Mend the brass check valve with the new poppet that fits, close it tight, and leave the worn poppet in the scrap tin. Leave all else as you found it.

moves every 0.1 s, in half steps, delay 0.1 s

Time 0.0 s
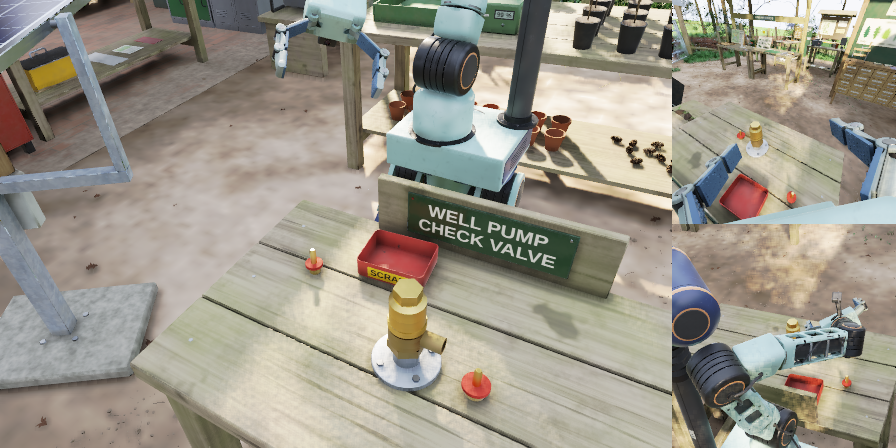C538 R493571429491542410406467494138e572514531

hold
B499501500
B498505500
B496510500
B494515500
B492519500
B490523500
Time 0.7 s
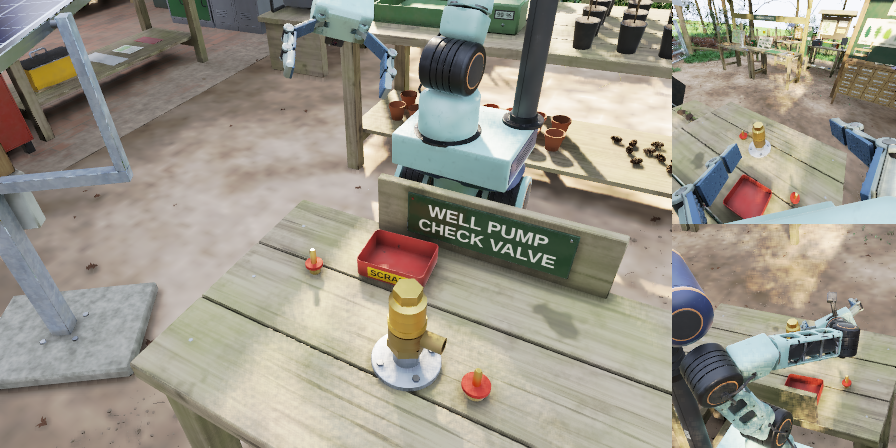C538 R497571428492542410406467494138e576514530

B489527500
B488531500
B487533500
B485535500
B485536499
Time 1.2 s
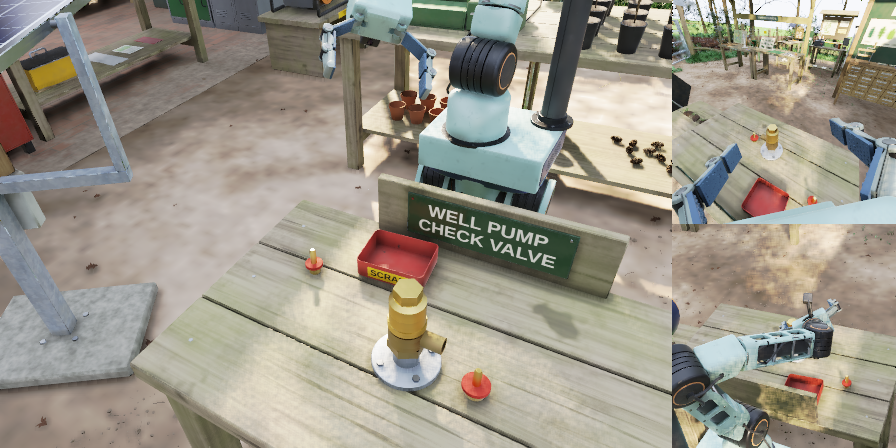C538 R513571425492542410406467494138e592514527

B485537499
B485537500
B485536500
B485535500
B486533500
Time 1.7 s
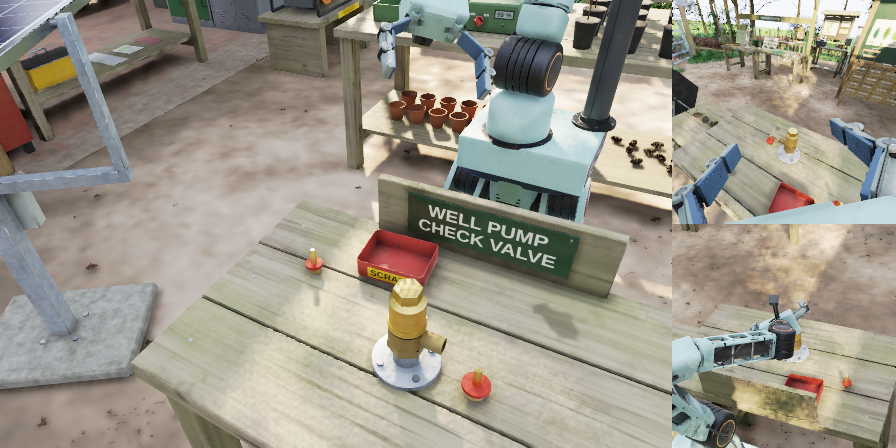C538 R534571421491542410406467494138e614514523

B488530500
B489526500
B491523500
B493519500
B494515500
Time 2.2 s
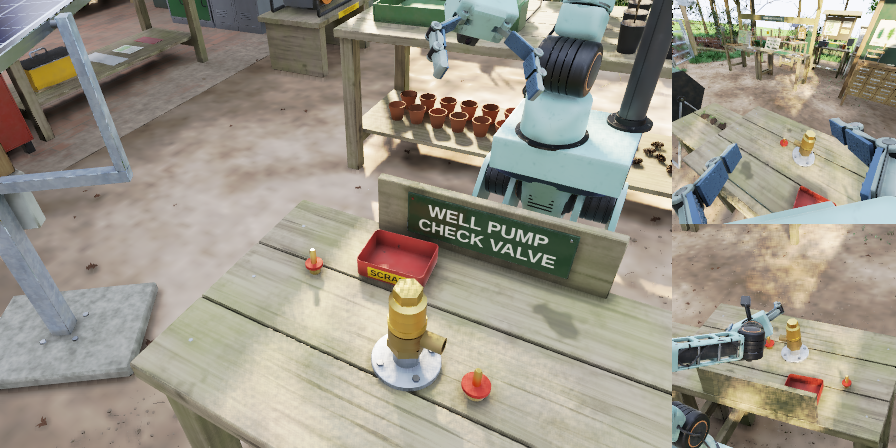C538 R551571418491542410406467494138e630514520

B496509500
B498504500
hold
hold
hold
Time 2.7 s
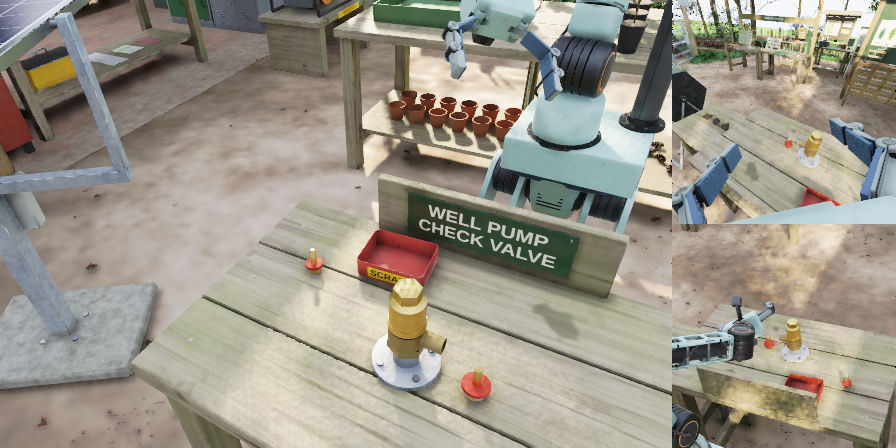C538 R556571416491542410406467494138e635514519

hold
hold
Re494506517
Re486510533
Re482512538
Re482512538
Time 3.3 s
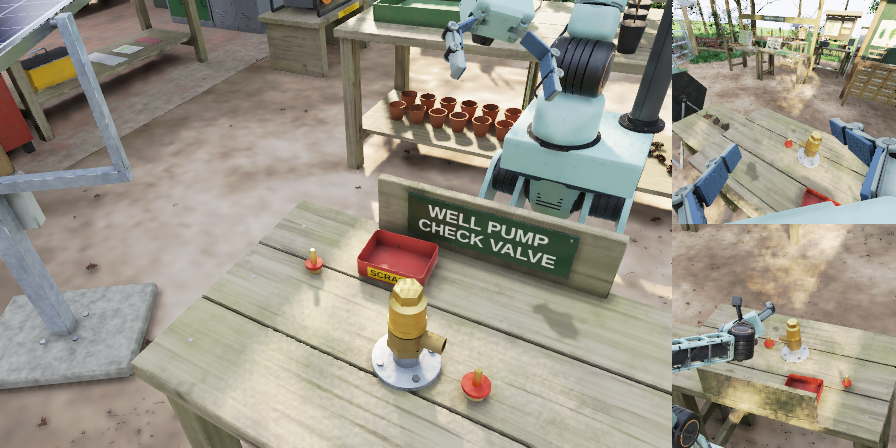C538 R556571417491542409406467494138e633515524

Re481514535
R493508489507502498500
R479520475518502498500e475478463
R466532458527504495500
R457540450532506493500
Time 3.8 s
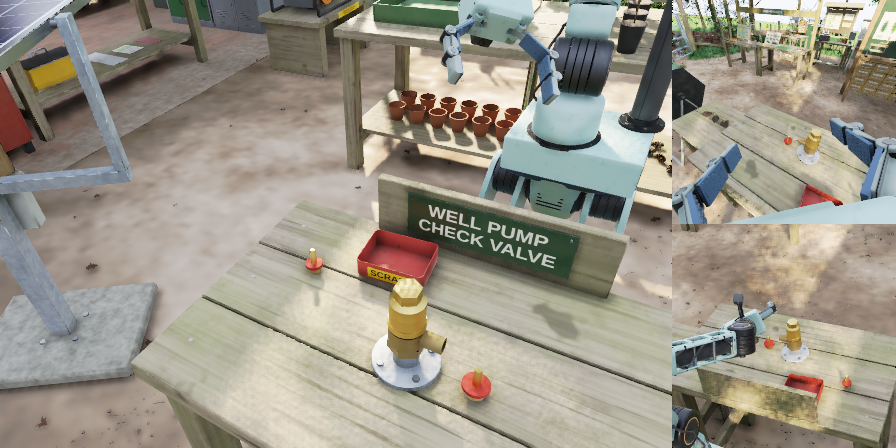C538 R554573414491547412405469493138e628515525

R454544445537506492500
R454544445539506493500
R452544444538506495500
R452544444536506494488
R452544446536506494500
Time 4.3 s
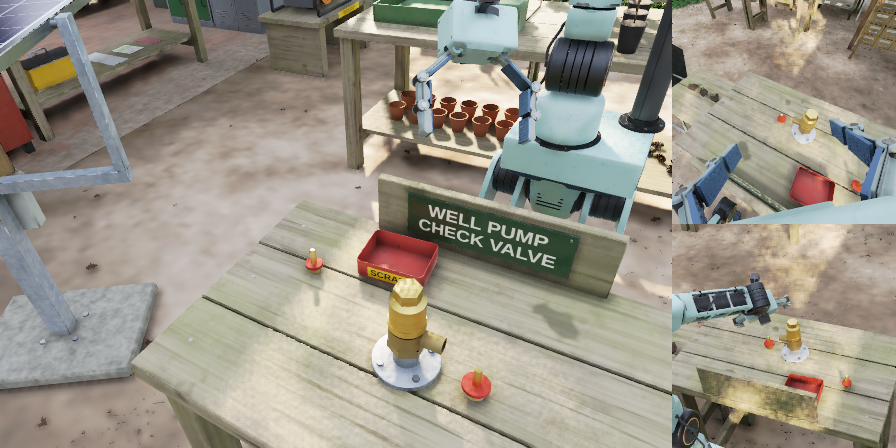C538 R541584399491574434403479488138e615506495

R454544447536506494471
R454542445536506494500
R454542445536506494473
R452542444536506494500
R454542445534506493473
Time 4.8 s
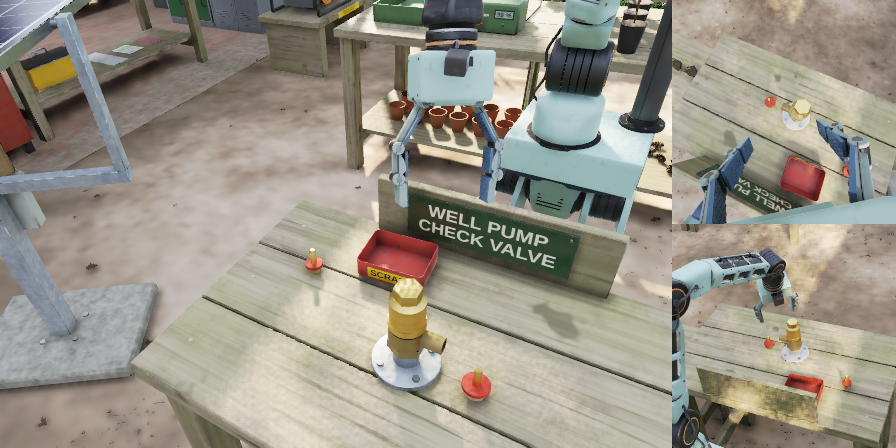C538 R528596384495593465401490488103e598511463

R454540447534504493500
R455538449534504495485
R464532459527504497500
R476522472518504498500
R487508484
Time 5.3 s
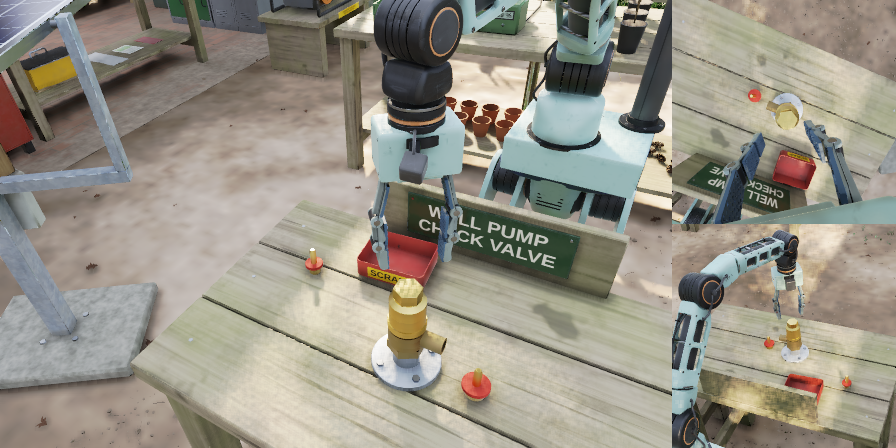C538 R517607371500600497400500491070e581533433

R494502493502500501500
hold
hold
hold
hold
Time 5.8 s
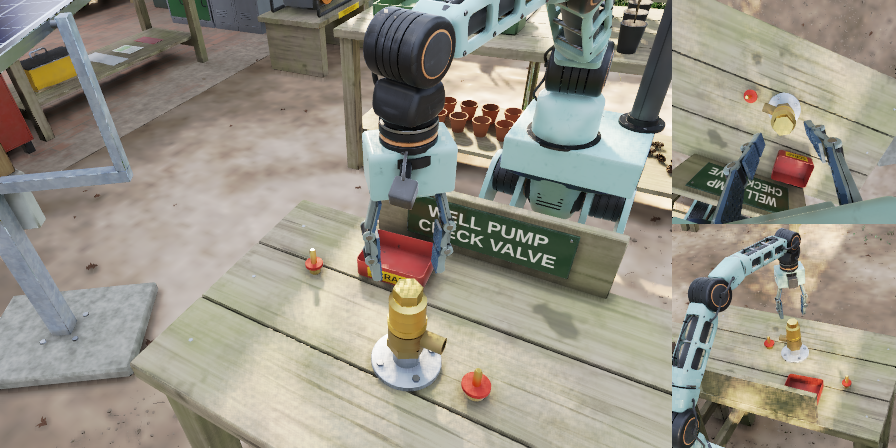C538 R515608369500600501400500492070e578538429

R503516499497516501493
R503532497499532502485
R503538497500538500500
R501538498499538502487
R499530502499538502500
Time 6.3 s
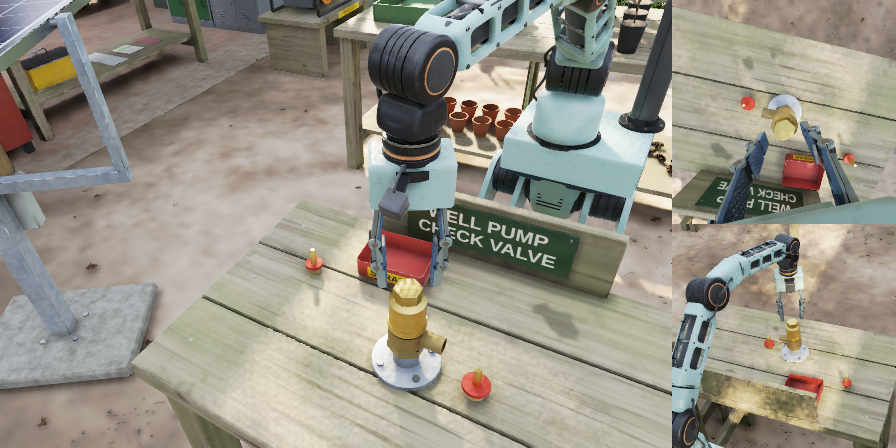C538 R516614368500600500401500511055e580538428

R500520500499536502500
R500512500500530500500
R500504500500524500500
R500500500500526500500
R500500500500528500500
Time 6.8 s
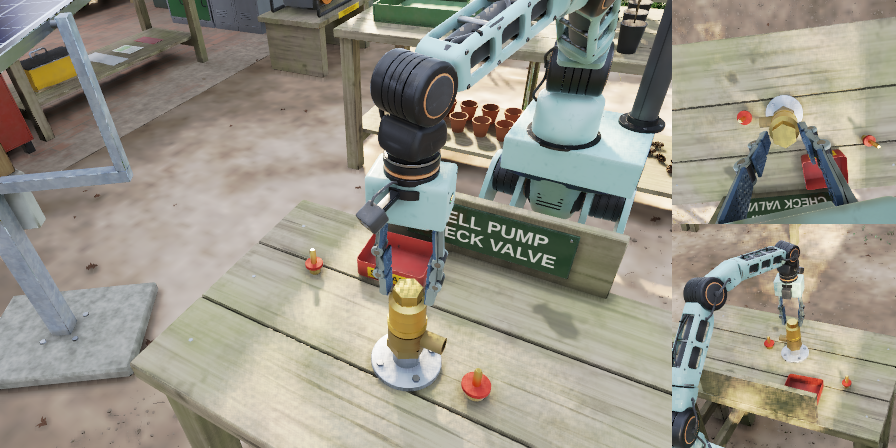C538 R516618369499600499409499541050e582538427

R500500500500518500500
hold
hold
R500500500500500500460
R500500500500500500460
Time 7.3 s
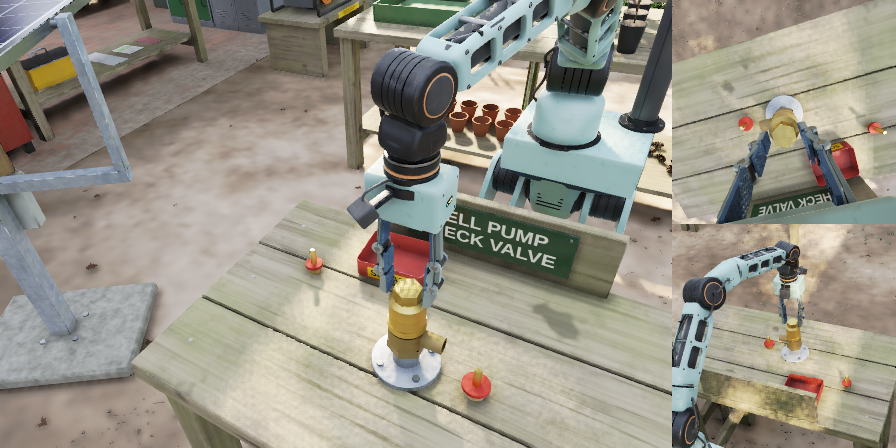C538 R516618368499600499415499553050e582539426

R500500500500500500460
R500500500500500500460
R500500500500500500490
R500500500500500500490
R500500500500500500490
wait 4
R501500498500484500500
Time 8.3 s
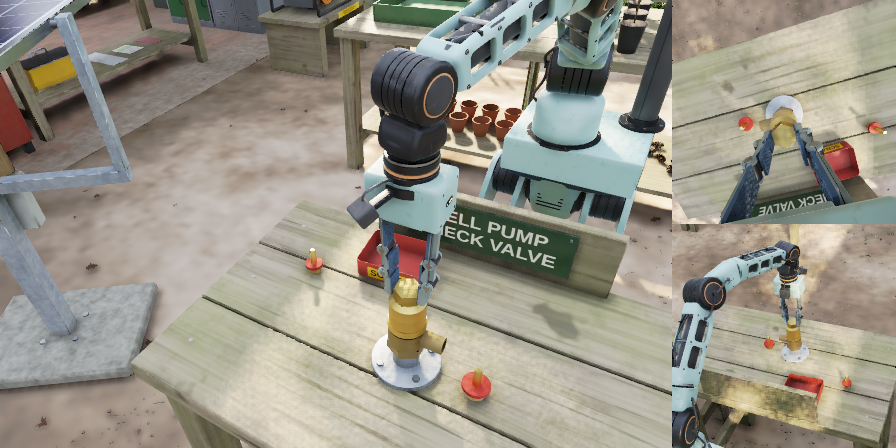C538 R516618369499600499415499553035e582539426

R501500498500462500500
R501500498500430500500
R501500498500404500500
R501500498499394502500
R501500498499392502500
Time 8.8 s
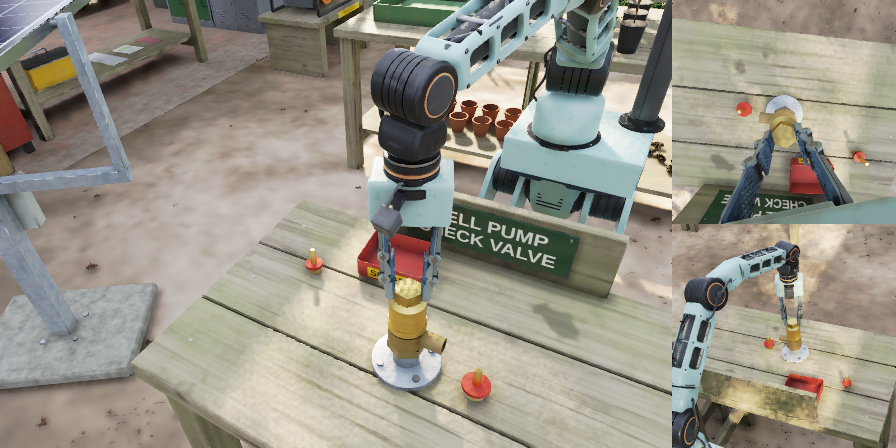C538 R516618368499600500400499508035e580538428

R500500500500394500500
R501500498499394502500
R501500498499394502500
R501500498500392500500
R501500498498394499500
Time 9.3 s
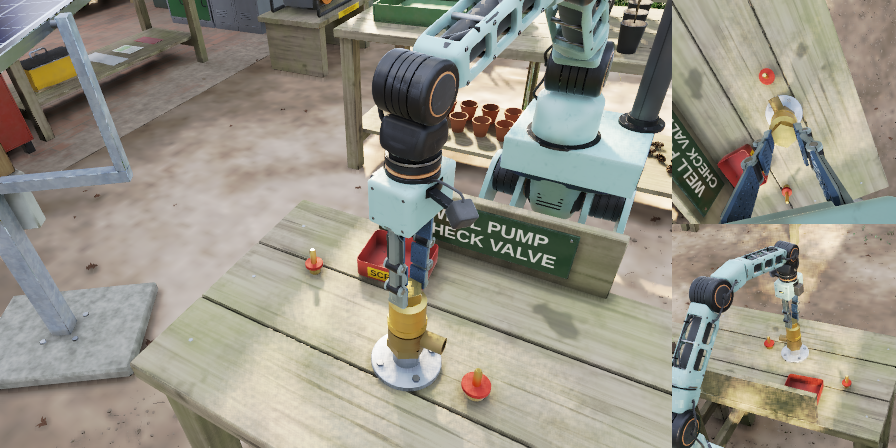C538 R516618369499600500441499419035e577537431

R501500498498392499500
R499500497500394500500
R499500497500394500500
R499500497500394500500
R500500496500394500500
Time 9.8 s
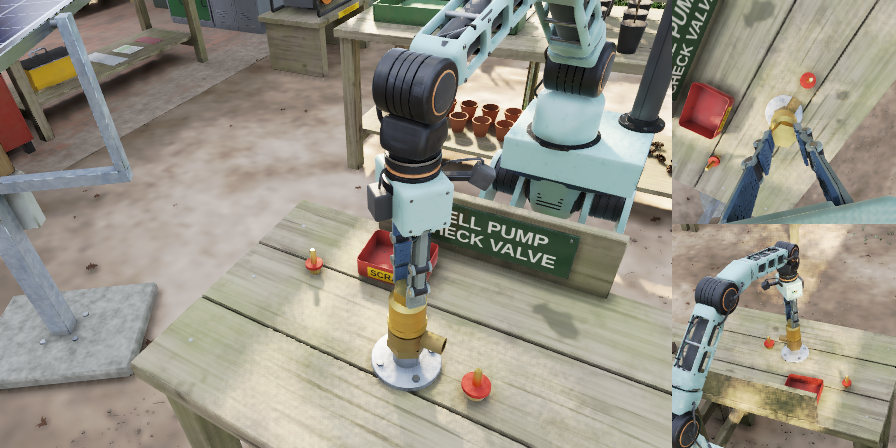C538 R516618369499600500536500407035e573536435

R500500496500392500500
R501500496500392500500
R501500496497392501500
R501500496498394499500
R501500496500394500500
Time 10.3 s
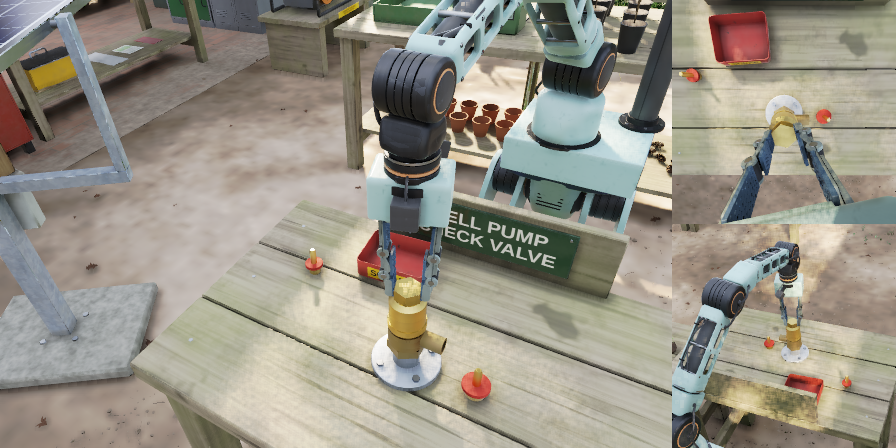C538 R516618369499600500598501482035e569536439

R502500494500394500500
R502500494500394500500
R504500495498394499500
R504500495498392499500
R504500495498392499500
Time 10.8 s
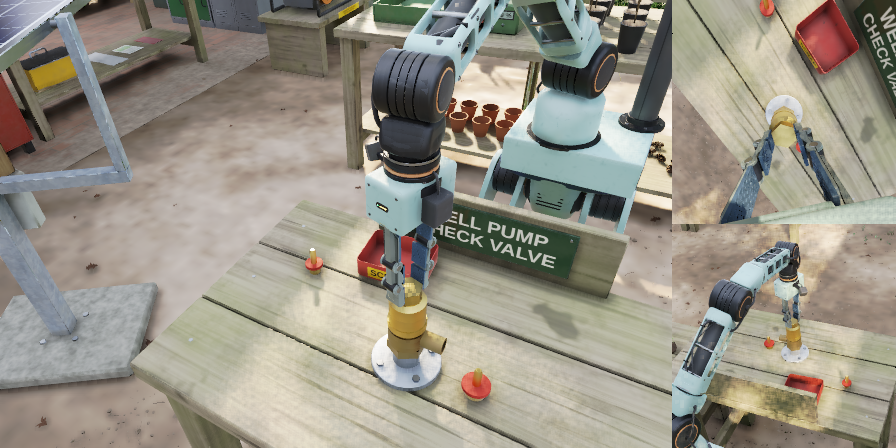C538 R515618369499600500560501580035e563538442

R504500495498394499500
R503500497498392499500
R503500497498394499500
R503500497498400499500
R503500497498438499500
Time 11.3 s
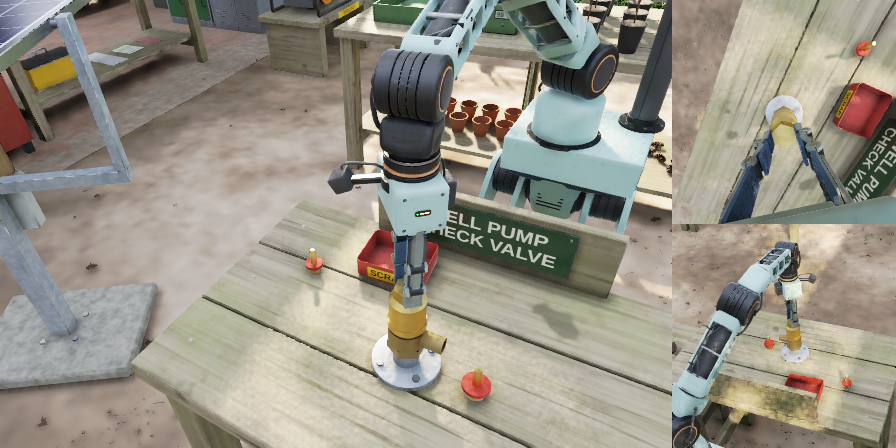C538 R515618369499600500474500597035e560539444

R505500498498480499500
hold
hold
R500500500500500500500
hold
hold
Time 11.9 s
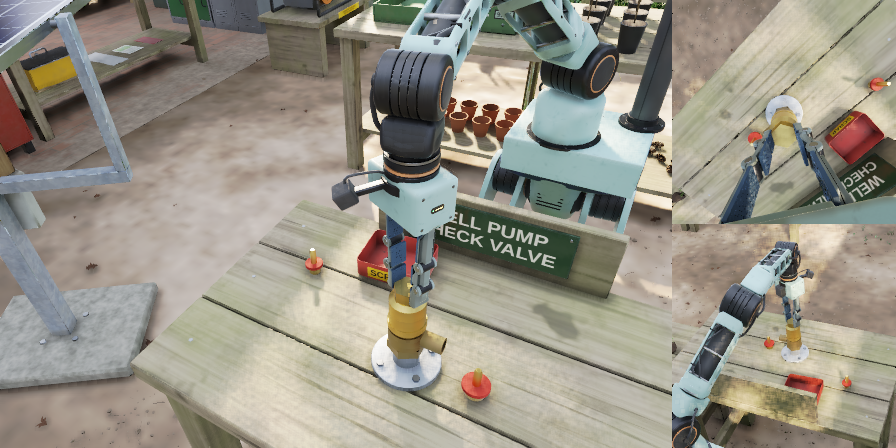C538 R515618369499600500448500586035e559540445

hold
R500500500500502500514
hold
hold
R500500500
hold
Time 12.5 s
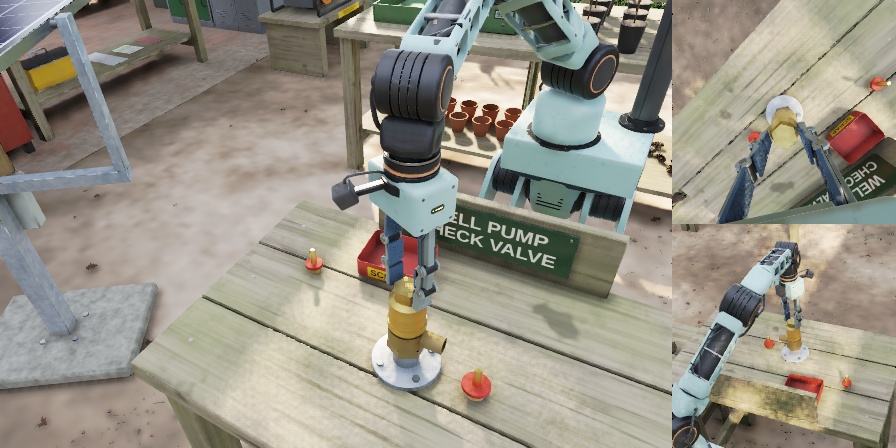C538 R515618369499600500449500586050e559540445

hold
R500500500500516500500
R500500500498556499500
R500500500498590499500
R503500499500602500500
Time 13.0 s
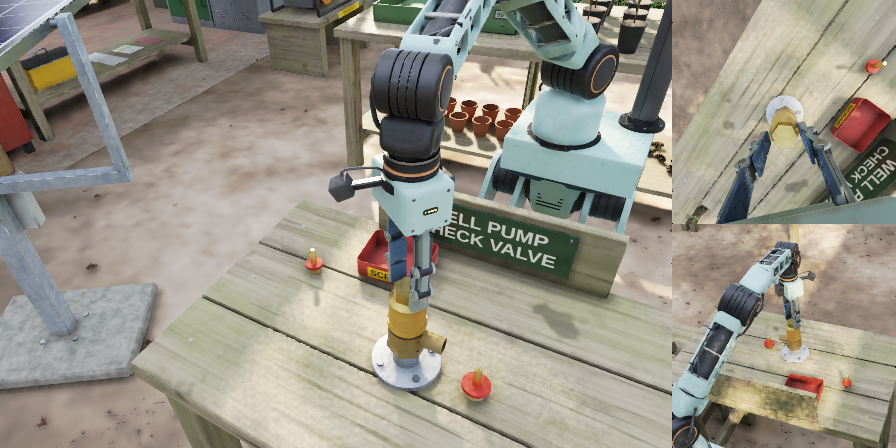C538 R515618369499600499475501597050e560539445

R503502499501604498500
R500500500501604498500
R497498501500604500500
R500500500500604500500
R500500500500604500500
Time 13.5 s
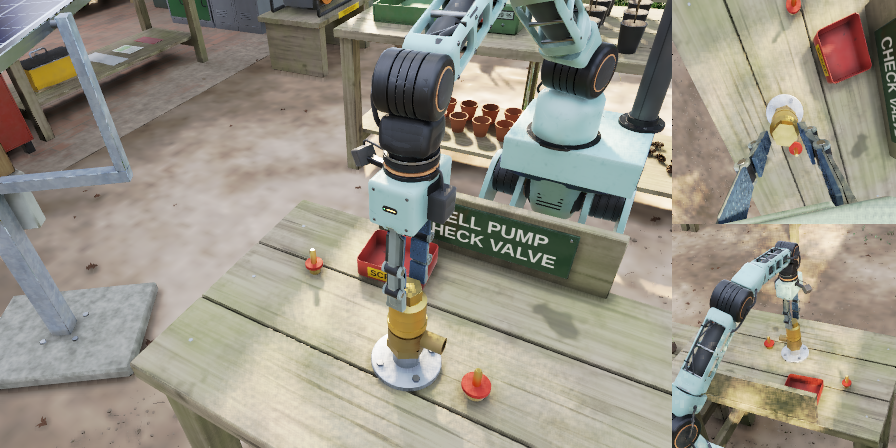C538 R515618369499600499567502575049e564537442

R500502500500602500500
R501500498501602498500
R500500500501602498500
R500500500500604500500
R500500500500604500500
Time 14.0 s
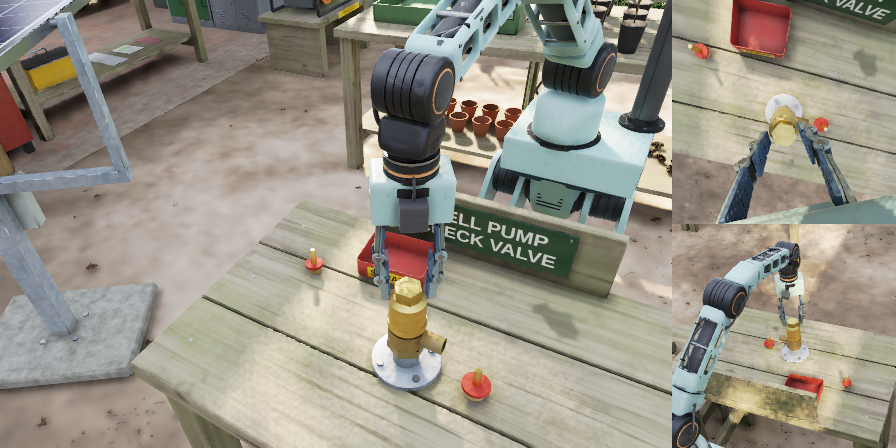C538 R515618368499600499599501487049e568537438

R500500500500604500500
R500500500500602500500
R502500501500604500500
R500500500500606500500
R500500500501604498500
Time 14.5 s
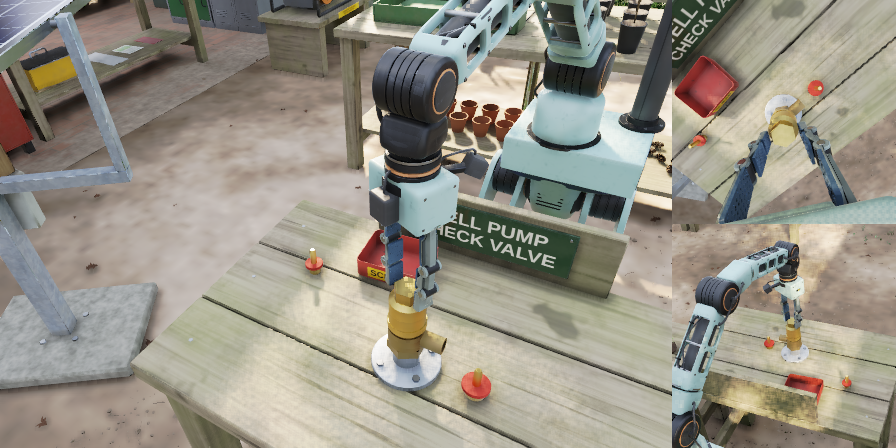C538 R516618368499600499544500410049e573536435

R500500500499604497500
R500500500500604500500
R500500500500606500500
R500500500500604500500
R500500500500602500500
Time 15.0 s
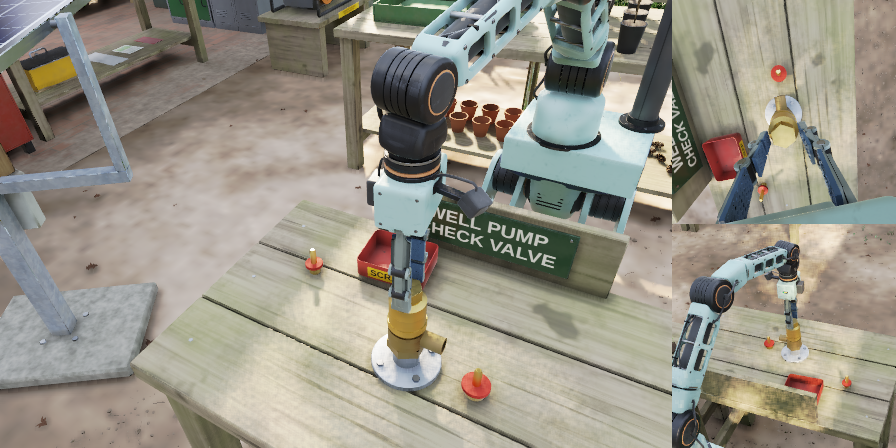C538 R516618368499600499449499414049e577537432

R501500498500602500500
R500502500500604500500
R499502502500592500500
R500500500500566500500
R500500500500538500500
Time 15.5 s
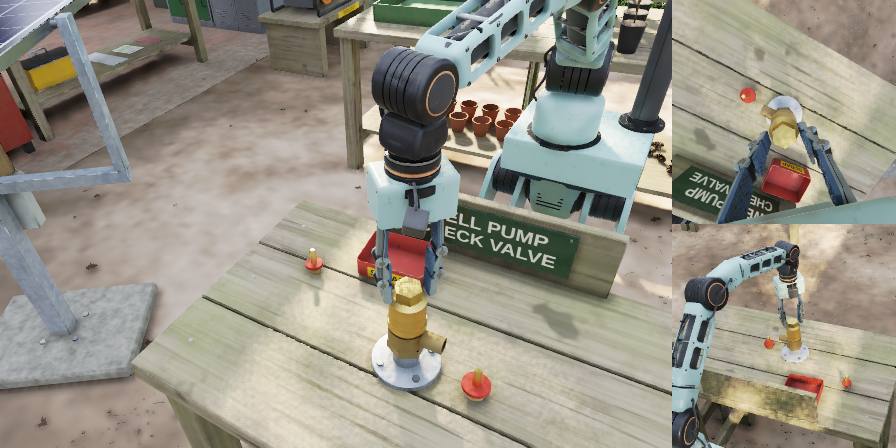C538 R516618368499600499401499487049e580538428

R500500500500516500500
hold
hold
R500500500500498500460
R500500500500498500460
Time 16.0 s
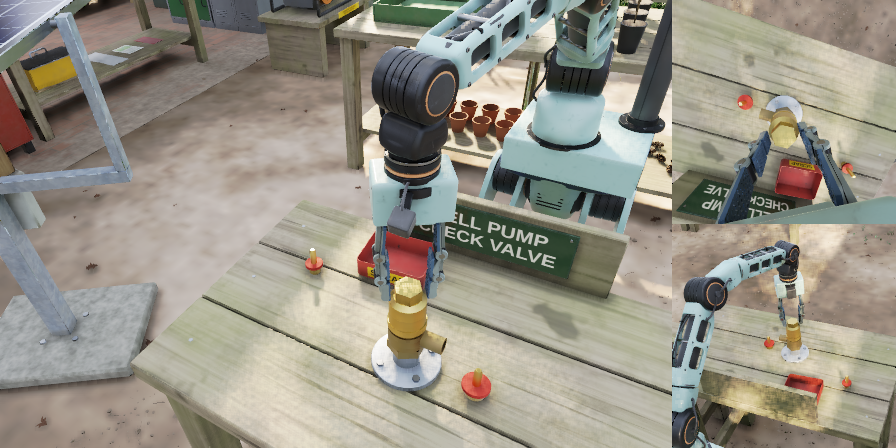C538 R516618368499600499400499499050e581538427

R500500500500500500460
R500500500500500500460
R500500500500500500490
R500500500500500500490
R500500500500484500490
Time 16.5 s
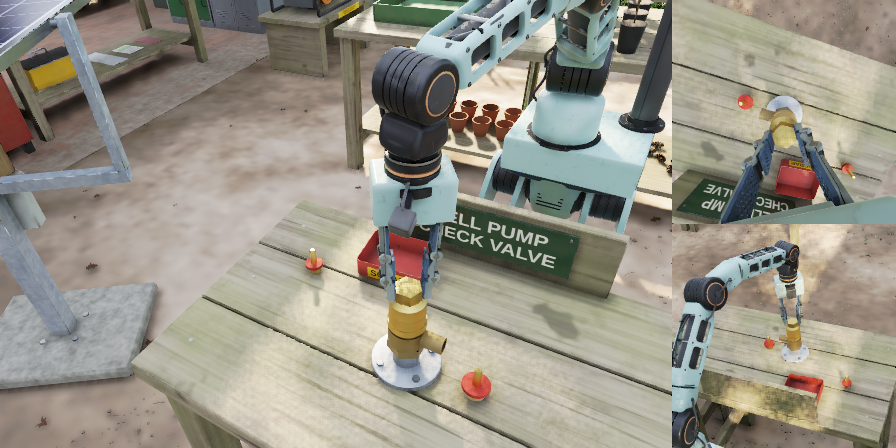C538 R516618368499600499400499498035e581538428

R500500500500442500500
R500500500500408500500
R500500500500396500500
R500500500500394500500
R498500499500394500500
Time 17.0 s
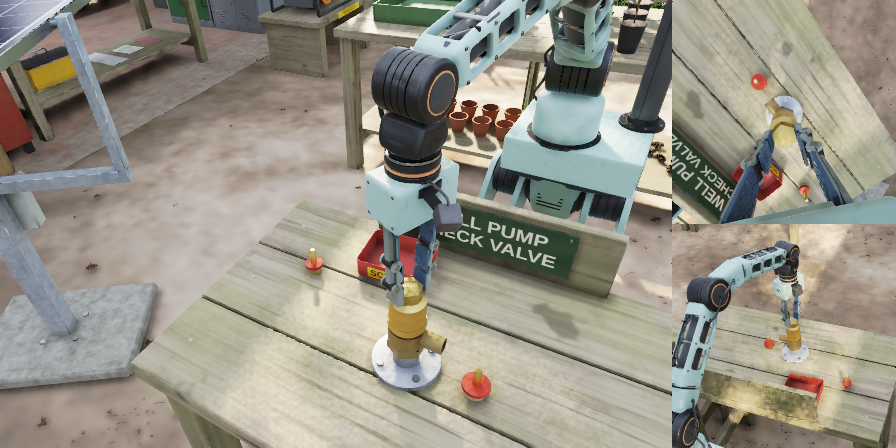C538 R516618368499600499424499435035e579537430

R498500499499396502500
R498500499499394502500
R498498499499394502500
R498498499499392502500
R497498497499394502500
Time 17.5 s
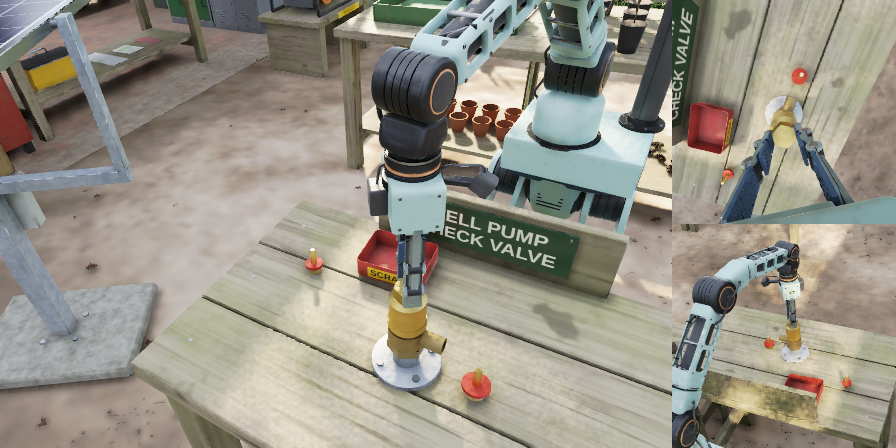C538 R516618369499600500524500403035e574536434

R497498497499394502500
R497498497499392502500
R497498497497394501500
R498498495497394501500
R500498496497392501500
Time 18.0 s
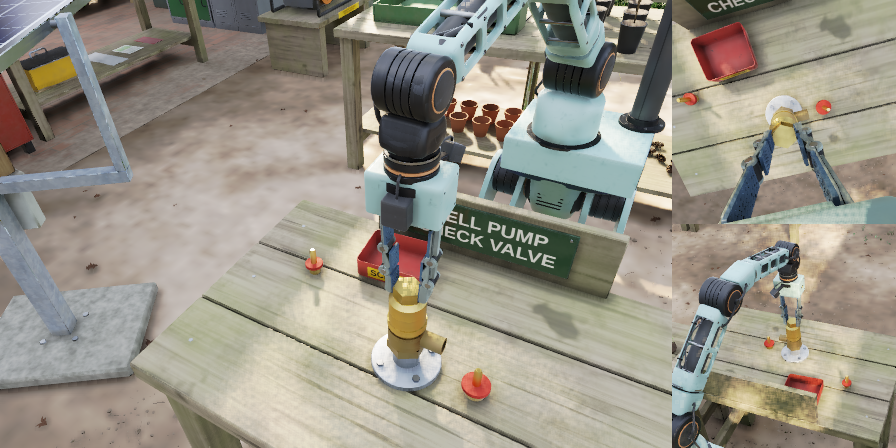C538 R516618369499600500591501459035e571536437

R500498496497394501500
R500498496497392501500
R500498496497392501500
R500498496497396501500
R501498496497394501500
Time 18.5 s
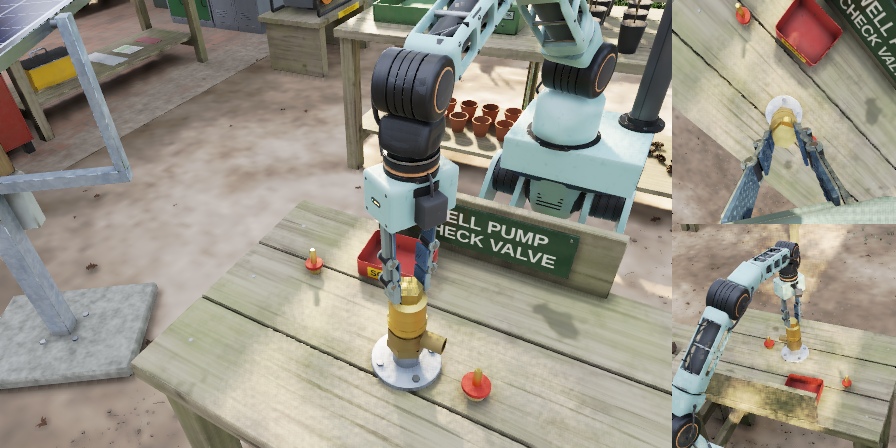C538 R515618369499600500584501555035e566537440

R501498496497392501500
R501498496498394499500
R501498496498394499500
R503498497498392499500
R503498499498392499500
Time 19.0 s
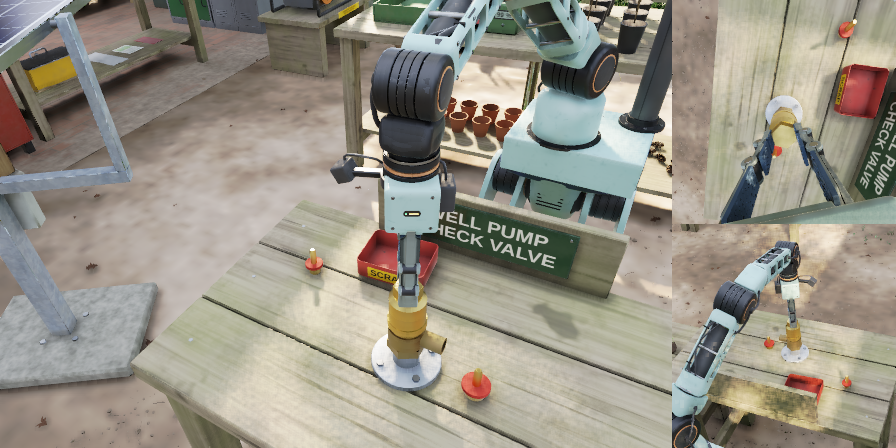C538 R515618369499600500488500599035e561538443

R503498499498410499500
R503498499498452499500
R503498499498484499500
hold
hold
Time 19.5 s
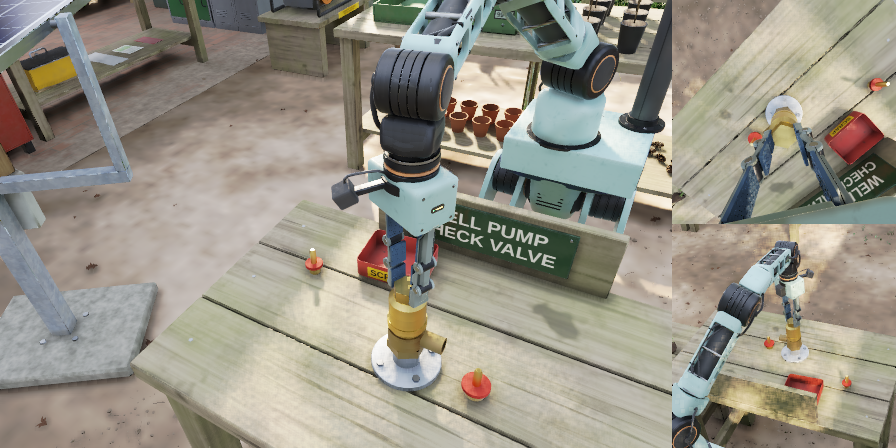C538 R515618369499600500448499586035e560539444

R503498499498500499514
hold
hold
hold
R497502501500518500500e495502502
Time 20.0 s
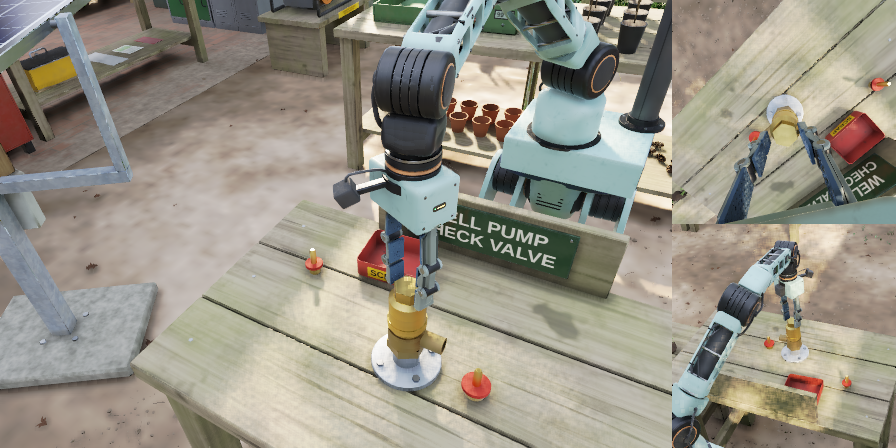C538 R516617368499600499448500586050e560539445

R499500502500558500500
R499500502500590500500
R501500498500602500500
R501502498501604498500
R500500500500604500500
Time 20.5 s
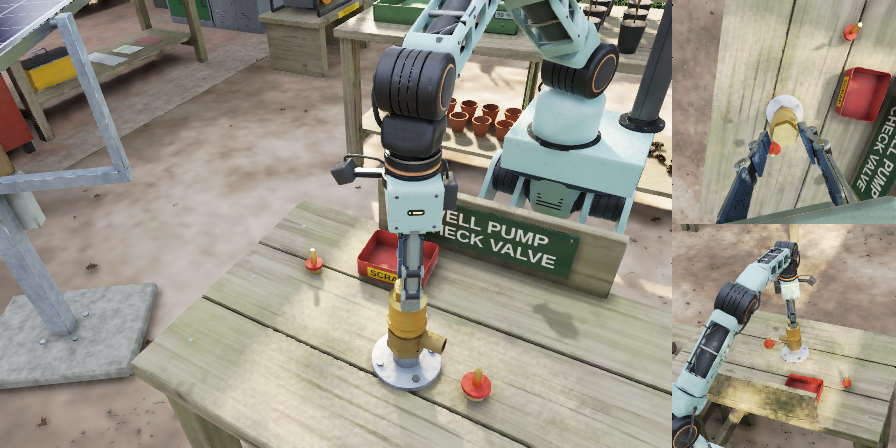C538 R515618368499600499513501599050e562538443

R499498502500604500500
R500498500500604500500
R498502499500606500500
R500502500500604500500
R500500500500604500500
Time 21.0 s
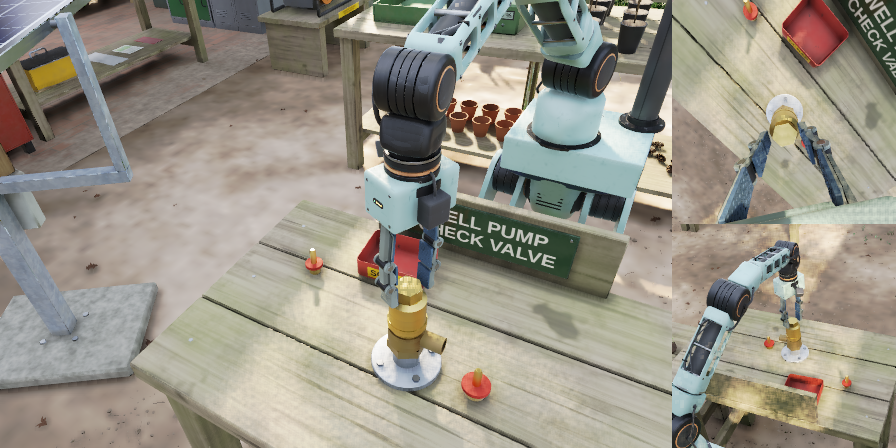C538 R515618368499600499590502544050e566537440

R500498500498604499500
R500500500498604499500
R500500500501604498500
R500500500501604498500
R500500500500602500500
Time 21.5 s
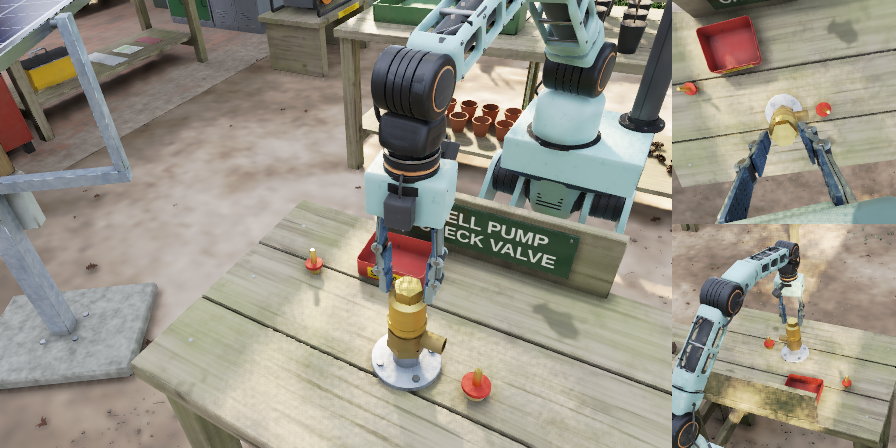C538 R515618368499600499581500441050e571536436

R500500500500602500500
R500500500500602500500
R500500500500602500500
R502500501500602500500
R500502500499606497500
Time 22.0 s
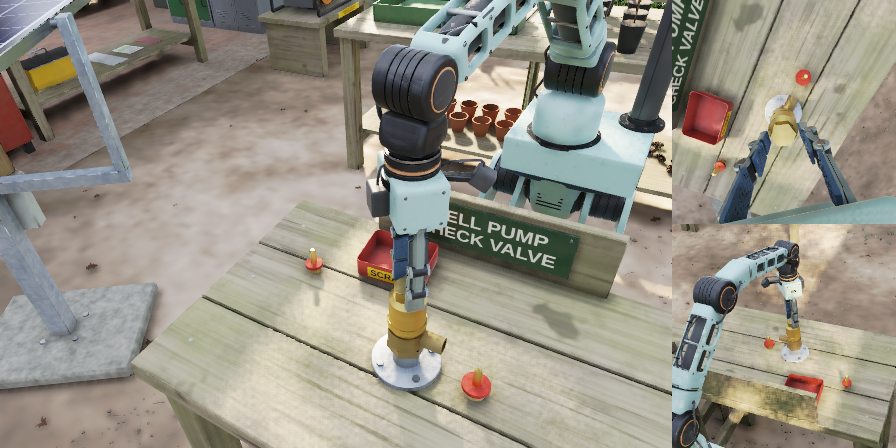C538 R516617369499600499496499400050e575536433

R500502500498604499500
R500500500500604500500
R503498499500604500500
R500500500501604498500
R499500502501604498500
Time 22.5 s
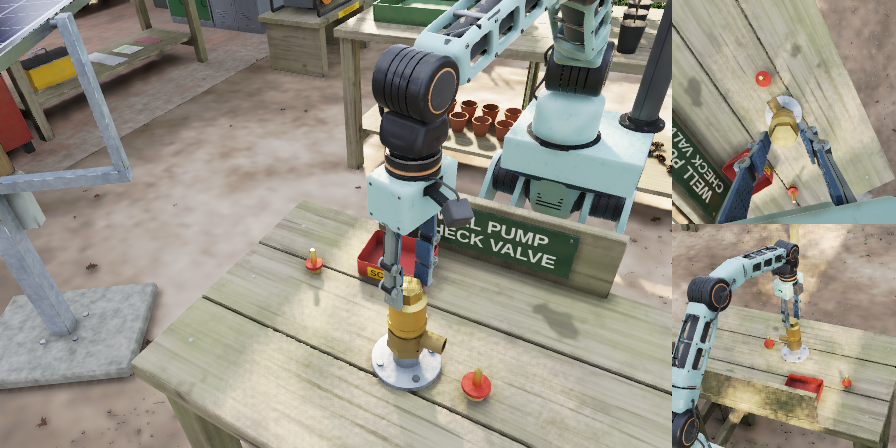C538 R516617368499600499420498440050e578536430

R500500500500592500500
R501500498500564500500
R500500500500538500500
R499502502500516500500
R500500500
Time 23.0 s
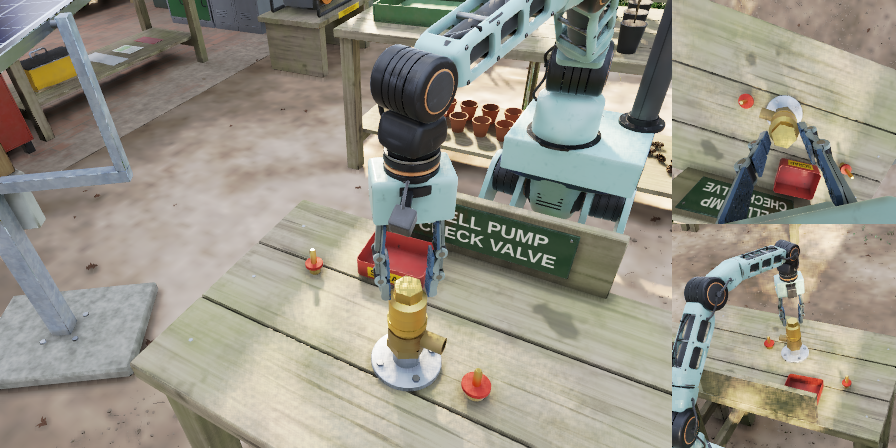C538 R516618368499600499400499498050e581538428

hold
R500500500500500500460
R500500500500500500460
R500500500500500500460
R500500500500500500463
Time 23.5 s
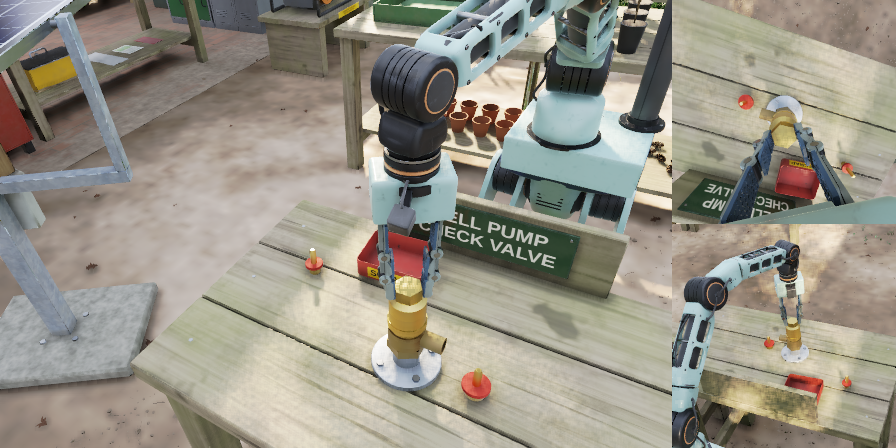C538 R516618368499600499400499499036e581538428

hold
hold
R500500500500482500500
R500500500500442500500
R500500500500408500500
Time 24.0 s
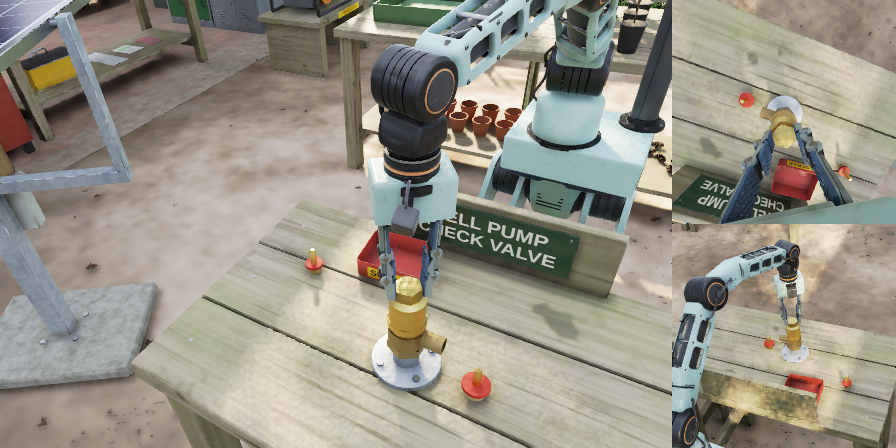C538 R516618368499600499401499488035e581537428

R500500500499394502500
R500500500499394502500
R498500499499394502500
R498500499499394502500
R498500499499394502500
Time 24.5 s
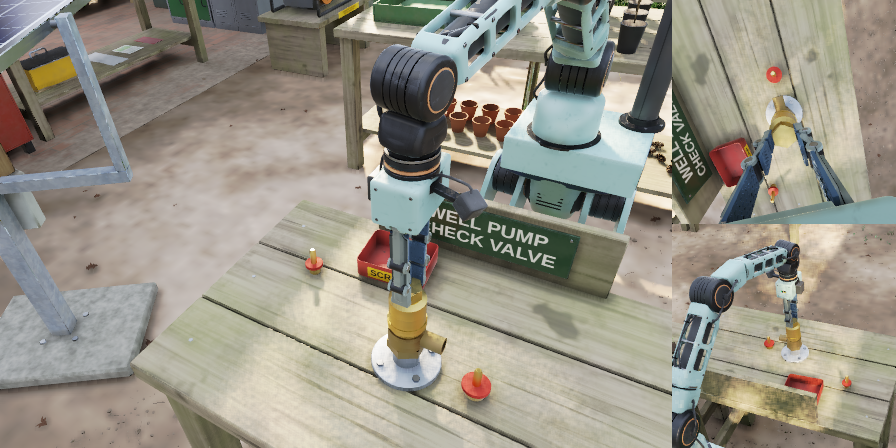C538 R516617369500600499455499411035e577537431

R498500499499392502500
R499500497499394502500
R497500497499392502500
R497500497497394501500
R497500497497392501500
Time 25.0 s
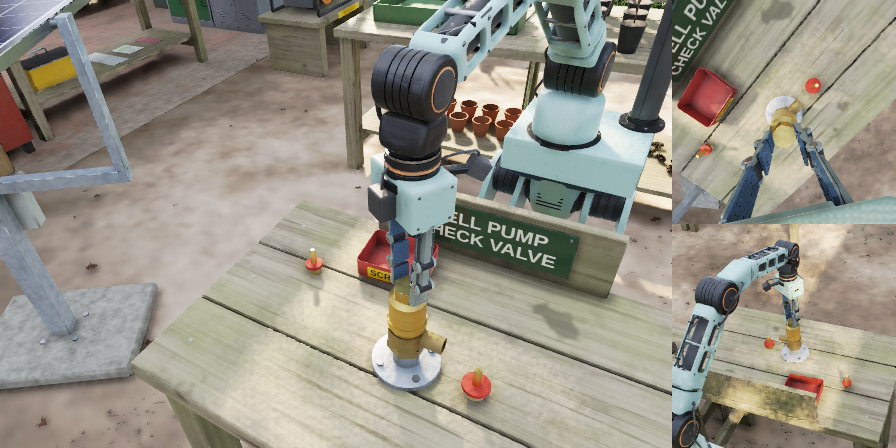C538 R516617369499600500552500414035e573536435

R497500497497392501500
R498500495497394501500
R500500496497394501500
R500500496497394501500
R500500496497394501500
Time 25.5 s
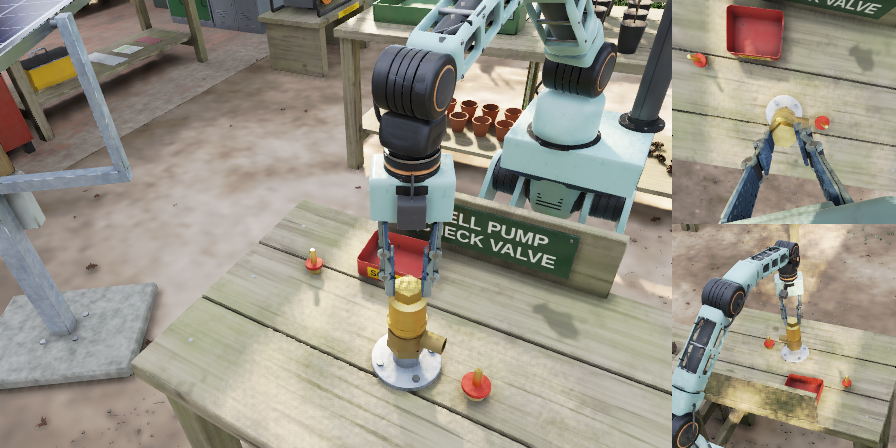C538 R516617369499600500600501498035e569536438

R500500496498392499500
R500500496498394499500
R501498496498396499500
R501498496498392499500
R501498496498394499500
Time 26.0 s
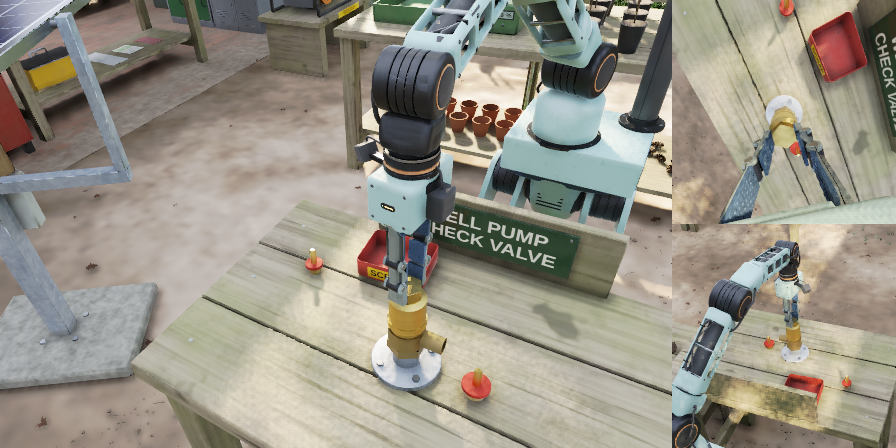C538 R515617369499600500556501583035e565537441

R501498496498392499500
R501498496498392499500
R501498498498394499500
R501498498498412499500
R503498499498450499500
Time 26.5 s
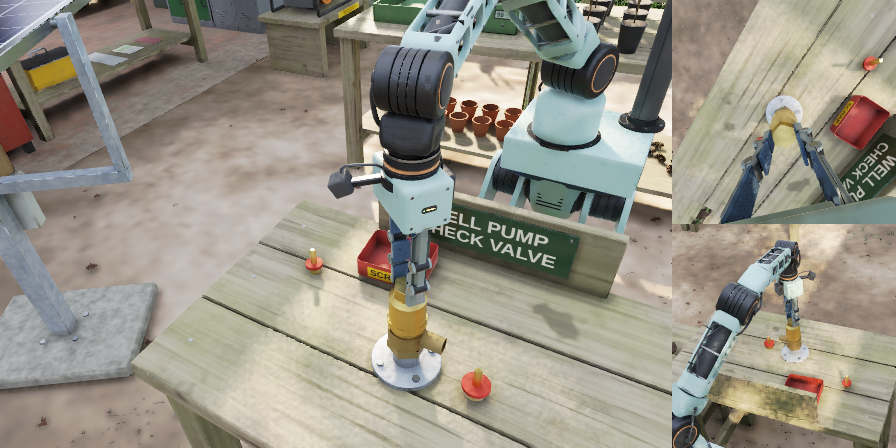C538 R515617369499600500461500592035e561539444

hold
hold
R501498498498500499514
hold
hold
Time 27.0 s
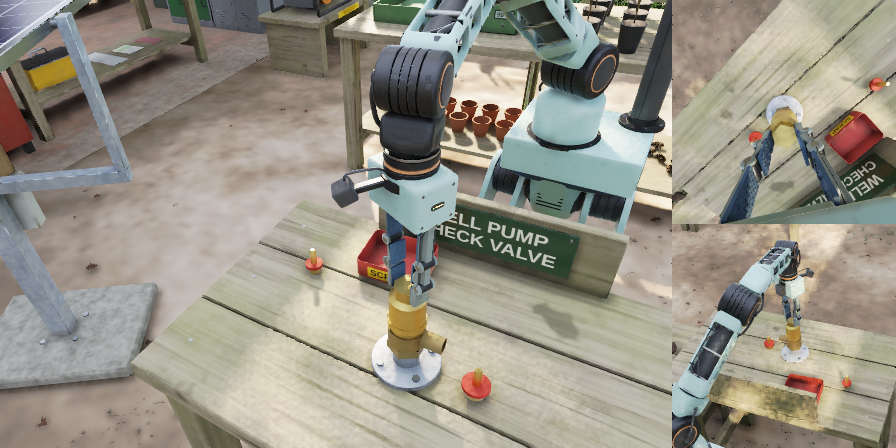C538 R515617368499600499449500586041e560539444

R499502502
R499502502500504500500
R499500502500536500500
R500500500500576500500e506498496
R500500500500598500500
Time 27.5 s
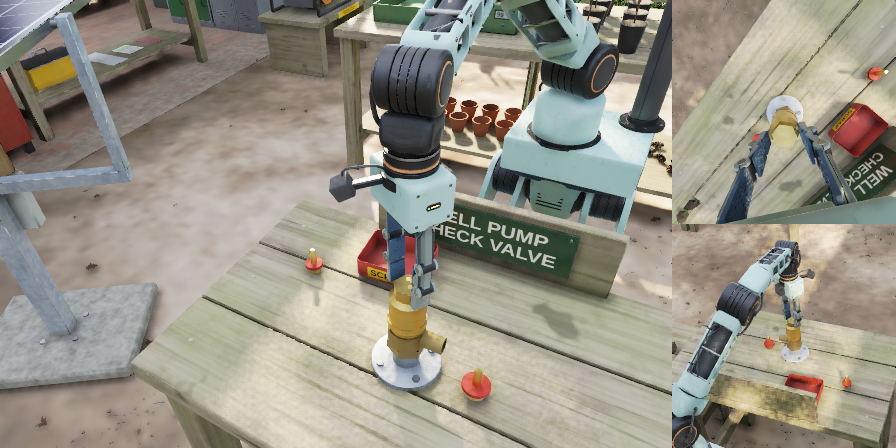C538 R515617369499600499466501594050e560538445

R500502500501602498500
R500500500501602498500
R500500500500606500500
R500498500500606500500
R502500501500604500500
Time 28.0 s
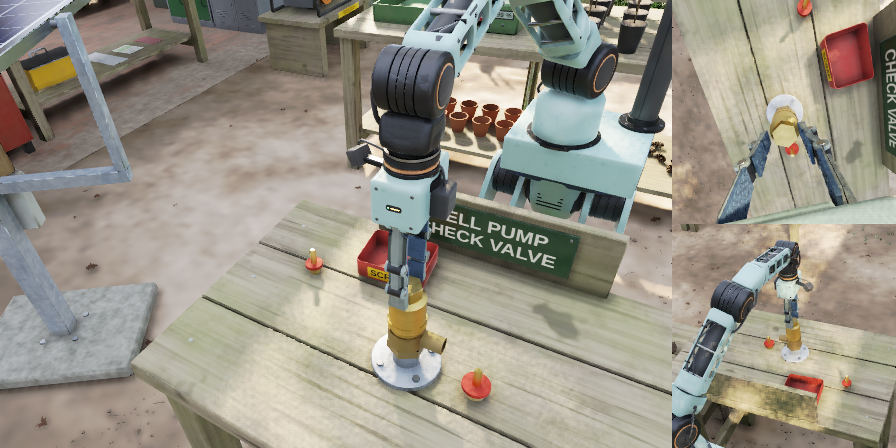C538 R515617368499600499559502581050e564537442

R500502500501604498500
R500500500501604498500
R500500500500604500500
R500500500500604500500
R500500500500602500500
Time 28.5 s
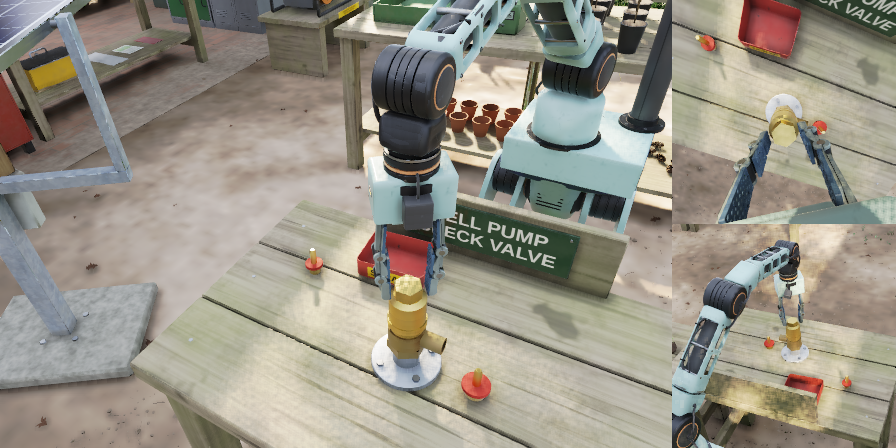C538 R516617369499600499600501496050e568536439

R500500500500602500500
R500500500500604500500
R500500500500606500500
R500500500501604498500
R500500500499602497500
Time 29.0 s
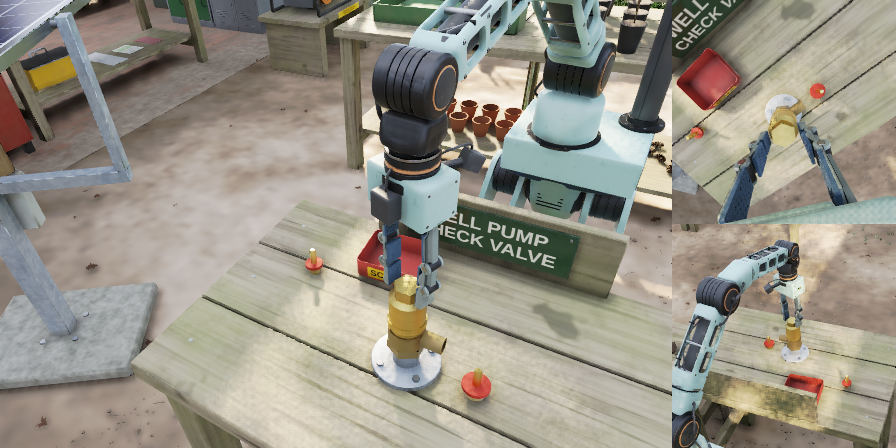C538 R516617368499600499552500415050e572536436

R500500500500604500500
R500500500500604500500
R501500498500604500500
R500500500500604500500
R500500500500604500500
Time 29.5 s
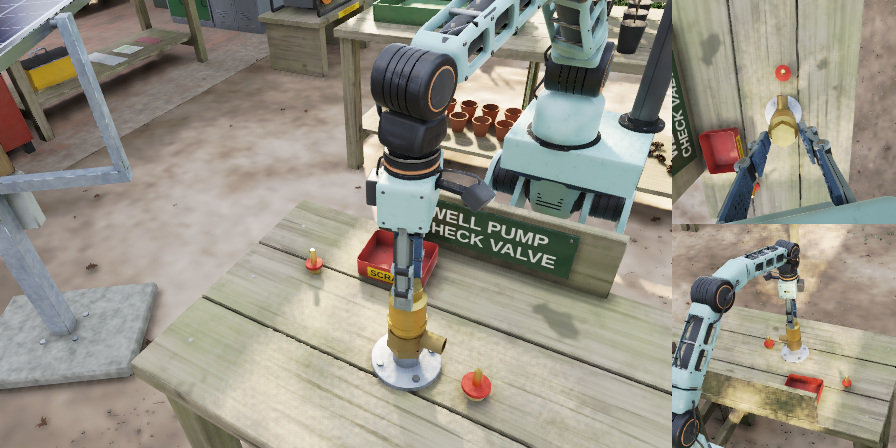C538 R516617368499600499458499409050e576536432

R500500500500604500500
R500500500500604500500
R500500500500600500500
R500502500500580500500
R500502500500550500500
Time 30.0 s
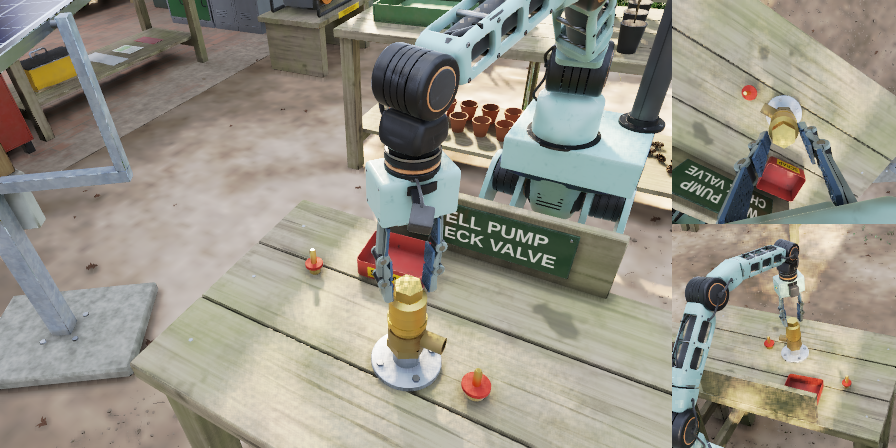C538 R516617368499600499402498481049e580537429

R499500502500526500500
hold
hold
R501500498500500500460
R501500498500500500460
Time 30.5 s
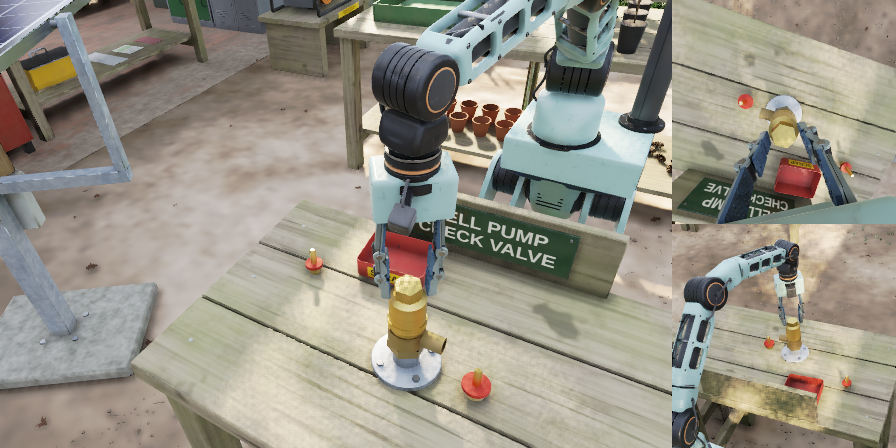C538 R516617368499600499400499498050e581538428

R500500500500500500460
R500500500500500500460
hold
hold
R500500500500496500500
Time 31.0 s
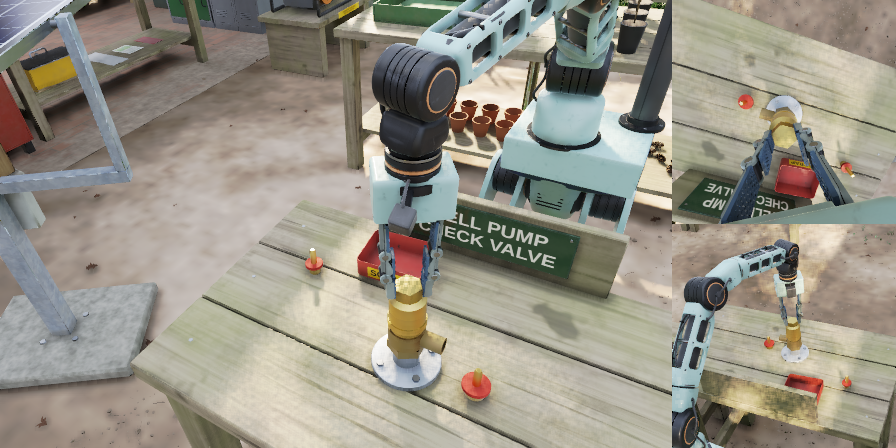C538 R516617368499600499400499499035e581538428

R500500500500464500500
R500500500500422500500
R500500500500398500500
R499500502500394500500
R497500501500394500500
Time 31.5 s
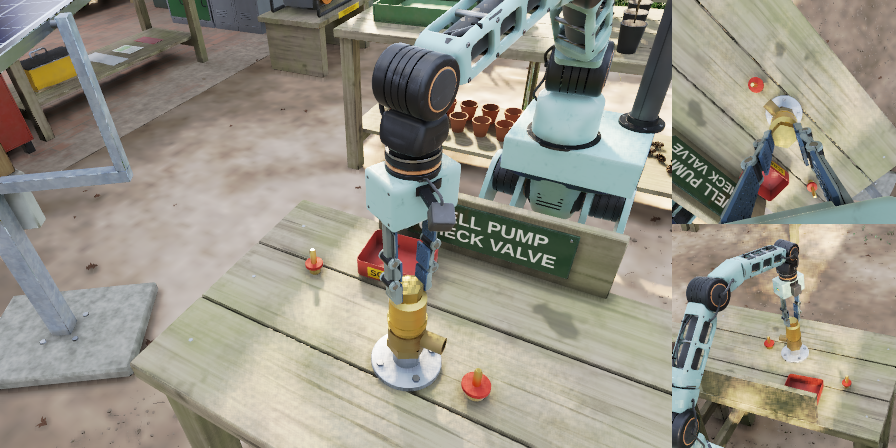C538 R516617368499600499424499435035e578537430

R498500499500394500500
R498500499500394500500
R498500499499394502500
R496500499499394502500
R496500499499394502500
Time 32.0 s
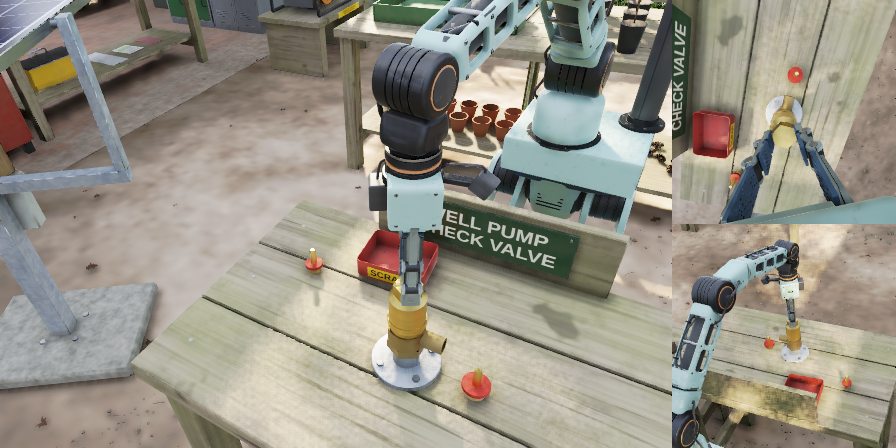C538 R516617369499600499504499400035e575536433

R497500497499394502500
R497500497499394502500
R497500497499392502500
R498500495499394502500
R498498495499394502500
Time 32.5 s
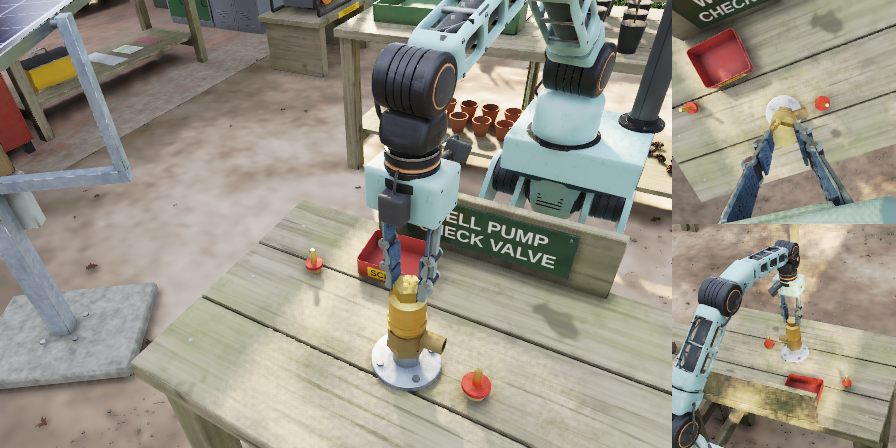C538 R516617369499600500587501450035e571536437

R498498495499394502500
R500498496497392501500
R500498496497394501500
R500498496497394501500
R500498496497394501500
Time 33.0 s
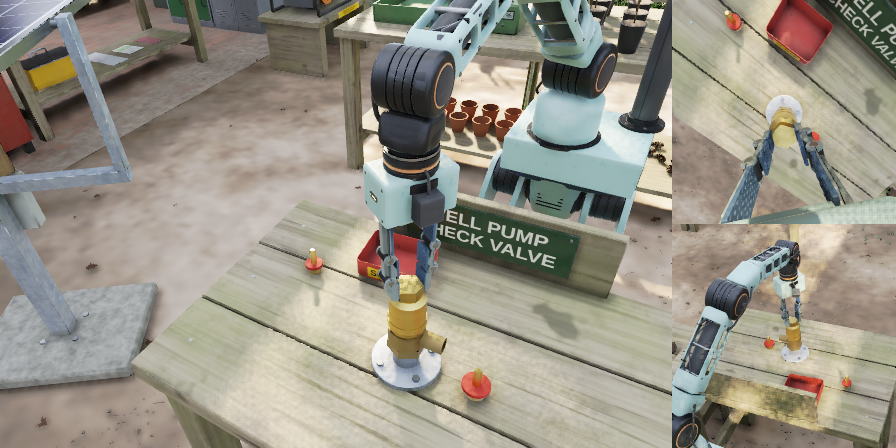C538 R515617369499600500589501547035e567536440

R501498496497394501500
R501498496497394501500
R501498496497392501500
R501498496498394499500
R503498497498392499500
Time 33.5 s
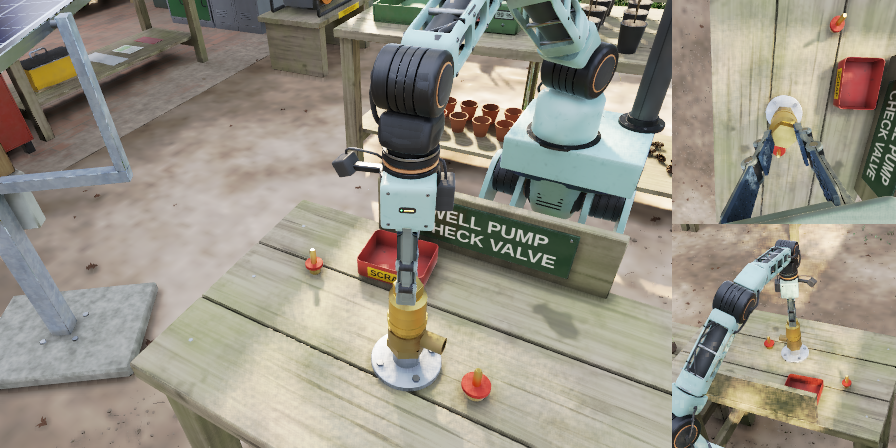C538 R515617369499600500508500600035e563538443

R503498499498396499500
R503498499498428499500
hold
hold
R503498499498500499500
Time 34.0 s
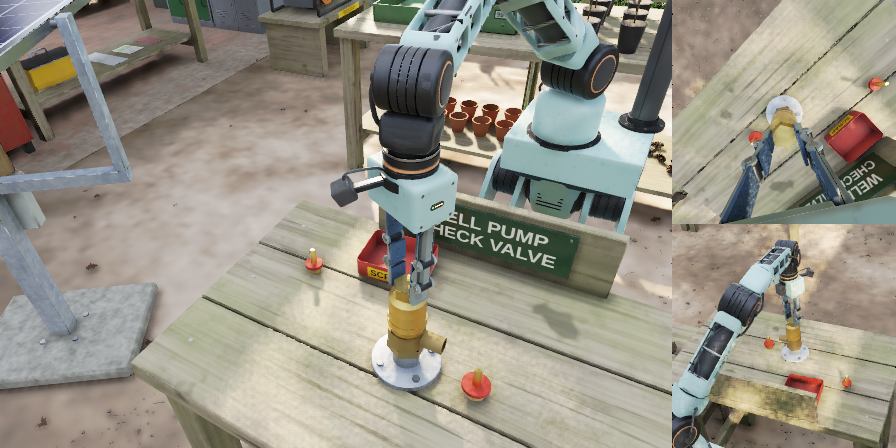C538 R515617369499600500449500586035e560539444

R503498499498500499514
hold
hold
hold
R497502501500502500500
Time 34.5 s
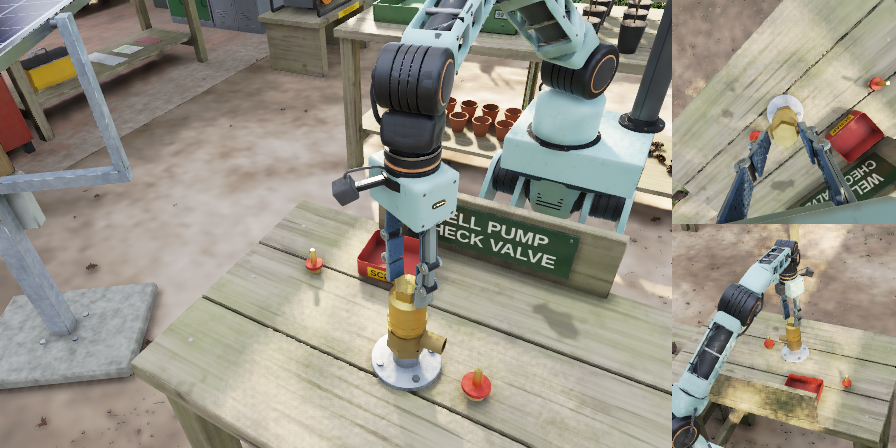C538 R516616368499600499449500586050e560539445

R499500502500536500500
R500500500500580500500
R500500500500604500500
R500500500500608500500
R500500500500606500500
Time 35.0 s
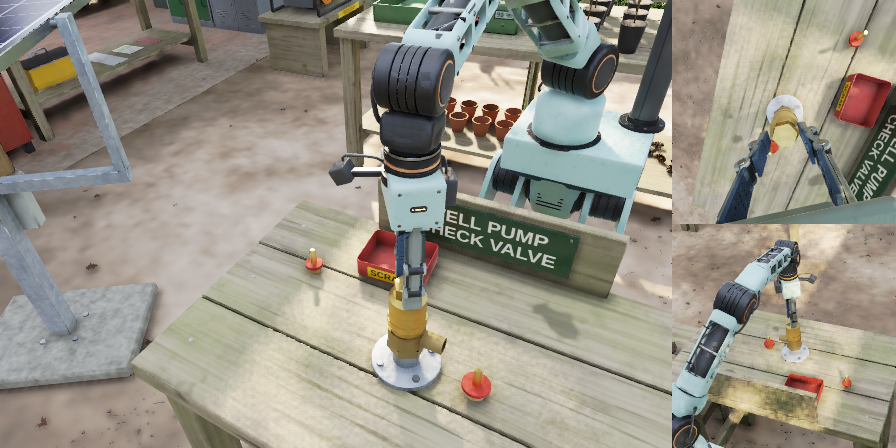C538 R515617368499600499506501600050e562538443

R500500500501606498500e509498493
R500500500501606498500
R499500502500608500500
R501500498500608500500
R500500500501606498500
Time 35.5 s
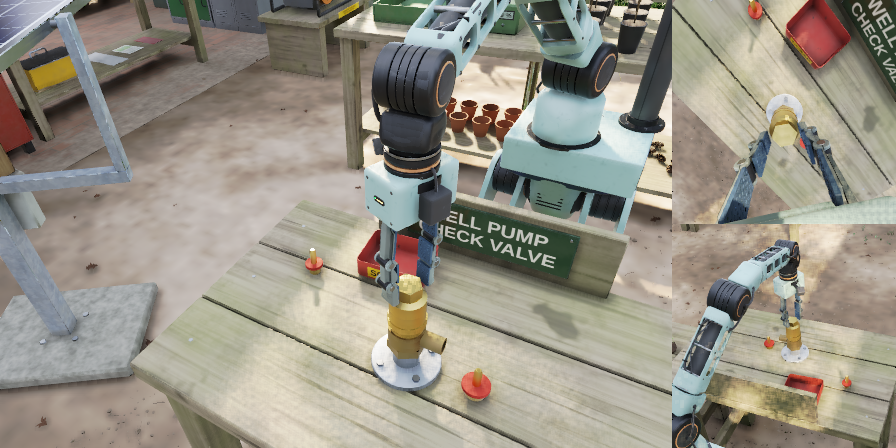C538 R516617369499600499588502548050e566536441

R500500500501606498500
R500500500500608500500
R500500500500608500500
R500500500500608500500
R500500500500608500500
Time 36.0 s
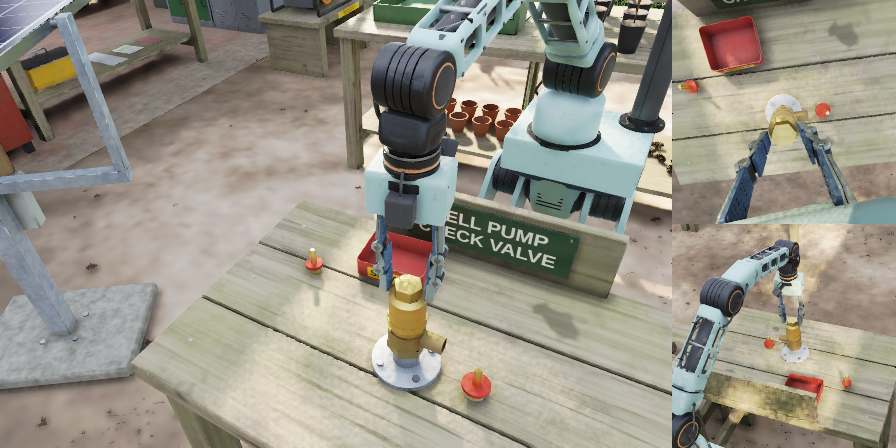C538 R515617369499600499587500451050e570536437

R500500500500608500500
R500500500500608500500
R500500500500606500500
R500500500500608500500
R500502500498606499500
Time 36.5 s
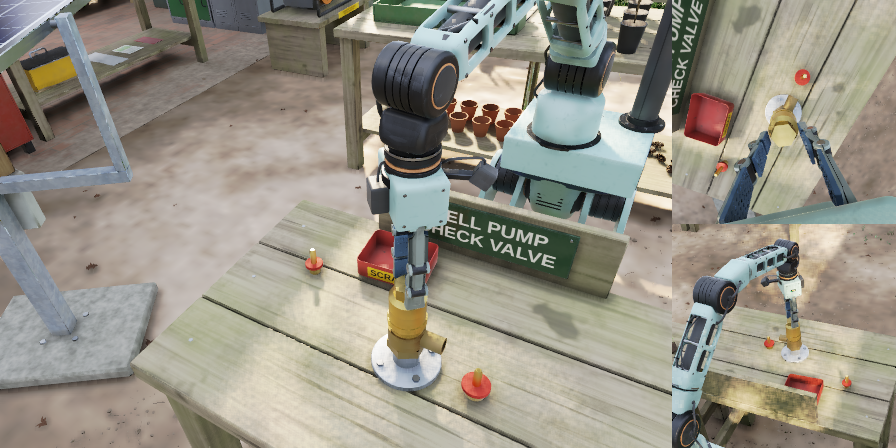C538 R516617368499600499504499400050e574536434

R500500500498582499500
R500500500500554500500
R500500500501524498500
R500500500500508500500
hold
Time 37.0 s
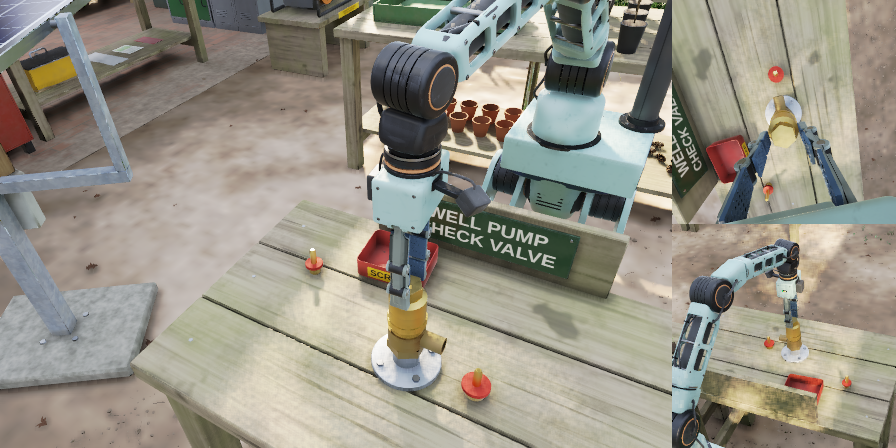C538 R516617368499600499451499413050e577536432

R500500500500500500460
R500500500500498500460
R500500500500498500460
R501500498500500500460
R499500497500500500490
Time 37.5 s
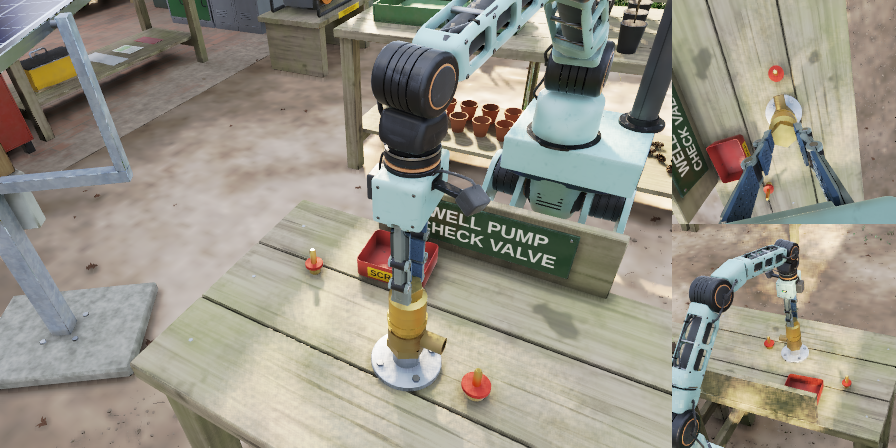C538 R516617369499600499451499413036e577536432

R499500497500500500490
R499500497500498500490
R501500498500466500500
R501500498500424500500
R499500497500402500500
R499500497500398500500
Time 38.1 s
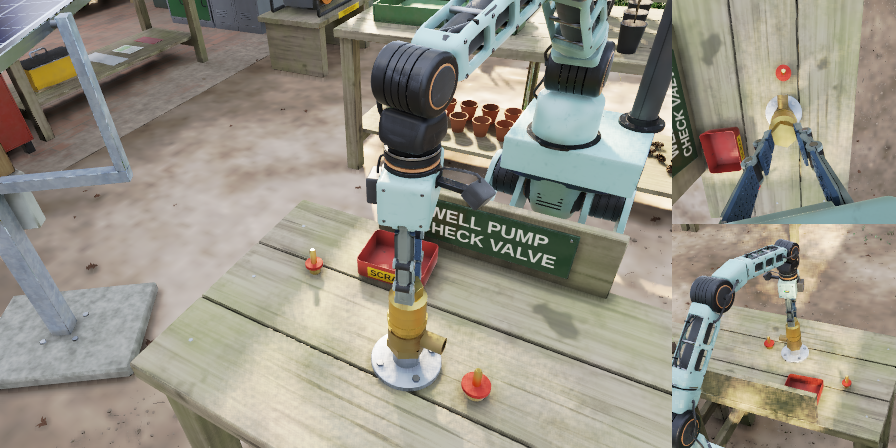C538 R516617369499600499476499403035e576536433

R499500497500398500500
R499500497499398502500
R501500498499400502500
R499500497499398502500
R499500497499398502500
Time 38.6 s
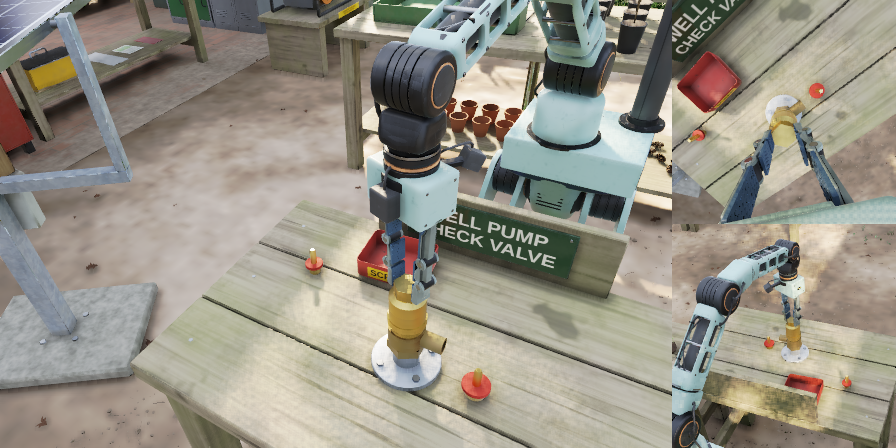C538 R516617369499600499565500424035e572536436

R499500497499400502500
R499500497499400502500
R499500497499400502500
R499498497499398502500
R499498497499398502500
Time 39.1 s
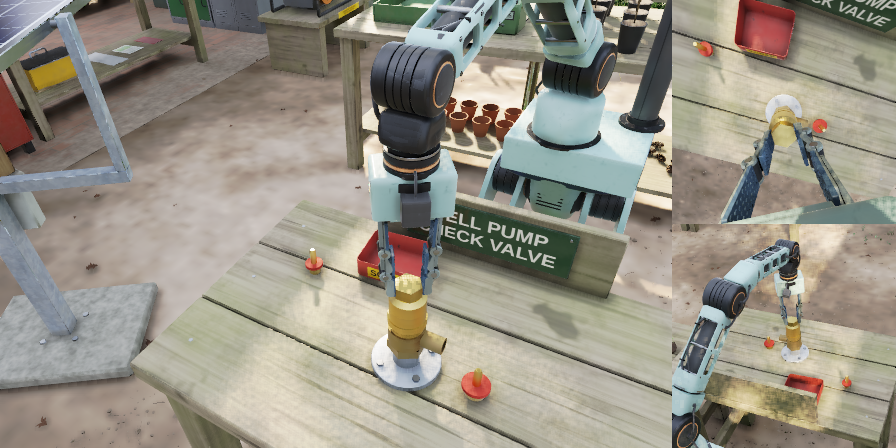C538 R515616369499600500600501510035e568536439

R499498497499398502500
R499498497497400501500
R499496497497400501500
R499496497497400501500
R499494497497398501500
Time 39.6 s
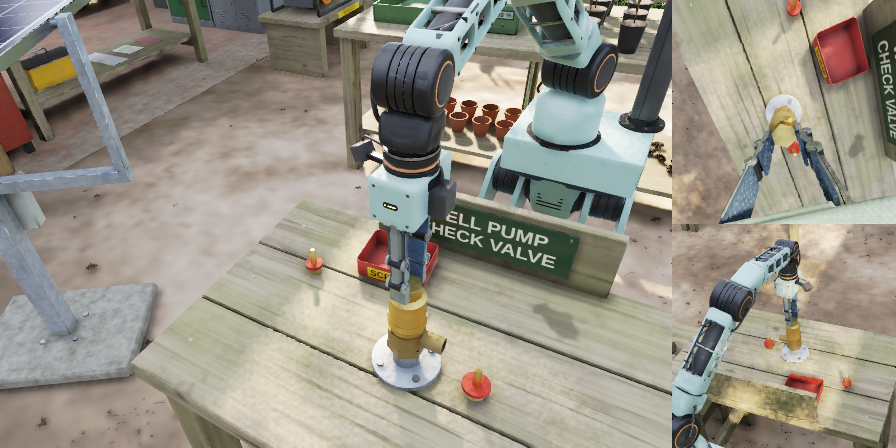C538 R515616369499600500550500587035e564537441

R499492497497402501500
R499488497497432501500
R500484500497474501500
R500488500
hold
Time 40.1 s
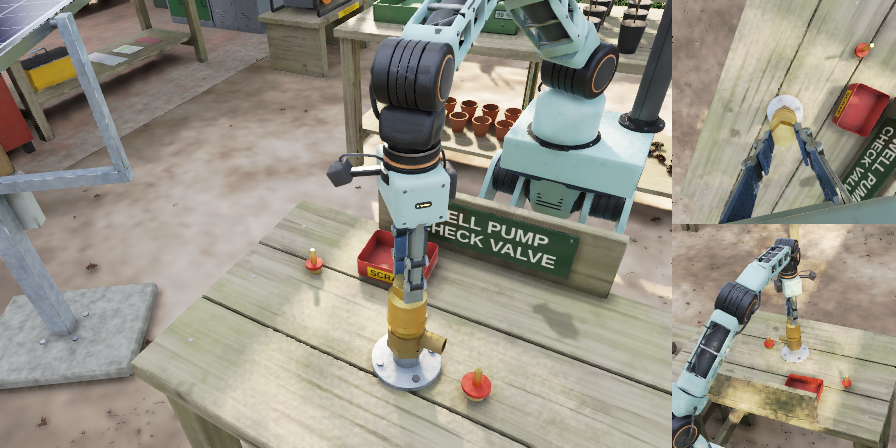C538 R515615368499600499483501599035e562538444

hold
R502496501
R502492501
R499474502
R496452505
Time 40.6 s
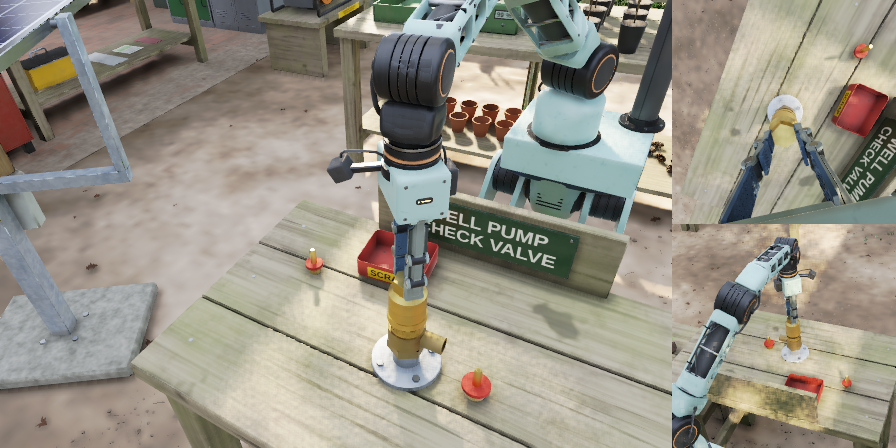C538 R515614368499600499483501599035e562537444

R475448523500492500500
R445462546500484500500
R424482562500482500500
R418496568500482500500
R426520562500482500500
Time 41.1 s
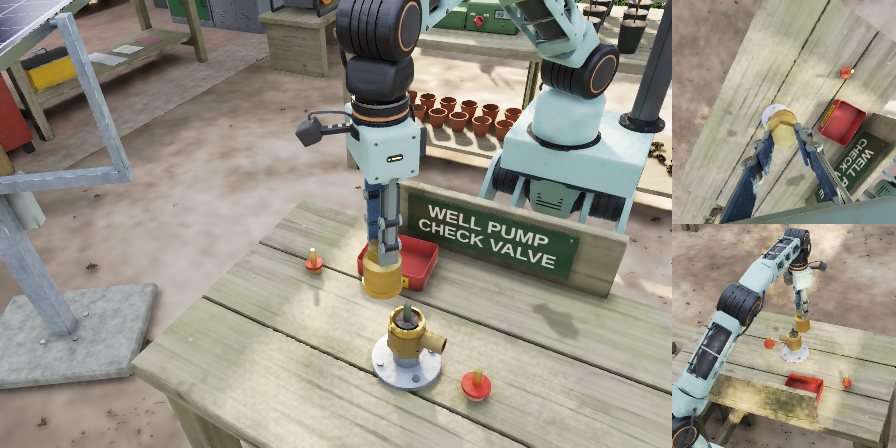C538 R503604379499600499473501596035e557538449

R435544555500482500500
R457572535502480501500
R481592517501480503500e475520516
R497602503499482502500e478518513
R502596501500482500500
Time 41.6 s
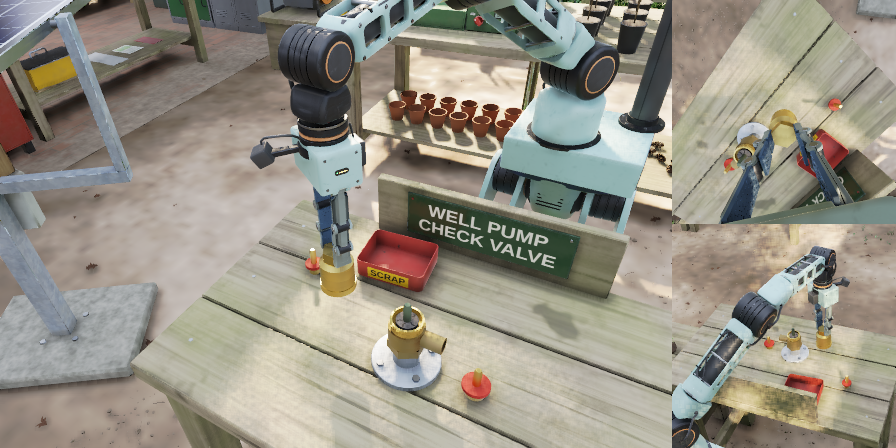C538 R491620389499600499457500590035e550543454

R502582501500488500500
R500562500
R500538500
R502526501500500500519
R502514501
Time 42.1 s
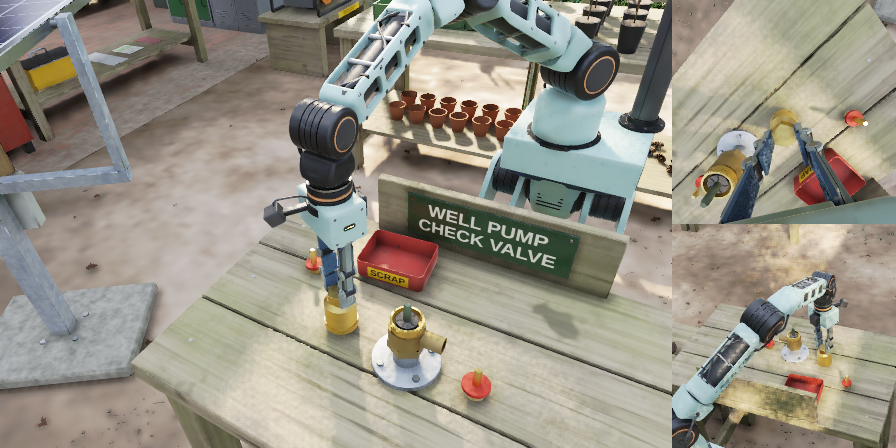C538 R490640389499600499450500586035e546548454

hold
hold
hold
hold
R503474499497498501500
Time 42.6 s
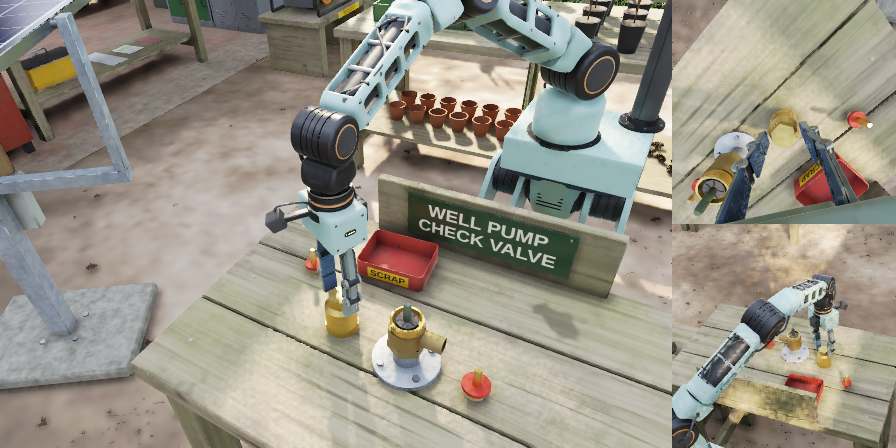C538 R491642389499600499449500586055e546548454

R505450498496496505500
R515442493492494510500
R524452487486490514497
R528464487480486518500
R530474488480484520495
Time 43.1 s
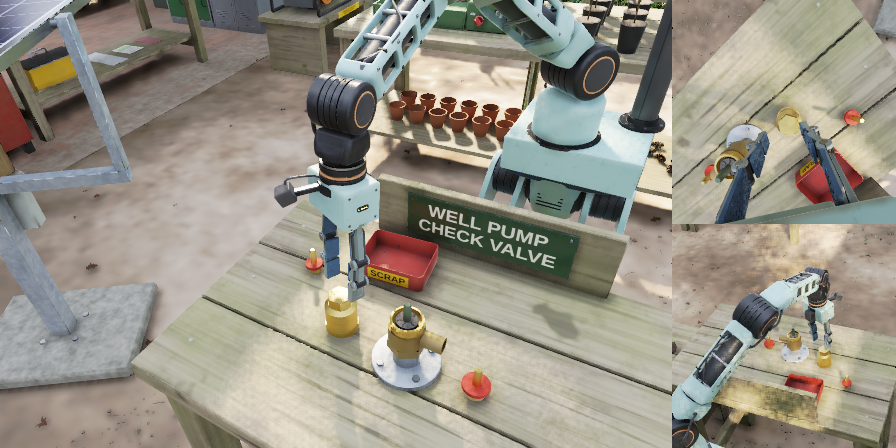C538 R494631387492599493445502584054e552538459

R533482485479484522500
R537486480477484521500
R539488482477484521500
R539488482477484521495
R539488482479484522500
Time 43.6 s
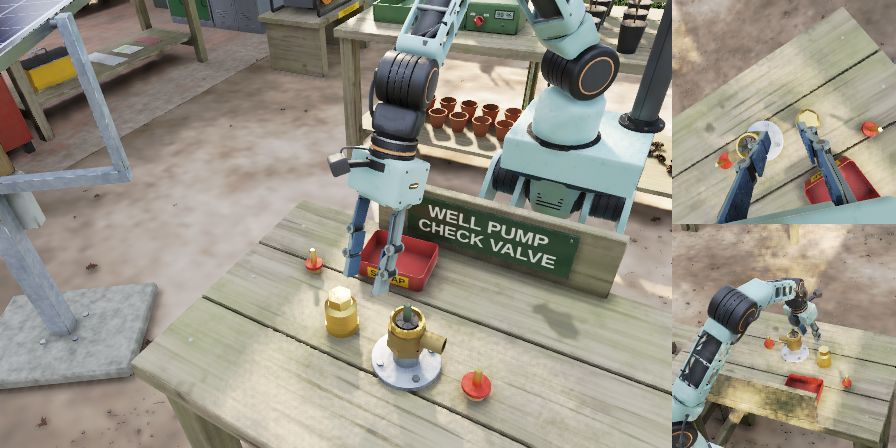C538 R503626383475592470432505573049e564523470

R539486482479484522500
R537486480477484521500
R537488482477484521496
R537490482480486520500
R537490482480486518500
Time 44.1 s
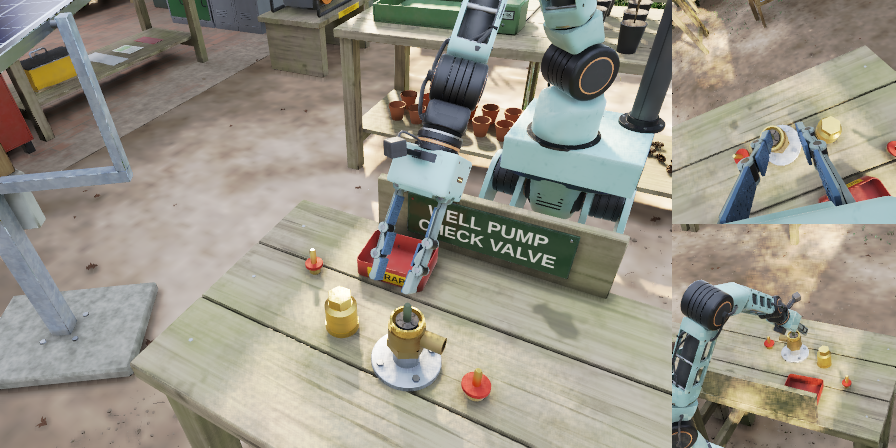C538 R513622378463577448421503561040e578515472

R526492486486490514500
R513494494492494510500
R506496496
hold
R500500500500500500500
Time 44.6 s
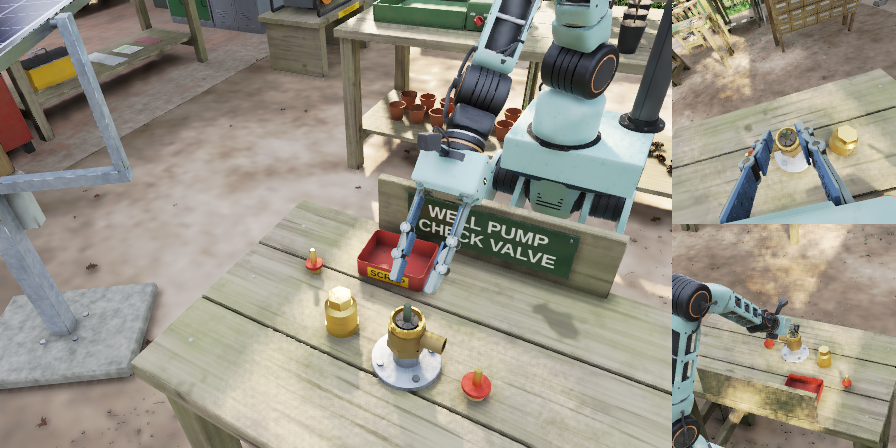C538 R520620375459566437416500554040e588512467

hold
hold
R496514492500500500495e499506480
R492526486500500500490e494512464
R490534481e489516460
R488530485e489516462
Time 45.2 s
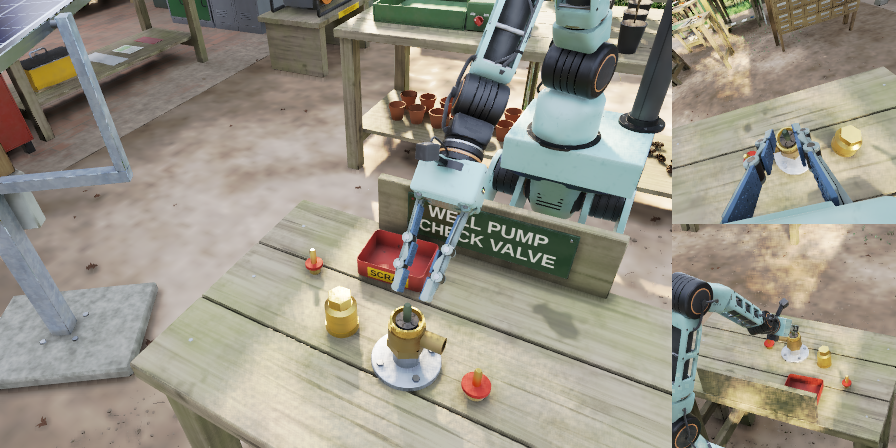C538 R519624373459566436416500554030e588514463

R492526486e493514468
R493520489e496512475
Re499506487
R498502499500500500497
hold
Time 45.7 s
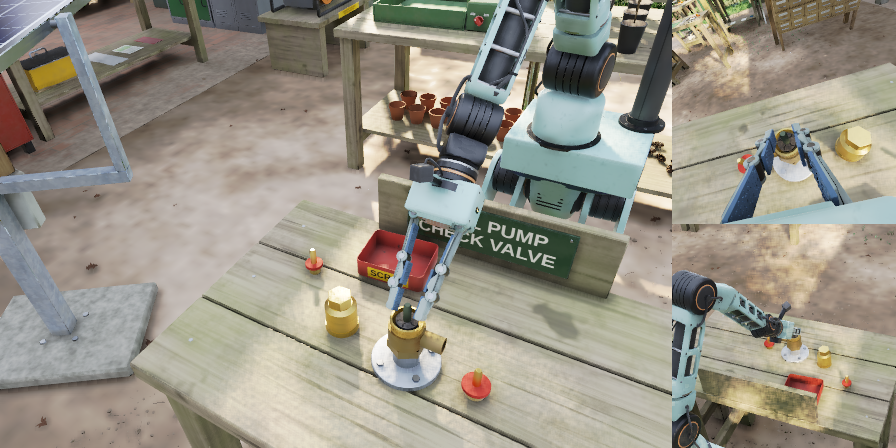C538 R517629370459566436416500554030e585517456

R500500500500500500471
hold
hold
hold
hold
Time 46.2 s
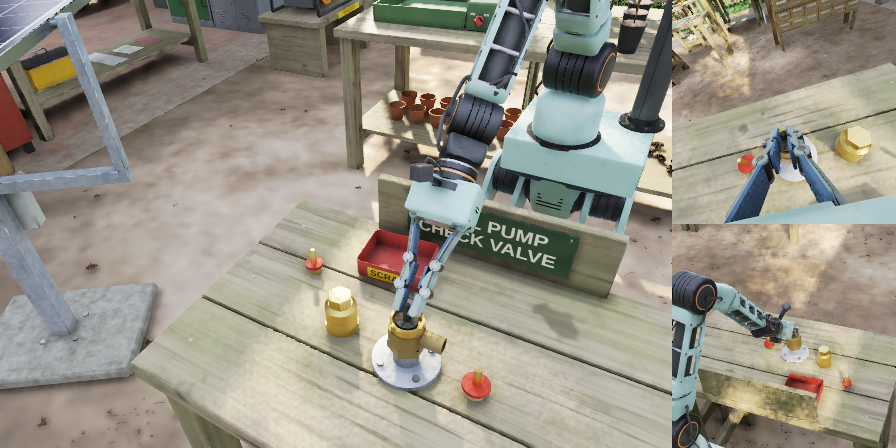C538 R517629370459566436416500554011e585517456

hold
R500470500500506500500
R500438500500512500500
R501412509500520500500
R500408517500526500500
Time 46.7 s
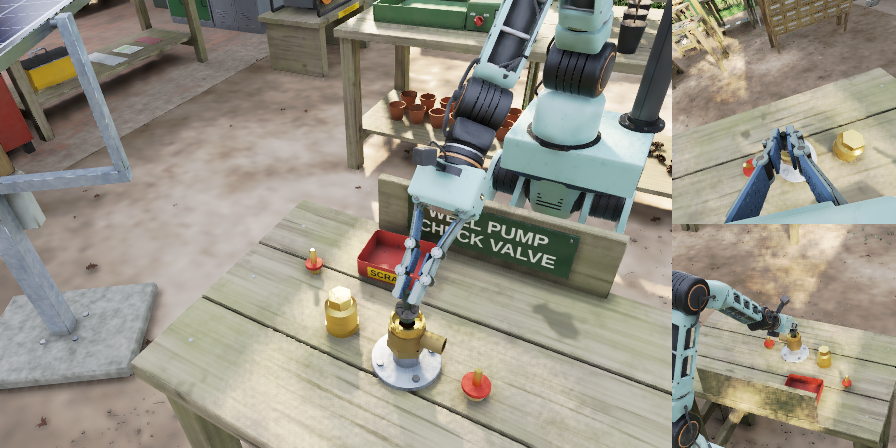C538 R517621371456566439419500559011e589514458

R501434520500524500500
R499470519500520500500
R496488518500518500500
R498488518501518503500
R501492522501522503500
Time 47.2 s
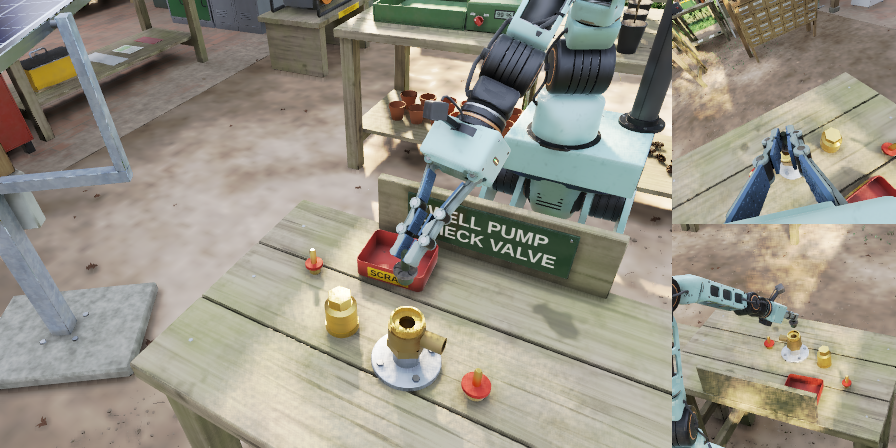C538 R517608376445566449433501574011e606510461

R501498522500526500500
R499502525500528500500
R499508532501534503500
R501516539501538503500
R501524543501538503500
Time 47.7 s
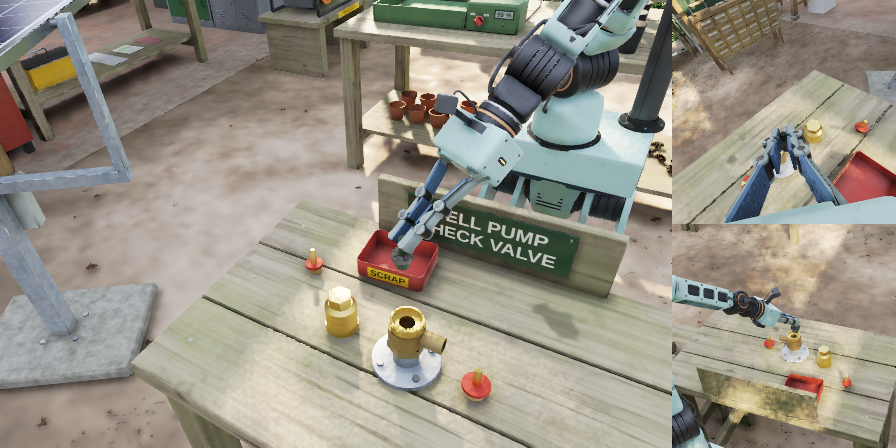C538 R517609383433566466455501589011e624514450

R501530549500538500500
R503532550500540500500e552548447
R503534550502540501500
R503538550502538501500
R505538551500538500500
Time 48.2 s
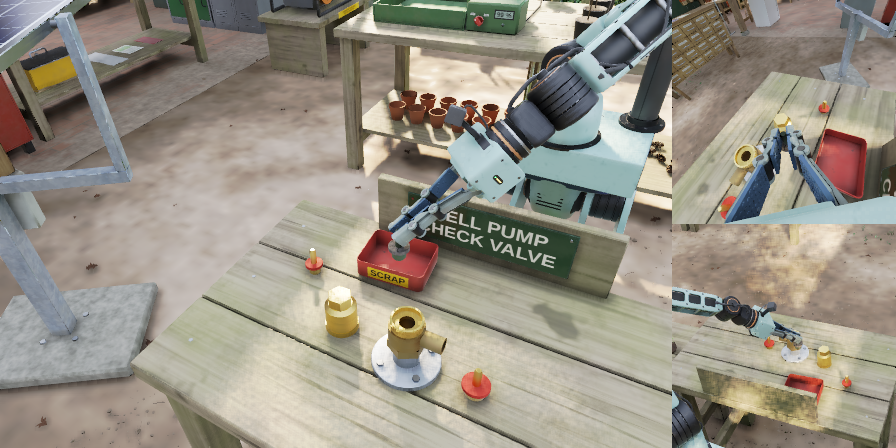C538 R518619398425566494493501600011e642530432

R504536553500540500500
R503536550501540498500
R505536551501538498500
R505536551500536500500
R505534549502536501500
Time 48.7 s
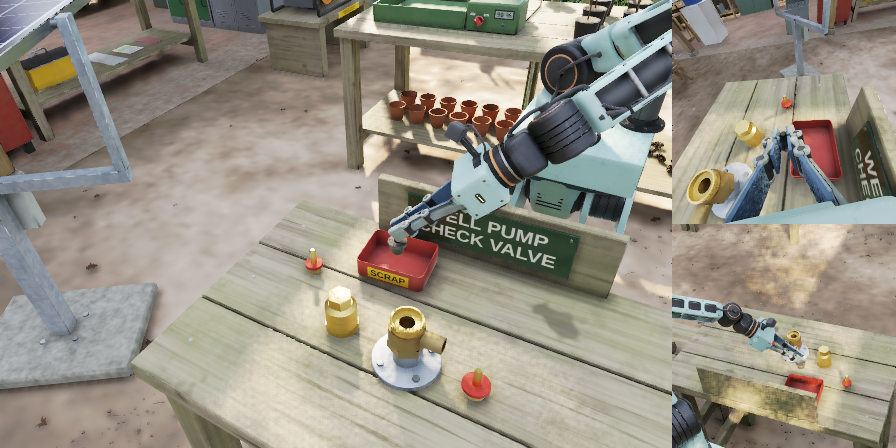C538 R519628410427566519526501597011e645541422

R505532544502534501500
R502526535500528500500e491536473
R502518522498518499500e492524482
R502508511501510498500
hold
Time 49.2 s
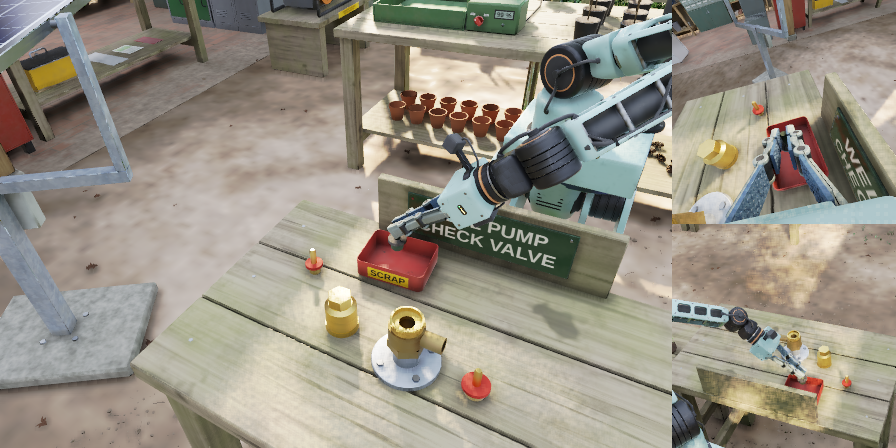C538 R520635420434566537549501587011e644552414

R500500500500500500500
hold
R500502500
R498518499
R500538500
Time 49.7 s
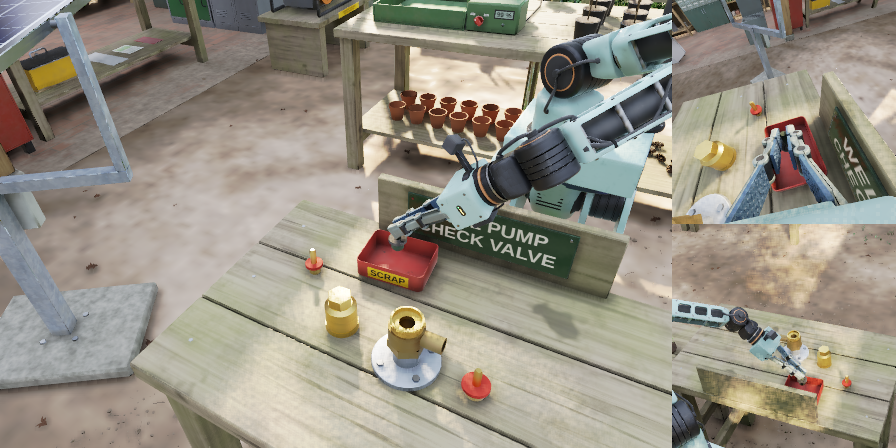C538 R520636420435566537550500587011e643552414

R500546500
R500542500
R500532500
R500522500500500500524
R500510500
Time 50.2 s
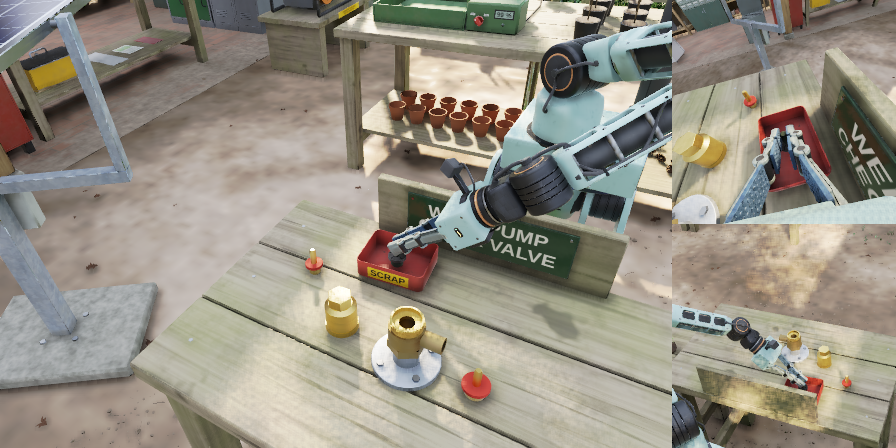C538 R520646420435566538550500587011e641558410

hold
hold
hold
hold
R505478498
R505458493500498500500e513476517
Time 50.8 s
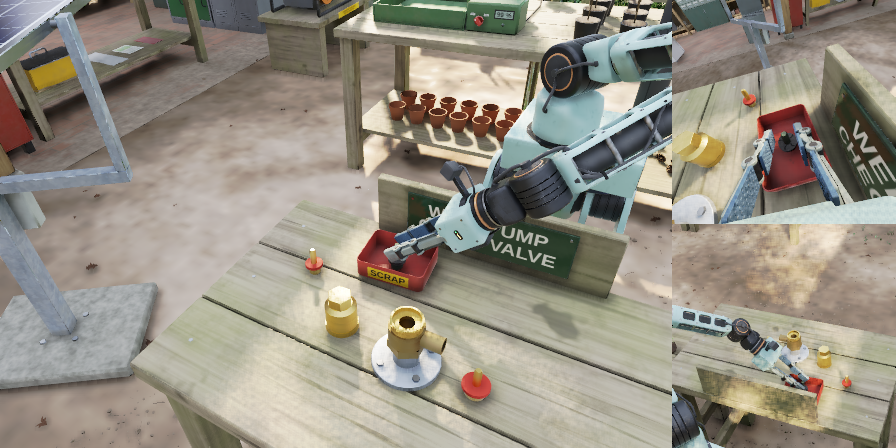C538 R520647420435566538550500587035e641558410

R488454493498490499500e502468518
R463462497500482500503
R437478503500474500500
R421496507500468500500
R414506509500468500500
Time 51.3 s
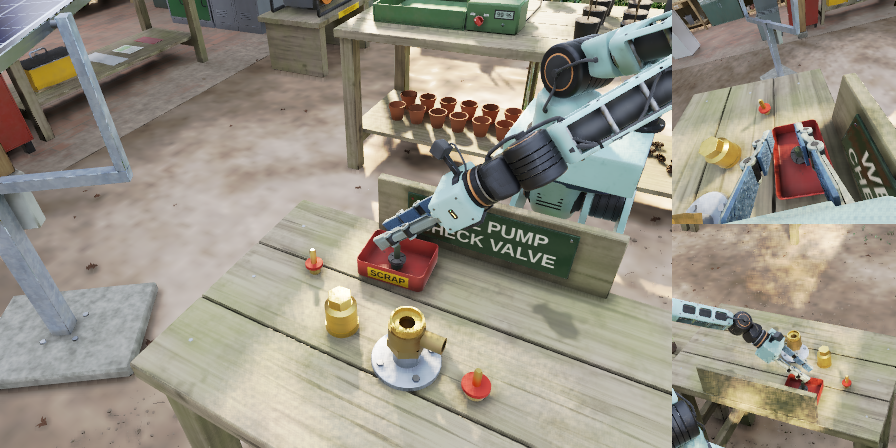C538 R513637419431566529539500592038e638549414

R414508509500468500500
R418506508500468500500
R429504508498472499500
R450504503497480501500
R465504502499486502500
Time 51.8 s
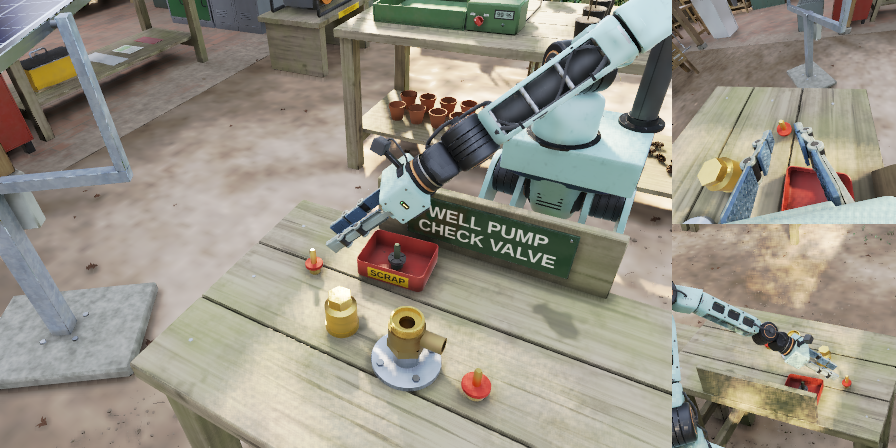C538 R491638421426566509511500599038e613539418

R483502500500492500500
hold
hold
hold
R493514502500500500497
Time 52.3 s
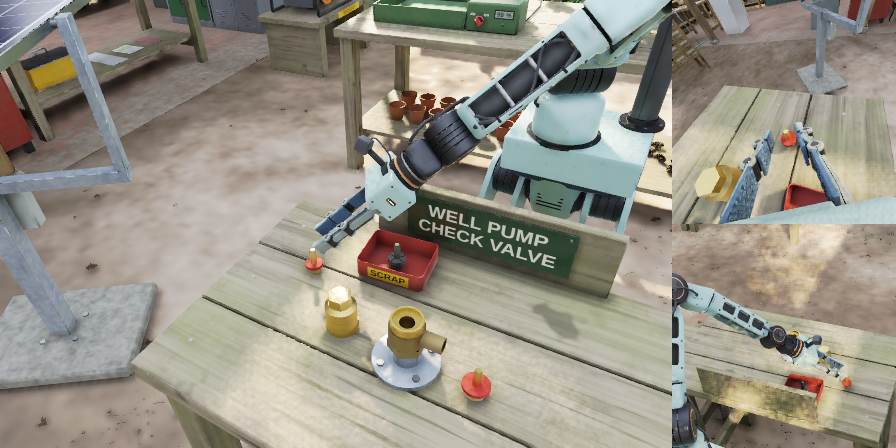C538 R486639422425566503505500600038e607537420

R485528501500500500493
R478534501
R480532501500500500497
R483526500
R489520500
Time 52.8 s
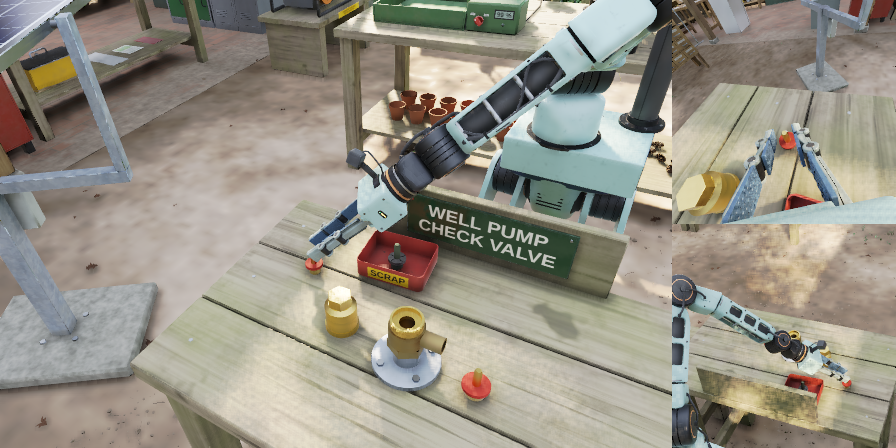C538 R482645422425566503505500600028e602542416

R494510500
hold
hold
R500500500500500500472
hold
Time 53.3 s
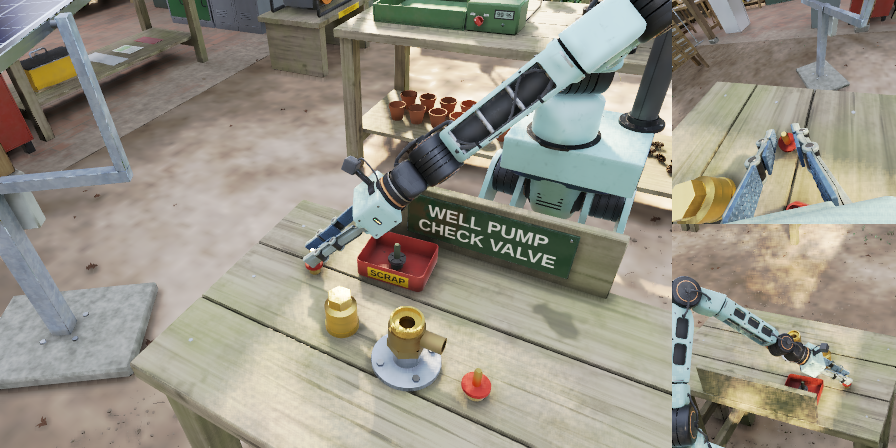C538 R481648422425566503505500600028e599544415

hold
hold
hold
hold
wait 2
R507476494
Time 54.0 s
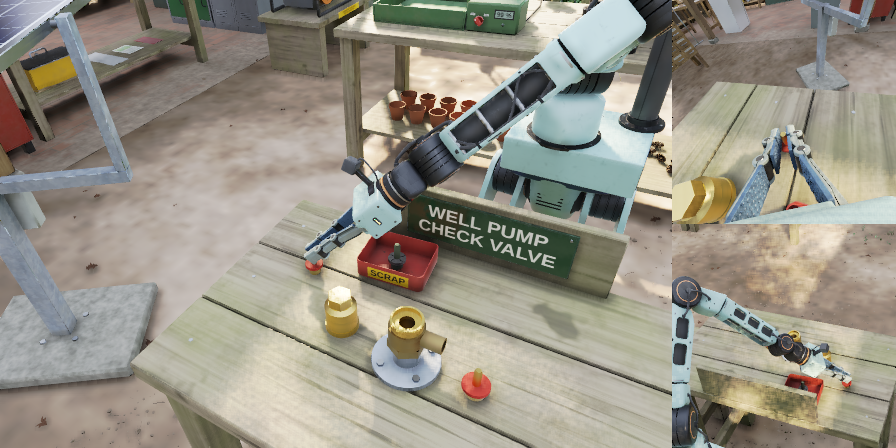C538 R480648422425566503505500600011e599544415

R513452488500498500500
R526446475500488500500
R540452459500474500500
R553458449500468500500
R560460441500466500500
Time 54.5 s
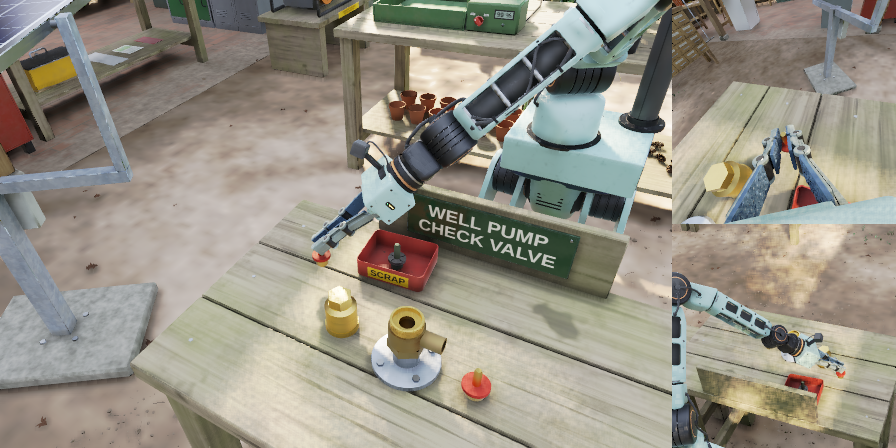C538 R486638416425566496495500600011e606535422

R563460438500466500500
R563462440500466500500e525452560
R564462436500464500500e518452566
R563462438500464500500
R559464443500468500500
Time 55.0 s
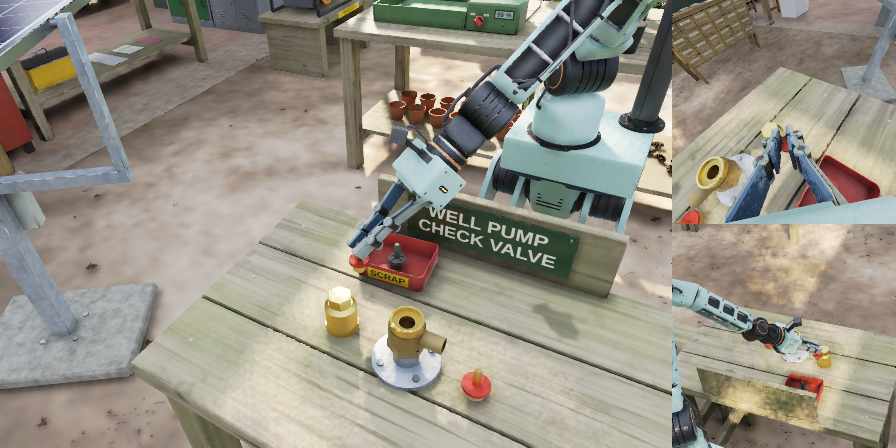C538 R504627400430566472463500593011e615521437

R553468449498470499500
R540476459498478499500
R527484474501486498500
R513494488500492500500
R503498497
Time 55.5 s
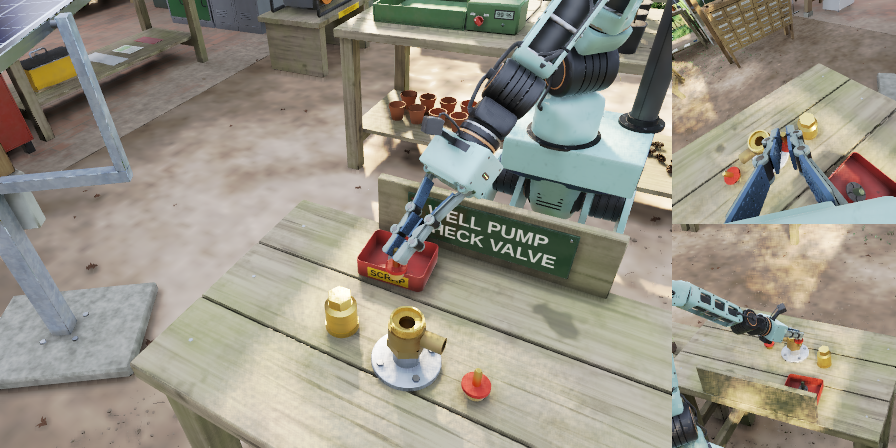C538 R516619388438566457442500582011e616514450

R500500500500500500500
hold
hold
R501502475
R502502449
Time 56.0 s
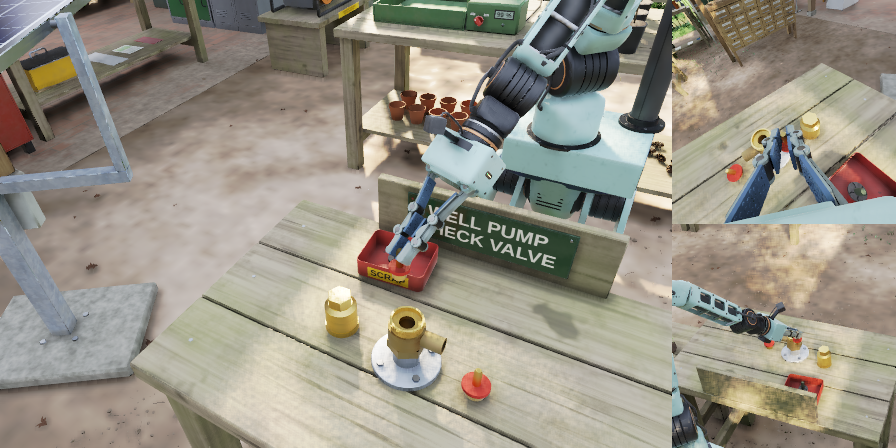C538 R517619387439566456442500581011e615514451

R503504435
R505504434
R505508446
R504516465
R501522485
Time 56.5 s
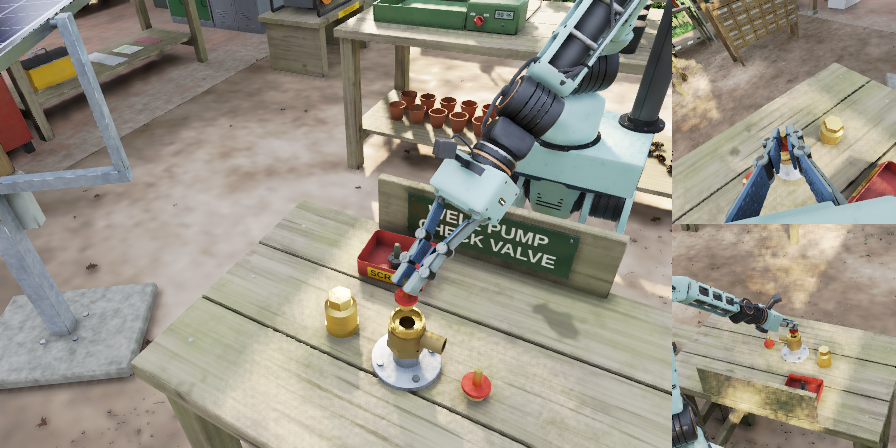C538 R517621372439566456442500581011e616519441

R501524496
R500524500
R499522502
R499522502
R501520503501500498529
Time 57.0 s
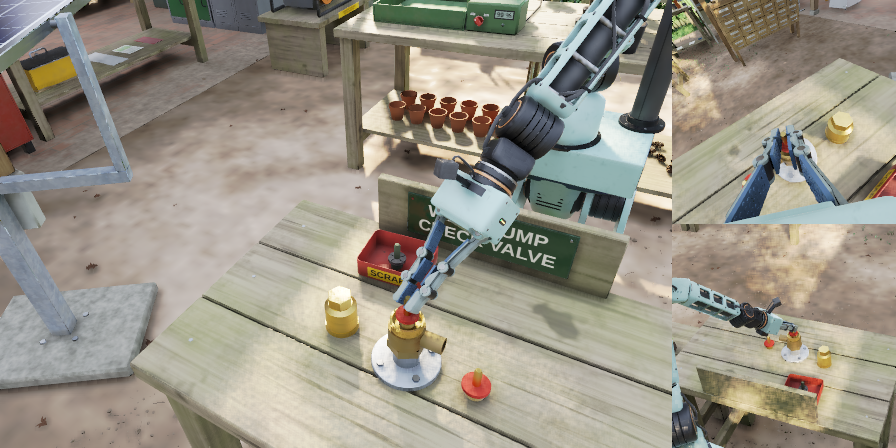C538 R518627369439565455441500581011e617523435

R501512503
hold
hold
hold
hold
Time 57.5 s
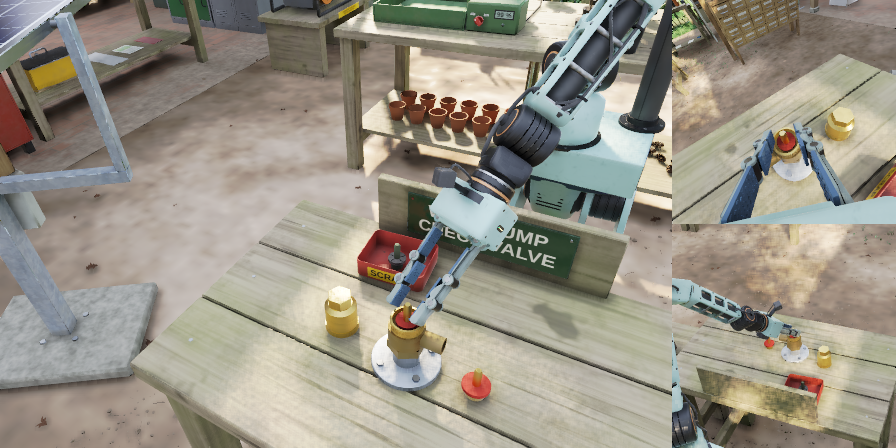C538 R518630370439566456441501581040e616524433

hold
hold
R502470501501504498500
R500442504501510492500
R493422512501518485500
R482420519501524481503e468462569
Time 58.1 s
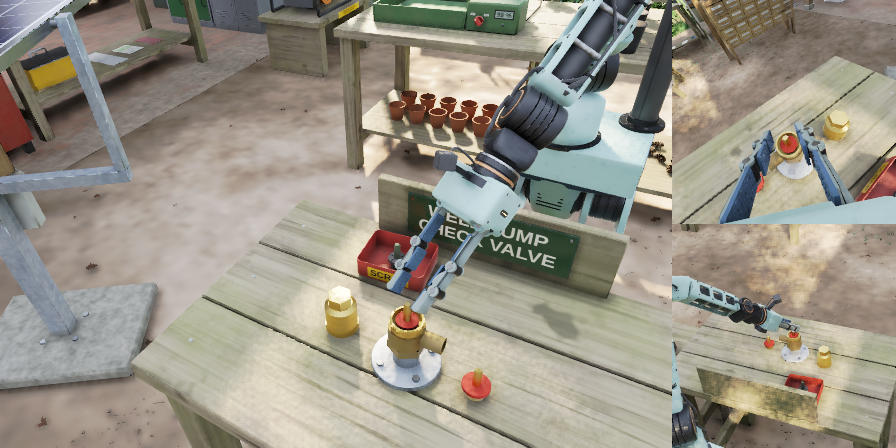C538 R518621371440569459446503584040e615520439

R480446518500526477500e468478541
R481480517501528475503e467496509
R481502512503530475500e469508491
R480508514503530475500e468514482
R477514515501530475500
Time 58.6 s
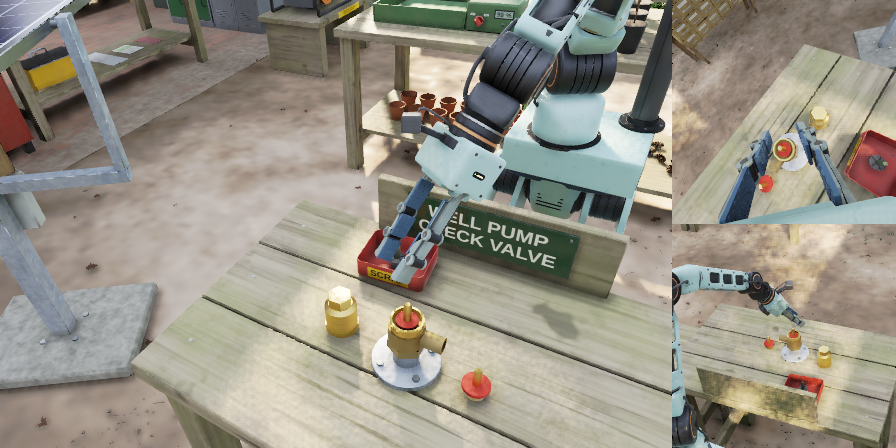C538 R512612375448581475471511595045e607516447

R476518514500530477505
R475524516502528477500
R472528518500528477503
R467534520501530475500
R468536518501528475500
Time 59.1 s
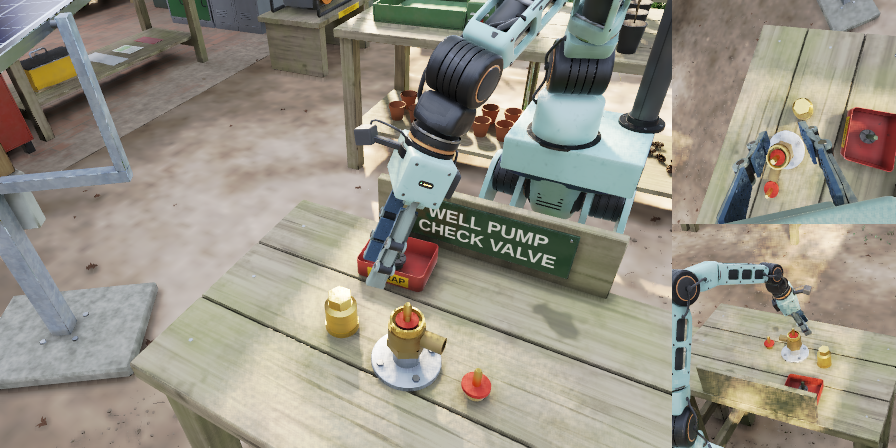C538 R505618380463592489502513599052e597522440

R468536518500528477500
R467538520500530477505
R470538519502530477500
R468536518502528477500
R470536519500528477500
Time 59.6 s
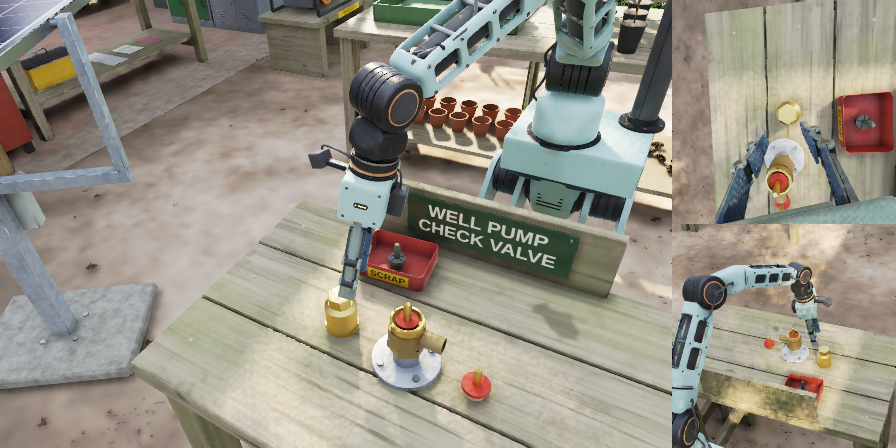C538 R497629385483599498532508594057e581533433

R472532518499526478503
R478524513499518485500
R486516508500512489500
R494508504
hold
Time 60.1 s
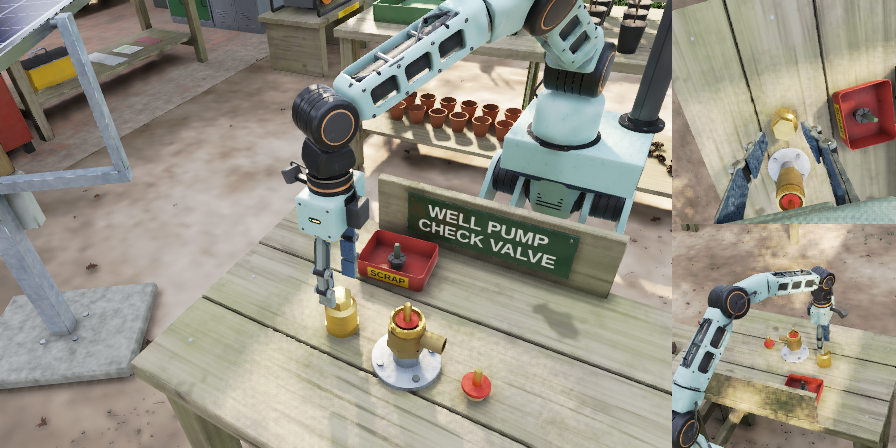C538 R491635389499600500549501587060e567545431

hold
hold
hold
R501514498500500500493
R501528498500500500490
R500530500e500512489
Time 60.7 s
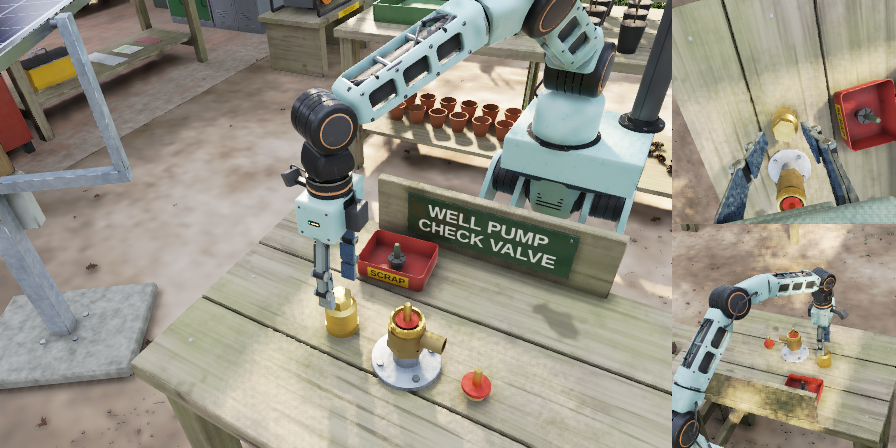C538 R491637389499600499549501587057e566546431

R500522500
hold
R500504500
hold
R500500500500500500460
R500500500500500500460
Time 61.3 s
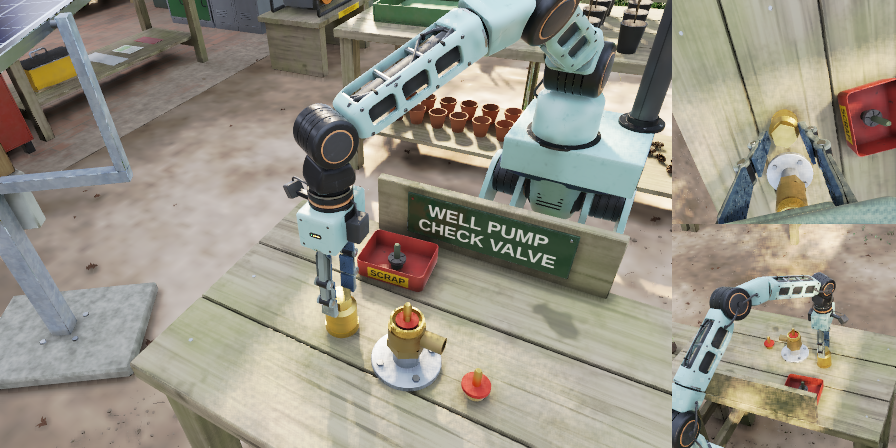C538 R491642389499600499549501587050e566548429

R500498500500500500460
hold
R500500500500500500460
R500500500500500500460
hold
hold
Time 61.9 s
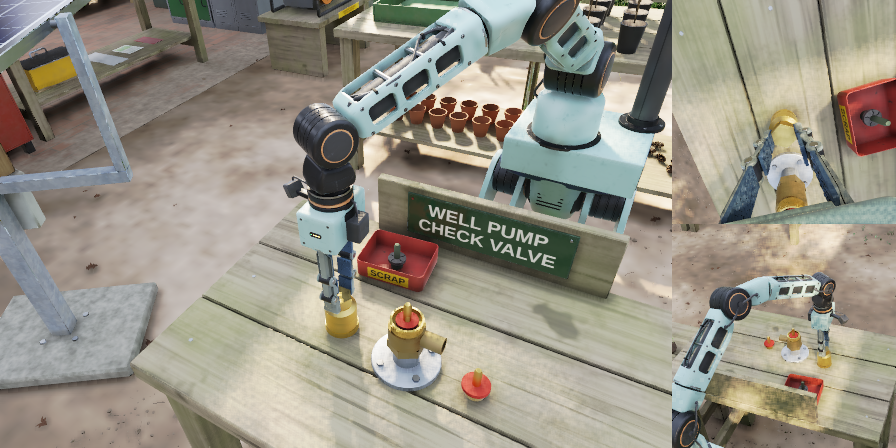C538 R491641389499600499549501587035e566548429

hold
hold
R498476499
R498450499
R500422500500496500500
R500404500500494500500
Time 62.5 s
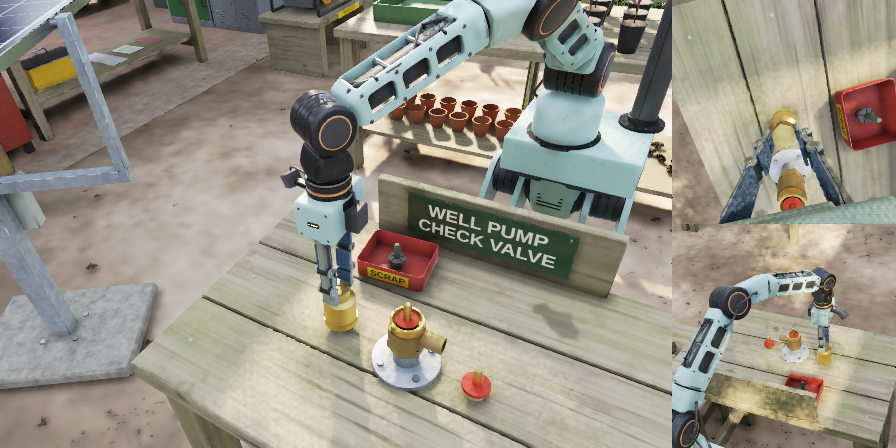C538 R491635389499600500549501587035e566546430

R500400500500492500500
R503402497500492500500
R519410483500492500500
R539424470500494500500
R560452454500492500500e538484484
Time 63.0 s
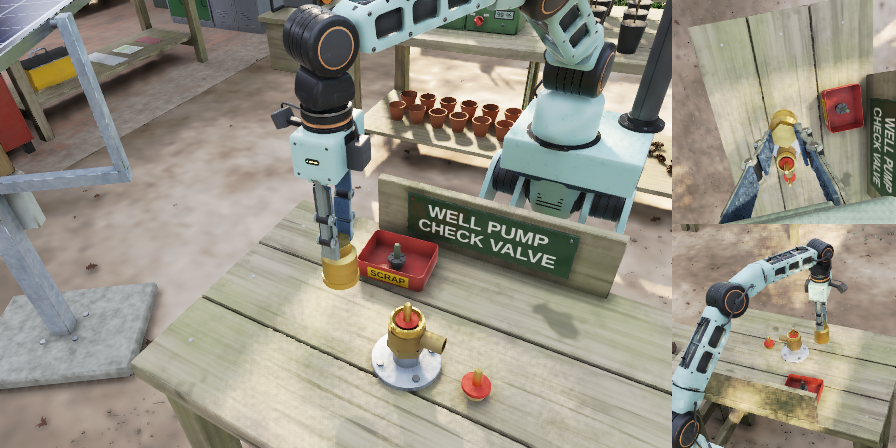C538 R493609386499600499543501590035e568541434

R572476443500492500500
R578494439500492500500
R575502442500492500500
R557518455500494500500
R538538471501494498500
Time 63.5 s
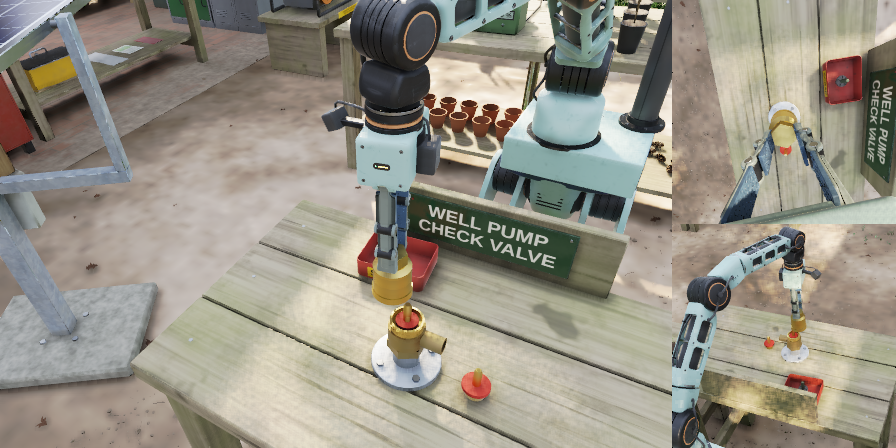C538 R512606371498600499536501593035e579537430

R517540487499492497500
R506532496498492499500
R500516500
hold
hold
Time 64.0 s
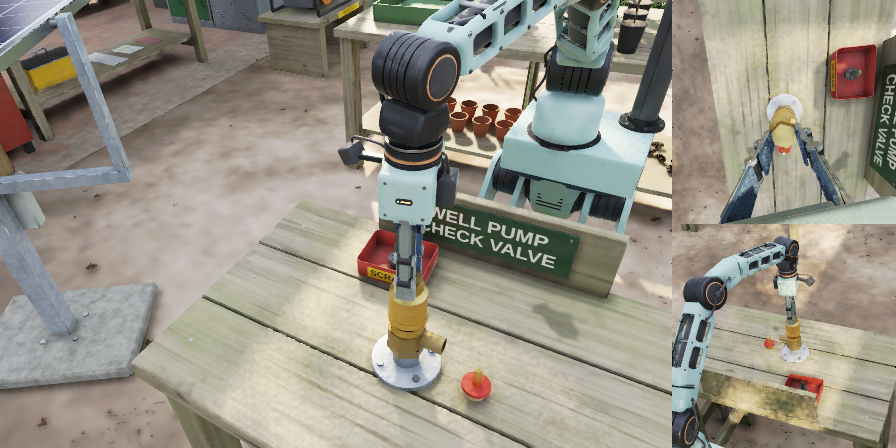C538 R516614368499600499531501595035e581537428

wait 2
R499504502
R499510504
R499510502
R500508500500502500500
R500504500500516500500
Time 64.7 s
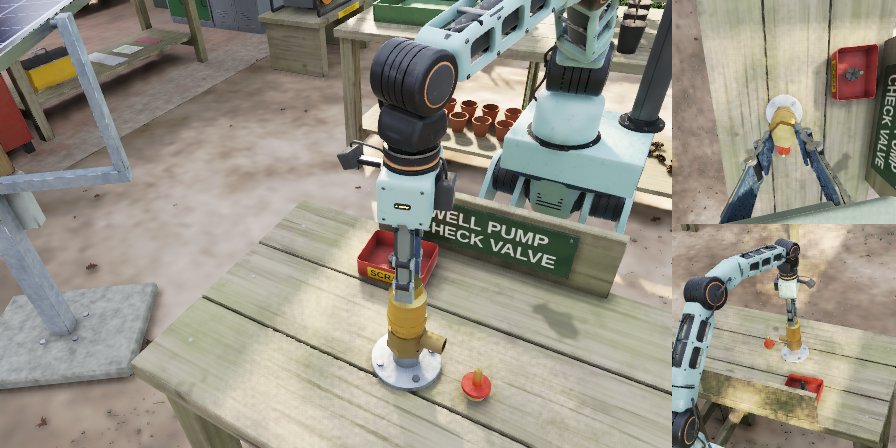C538 R516616369499600499531501595036e581537428

R499500502502536501500
R497500501500568500500
R497500501500596500500e515510482
R497500501500606500500
R497500501500608500500
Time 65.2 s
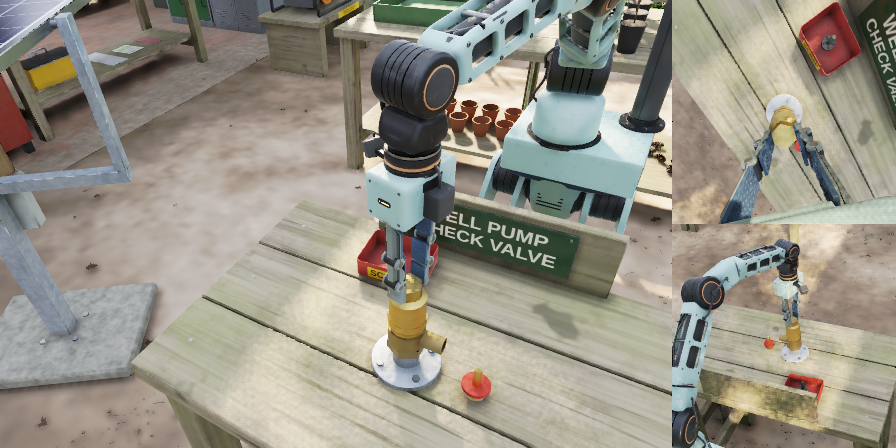C538 R516617369499600499579501562035e583538426

R497500501500608500500
R497500501500610500500
R497500501501610498500e511516481
R497500501501610498500
R497500501500612500500
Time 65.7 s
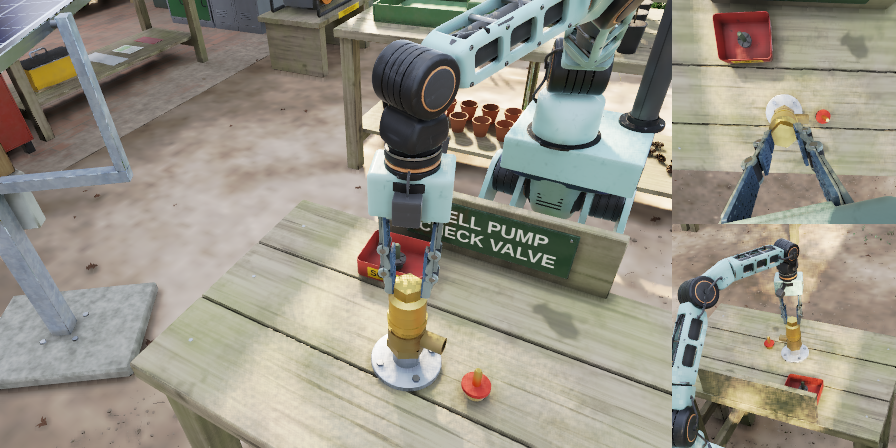C538 R516617369499600499594501465035e587541422

R497500501500610500500
R497500501500608500500
R497500501500608500500e510518484
R497500501500610500500
R497500501500610500500
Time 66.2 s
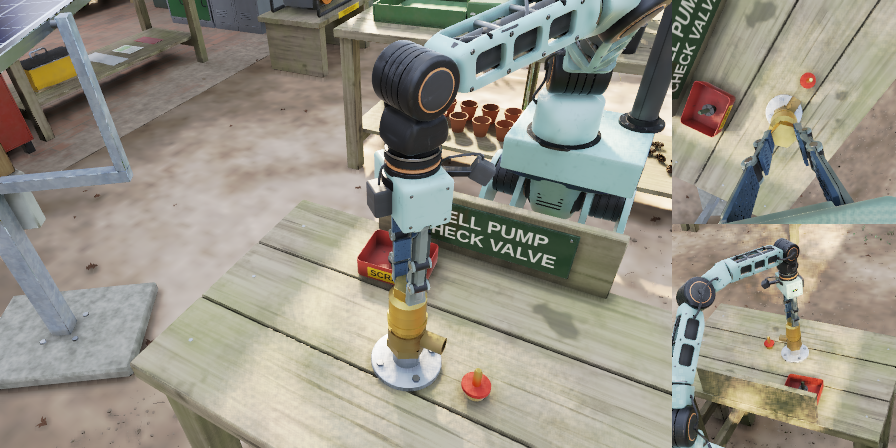C538 R516617369499600500518500402035e589545418

R497500501500610500500
R497500501500610500500e509516486
R495500502498610499500
R495500502500608500500
R496500500500610500500e509520486
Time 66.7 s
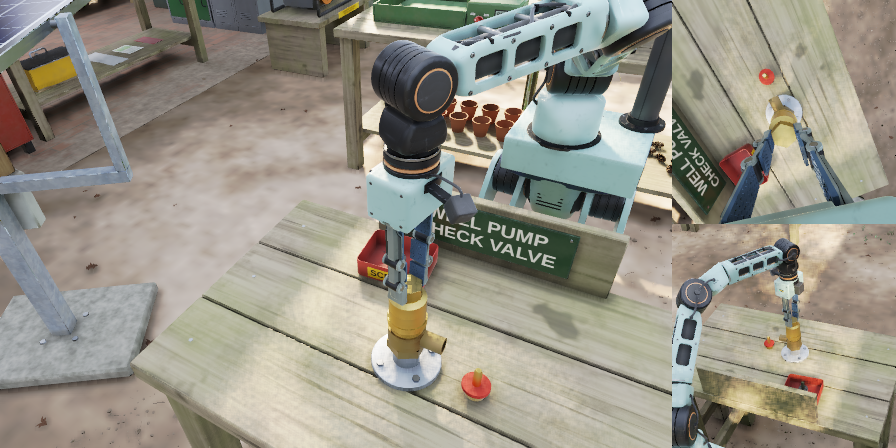C538 R516617369499600499425499434035e592548415

R496500500500612500500
R496500500500610500500
R496500500500608500500
R496500500500610500500e504520489
R495500502500600500500
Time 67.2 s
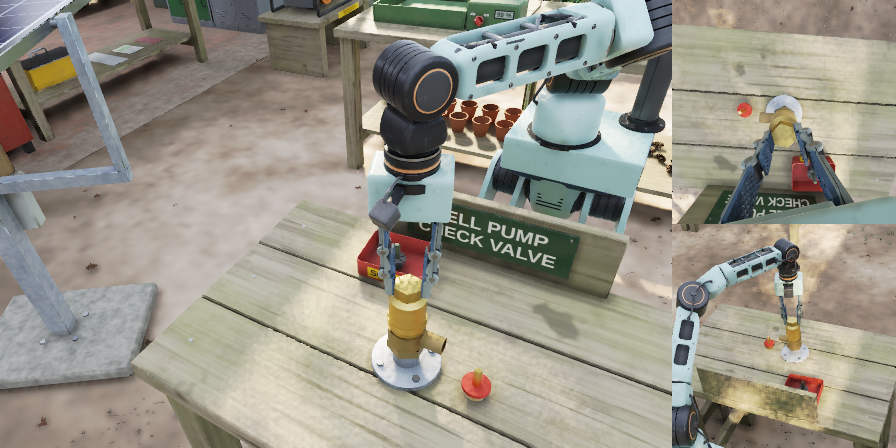C538 R516617369499600499405499531035e593552412

R495500502500564500500
hold
R496498500500504500500
hold
hold
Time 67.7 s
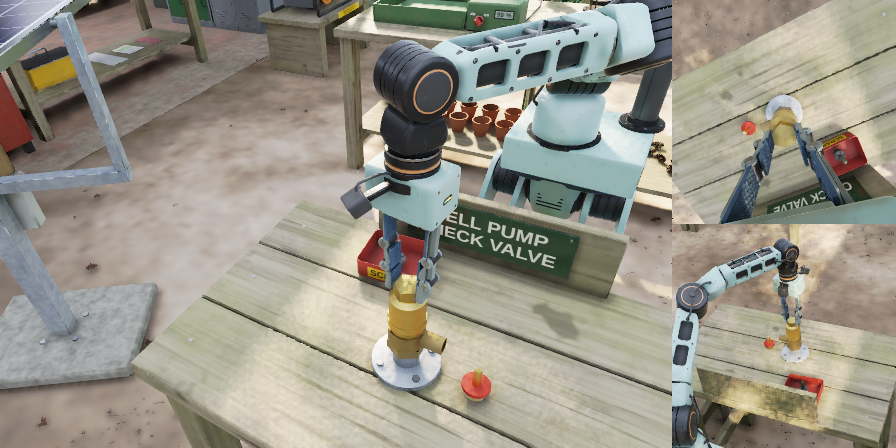C538 R516617369499600500424499565035e594555410

R500498500500500500500
hold
hold
hold
R500500500500500500514
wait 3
R500500500500496500500
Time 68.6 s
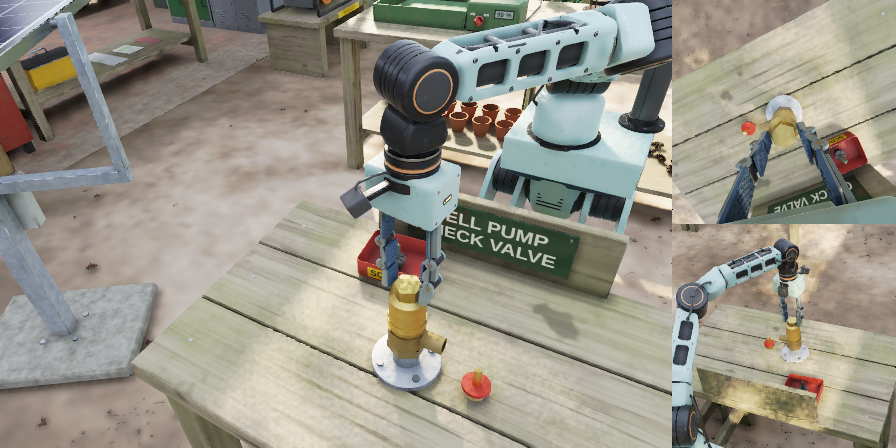C538 R516617369499600500424499565050e594555410

R500502500500464500500
R497502501500422500500
R499500502500402500500
R500500500500396500500e497488508
R503500499499394502500
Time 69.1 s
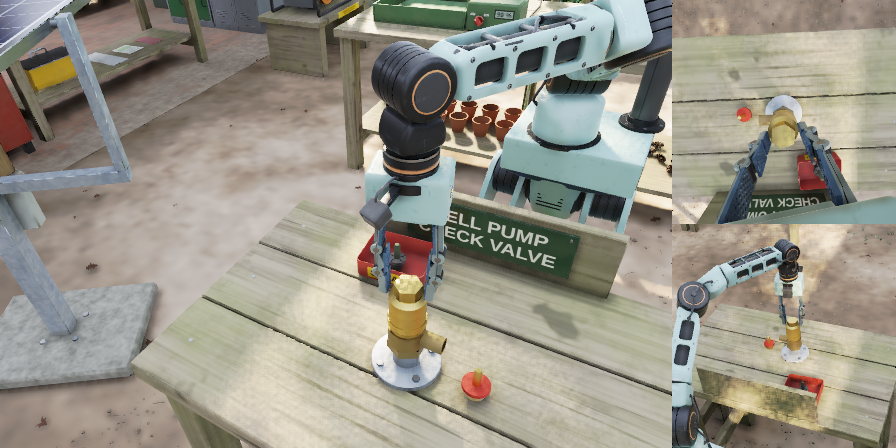C538 R516617369499600499403499523050e593552412

R500502500501394503500
R500498500502396501500
R500498500500396500500e492490510
R500500500500396500500
R500500500500398500500
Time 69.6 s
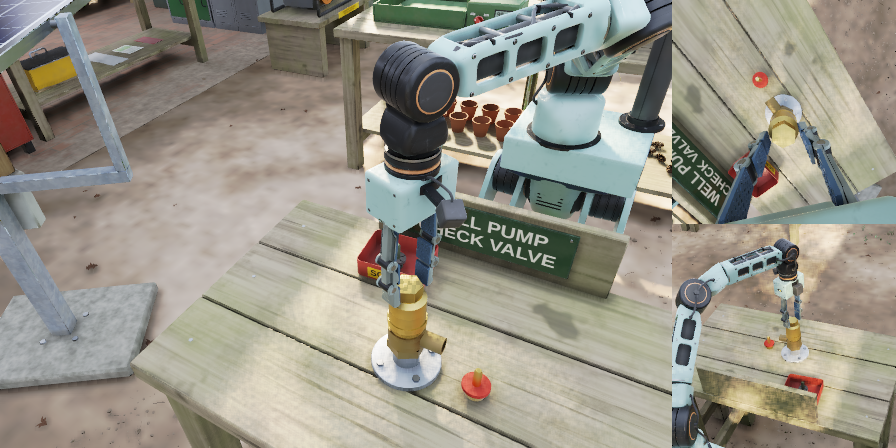C538 R516617369499600499428499431050e592549414

R500500500500396500500
R500500500502398501500
R500500500502396501500e492490510
R500500500500396500500
R500500500500396500500
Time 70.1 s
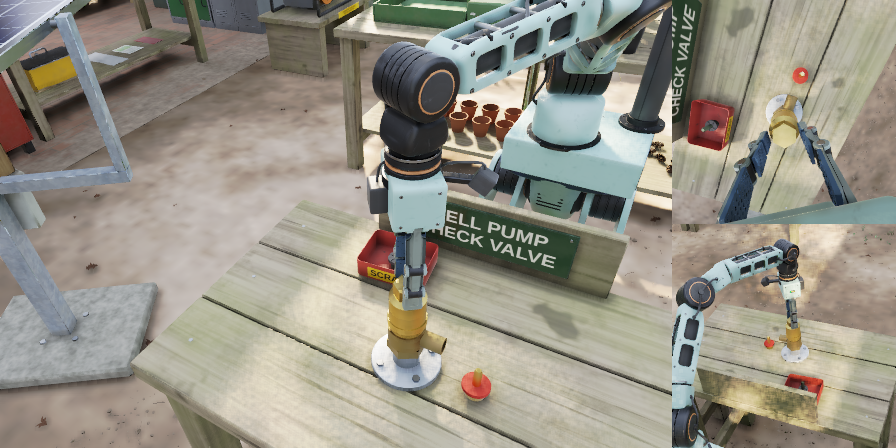C538 R516617369499600500517500401050e590545418

R499500502500398500500
R500500500500398500500e492492510
R500500500500396500500
R500500500500394500500
R500498500500396500500
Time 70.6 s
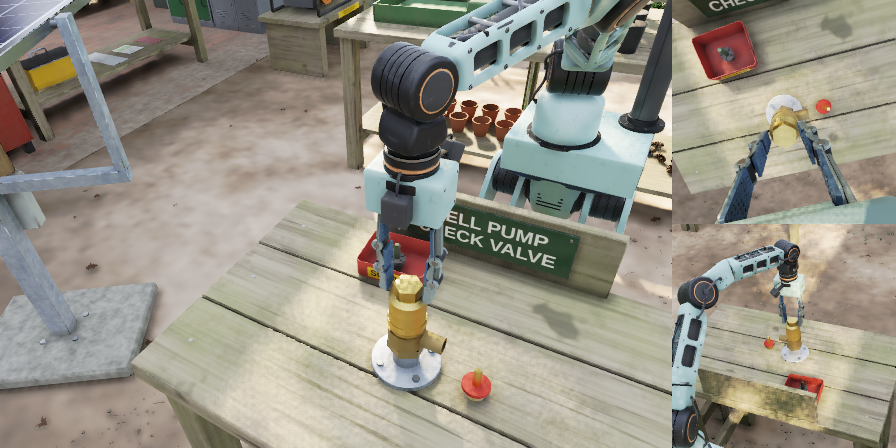C538 R516617369499600500591501459050e587542421

R500500500500398500500
R501500498500396500500
R500500500500396500500e492492510
R499500502499396502500
R500500500499396502500
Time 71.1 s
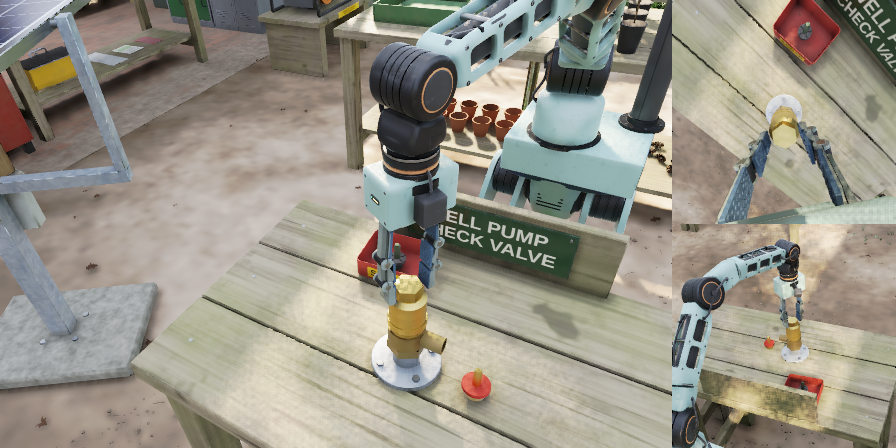C538 R515617369499600499585501553050e583539425

R500500500502398501500
R500500500502420501500
R500500500500448500500
R500498500500474500500
hold
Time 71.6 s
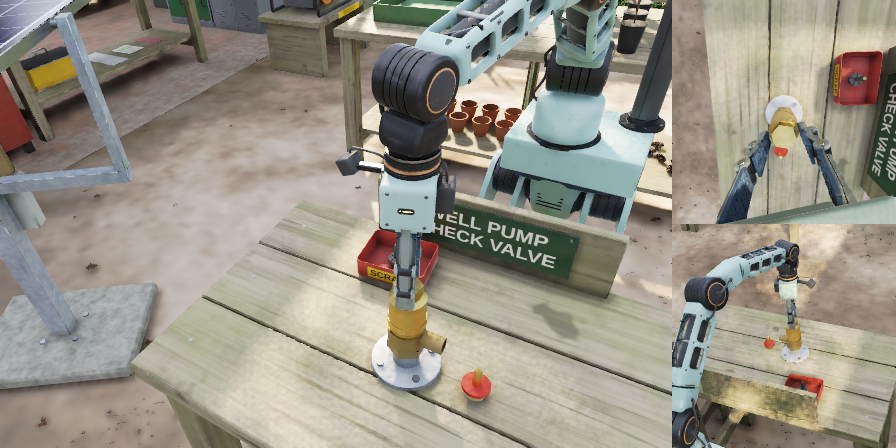C538 R516617369499600500521501598050e580537428

hold
R500502500500500500460
R500500500498500499460
R500500500500500500460
R500500500500500500463
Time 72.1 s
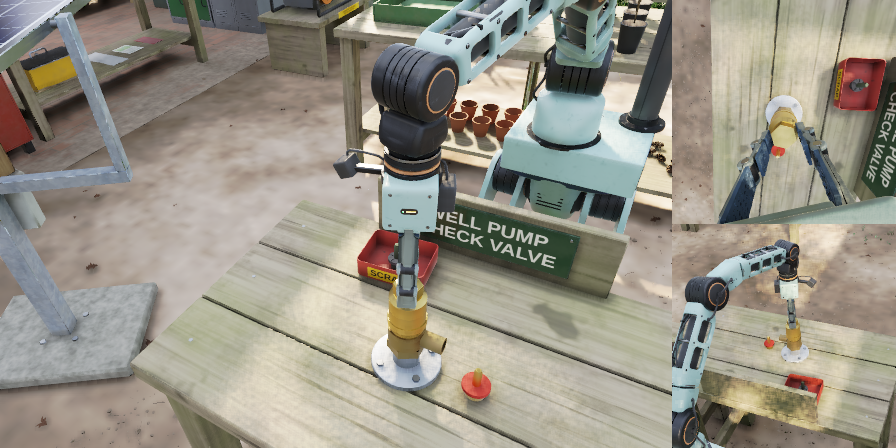C538 R515617369499600499517501599037e580537429

R499500502500504500500
R499500502500538500500e510506491
R499500502500578500500
R500500500500602500500
R500500500500608500500
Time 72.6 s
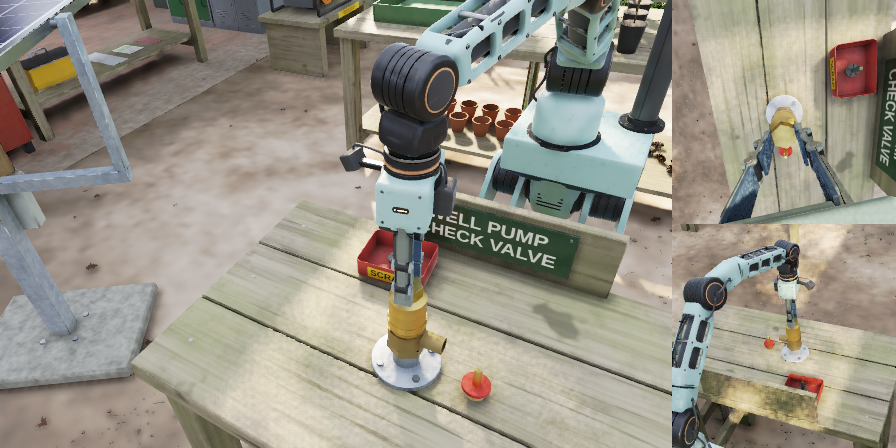C538 R516617369499600500544501590035e582538427

R500500500500608500500
R500500500500608500500e514510484
R500500500500606500500
R500500500500606500500
R500500500500604500500
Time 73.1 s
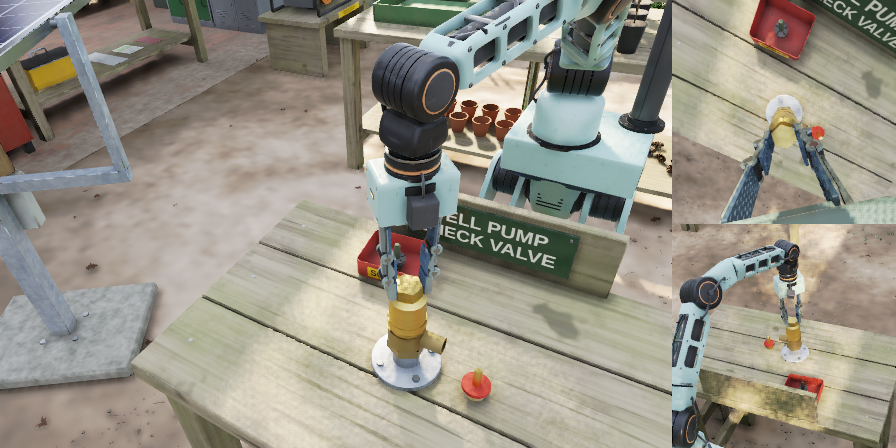C538 R516617369499600500600501509035e585540423

R498500499498606499500e514512484
R498500499498608499500
R498500499500606500500
R498500499500606500500
R498500499500606500500
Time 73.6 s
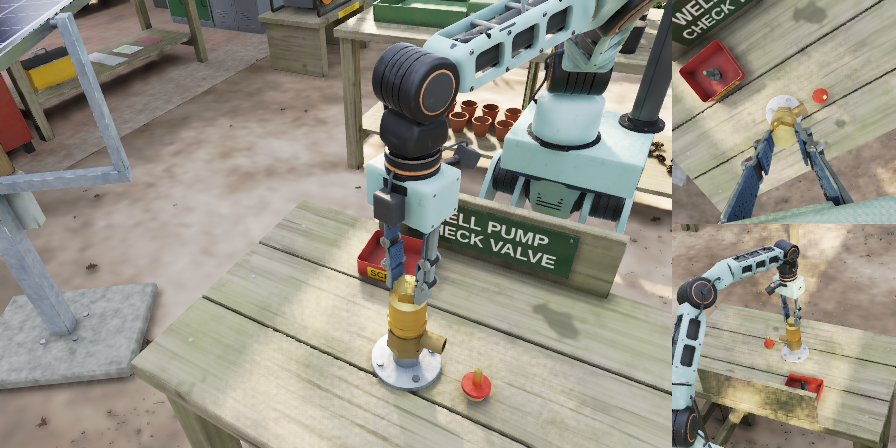C538 R516617369499600500562500421035e588543420

R498500499500606500500e513516483
R497500501500608500500
R497500501500608500500
R497500501500606500500
R497500501500606500500e509516488
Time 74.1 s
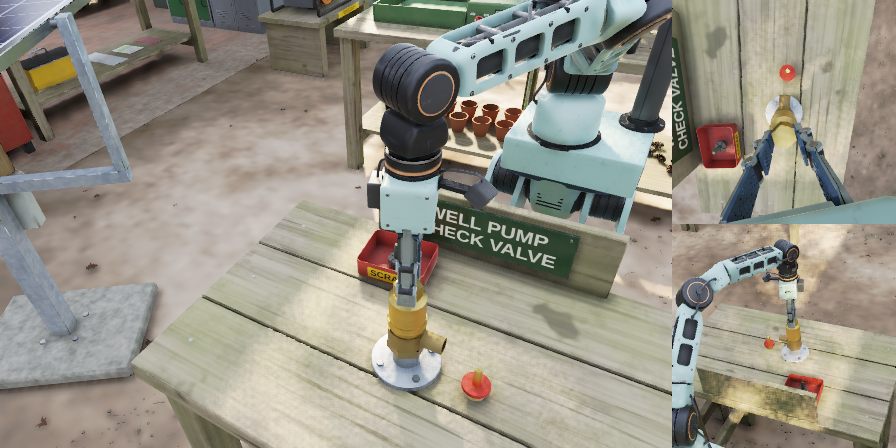C538 R516618369499600500466500406035e591547416

R497500501500608500500
R499500502500608500500
R499500502500608500500e510516489
R499500502500606500500
R499500502500606500500
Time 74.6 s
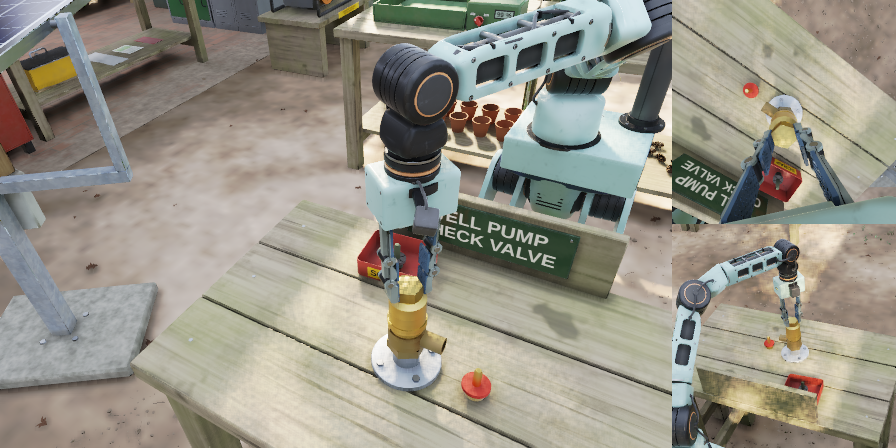C538 R516618368499600500402499478035e593551413

R499500502500608500500e508516490
R499500502500606500500
R501500503500570500500
R501500503500528500500
hold
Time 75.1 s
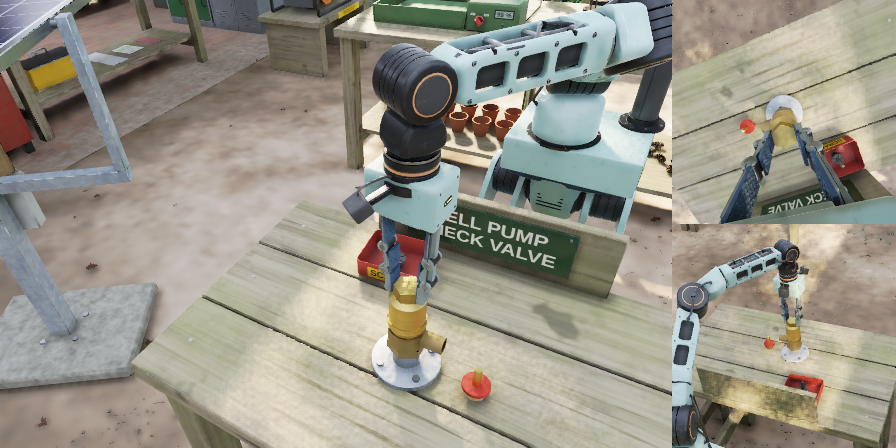C538 R516618369499600500422499563035e594555410

hold
R502500501500498500514
hold
hold
R500500500
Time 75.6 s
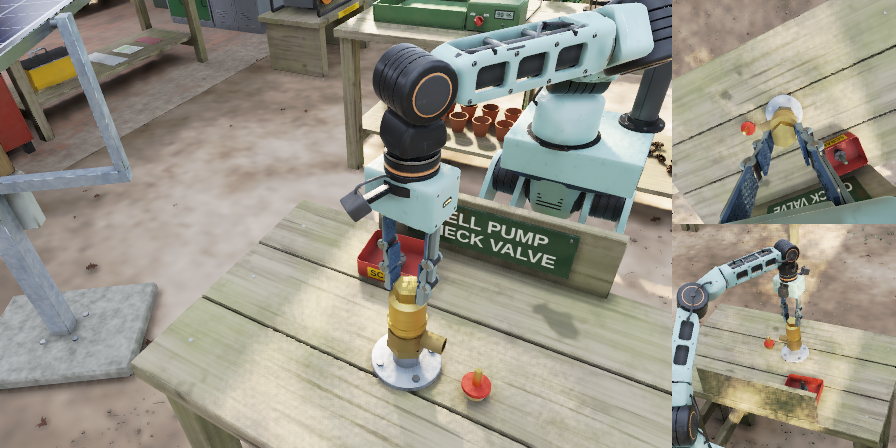C538 R516618369499600500424499565042e594555410

R500500500500496500500
R500500500500464500500
R498500499500424500500e498494506
R498500499499402502500
R500500500500396500500
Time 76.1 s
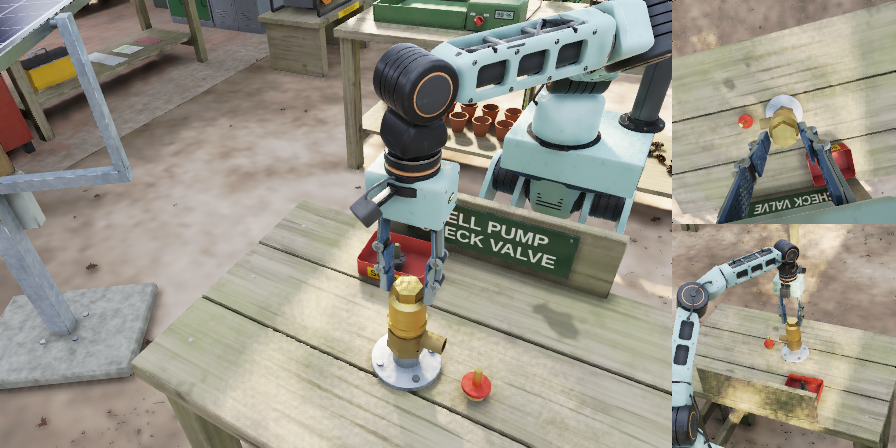C538 R516618369499600500409499541050e594554411

R501498503500396500500e495486509
R499500502500396500500
R501502498502398501500
R500500500501396503500
R500500500500394500500
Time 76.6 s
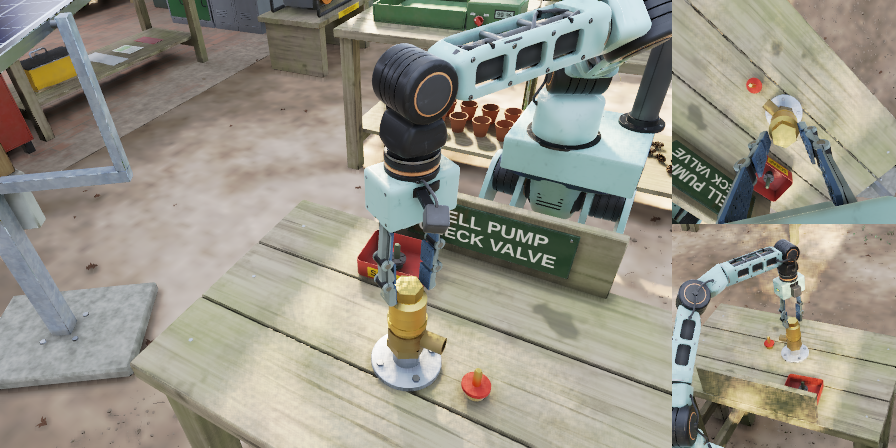C538 R516618369499600500415499447050e592550413

R500498500500396500500e492488510
R497500501500396500500
R502500501500396500500
R500498500500398500500
R500500500500398500500e492492510
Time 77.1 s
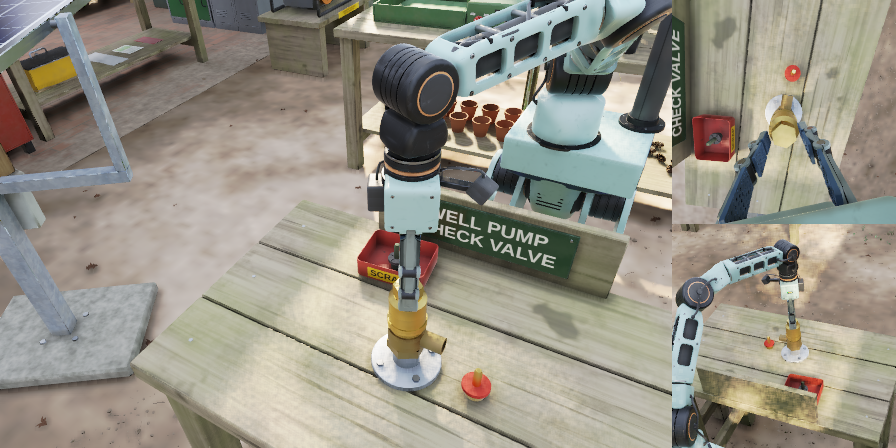C538 R516618369499600499498499400050e590545417

R500500500500398500500
R500500500502396501500
R500500500502394501500
R500500500500396500500
R499500502500396500500
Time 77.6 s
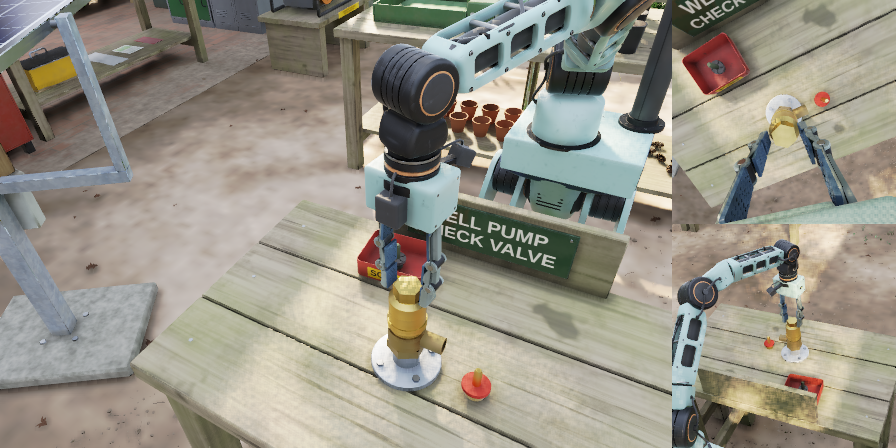C538 R516618369499600500582501442050e587542421

R500500500500398500500e492492510
R501500498500396500500
R500500500500398500500
R497500501500396500500
R500500500500396500500
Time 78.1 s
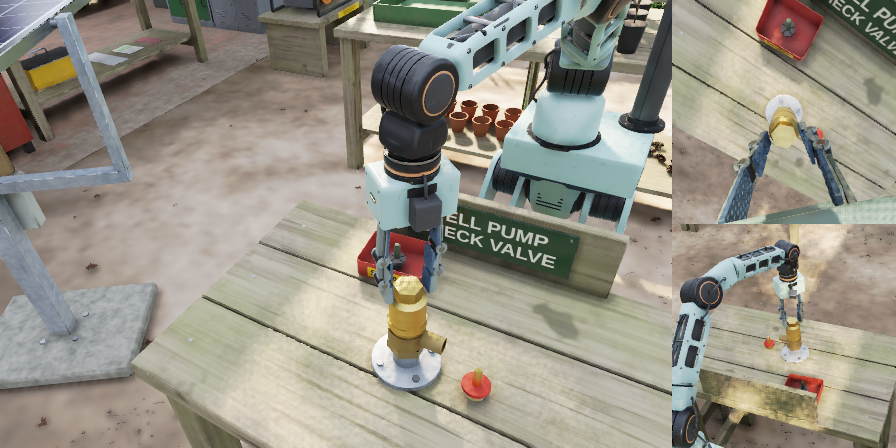C538 R516618369499600500593501536050e584540424

R500500500500396500500e494494511
R500500500500398500500
R500500500500420500500
R500500500500446500500
R500498500499474502500
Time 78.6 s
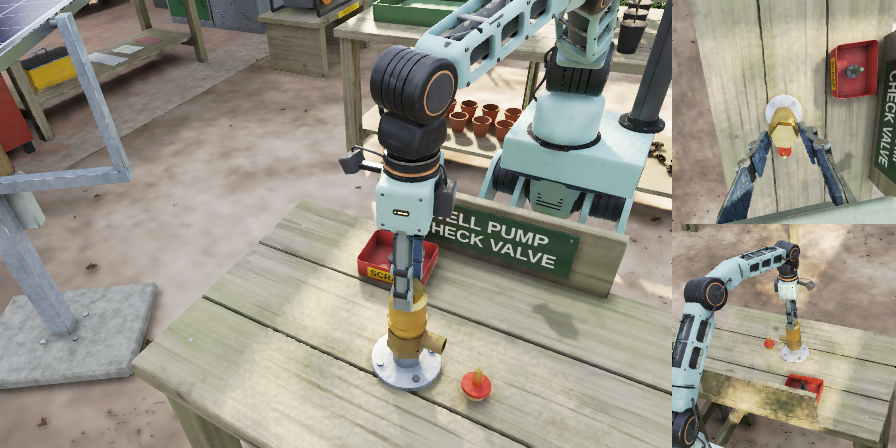C538 R515618369499600500529500596050e581538427

hold
R500500500500500500500
R499502502501500498460
R500502500500500500460
R500500500500500500460
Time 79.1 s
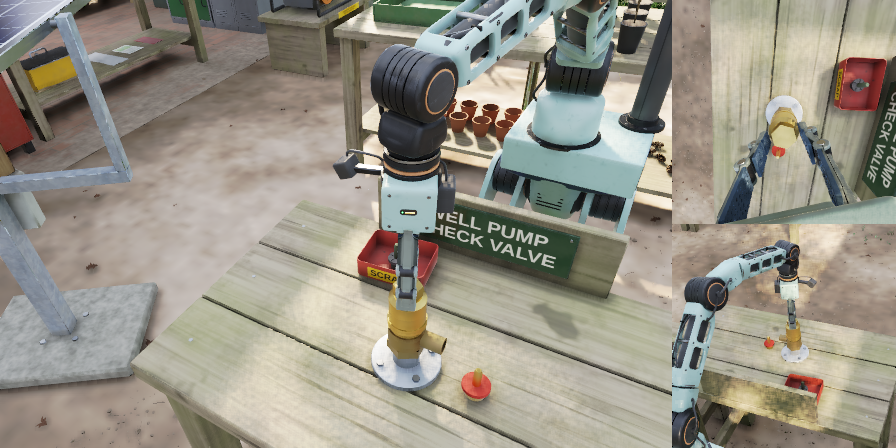C538 R515618369499600500517501599049e580538428

R502498501500500500460
hold
hold
R500498500500504500500
R502498501500538500500
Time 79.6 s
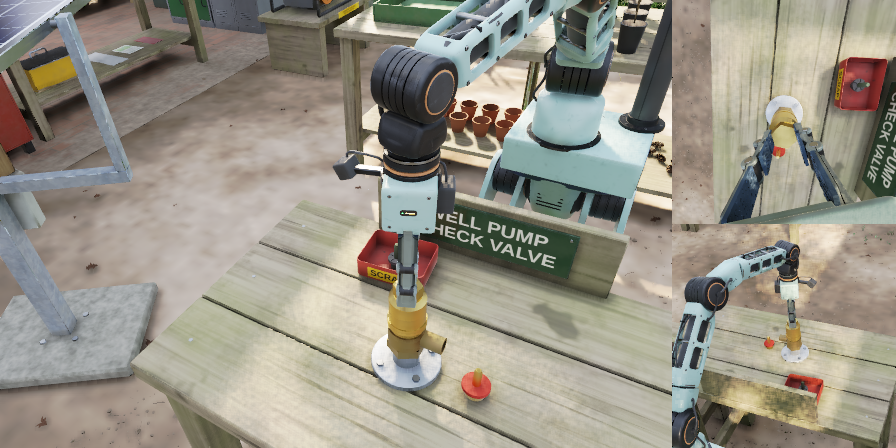C538 R515618369499600500517501598035e581538428

R502500501500580500500
R502500501500600500500
R500500500500604500500e514508484
R500500500500606500500
R500500500500606500500
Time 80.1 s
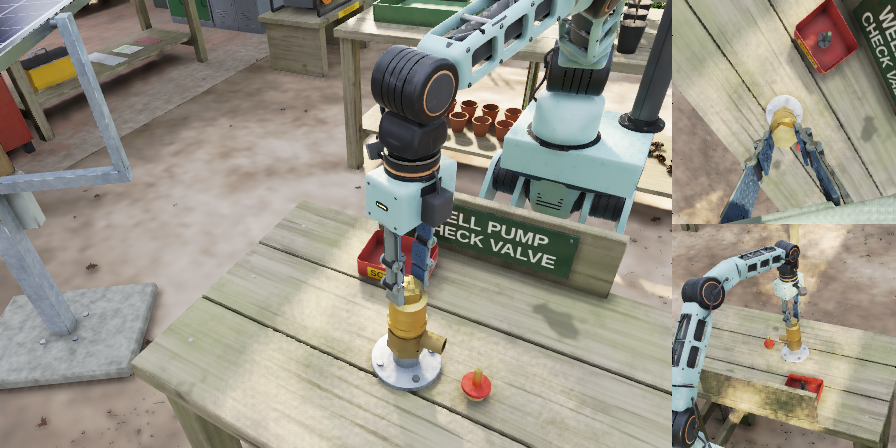C538 R516618369499600500583501556035e583539426

R500500500500606500500
R500500500500608500500e515514482
R498500499498606499500
R498500499500606500500
R498500499500608500500
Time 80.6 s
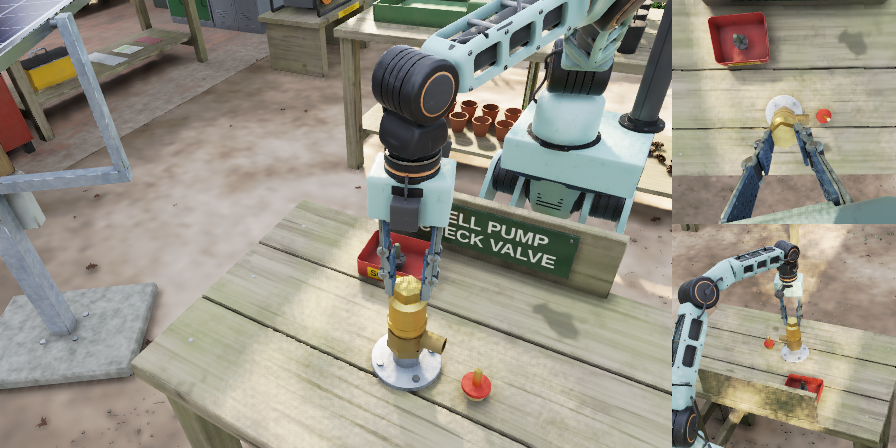C538 R516618369499600500592501461035e587541422

R498500499500608500500
R498500499500608500500e513516483
R498498499500606500500
R498498499500606500500
R497500501500606500500
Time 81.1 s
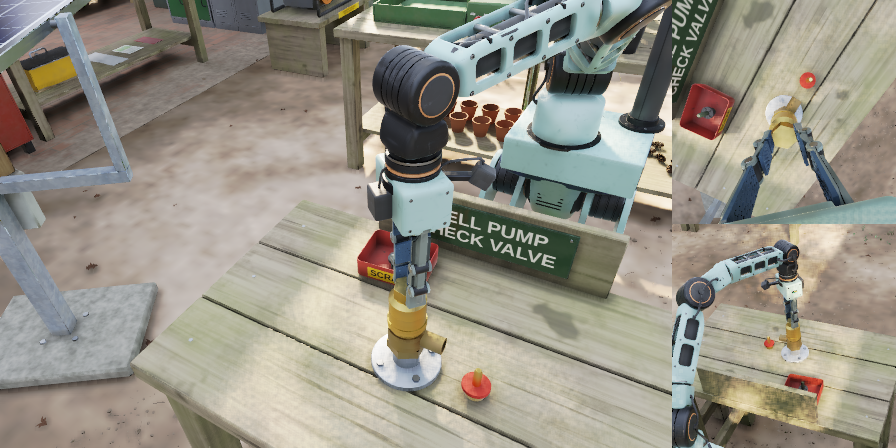C538 R516618369499600500516500401035e590545418

R497498501499608502500e510516484
R497498501499606502500
R497498501499606502500
R497498501499608502500
R497498501499606502500e509516486
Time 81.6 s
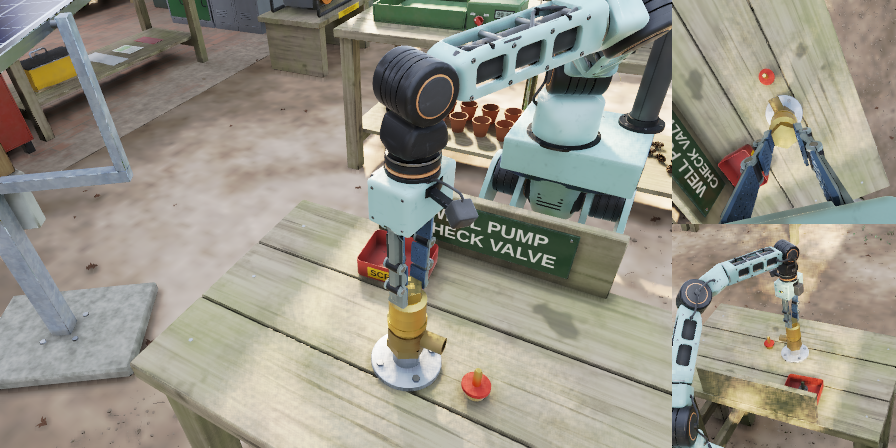C538 R516618368499600500425499434035e592549414

R497498501499604502500
R499498502499606502500
R499498502500608500500e509516488
R499498502500606500500
R499498502500604500500
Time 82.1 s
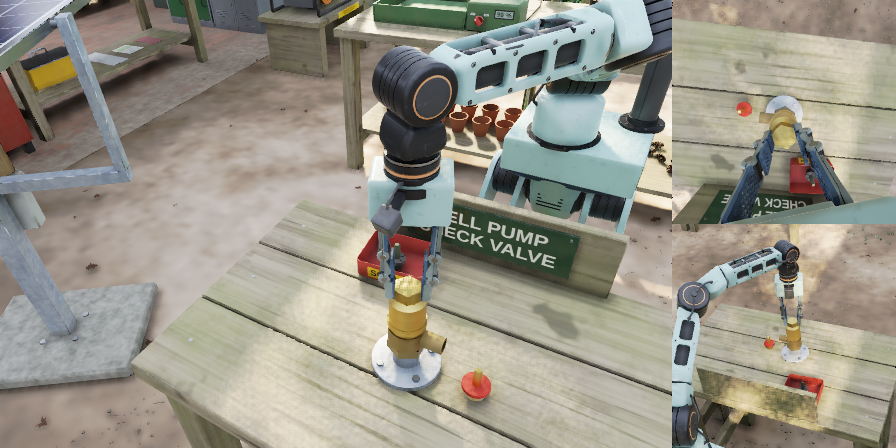C538 R516618368499600500404499527035e593553411

R501498503500572500500
R501498503500528500500
R501498503500506500500
hold
R501498503500500500514
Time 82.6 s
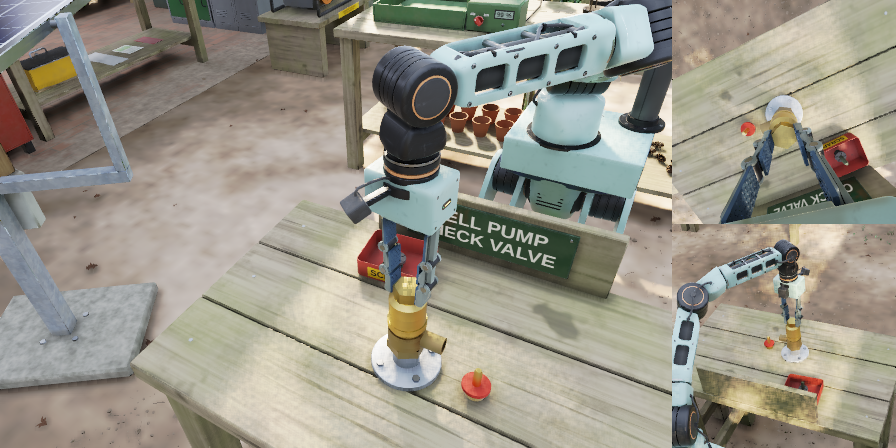C538 R516618368499600500424499565035e594555410

hold
hold
hold
R501500498500496500500
R501500498500464500500
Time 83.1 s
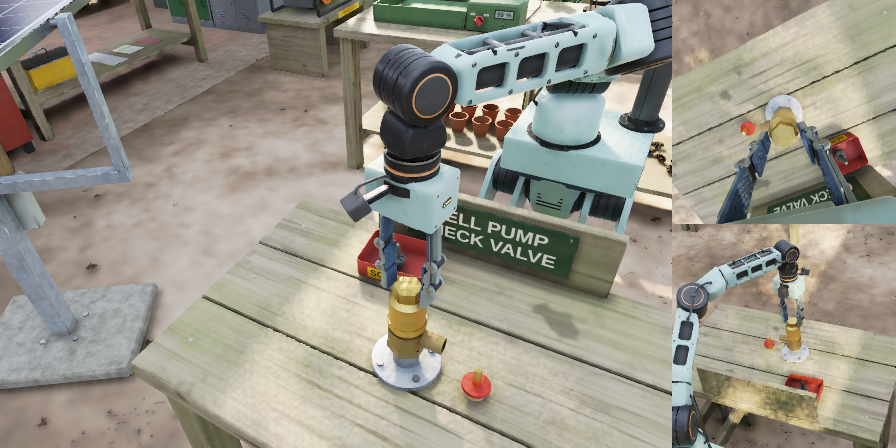C538 R516618369499600500423499564050e594555410

R500500500500422500500e500494504
R499500502500400500500
R500502500500398500500
R500500500500396500500
R500500500499398502500e497486508
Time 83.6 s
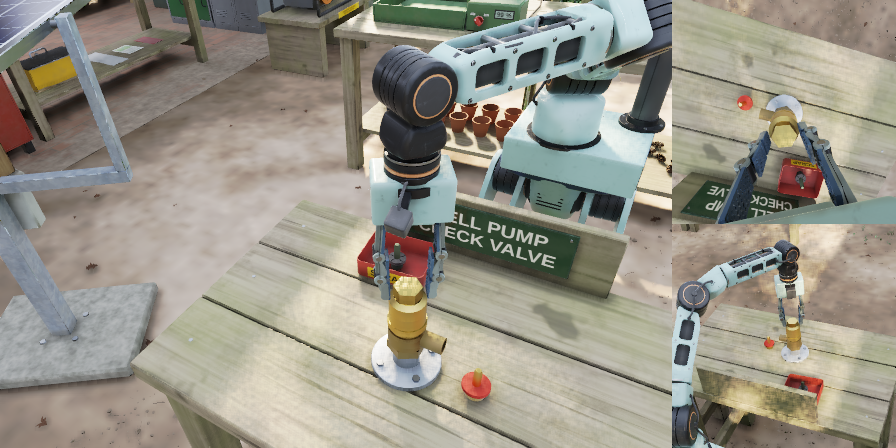C538 R516618369499600500401499483050e593551412

R500500500499396502500
R500500500500396500500
R499498502502398501500
R500500500502396501500e494490511
R500500500500396500500
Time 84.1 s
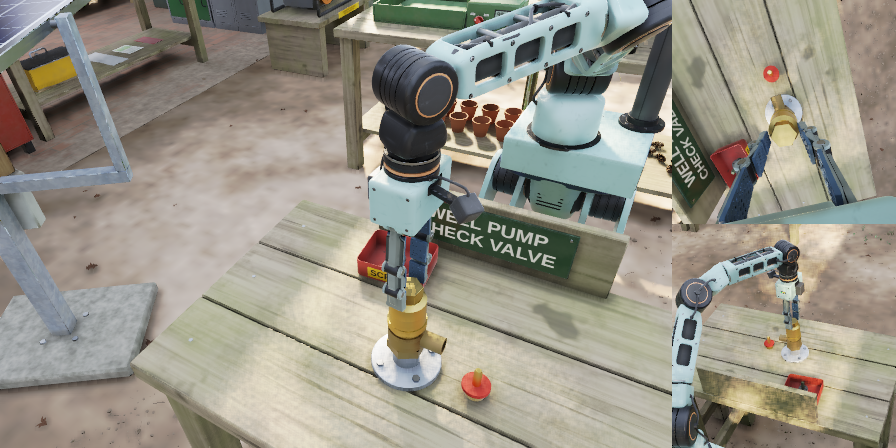C538 R516618369499600500450499413050e592548415

R500500500500396500500
R499498502500398500500
R500500500500396500500e492490510
R500500500500398500500
R500502500502398501500
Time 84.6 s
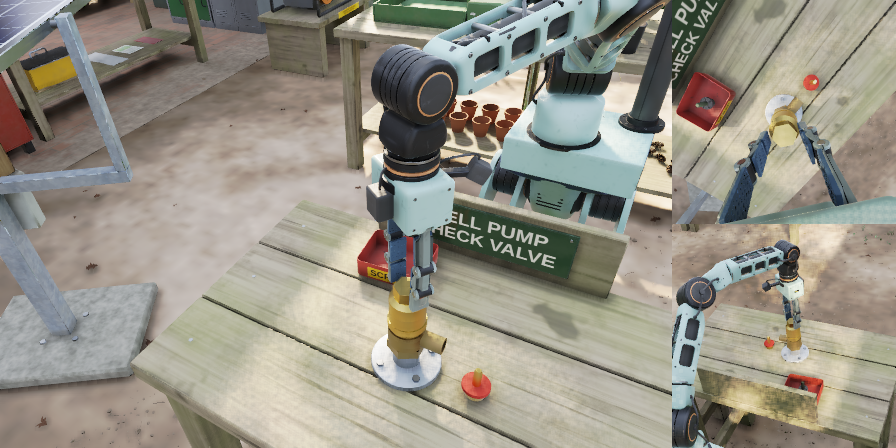C538 R516618369499600499545500411050e589544418

R500500500500396500500
R500500500500396500500
R499500502500398500500e492492510
R500500500500396500500
R501500498500396500500
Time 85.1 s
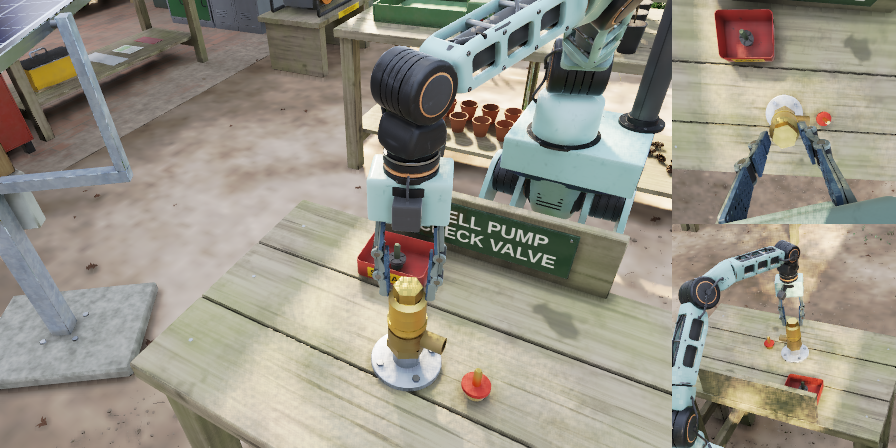C538 R516618369499600500599501488050e586541422

R500498500499396502500
R500500500500396500500
R500500500500396500500
R497500501500396500500e492494510
R499500502500398500500
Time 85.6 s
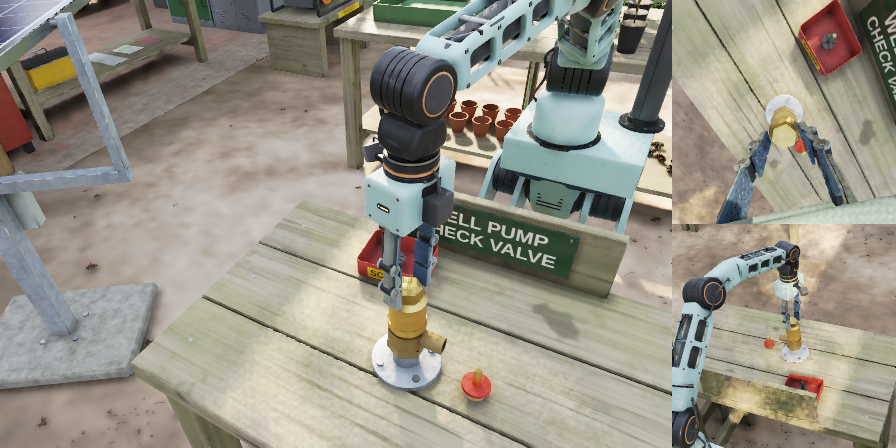C538 R515618369499600499566501575050e582539426

R500500500500420500500
R500500500499448502500
R500500500499472502500
hold
R501500498
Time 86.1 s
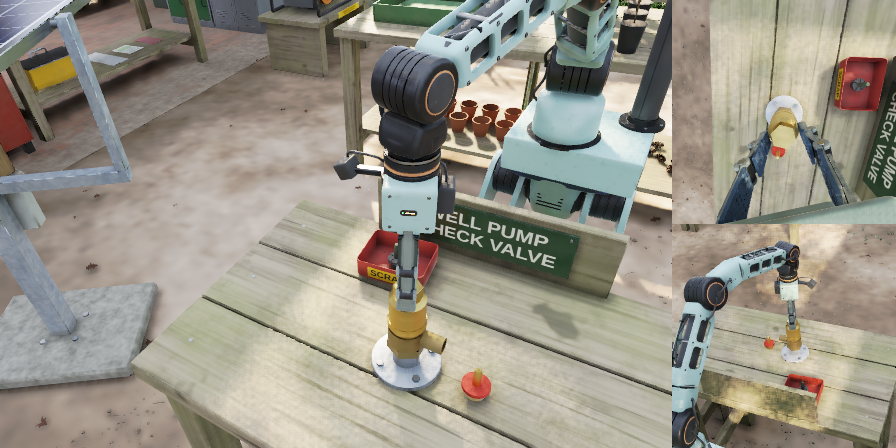C538 R515618369499600499517501599050e581537428

R500500500500500500460
R500500500500500500460
R500500500500502500460
R500500500500502500463
R500500500500502500500
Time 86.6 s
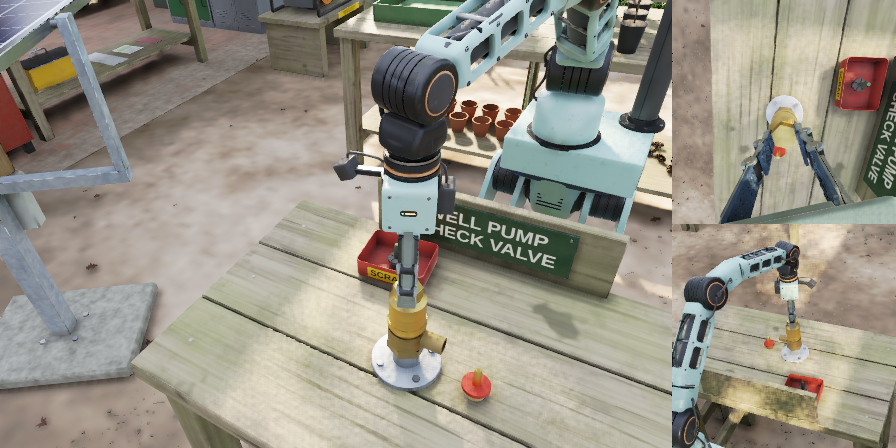C538 R515618369499600499518501598036e581537428

R500500500500536500500
R500500500501580498500
R500500500501600498500
R500500500500606500500e517510483
R500500500500606500500
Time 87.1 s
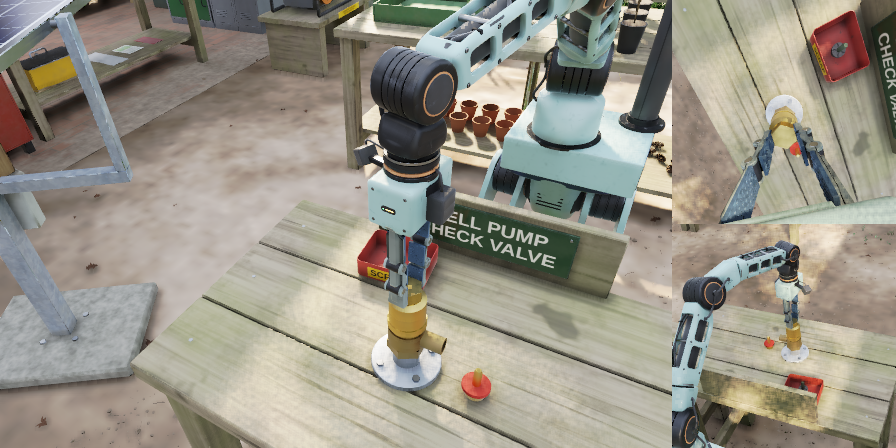C538 R516618369499600499576501565035e583539426

R500500500500608500500
R500500500500608500500
R500500500500608500500
R498500499500606500500e513514481
R498500499500606500500
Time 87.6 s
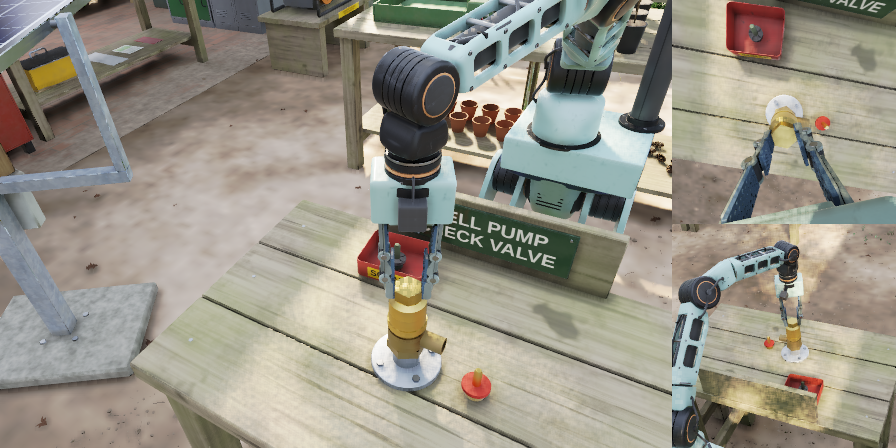C538 R516618369499600500598501479035e586540423

R498500499500604500500
R498500499500606500500
R498500499498608499500e510516484
R498500499498606499500
R498500499498606499500
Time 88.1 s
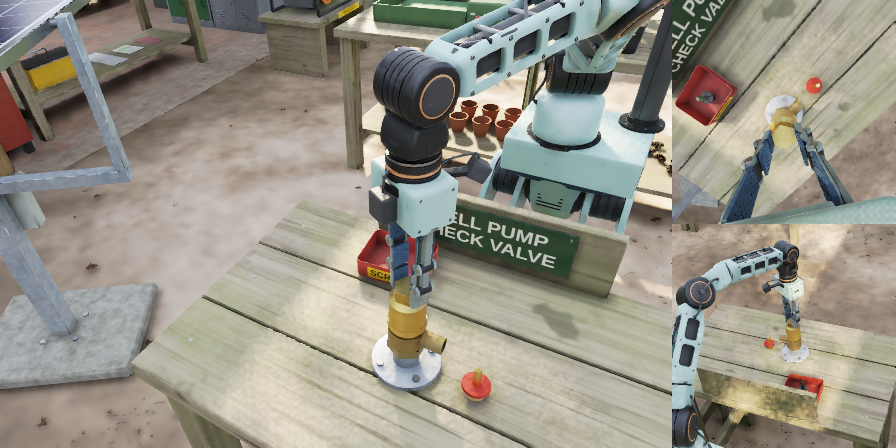C538 R516618369499600500536500407035e589544418

R497500501498608499500
R497500501498608499500e510516484
R497500501500606500500
R497500501500608500500
R497500501500606500500
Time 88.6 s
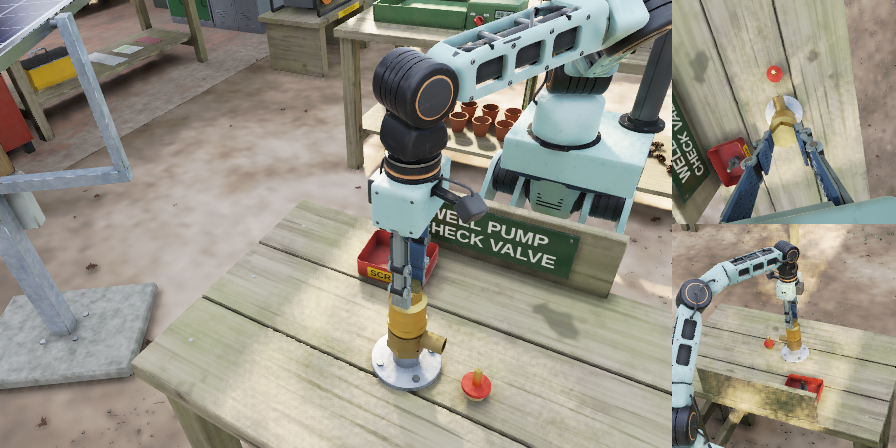C538 R516619369499600500440499420035e592549414

R497500501500606500500
R497500501500608500500e509518488
R499500502500606500500
R499500502500606500500
R499500502500606500500
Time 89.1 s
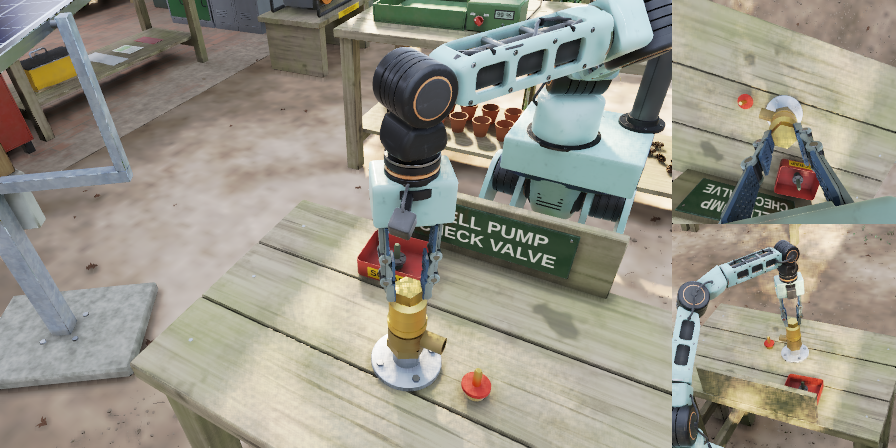C538 R516619368499600500400499508035e593552412

R499500502500604500500e507520488
R499500502500572500500
R500498500500528500500
hold
hold
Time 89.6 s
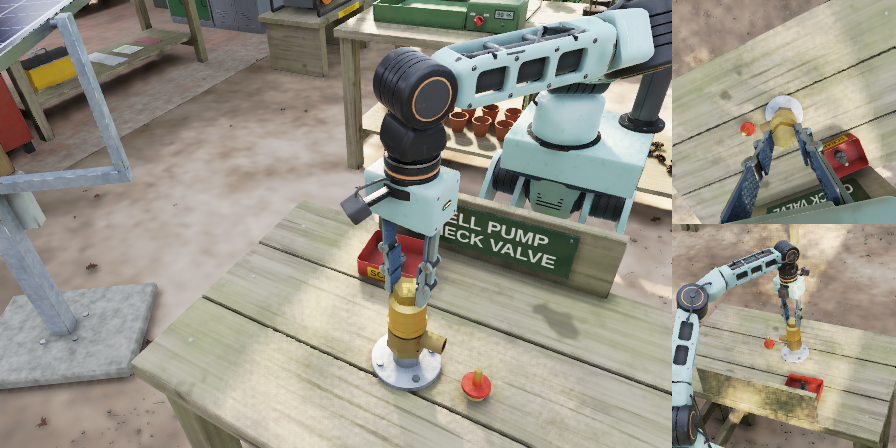C538 R516619368499600500423499564035e594556409

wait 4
R502496501500500500514
hold
hold
hold
R500502500500484500500
R500502500500444500500
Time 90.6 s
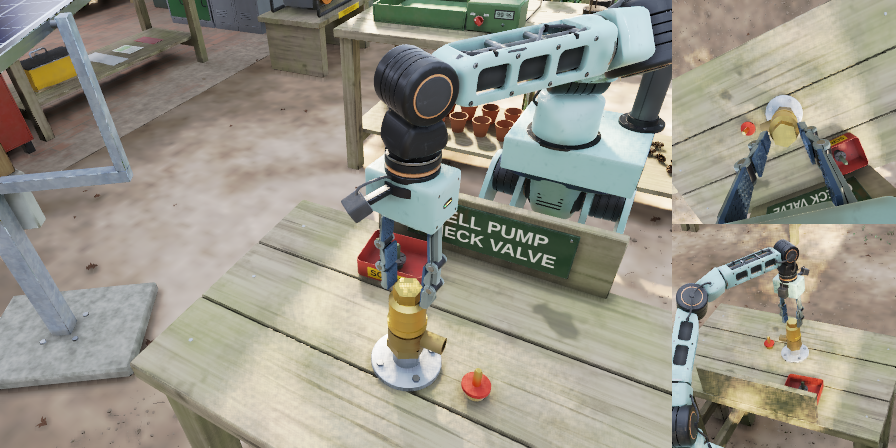C538 R516618369499600500423499564050e595555410

R499500502500410500500
R499500502500400500500
R500500500500396500500e497490508
R498500499500396500500
R500500500502396501500
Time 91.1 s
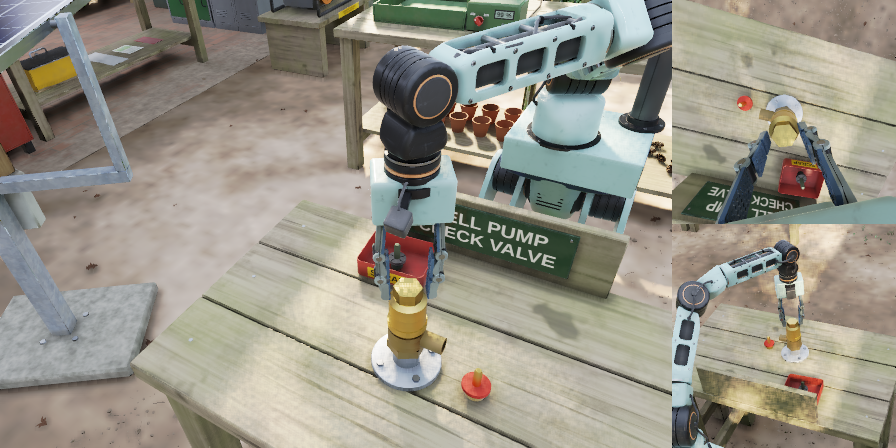C538 R516618369499600499400499493050e593552412

R500500500500396500500
R501498498500394500500
R499500502500398500500e497488509
R500500500500396500500
R500500500500396500500
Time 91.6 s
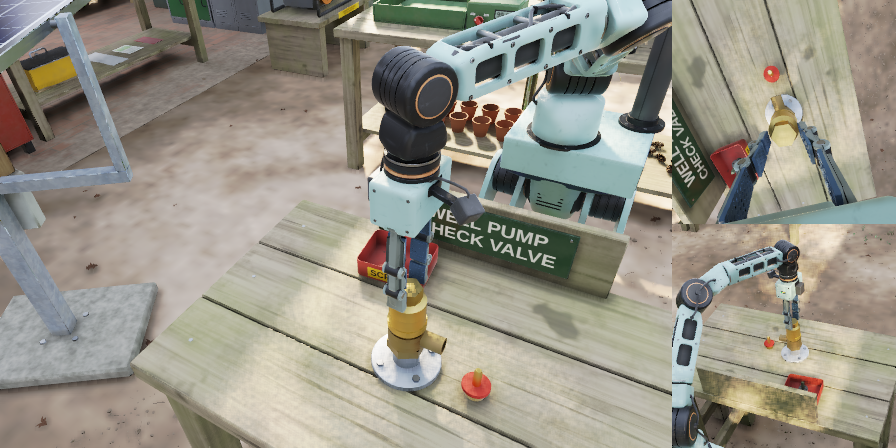C538 R516618369499600500459499409050e591547415

R500500500500396500500
R500500500500398500500
R500500500500396500500e494490511
R500498500500396500500
R500500500500398500500
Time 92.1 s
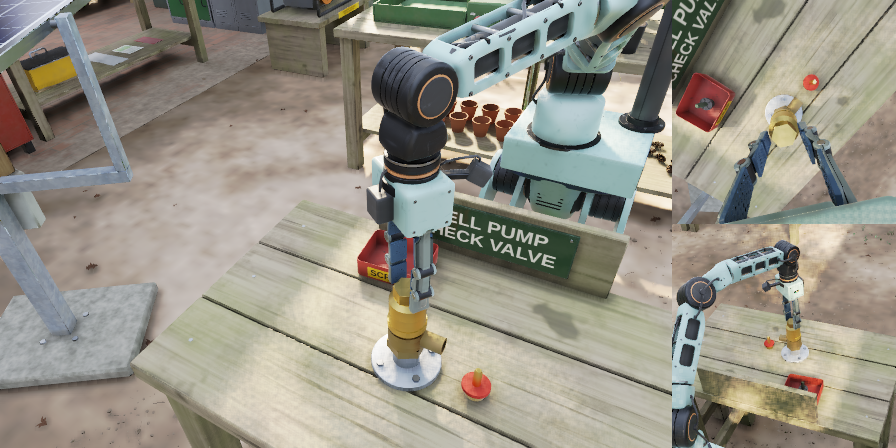C538 R516618369499600500545500411050e589544418

R500500500500398500500
R499500502500396500500
R500500500500396500500e494492511
R500500500499398502500
R500500500499396502500
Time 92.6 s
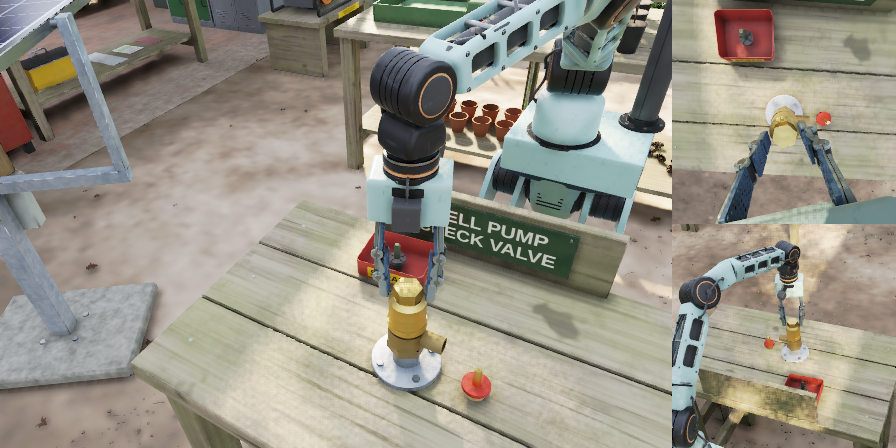C538 R516618369499600500599501488050e586541422

R499500502502396501500
R500500500502396501500
R501500498500396500500
R500500500500396500500e490496511
R499500502500408500500
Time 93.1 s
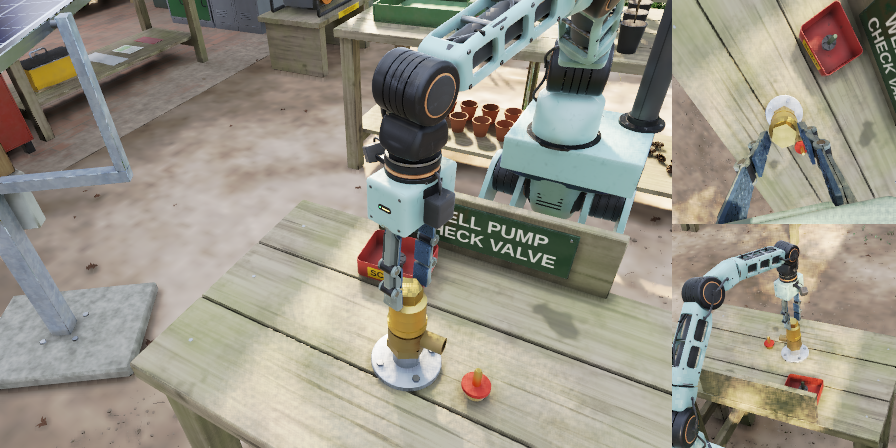C538 R516618369499600500565501576050e582538426

R503500499500434500500
R499498502500462500500
R500500500500484500500
hold
R500500500
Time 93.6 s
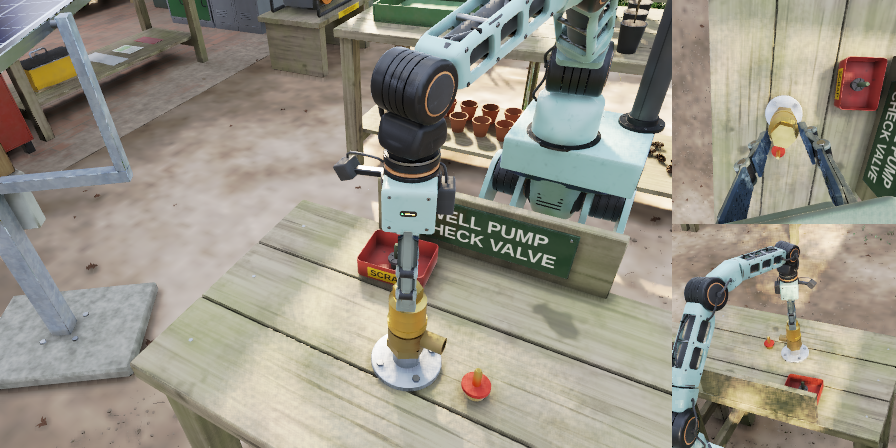C538 R515618369499600500517501599050e581538428

R500500500500502500460
R500500500500502500460
R500500500500500500460
R500500500500500500460
R499500502500500500490
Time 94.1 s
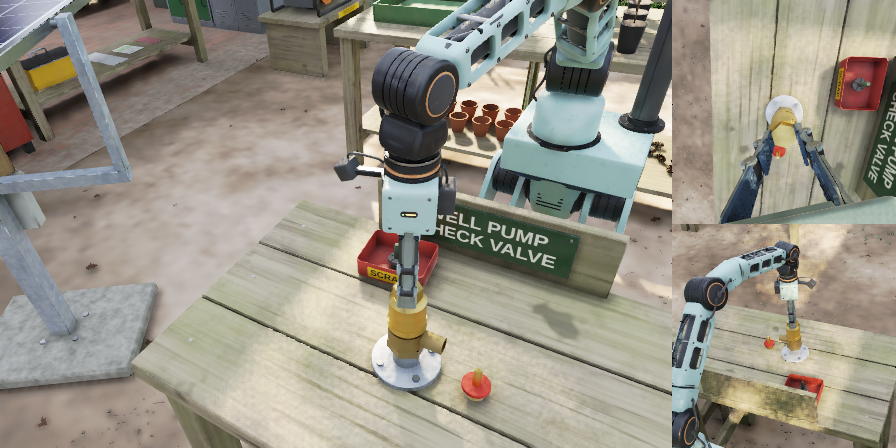C538 R516618369499600499517501598036e581538428

R499500502500500500490
R499500502500516500490
R499500502500558500500
R499500502500594500500
R500500500500606500500e515510482
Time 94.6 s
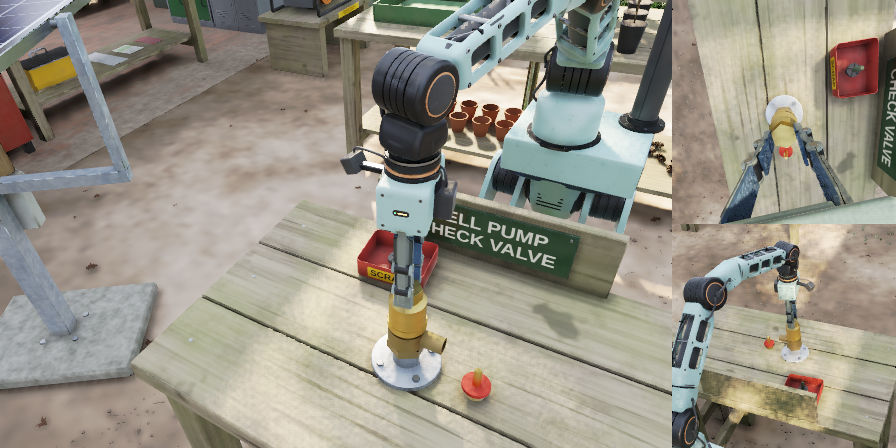C538 R516618369498600500554501584035e582538427

R500500500500608500500
R500500500500608500500
R500500500498608499500
R500500500498608499500e515510482
R500500500500606500500
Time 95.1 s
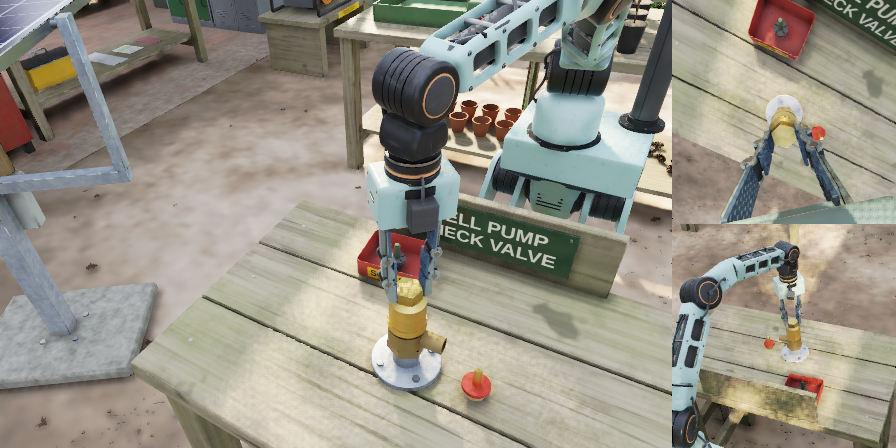C538 R516618369499600500600501509035e585540424

R500500500500608500500
R498500499500608500500
R498500499500606500500
R498500499498606499500e513516483
R498500499498608499500
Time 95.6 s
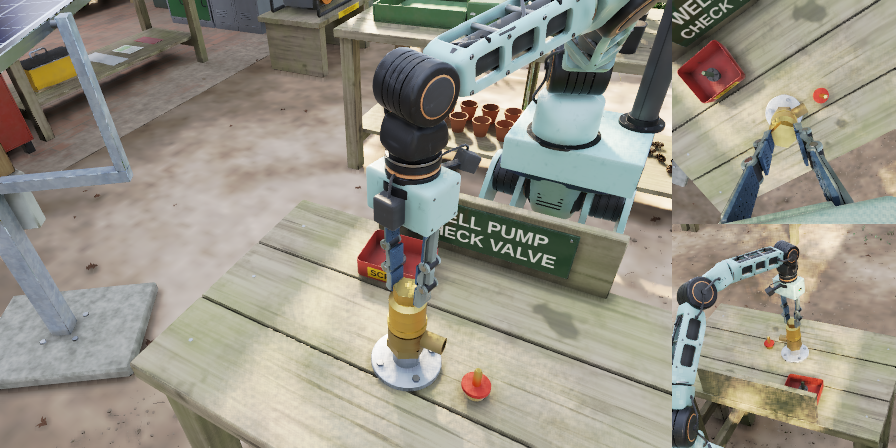C538 R516619369499600500560501420035e588543420

R498500499500606500500
R498500499500608500500
R498500499500608500500
R497500501498608499500e512516485
R497500501498608499500
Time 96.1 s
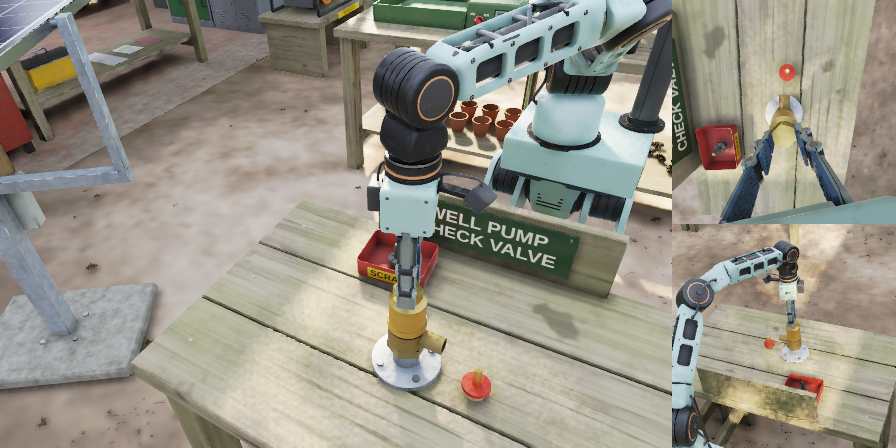C538 R516619369499600500464500407035e591547416

R497500501500606500500
R500500500500600500500
R500500500500578500500
R499500502500560500500
R499500502500544500500
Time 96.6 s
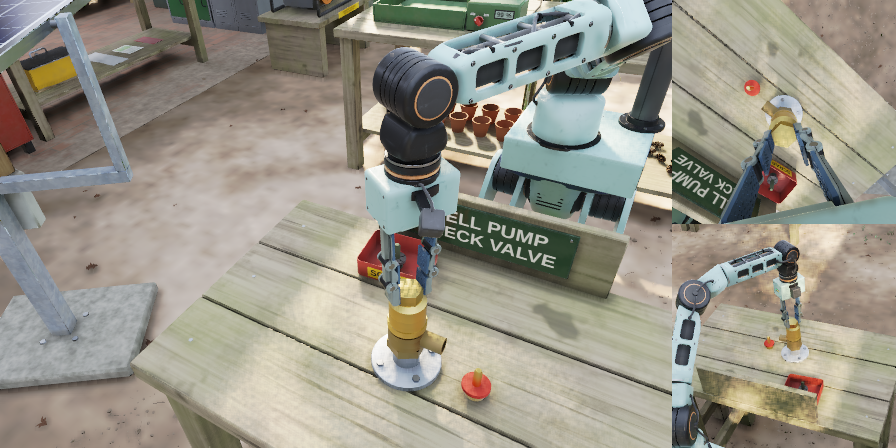C538 R516619369499600500406499466035e593551413

R499500502500532500500
R500500500500522500500e504508495
R500500500500512500500
R500500500500510500500
hold
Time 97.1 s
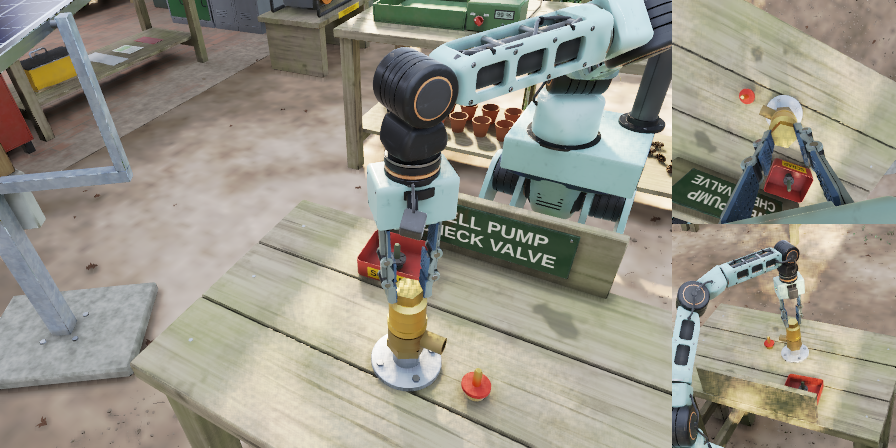C538 R516619369499600500401499485036e593552412

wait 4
R499502502
hold
hold
R500502500500506500524
hold
hold
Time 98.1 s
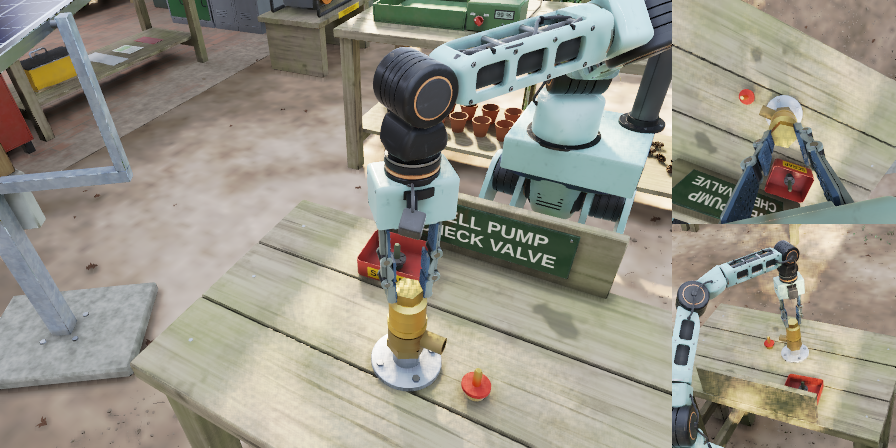C538 R516619369499600499401499486039e594552412

R500500500
hold
hold
R502490501500500500509
R503466503
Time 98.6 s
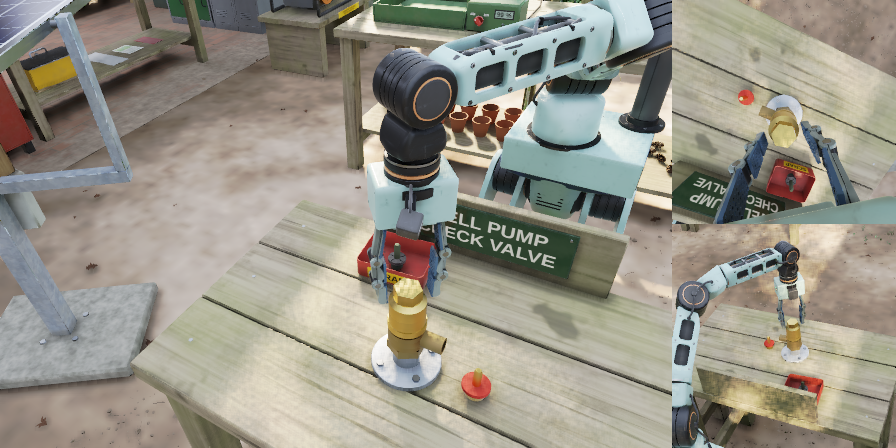C538 R516619369499600499401499488060e594552412

R512442513497500503519
R529432536490500509500
R546434553486500514509e603422540
R554442561484500513500e609424551
R548456556487500512505
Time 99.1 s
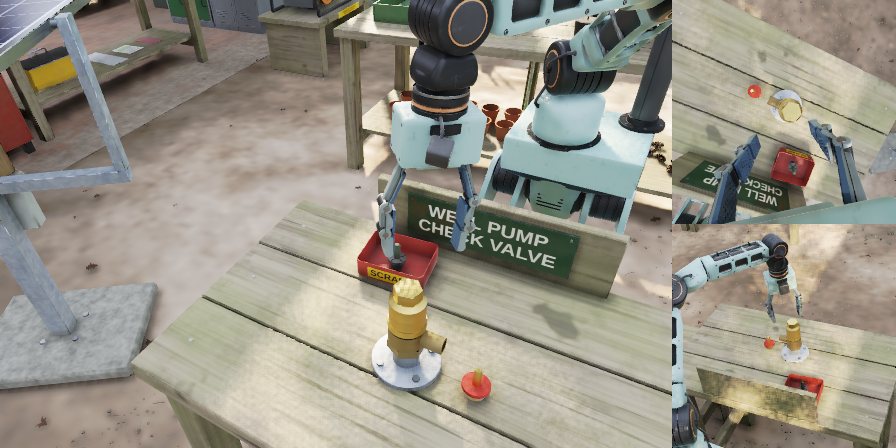C538 R523604377492599491401491488086e606539418

R535470545490500509500
R522484527496500505500
hold
R502498501
hold
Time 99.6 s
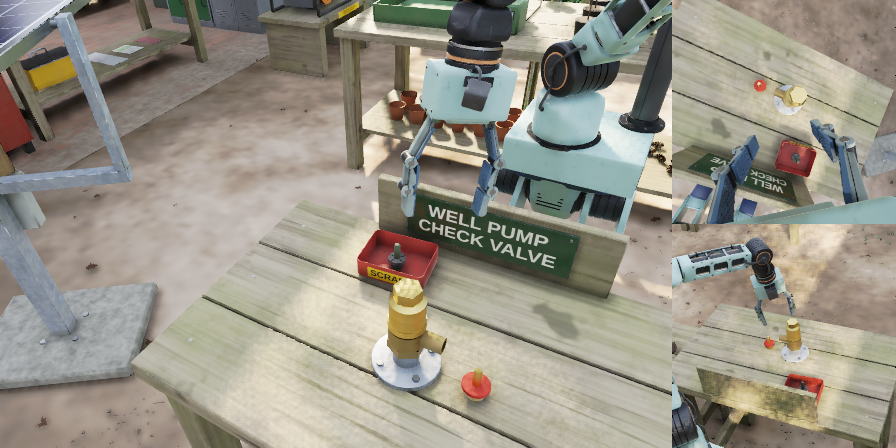C538 R530598386486598484402484489090e622528429

R500500500500500500500
hold
hold
hold
hold
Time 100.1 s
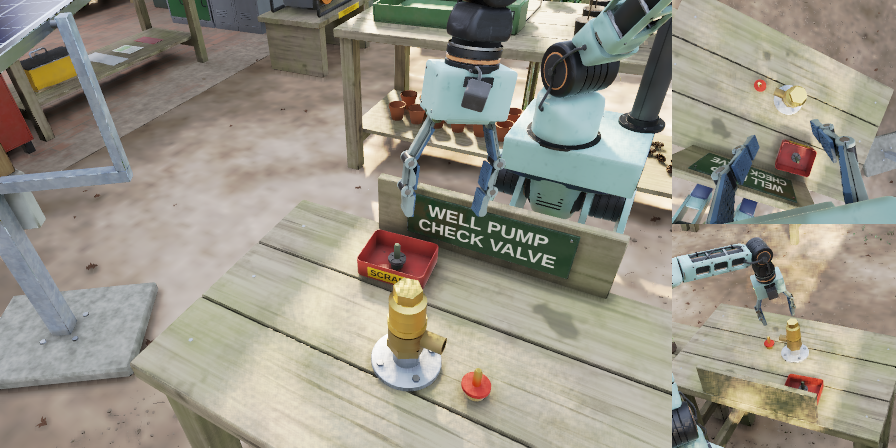C538 R530598386486598484402484489090e622528429

hold
hold
hold
hold
hold
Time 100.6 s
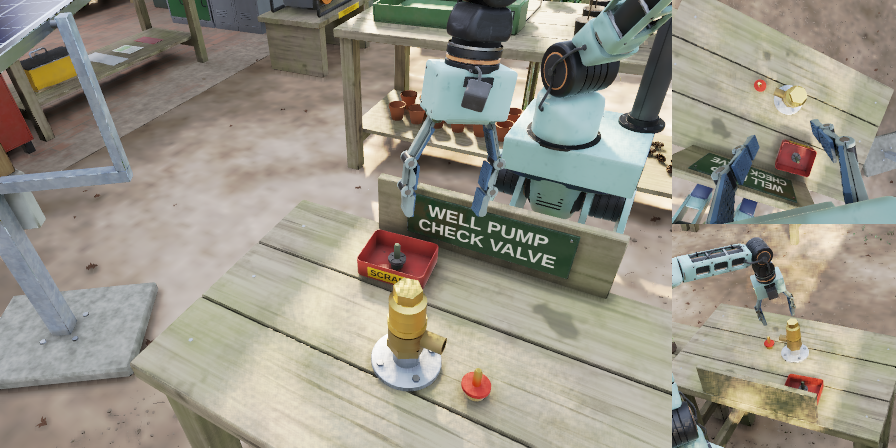C538 R530598386486598485402484489090e622528429

done
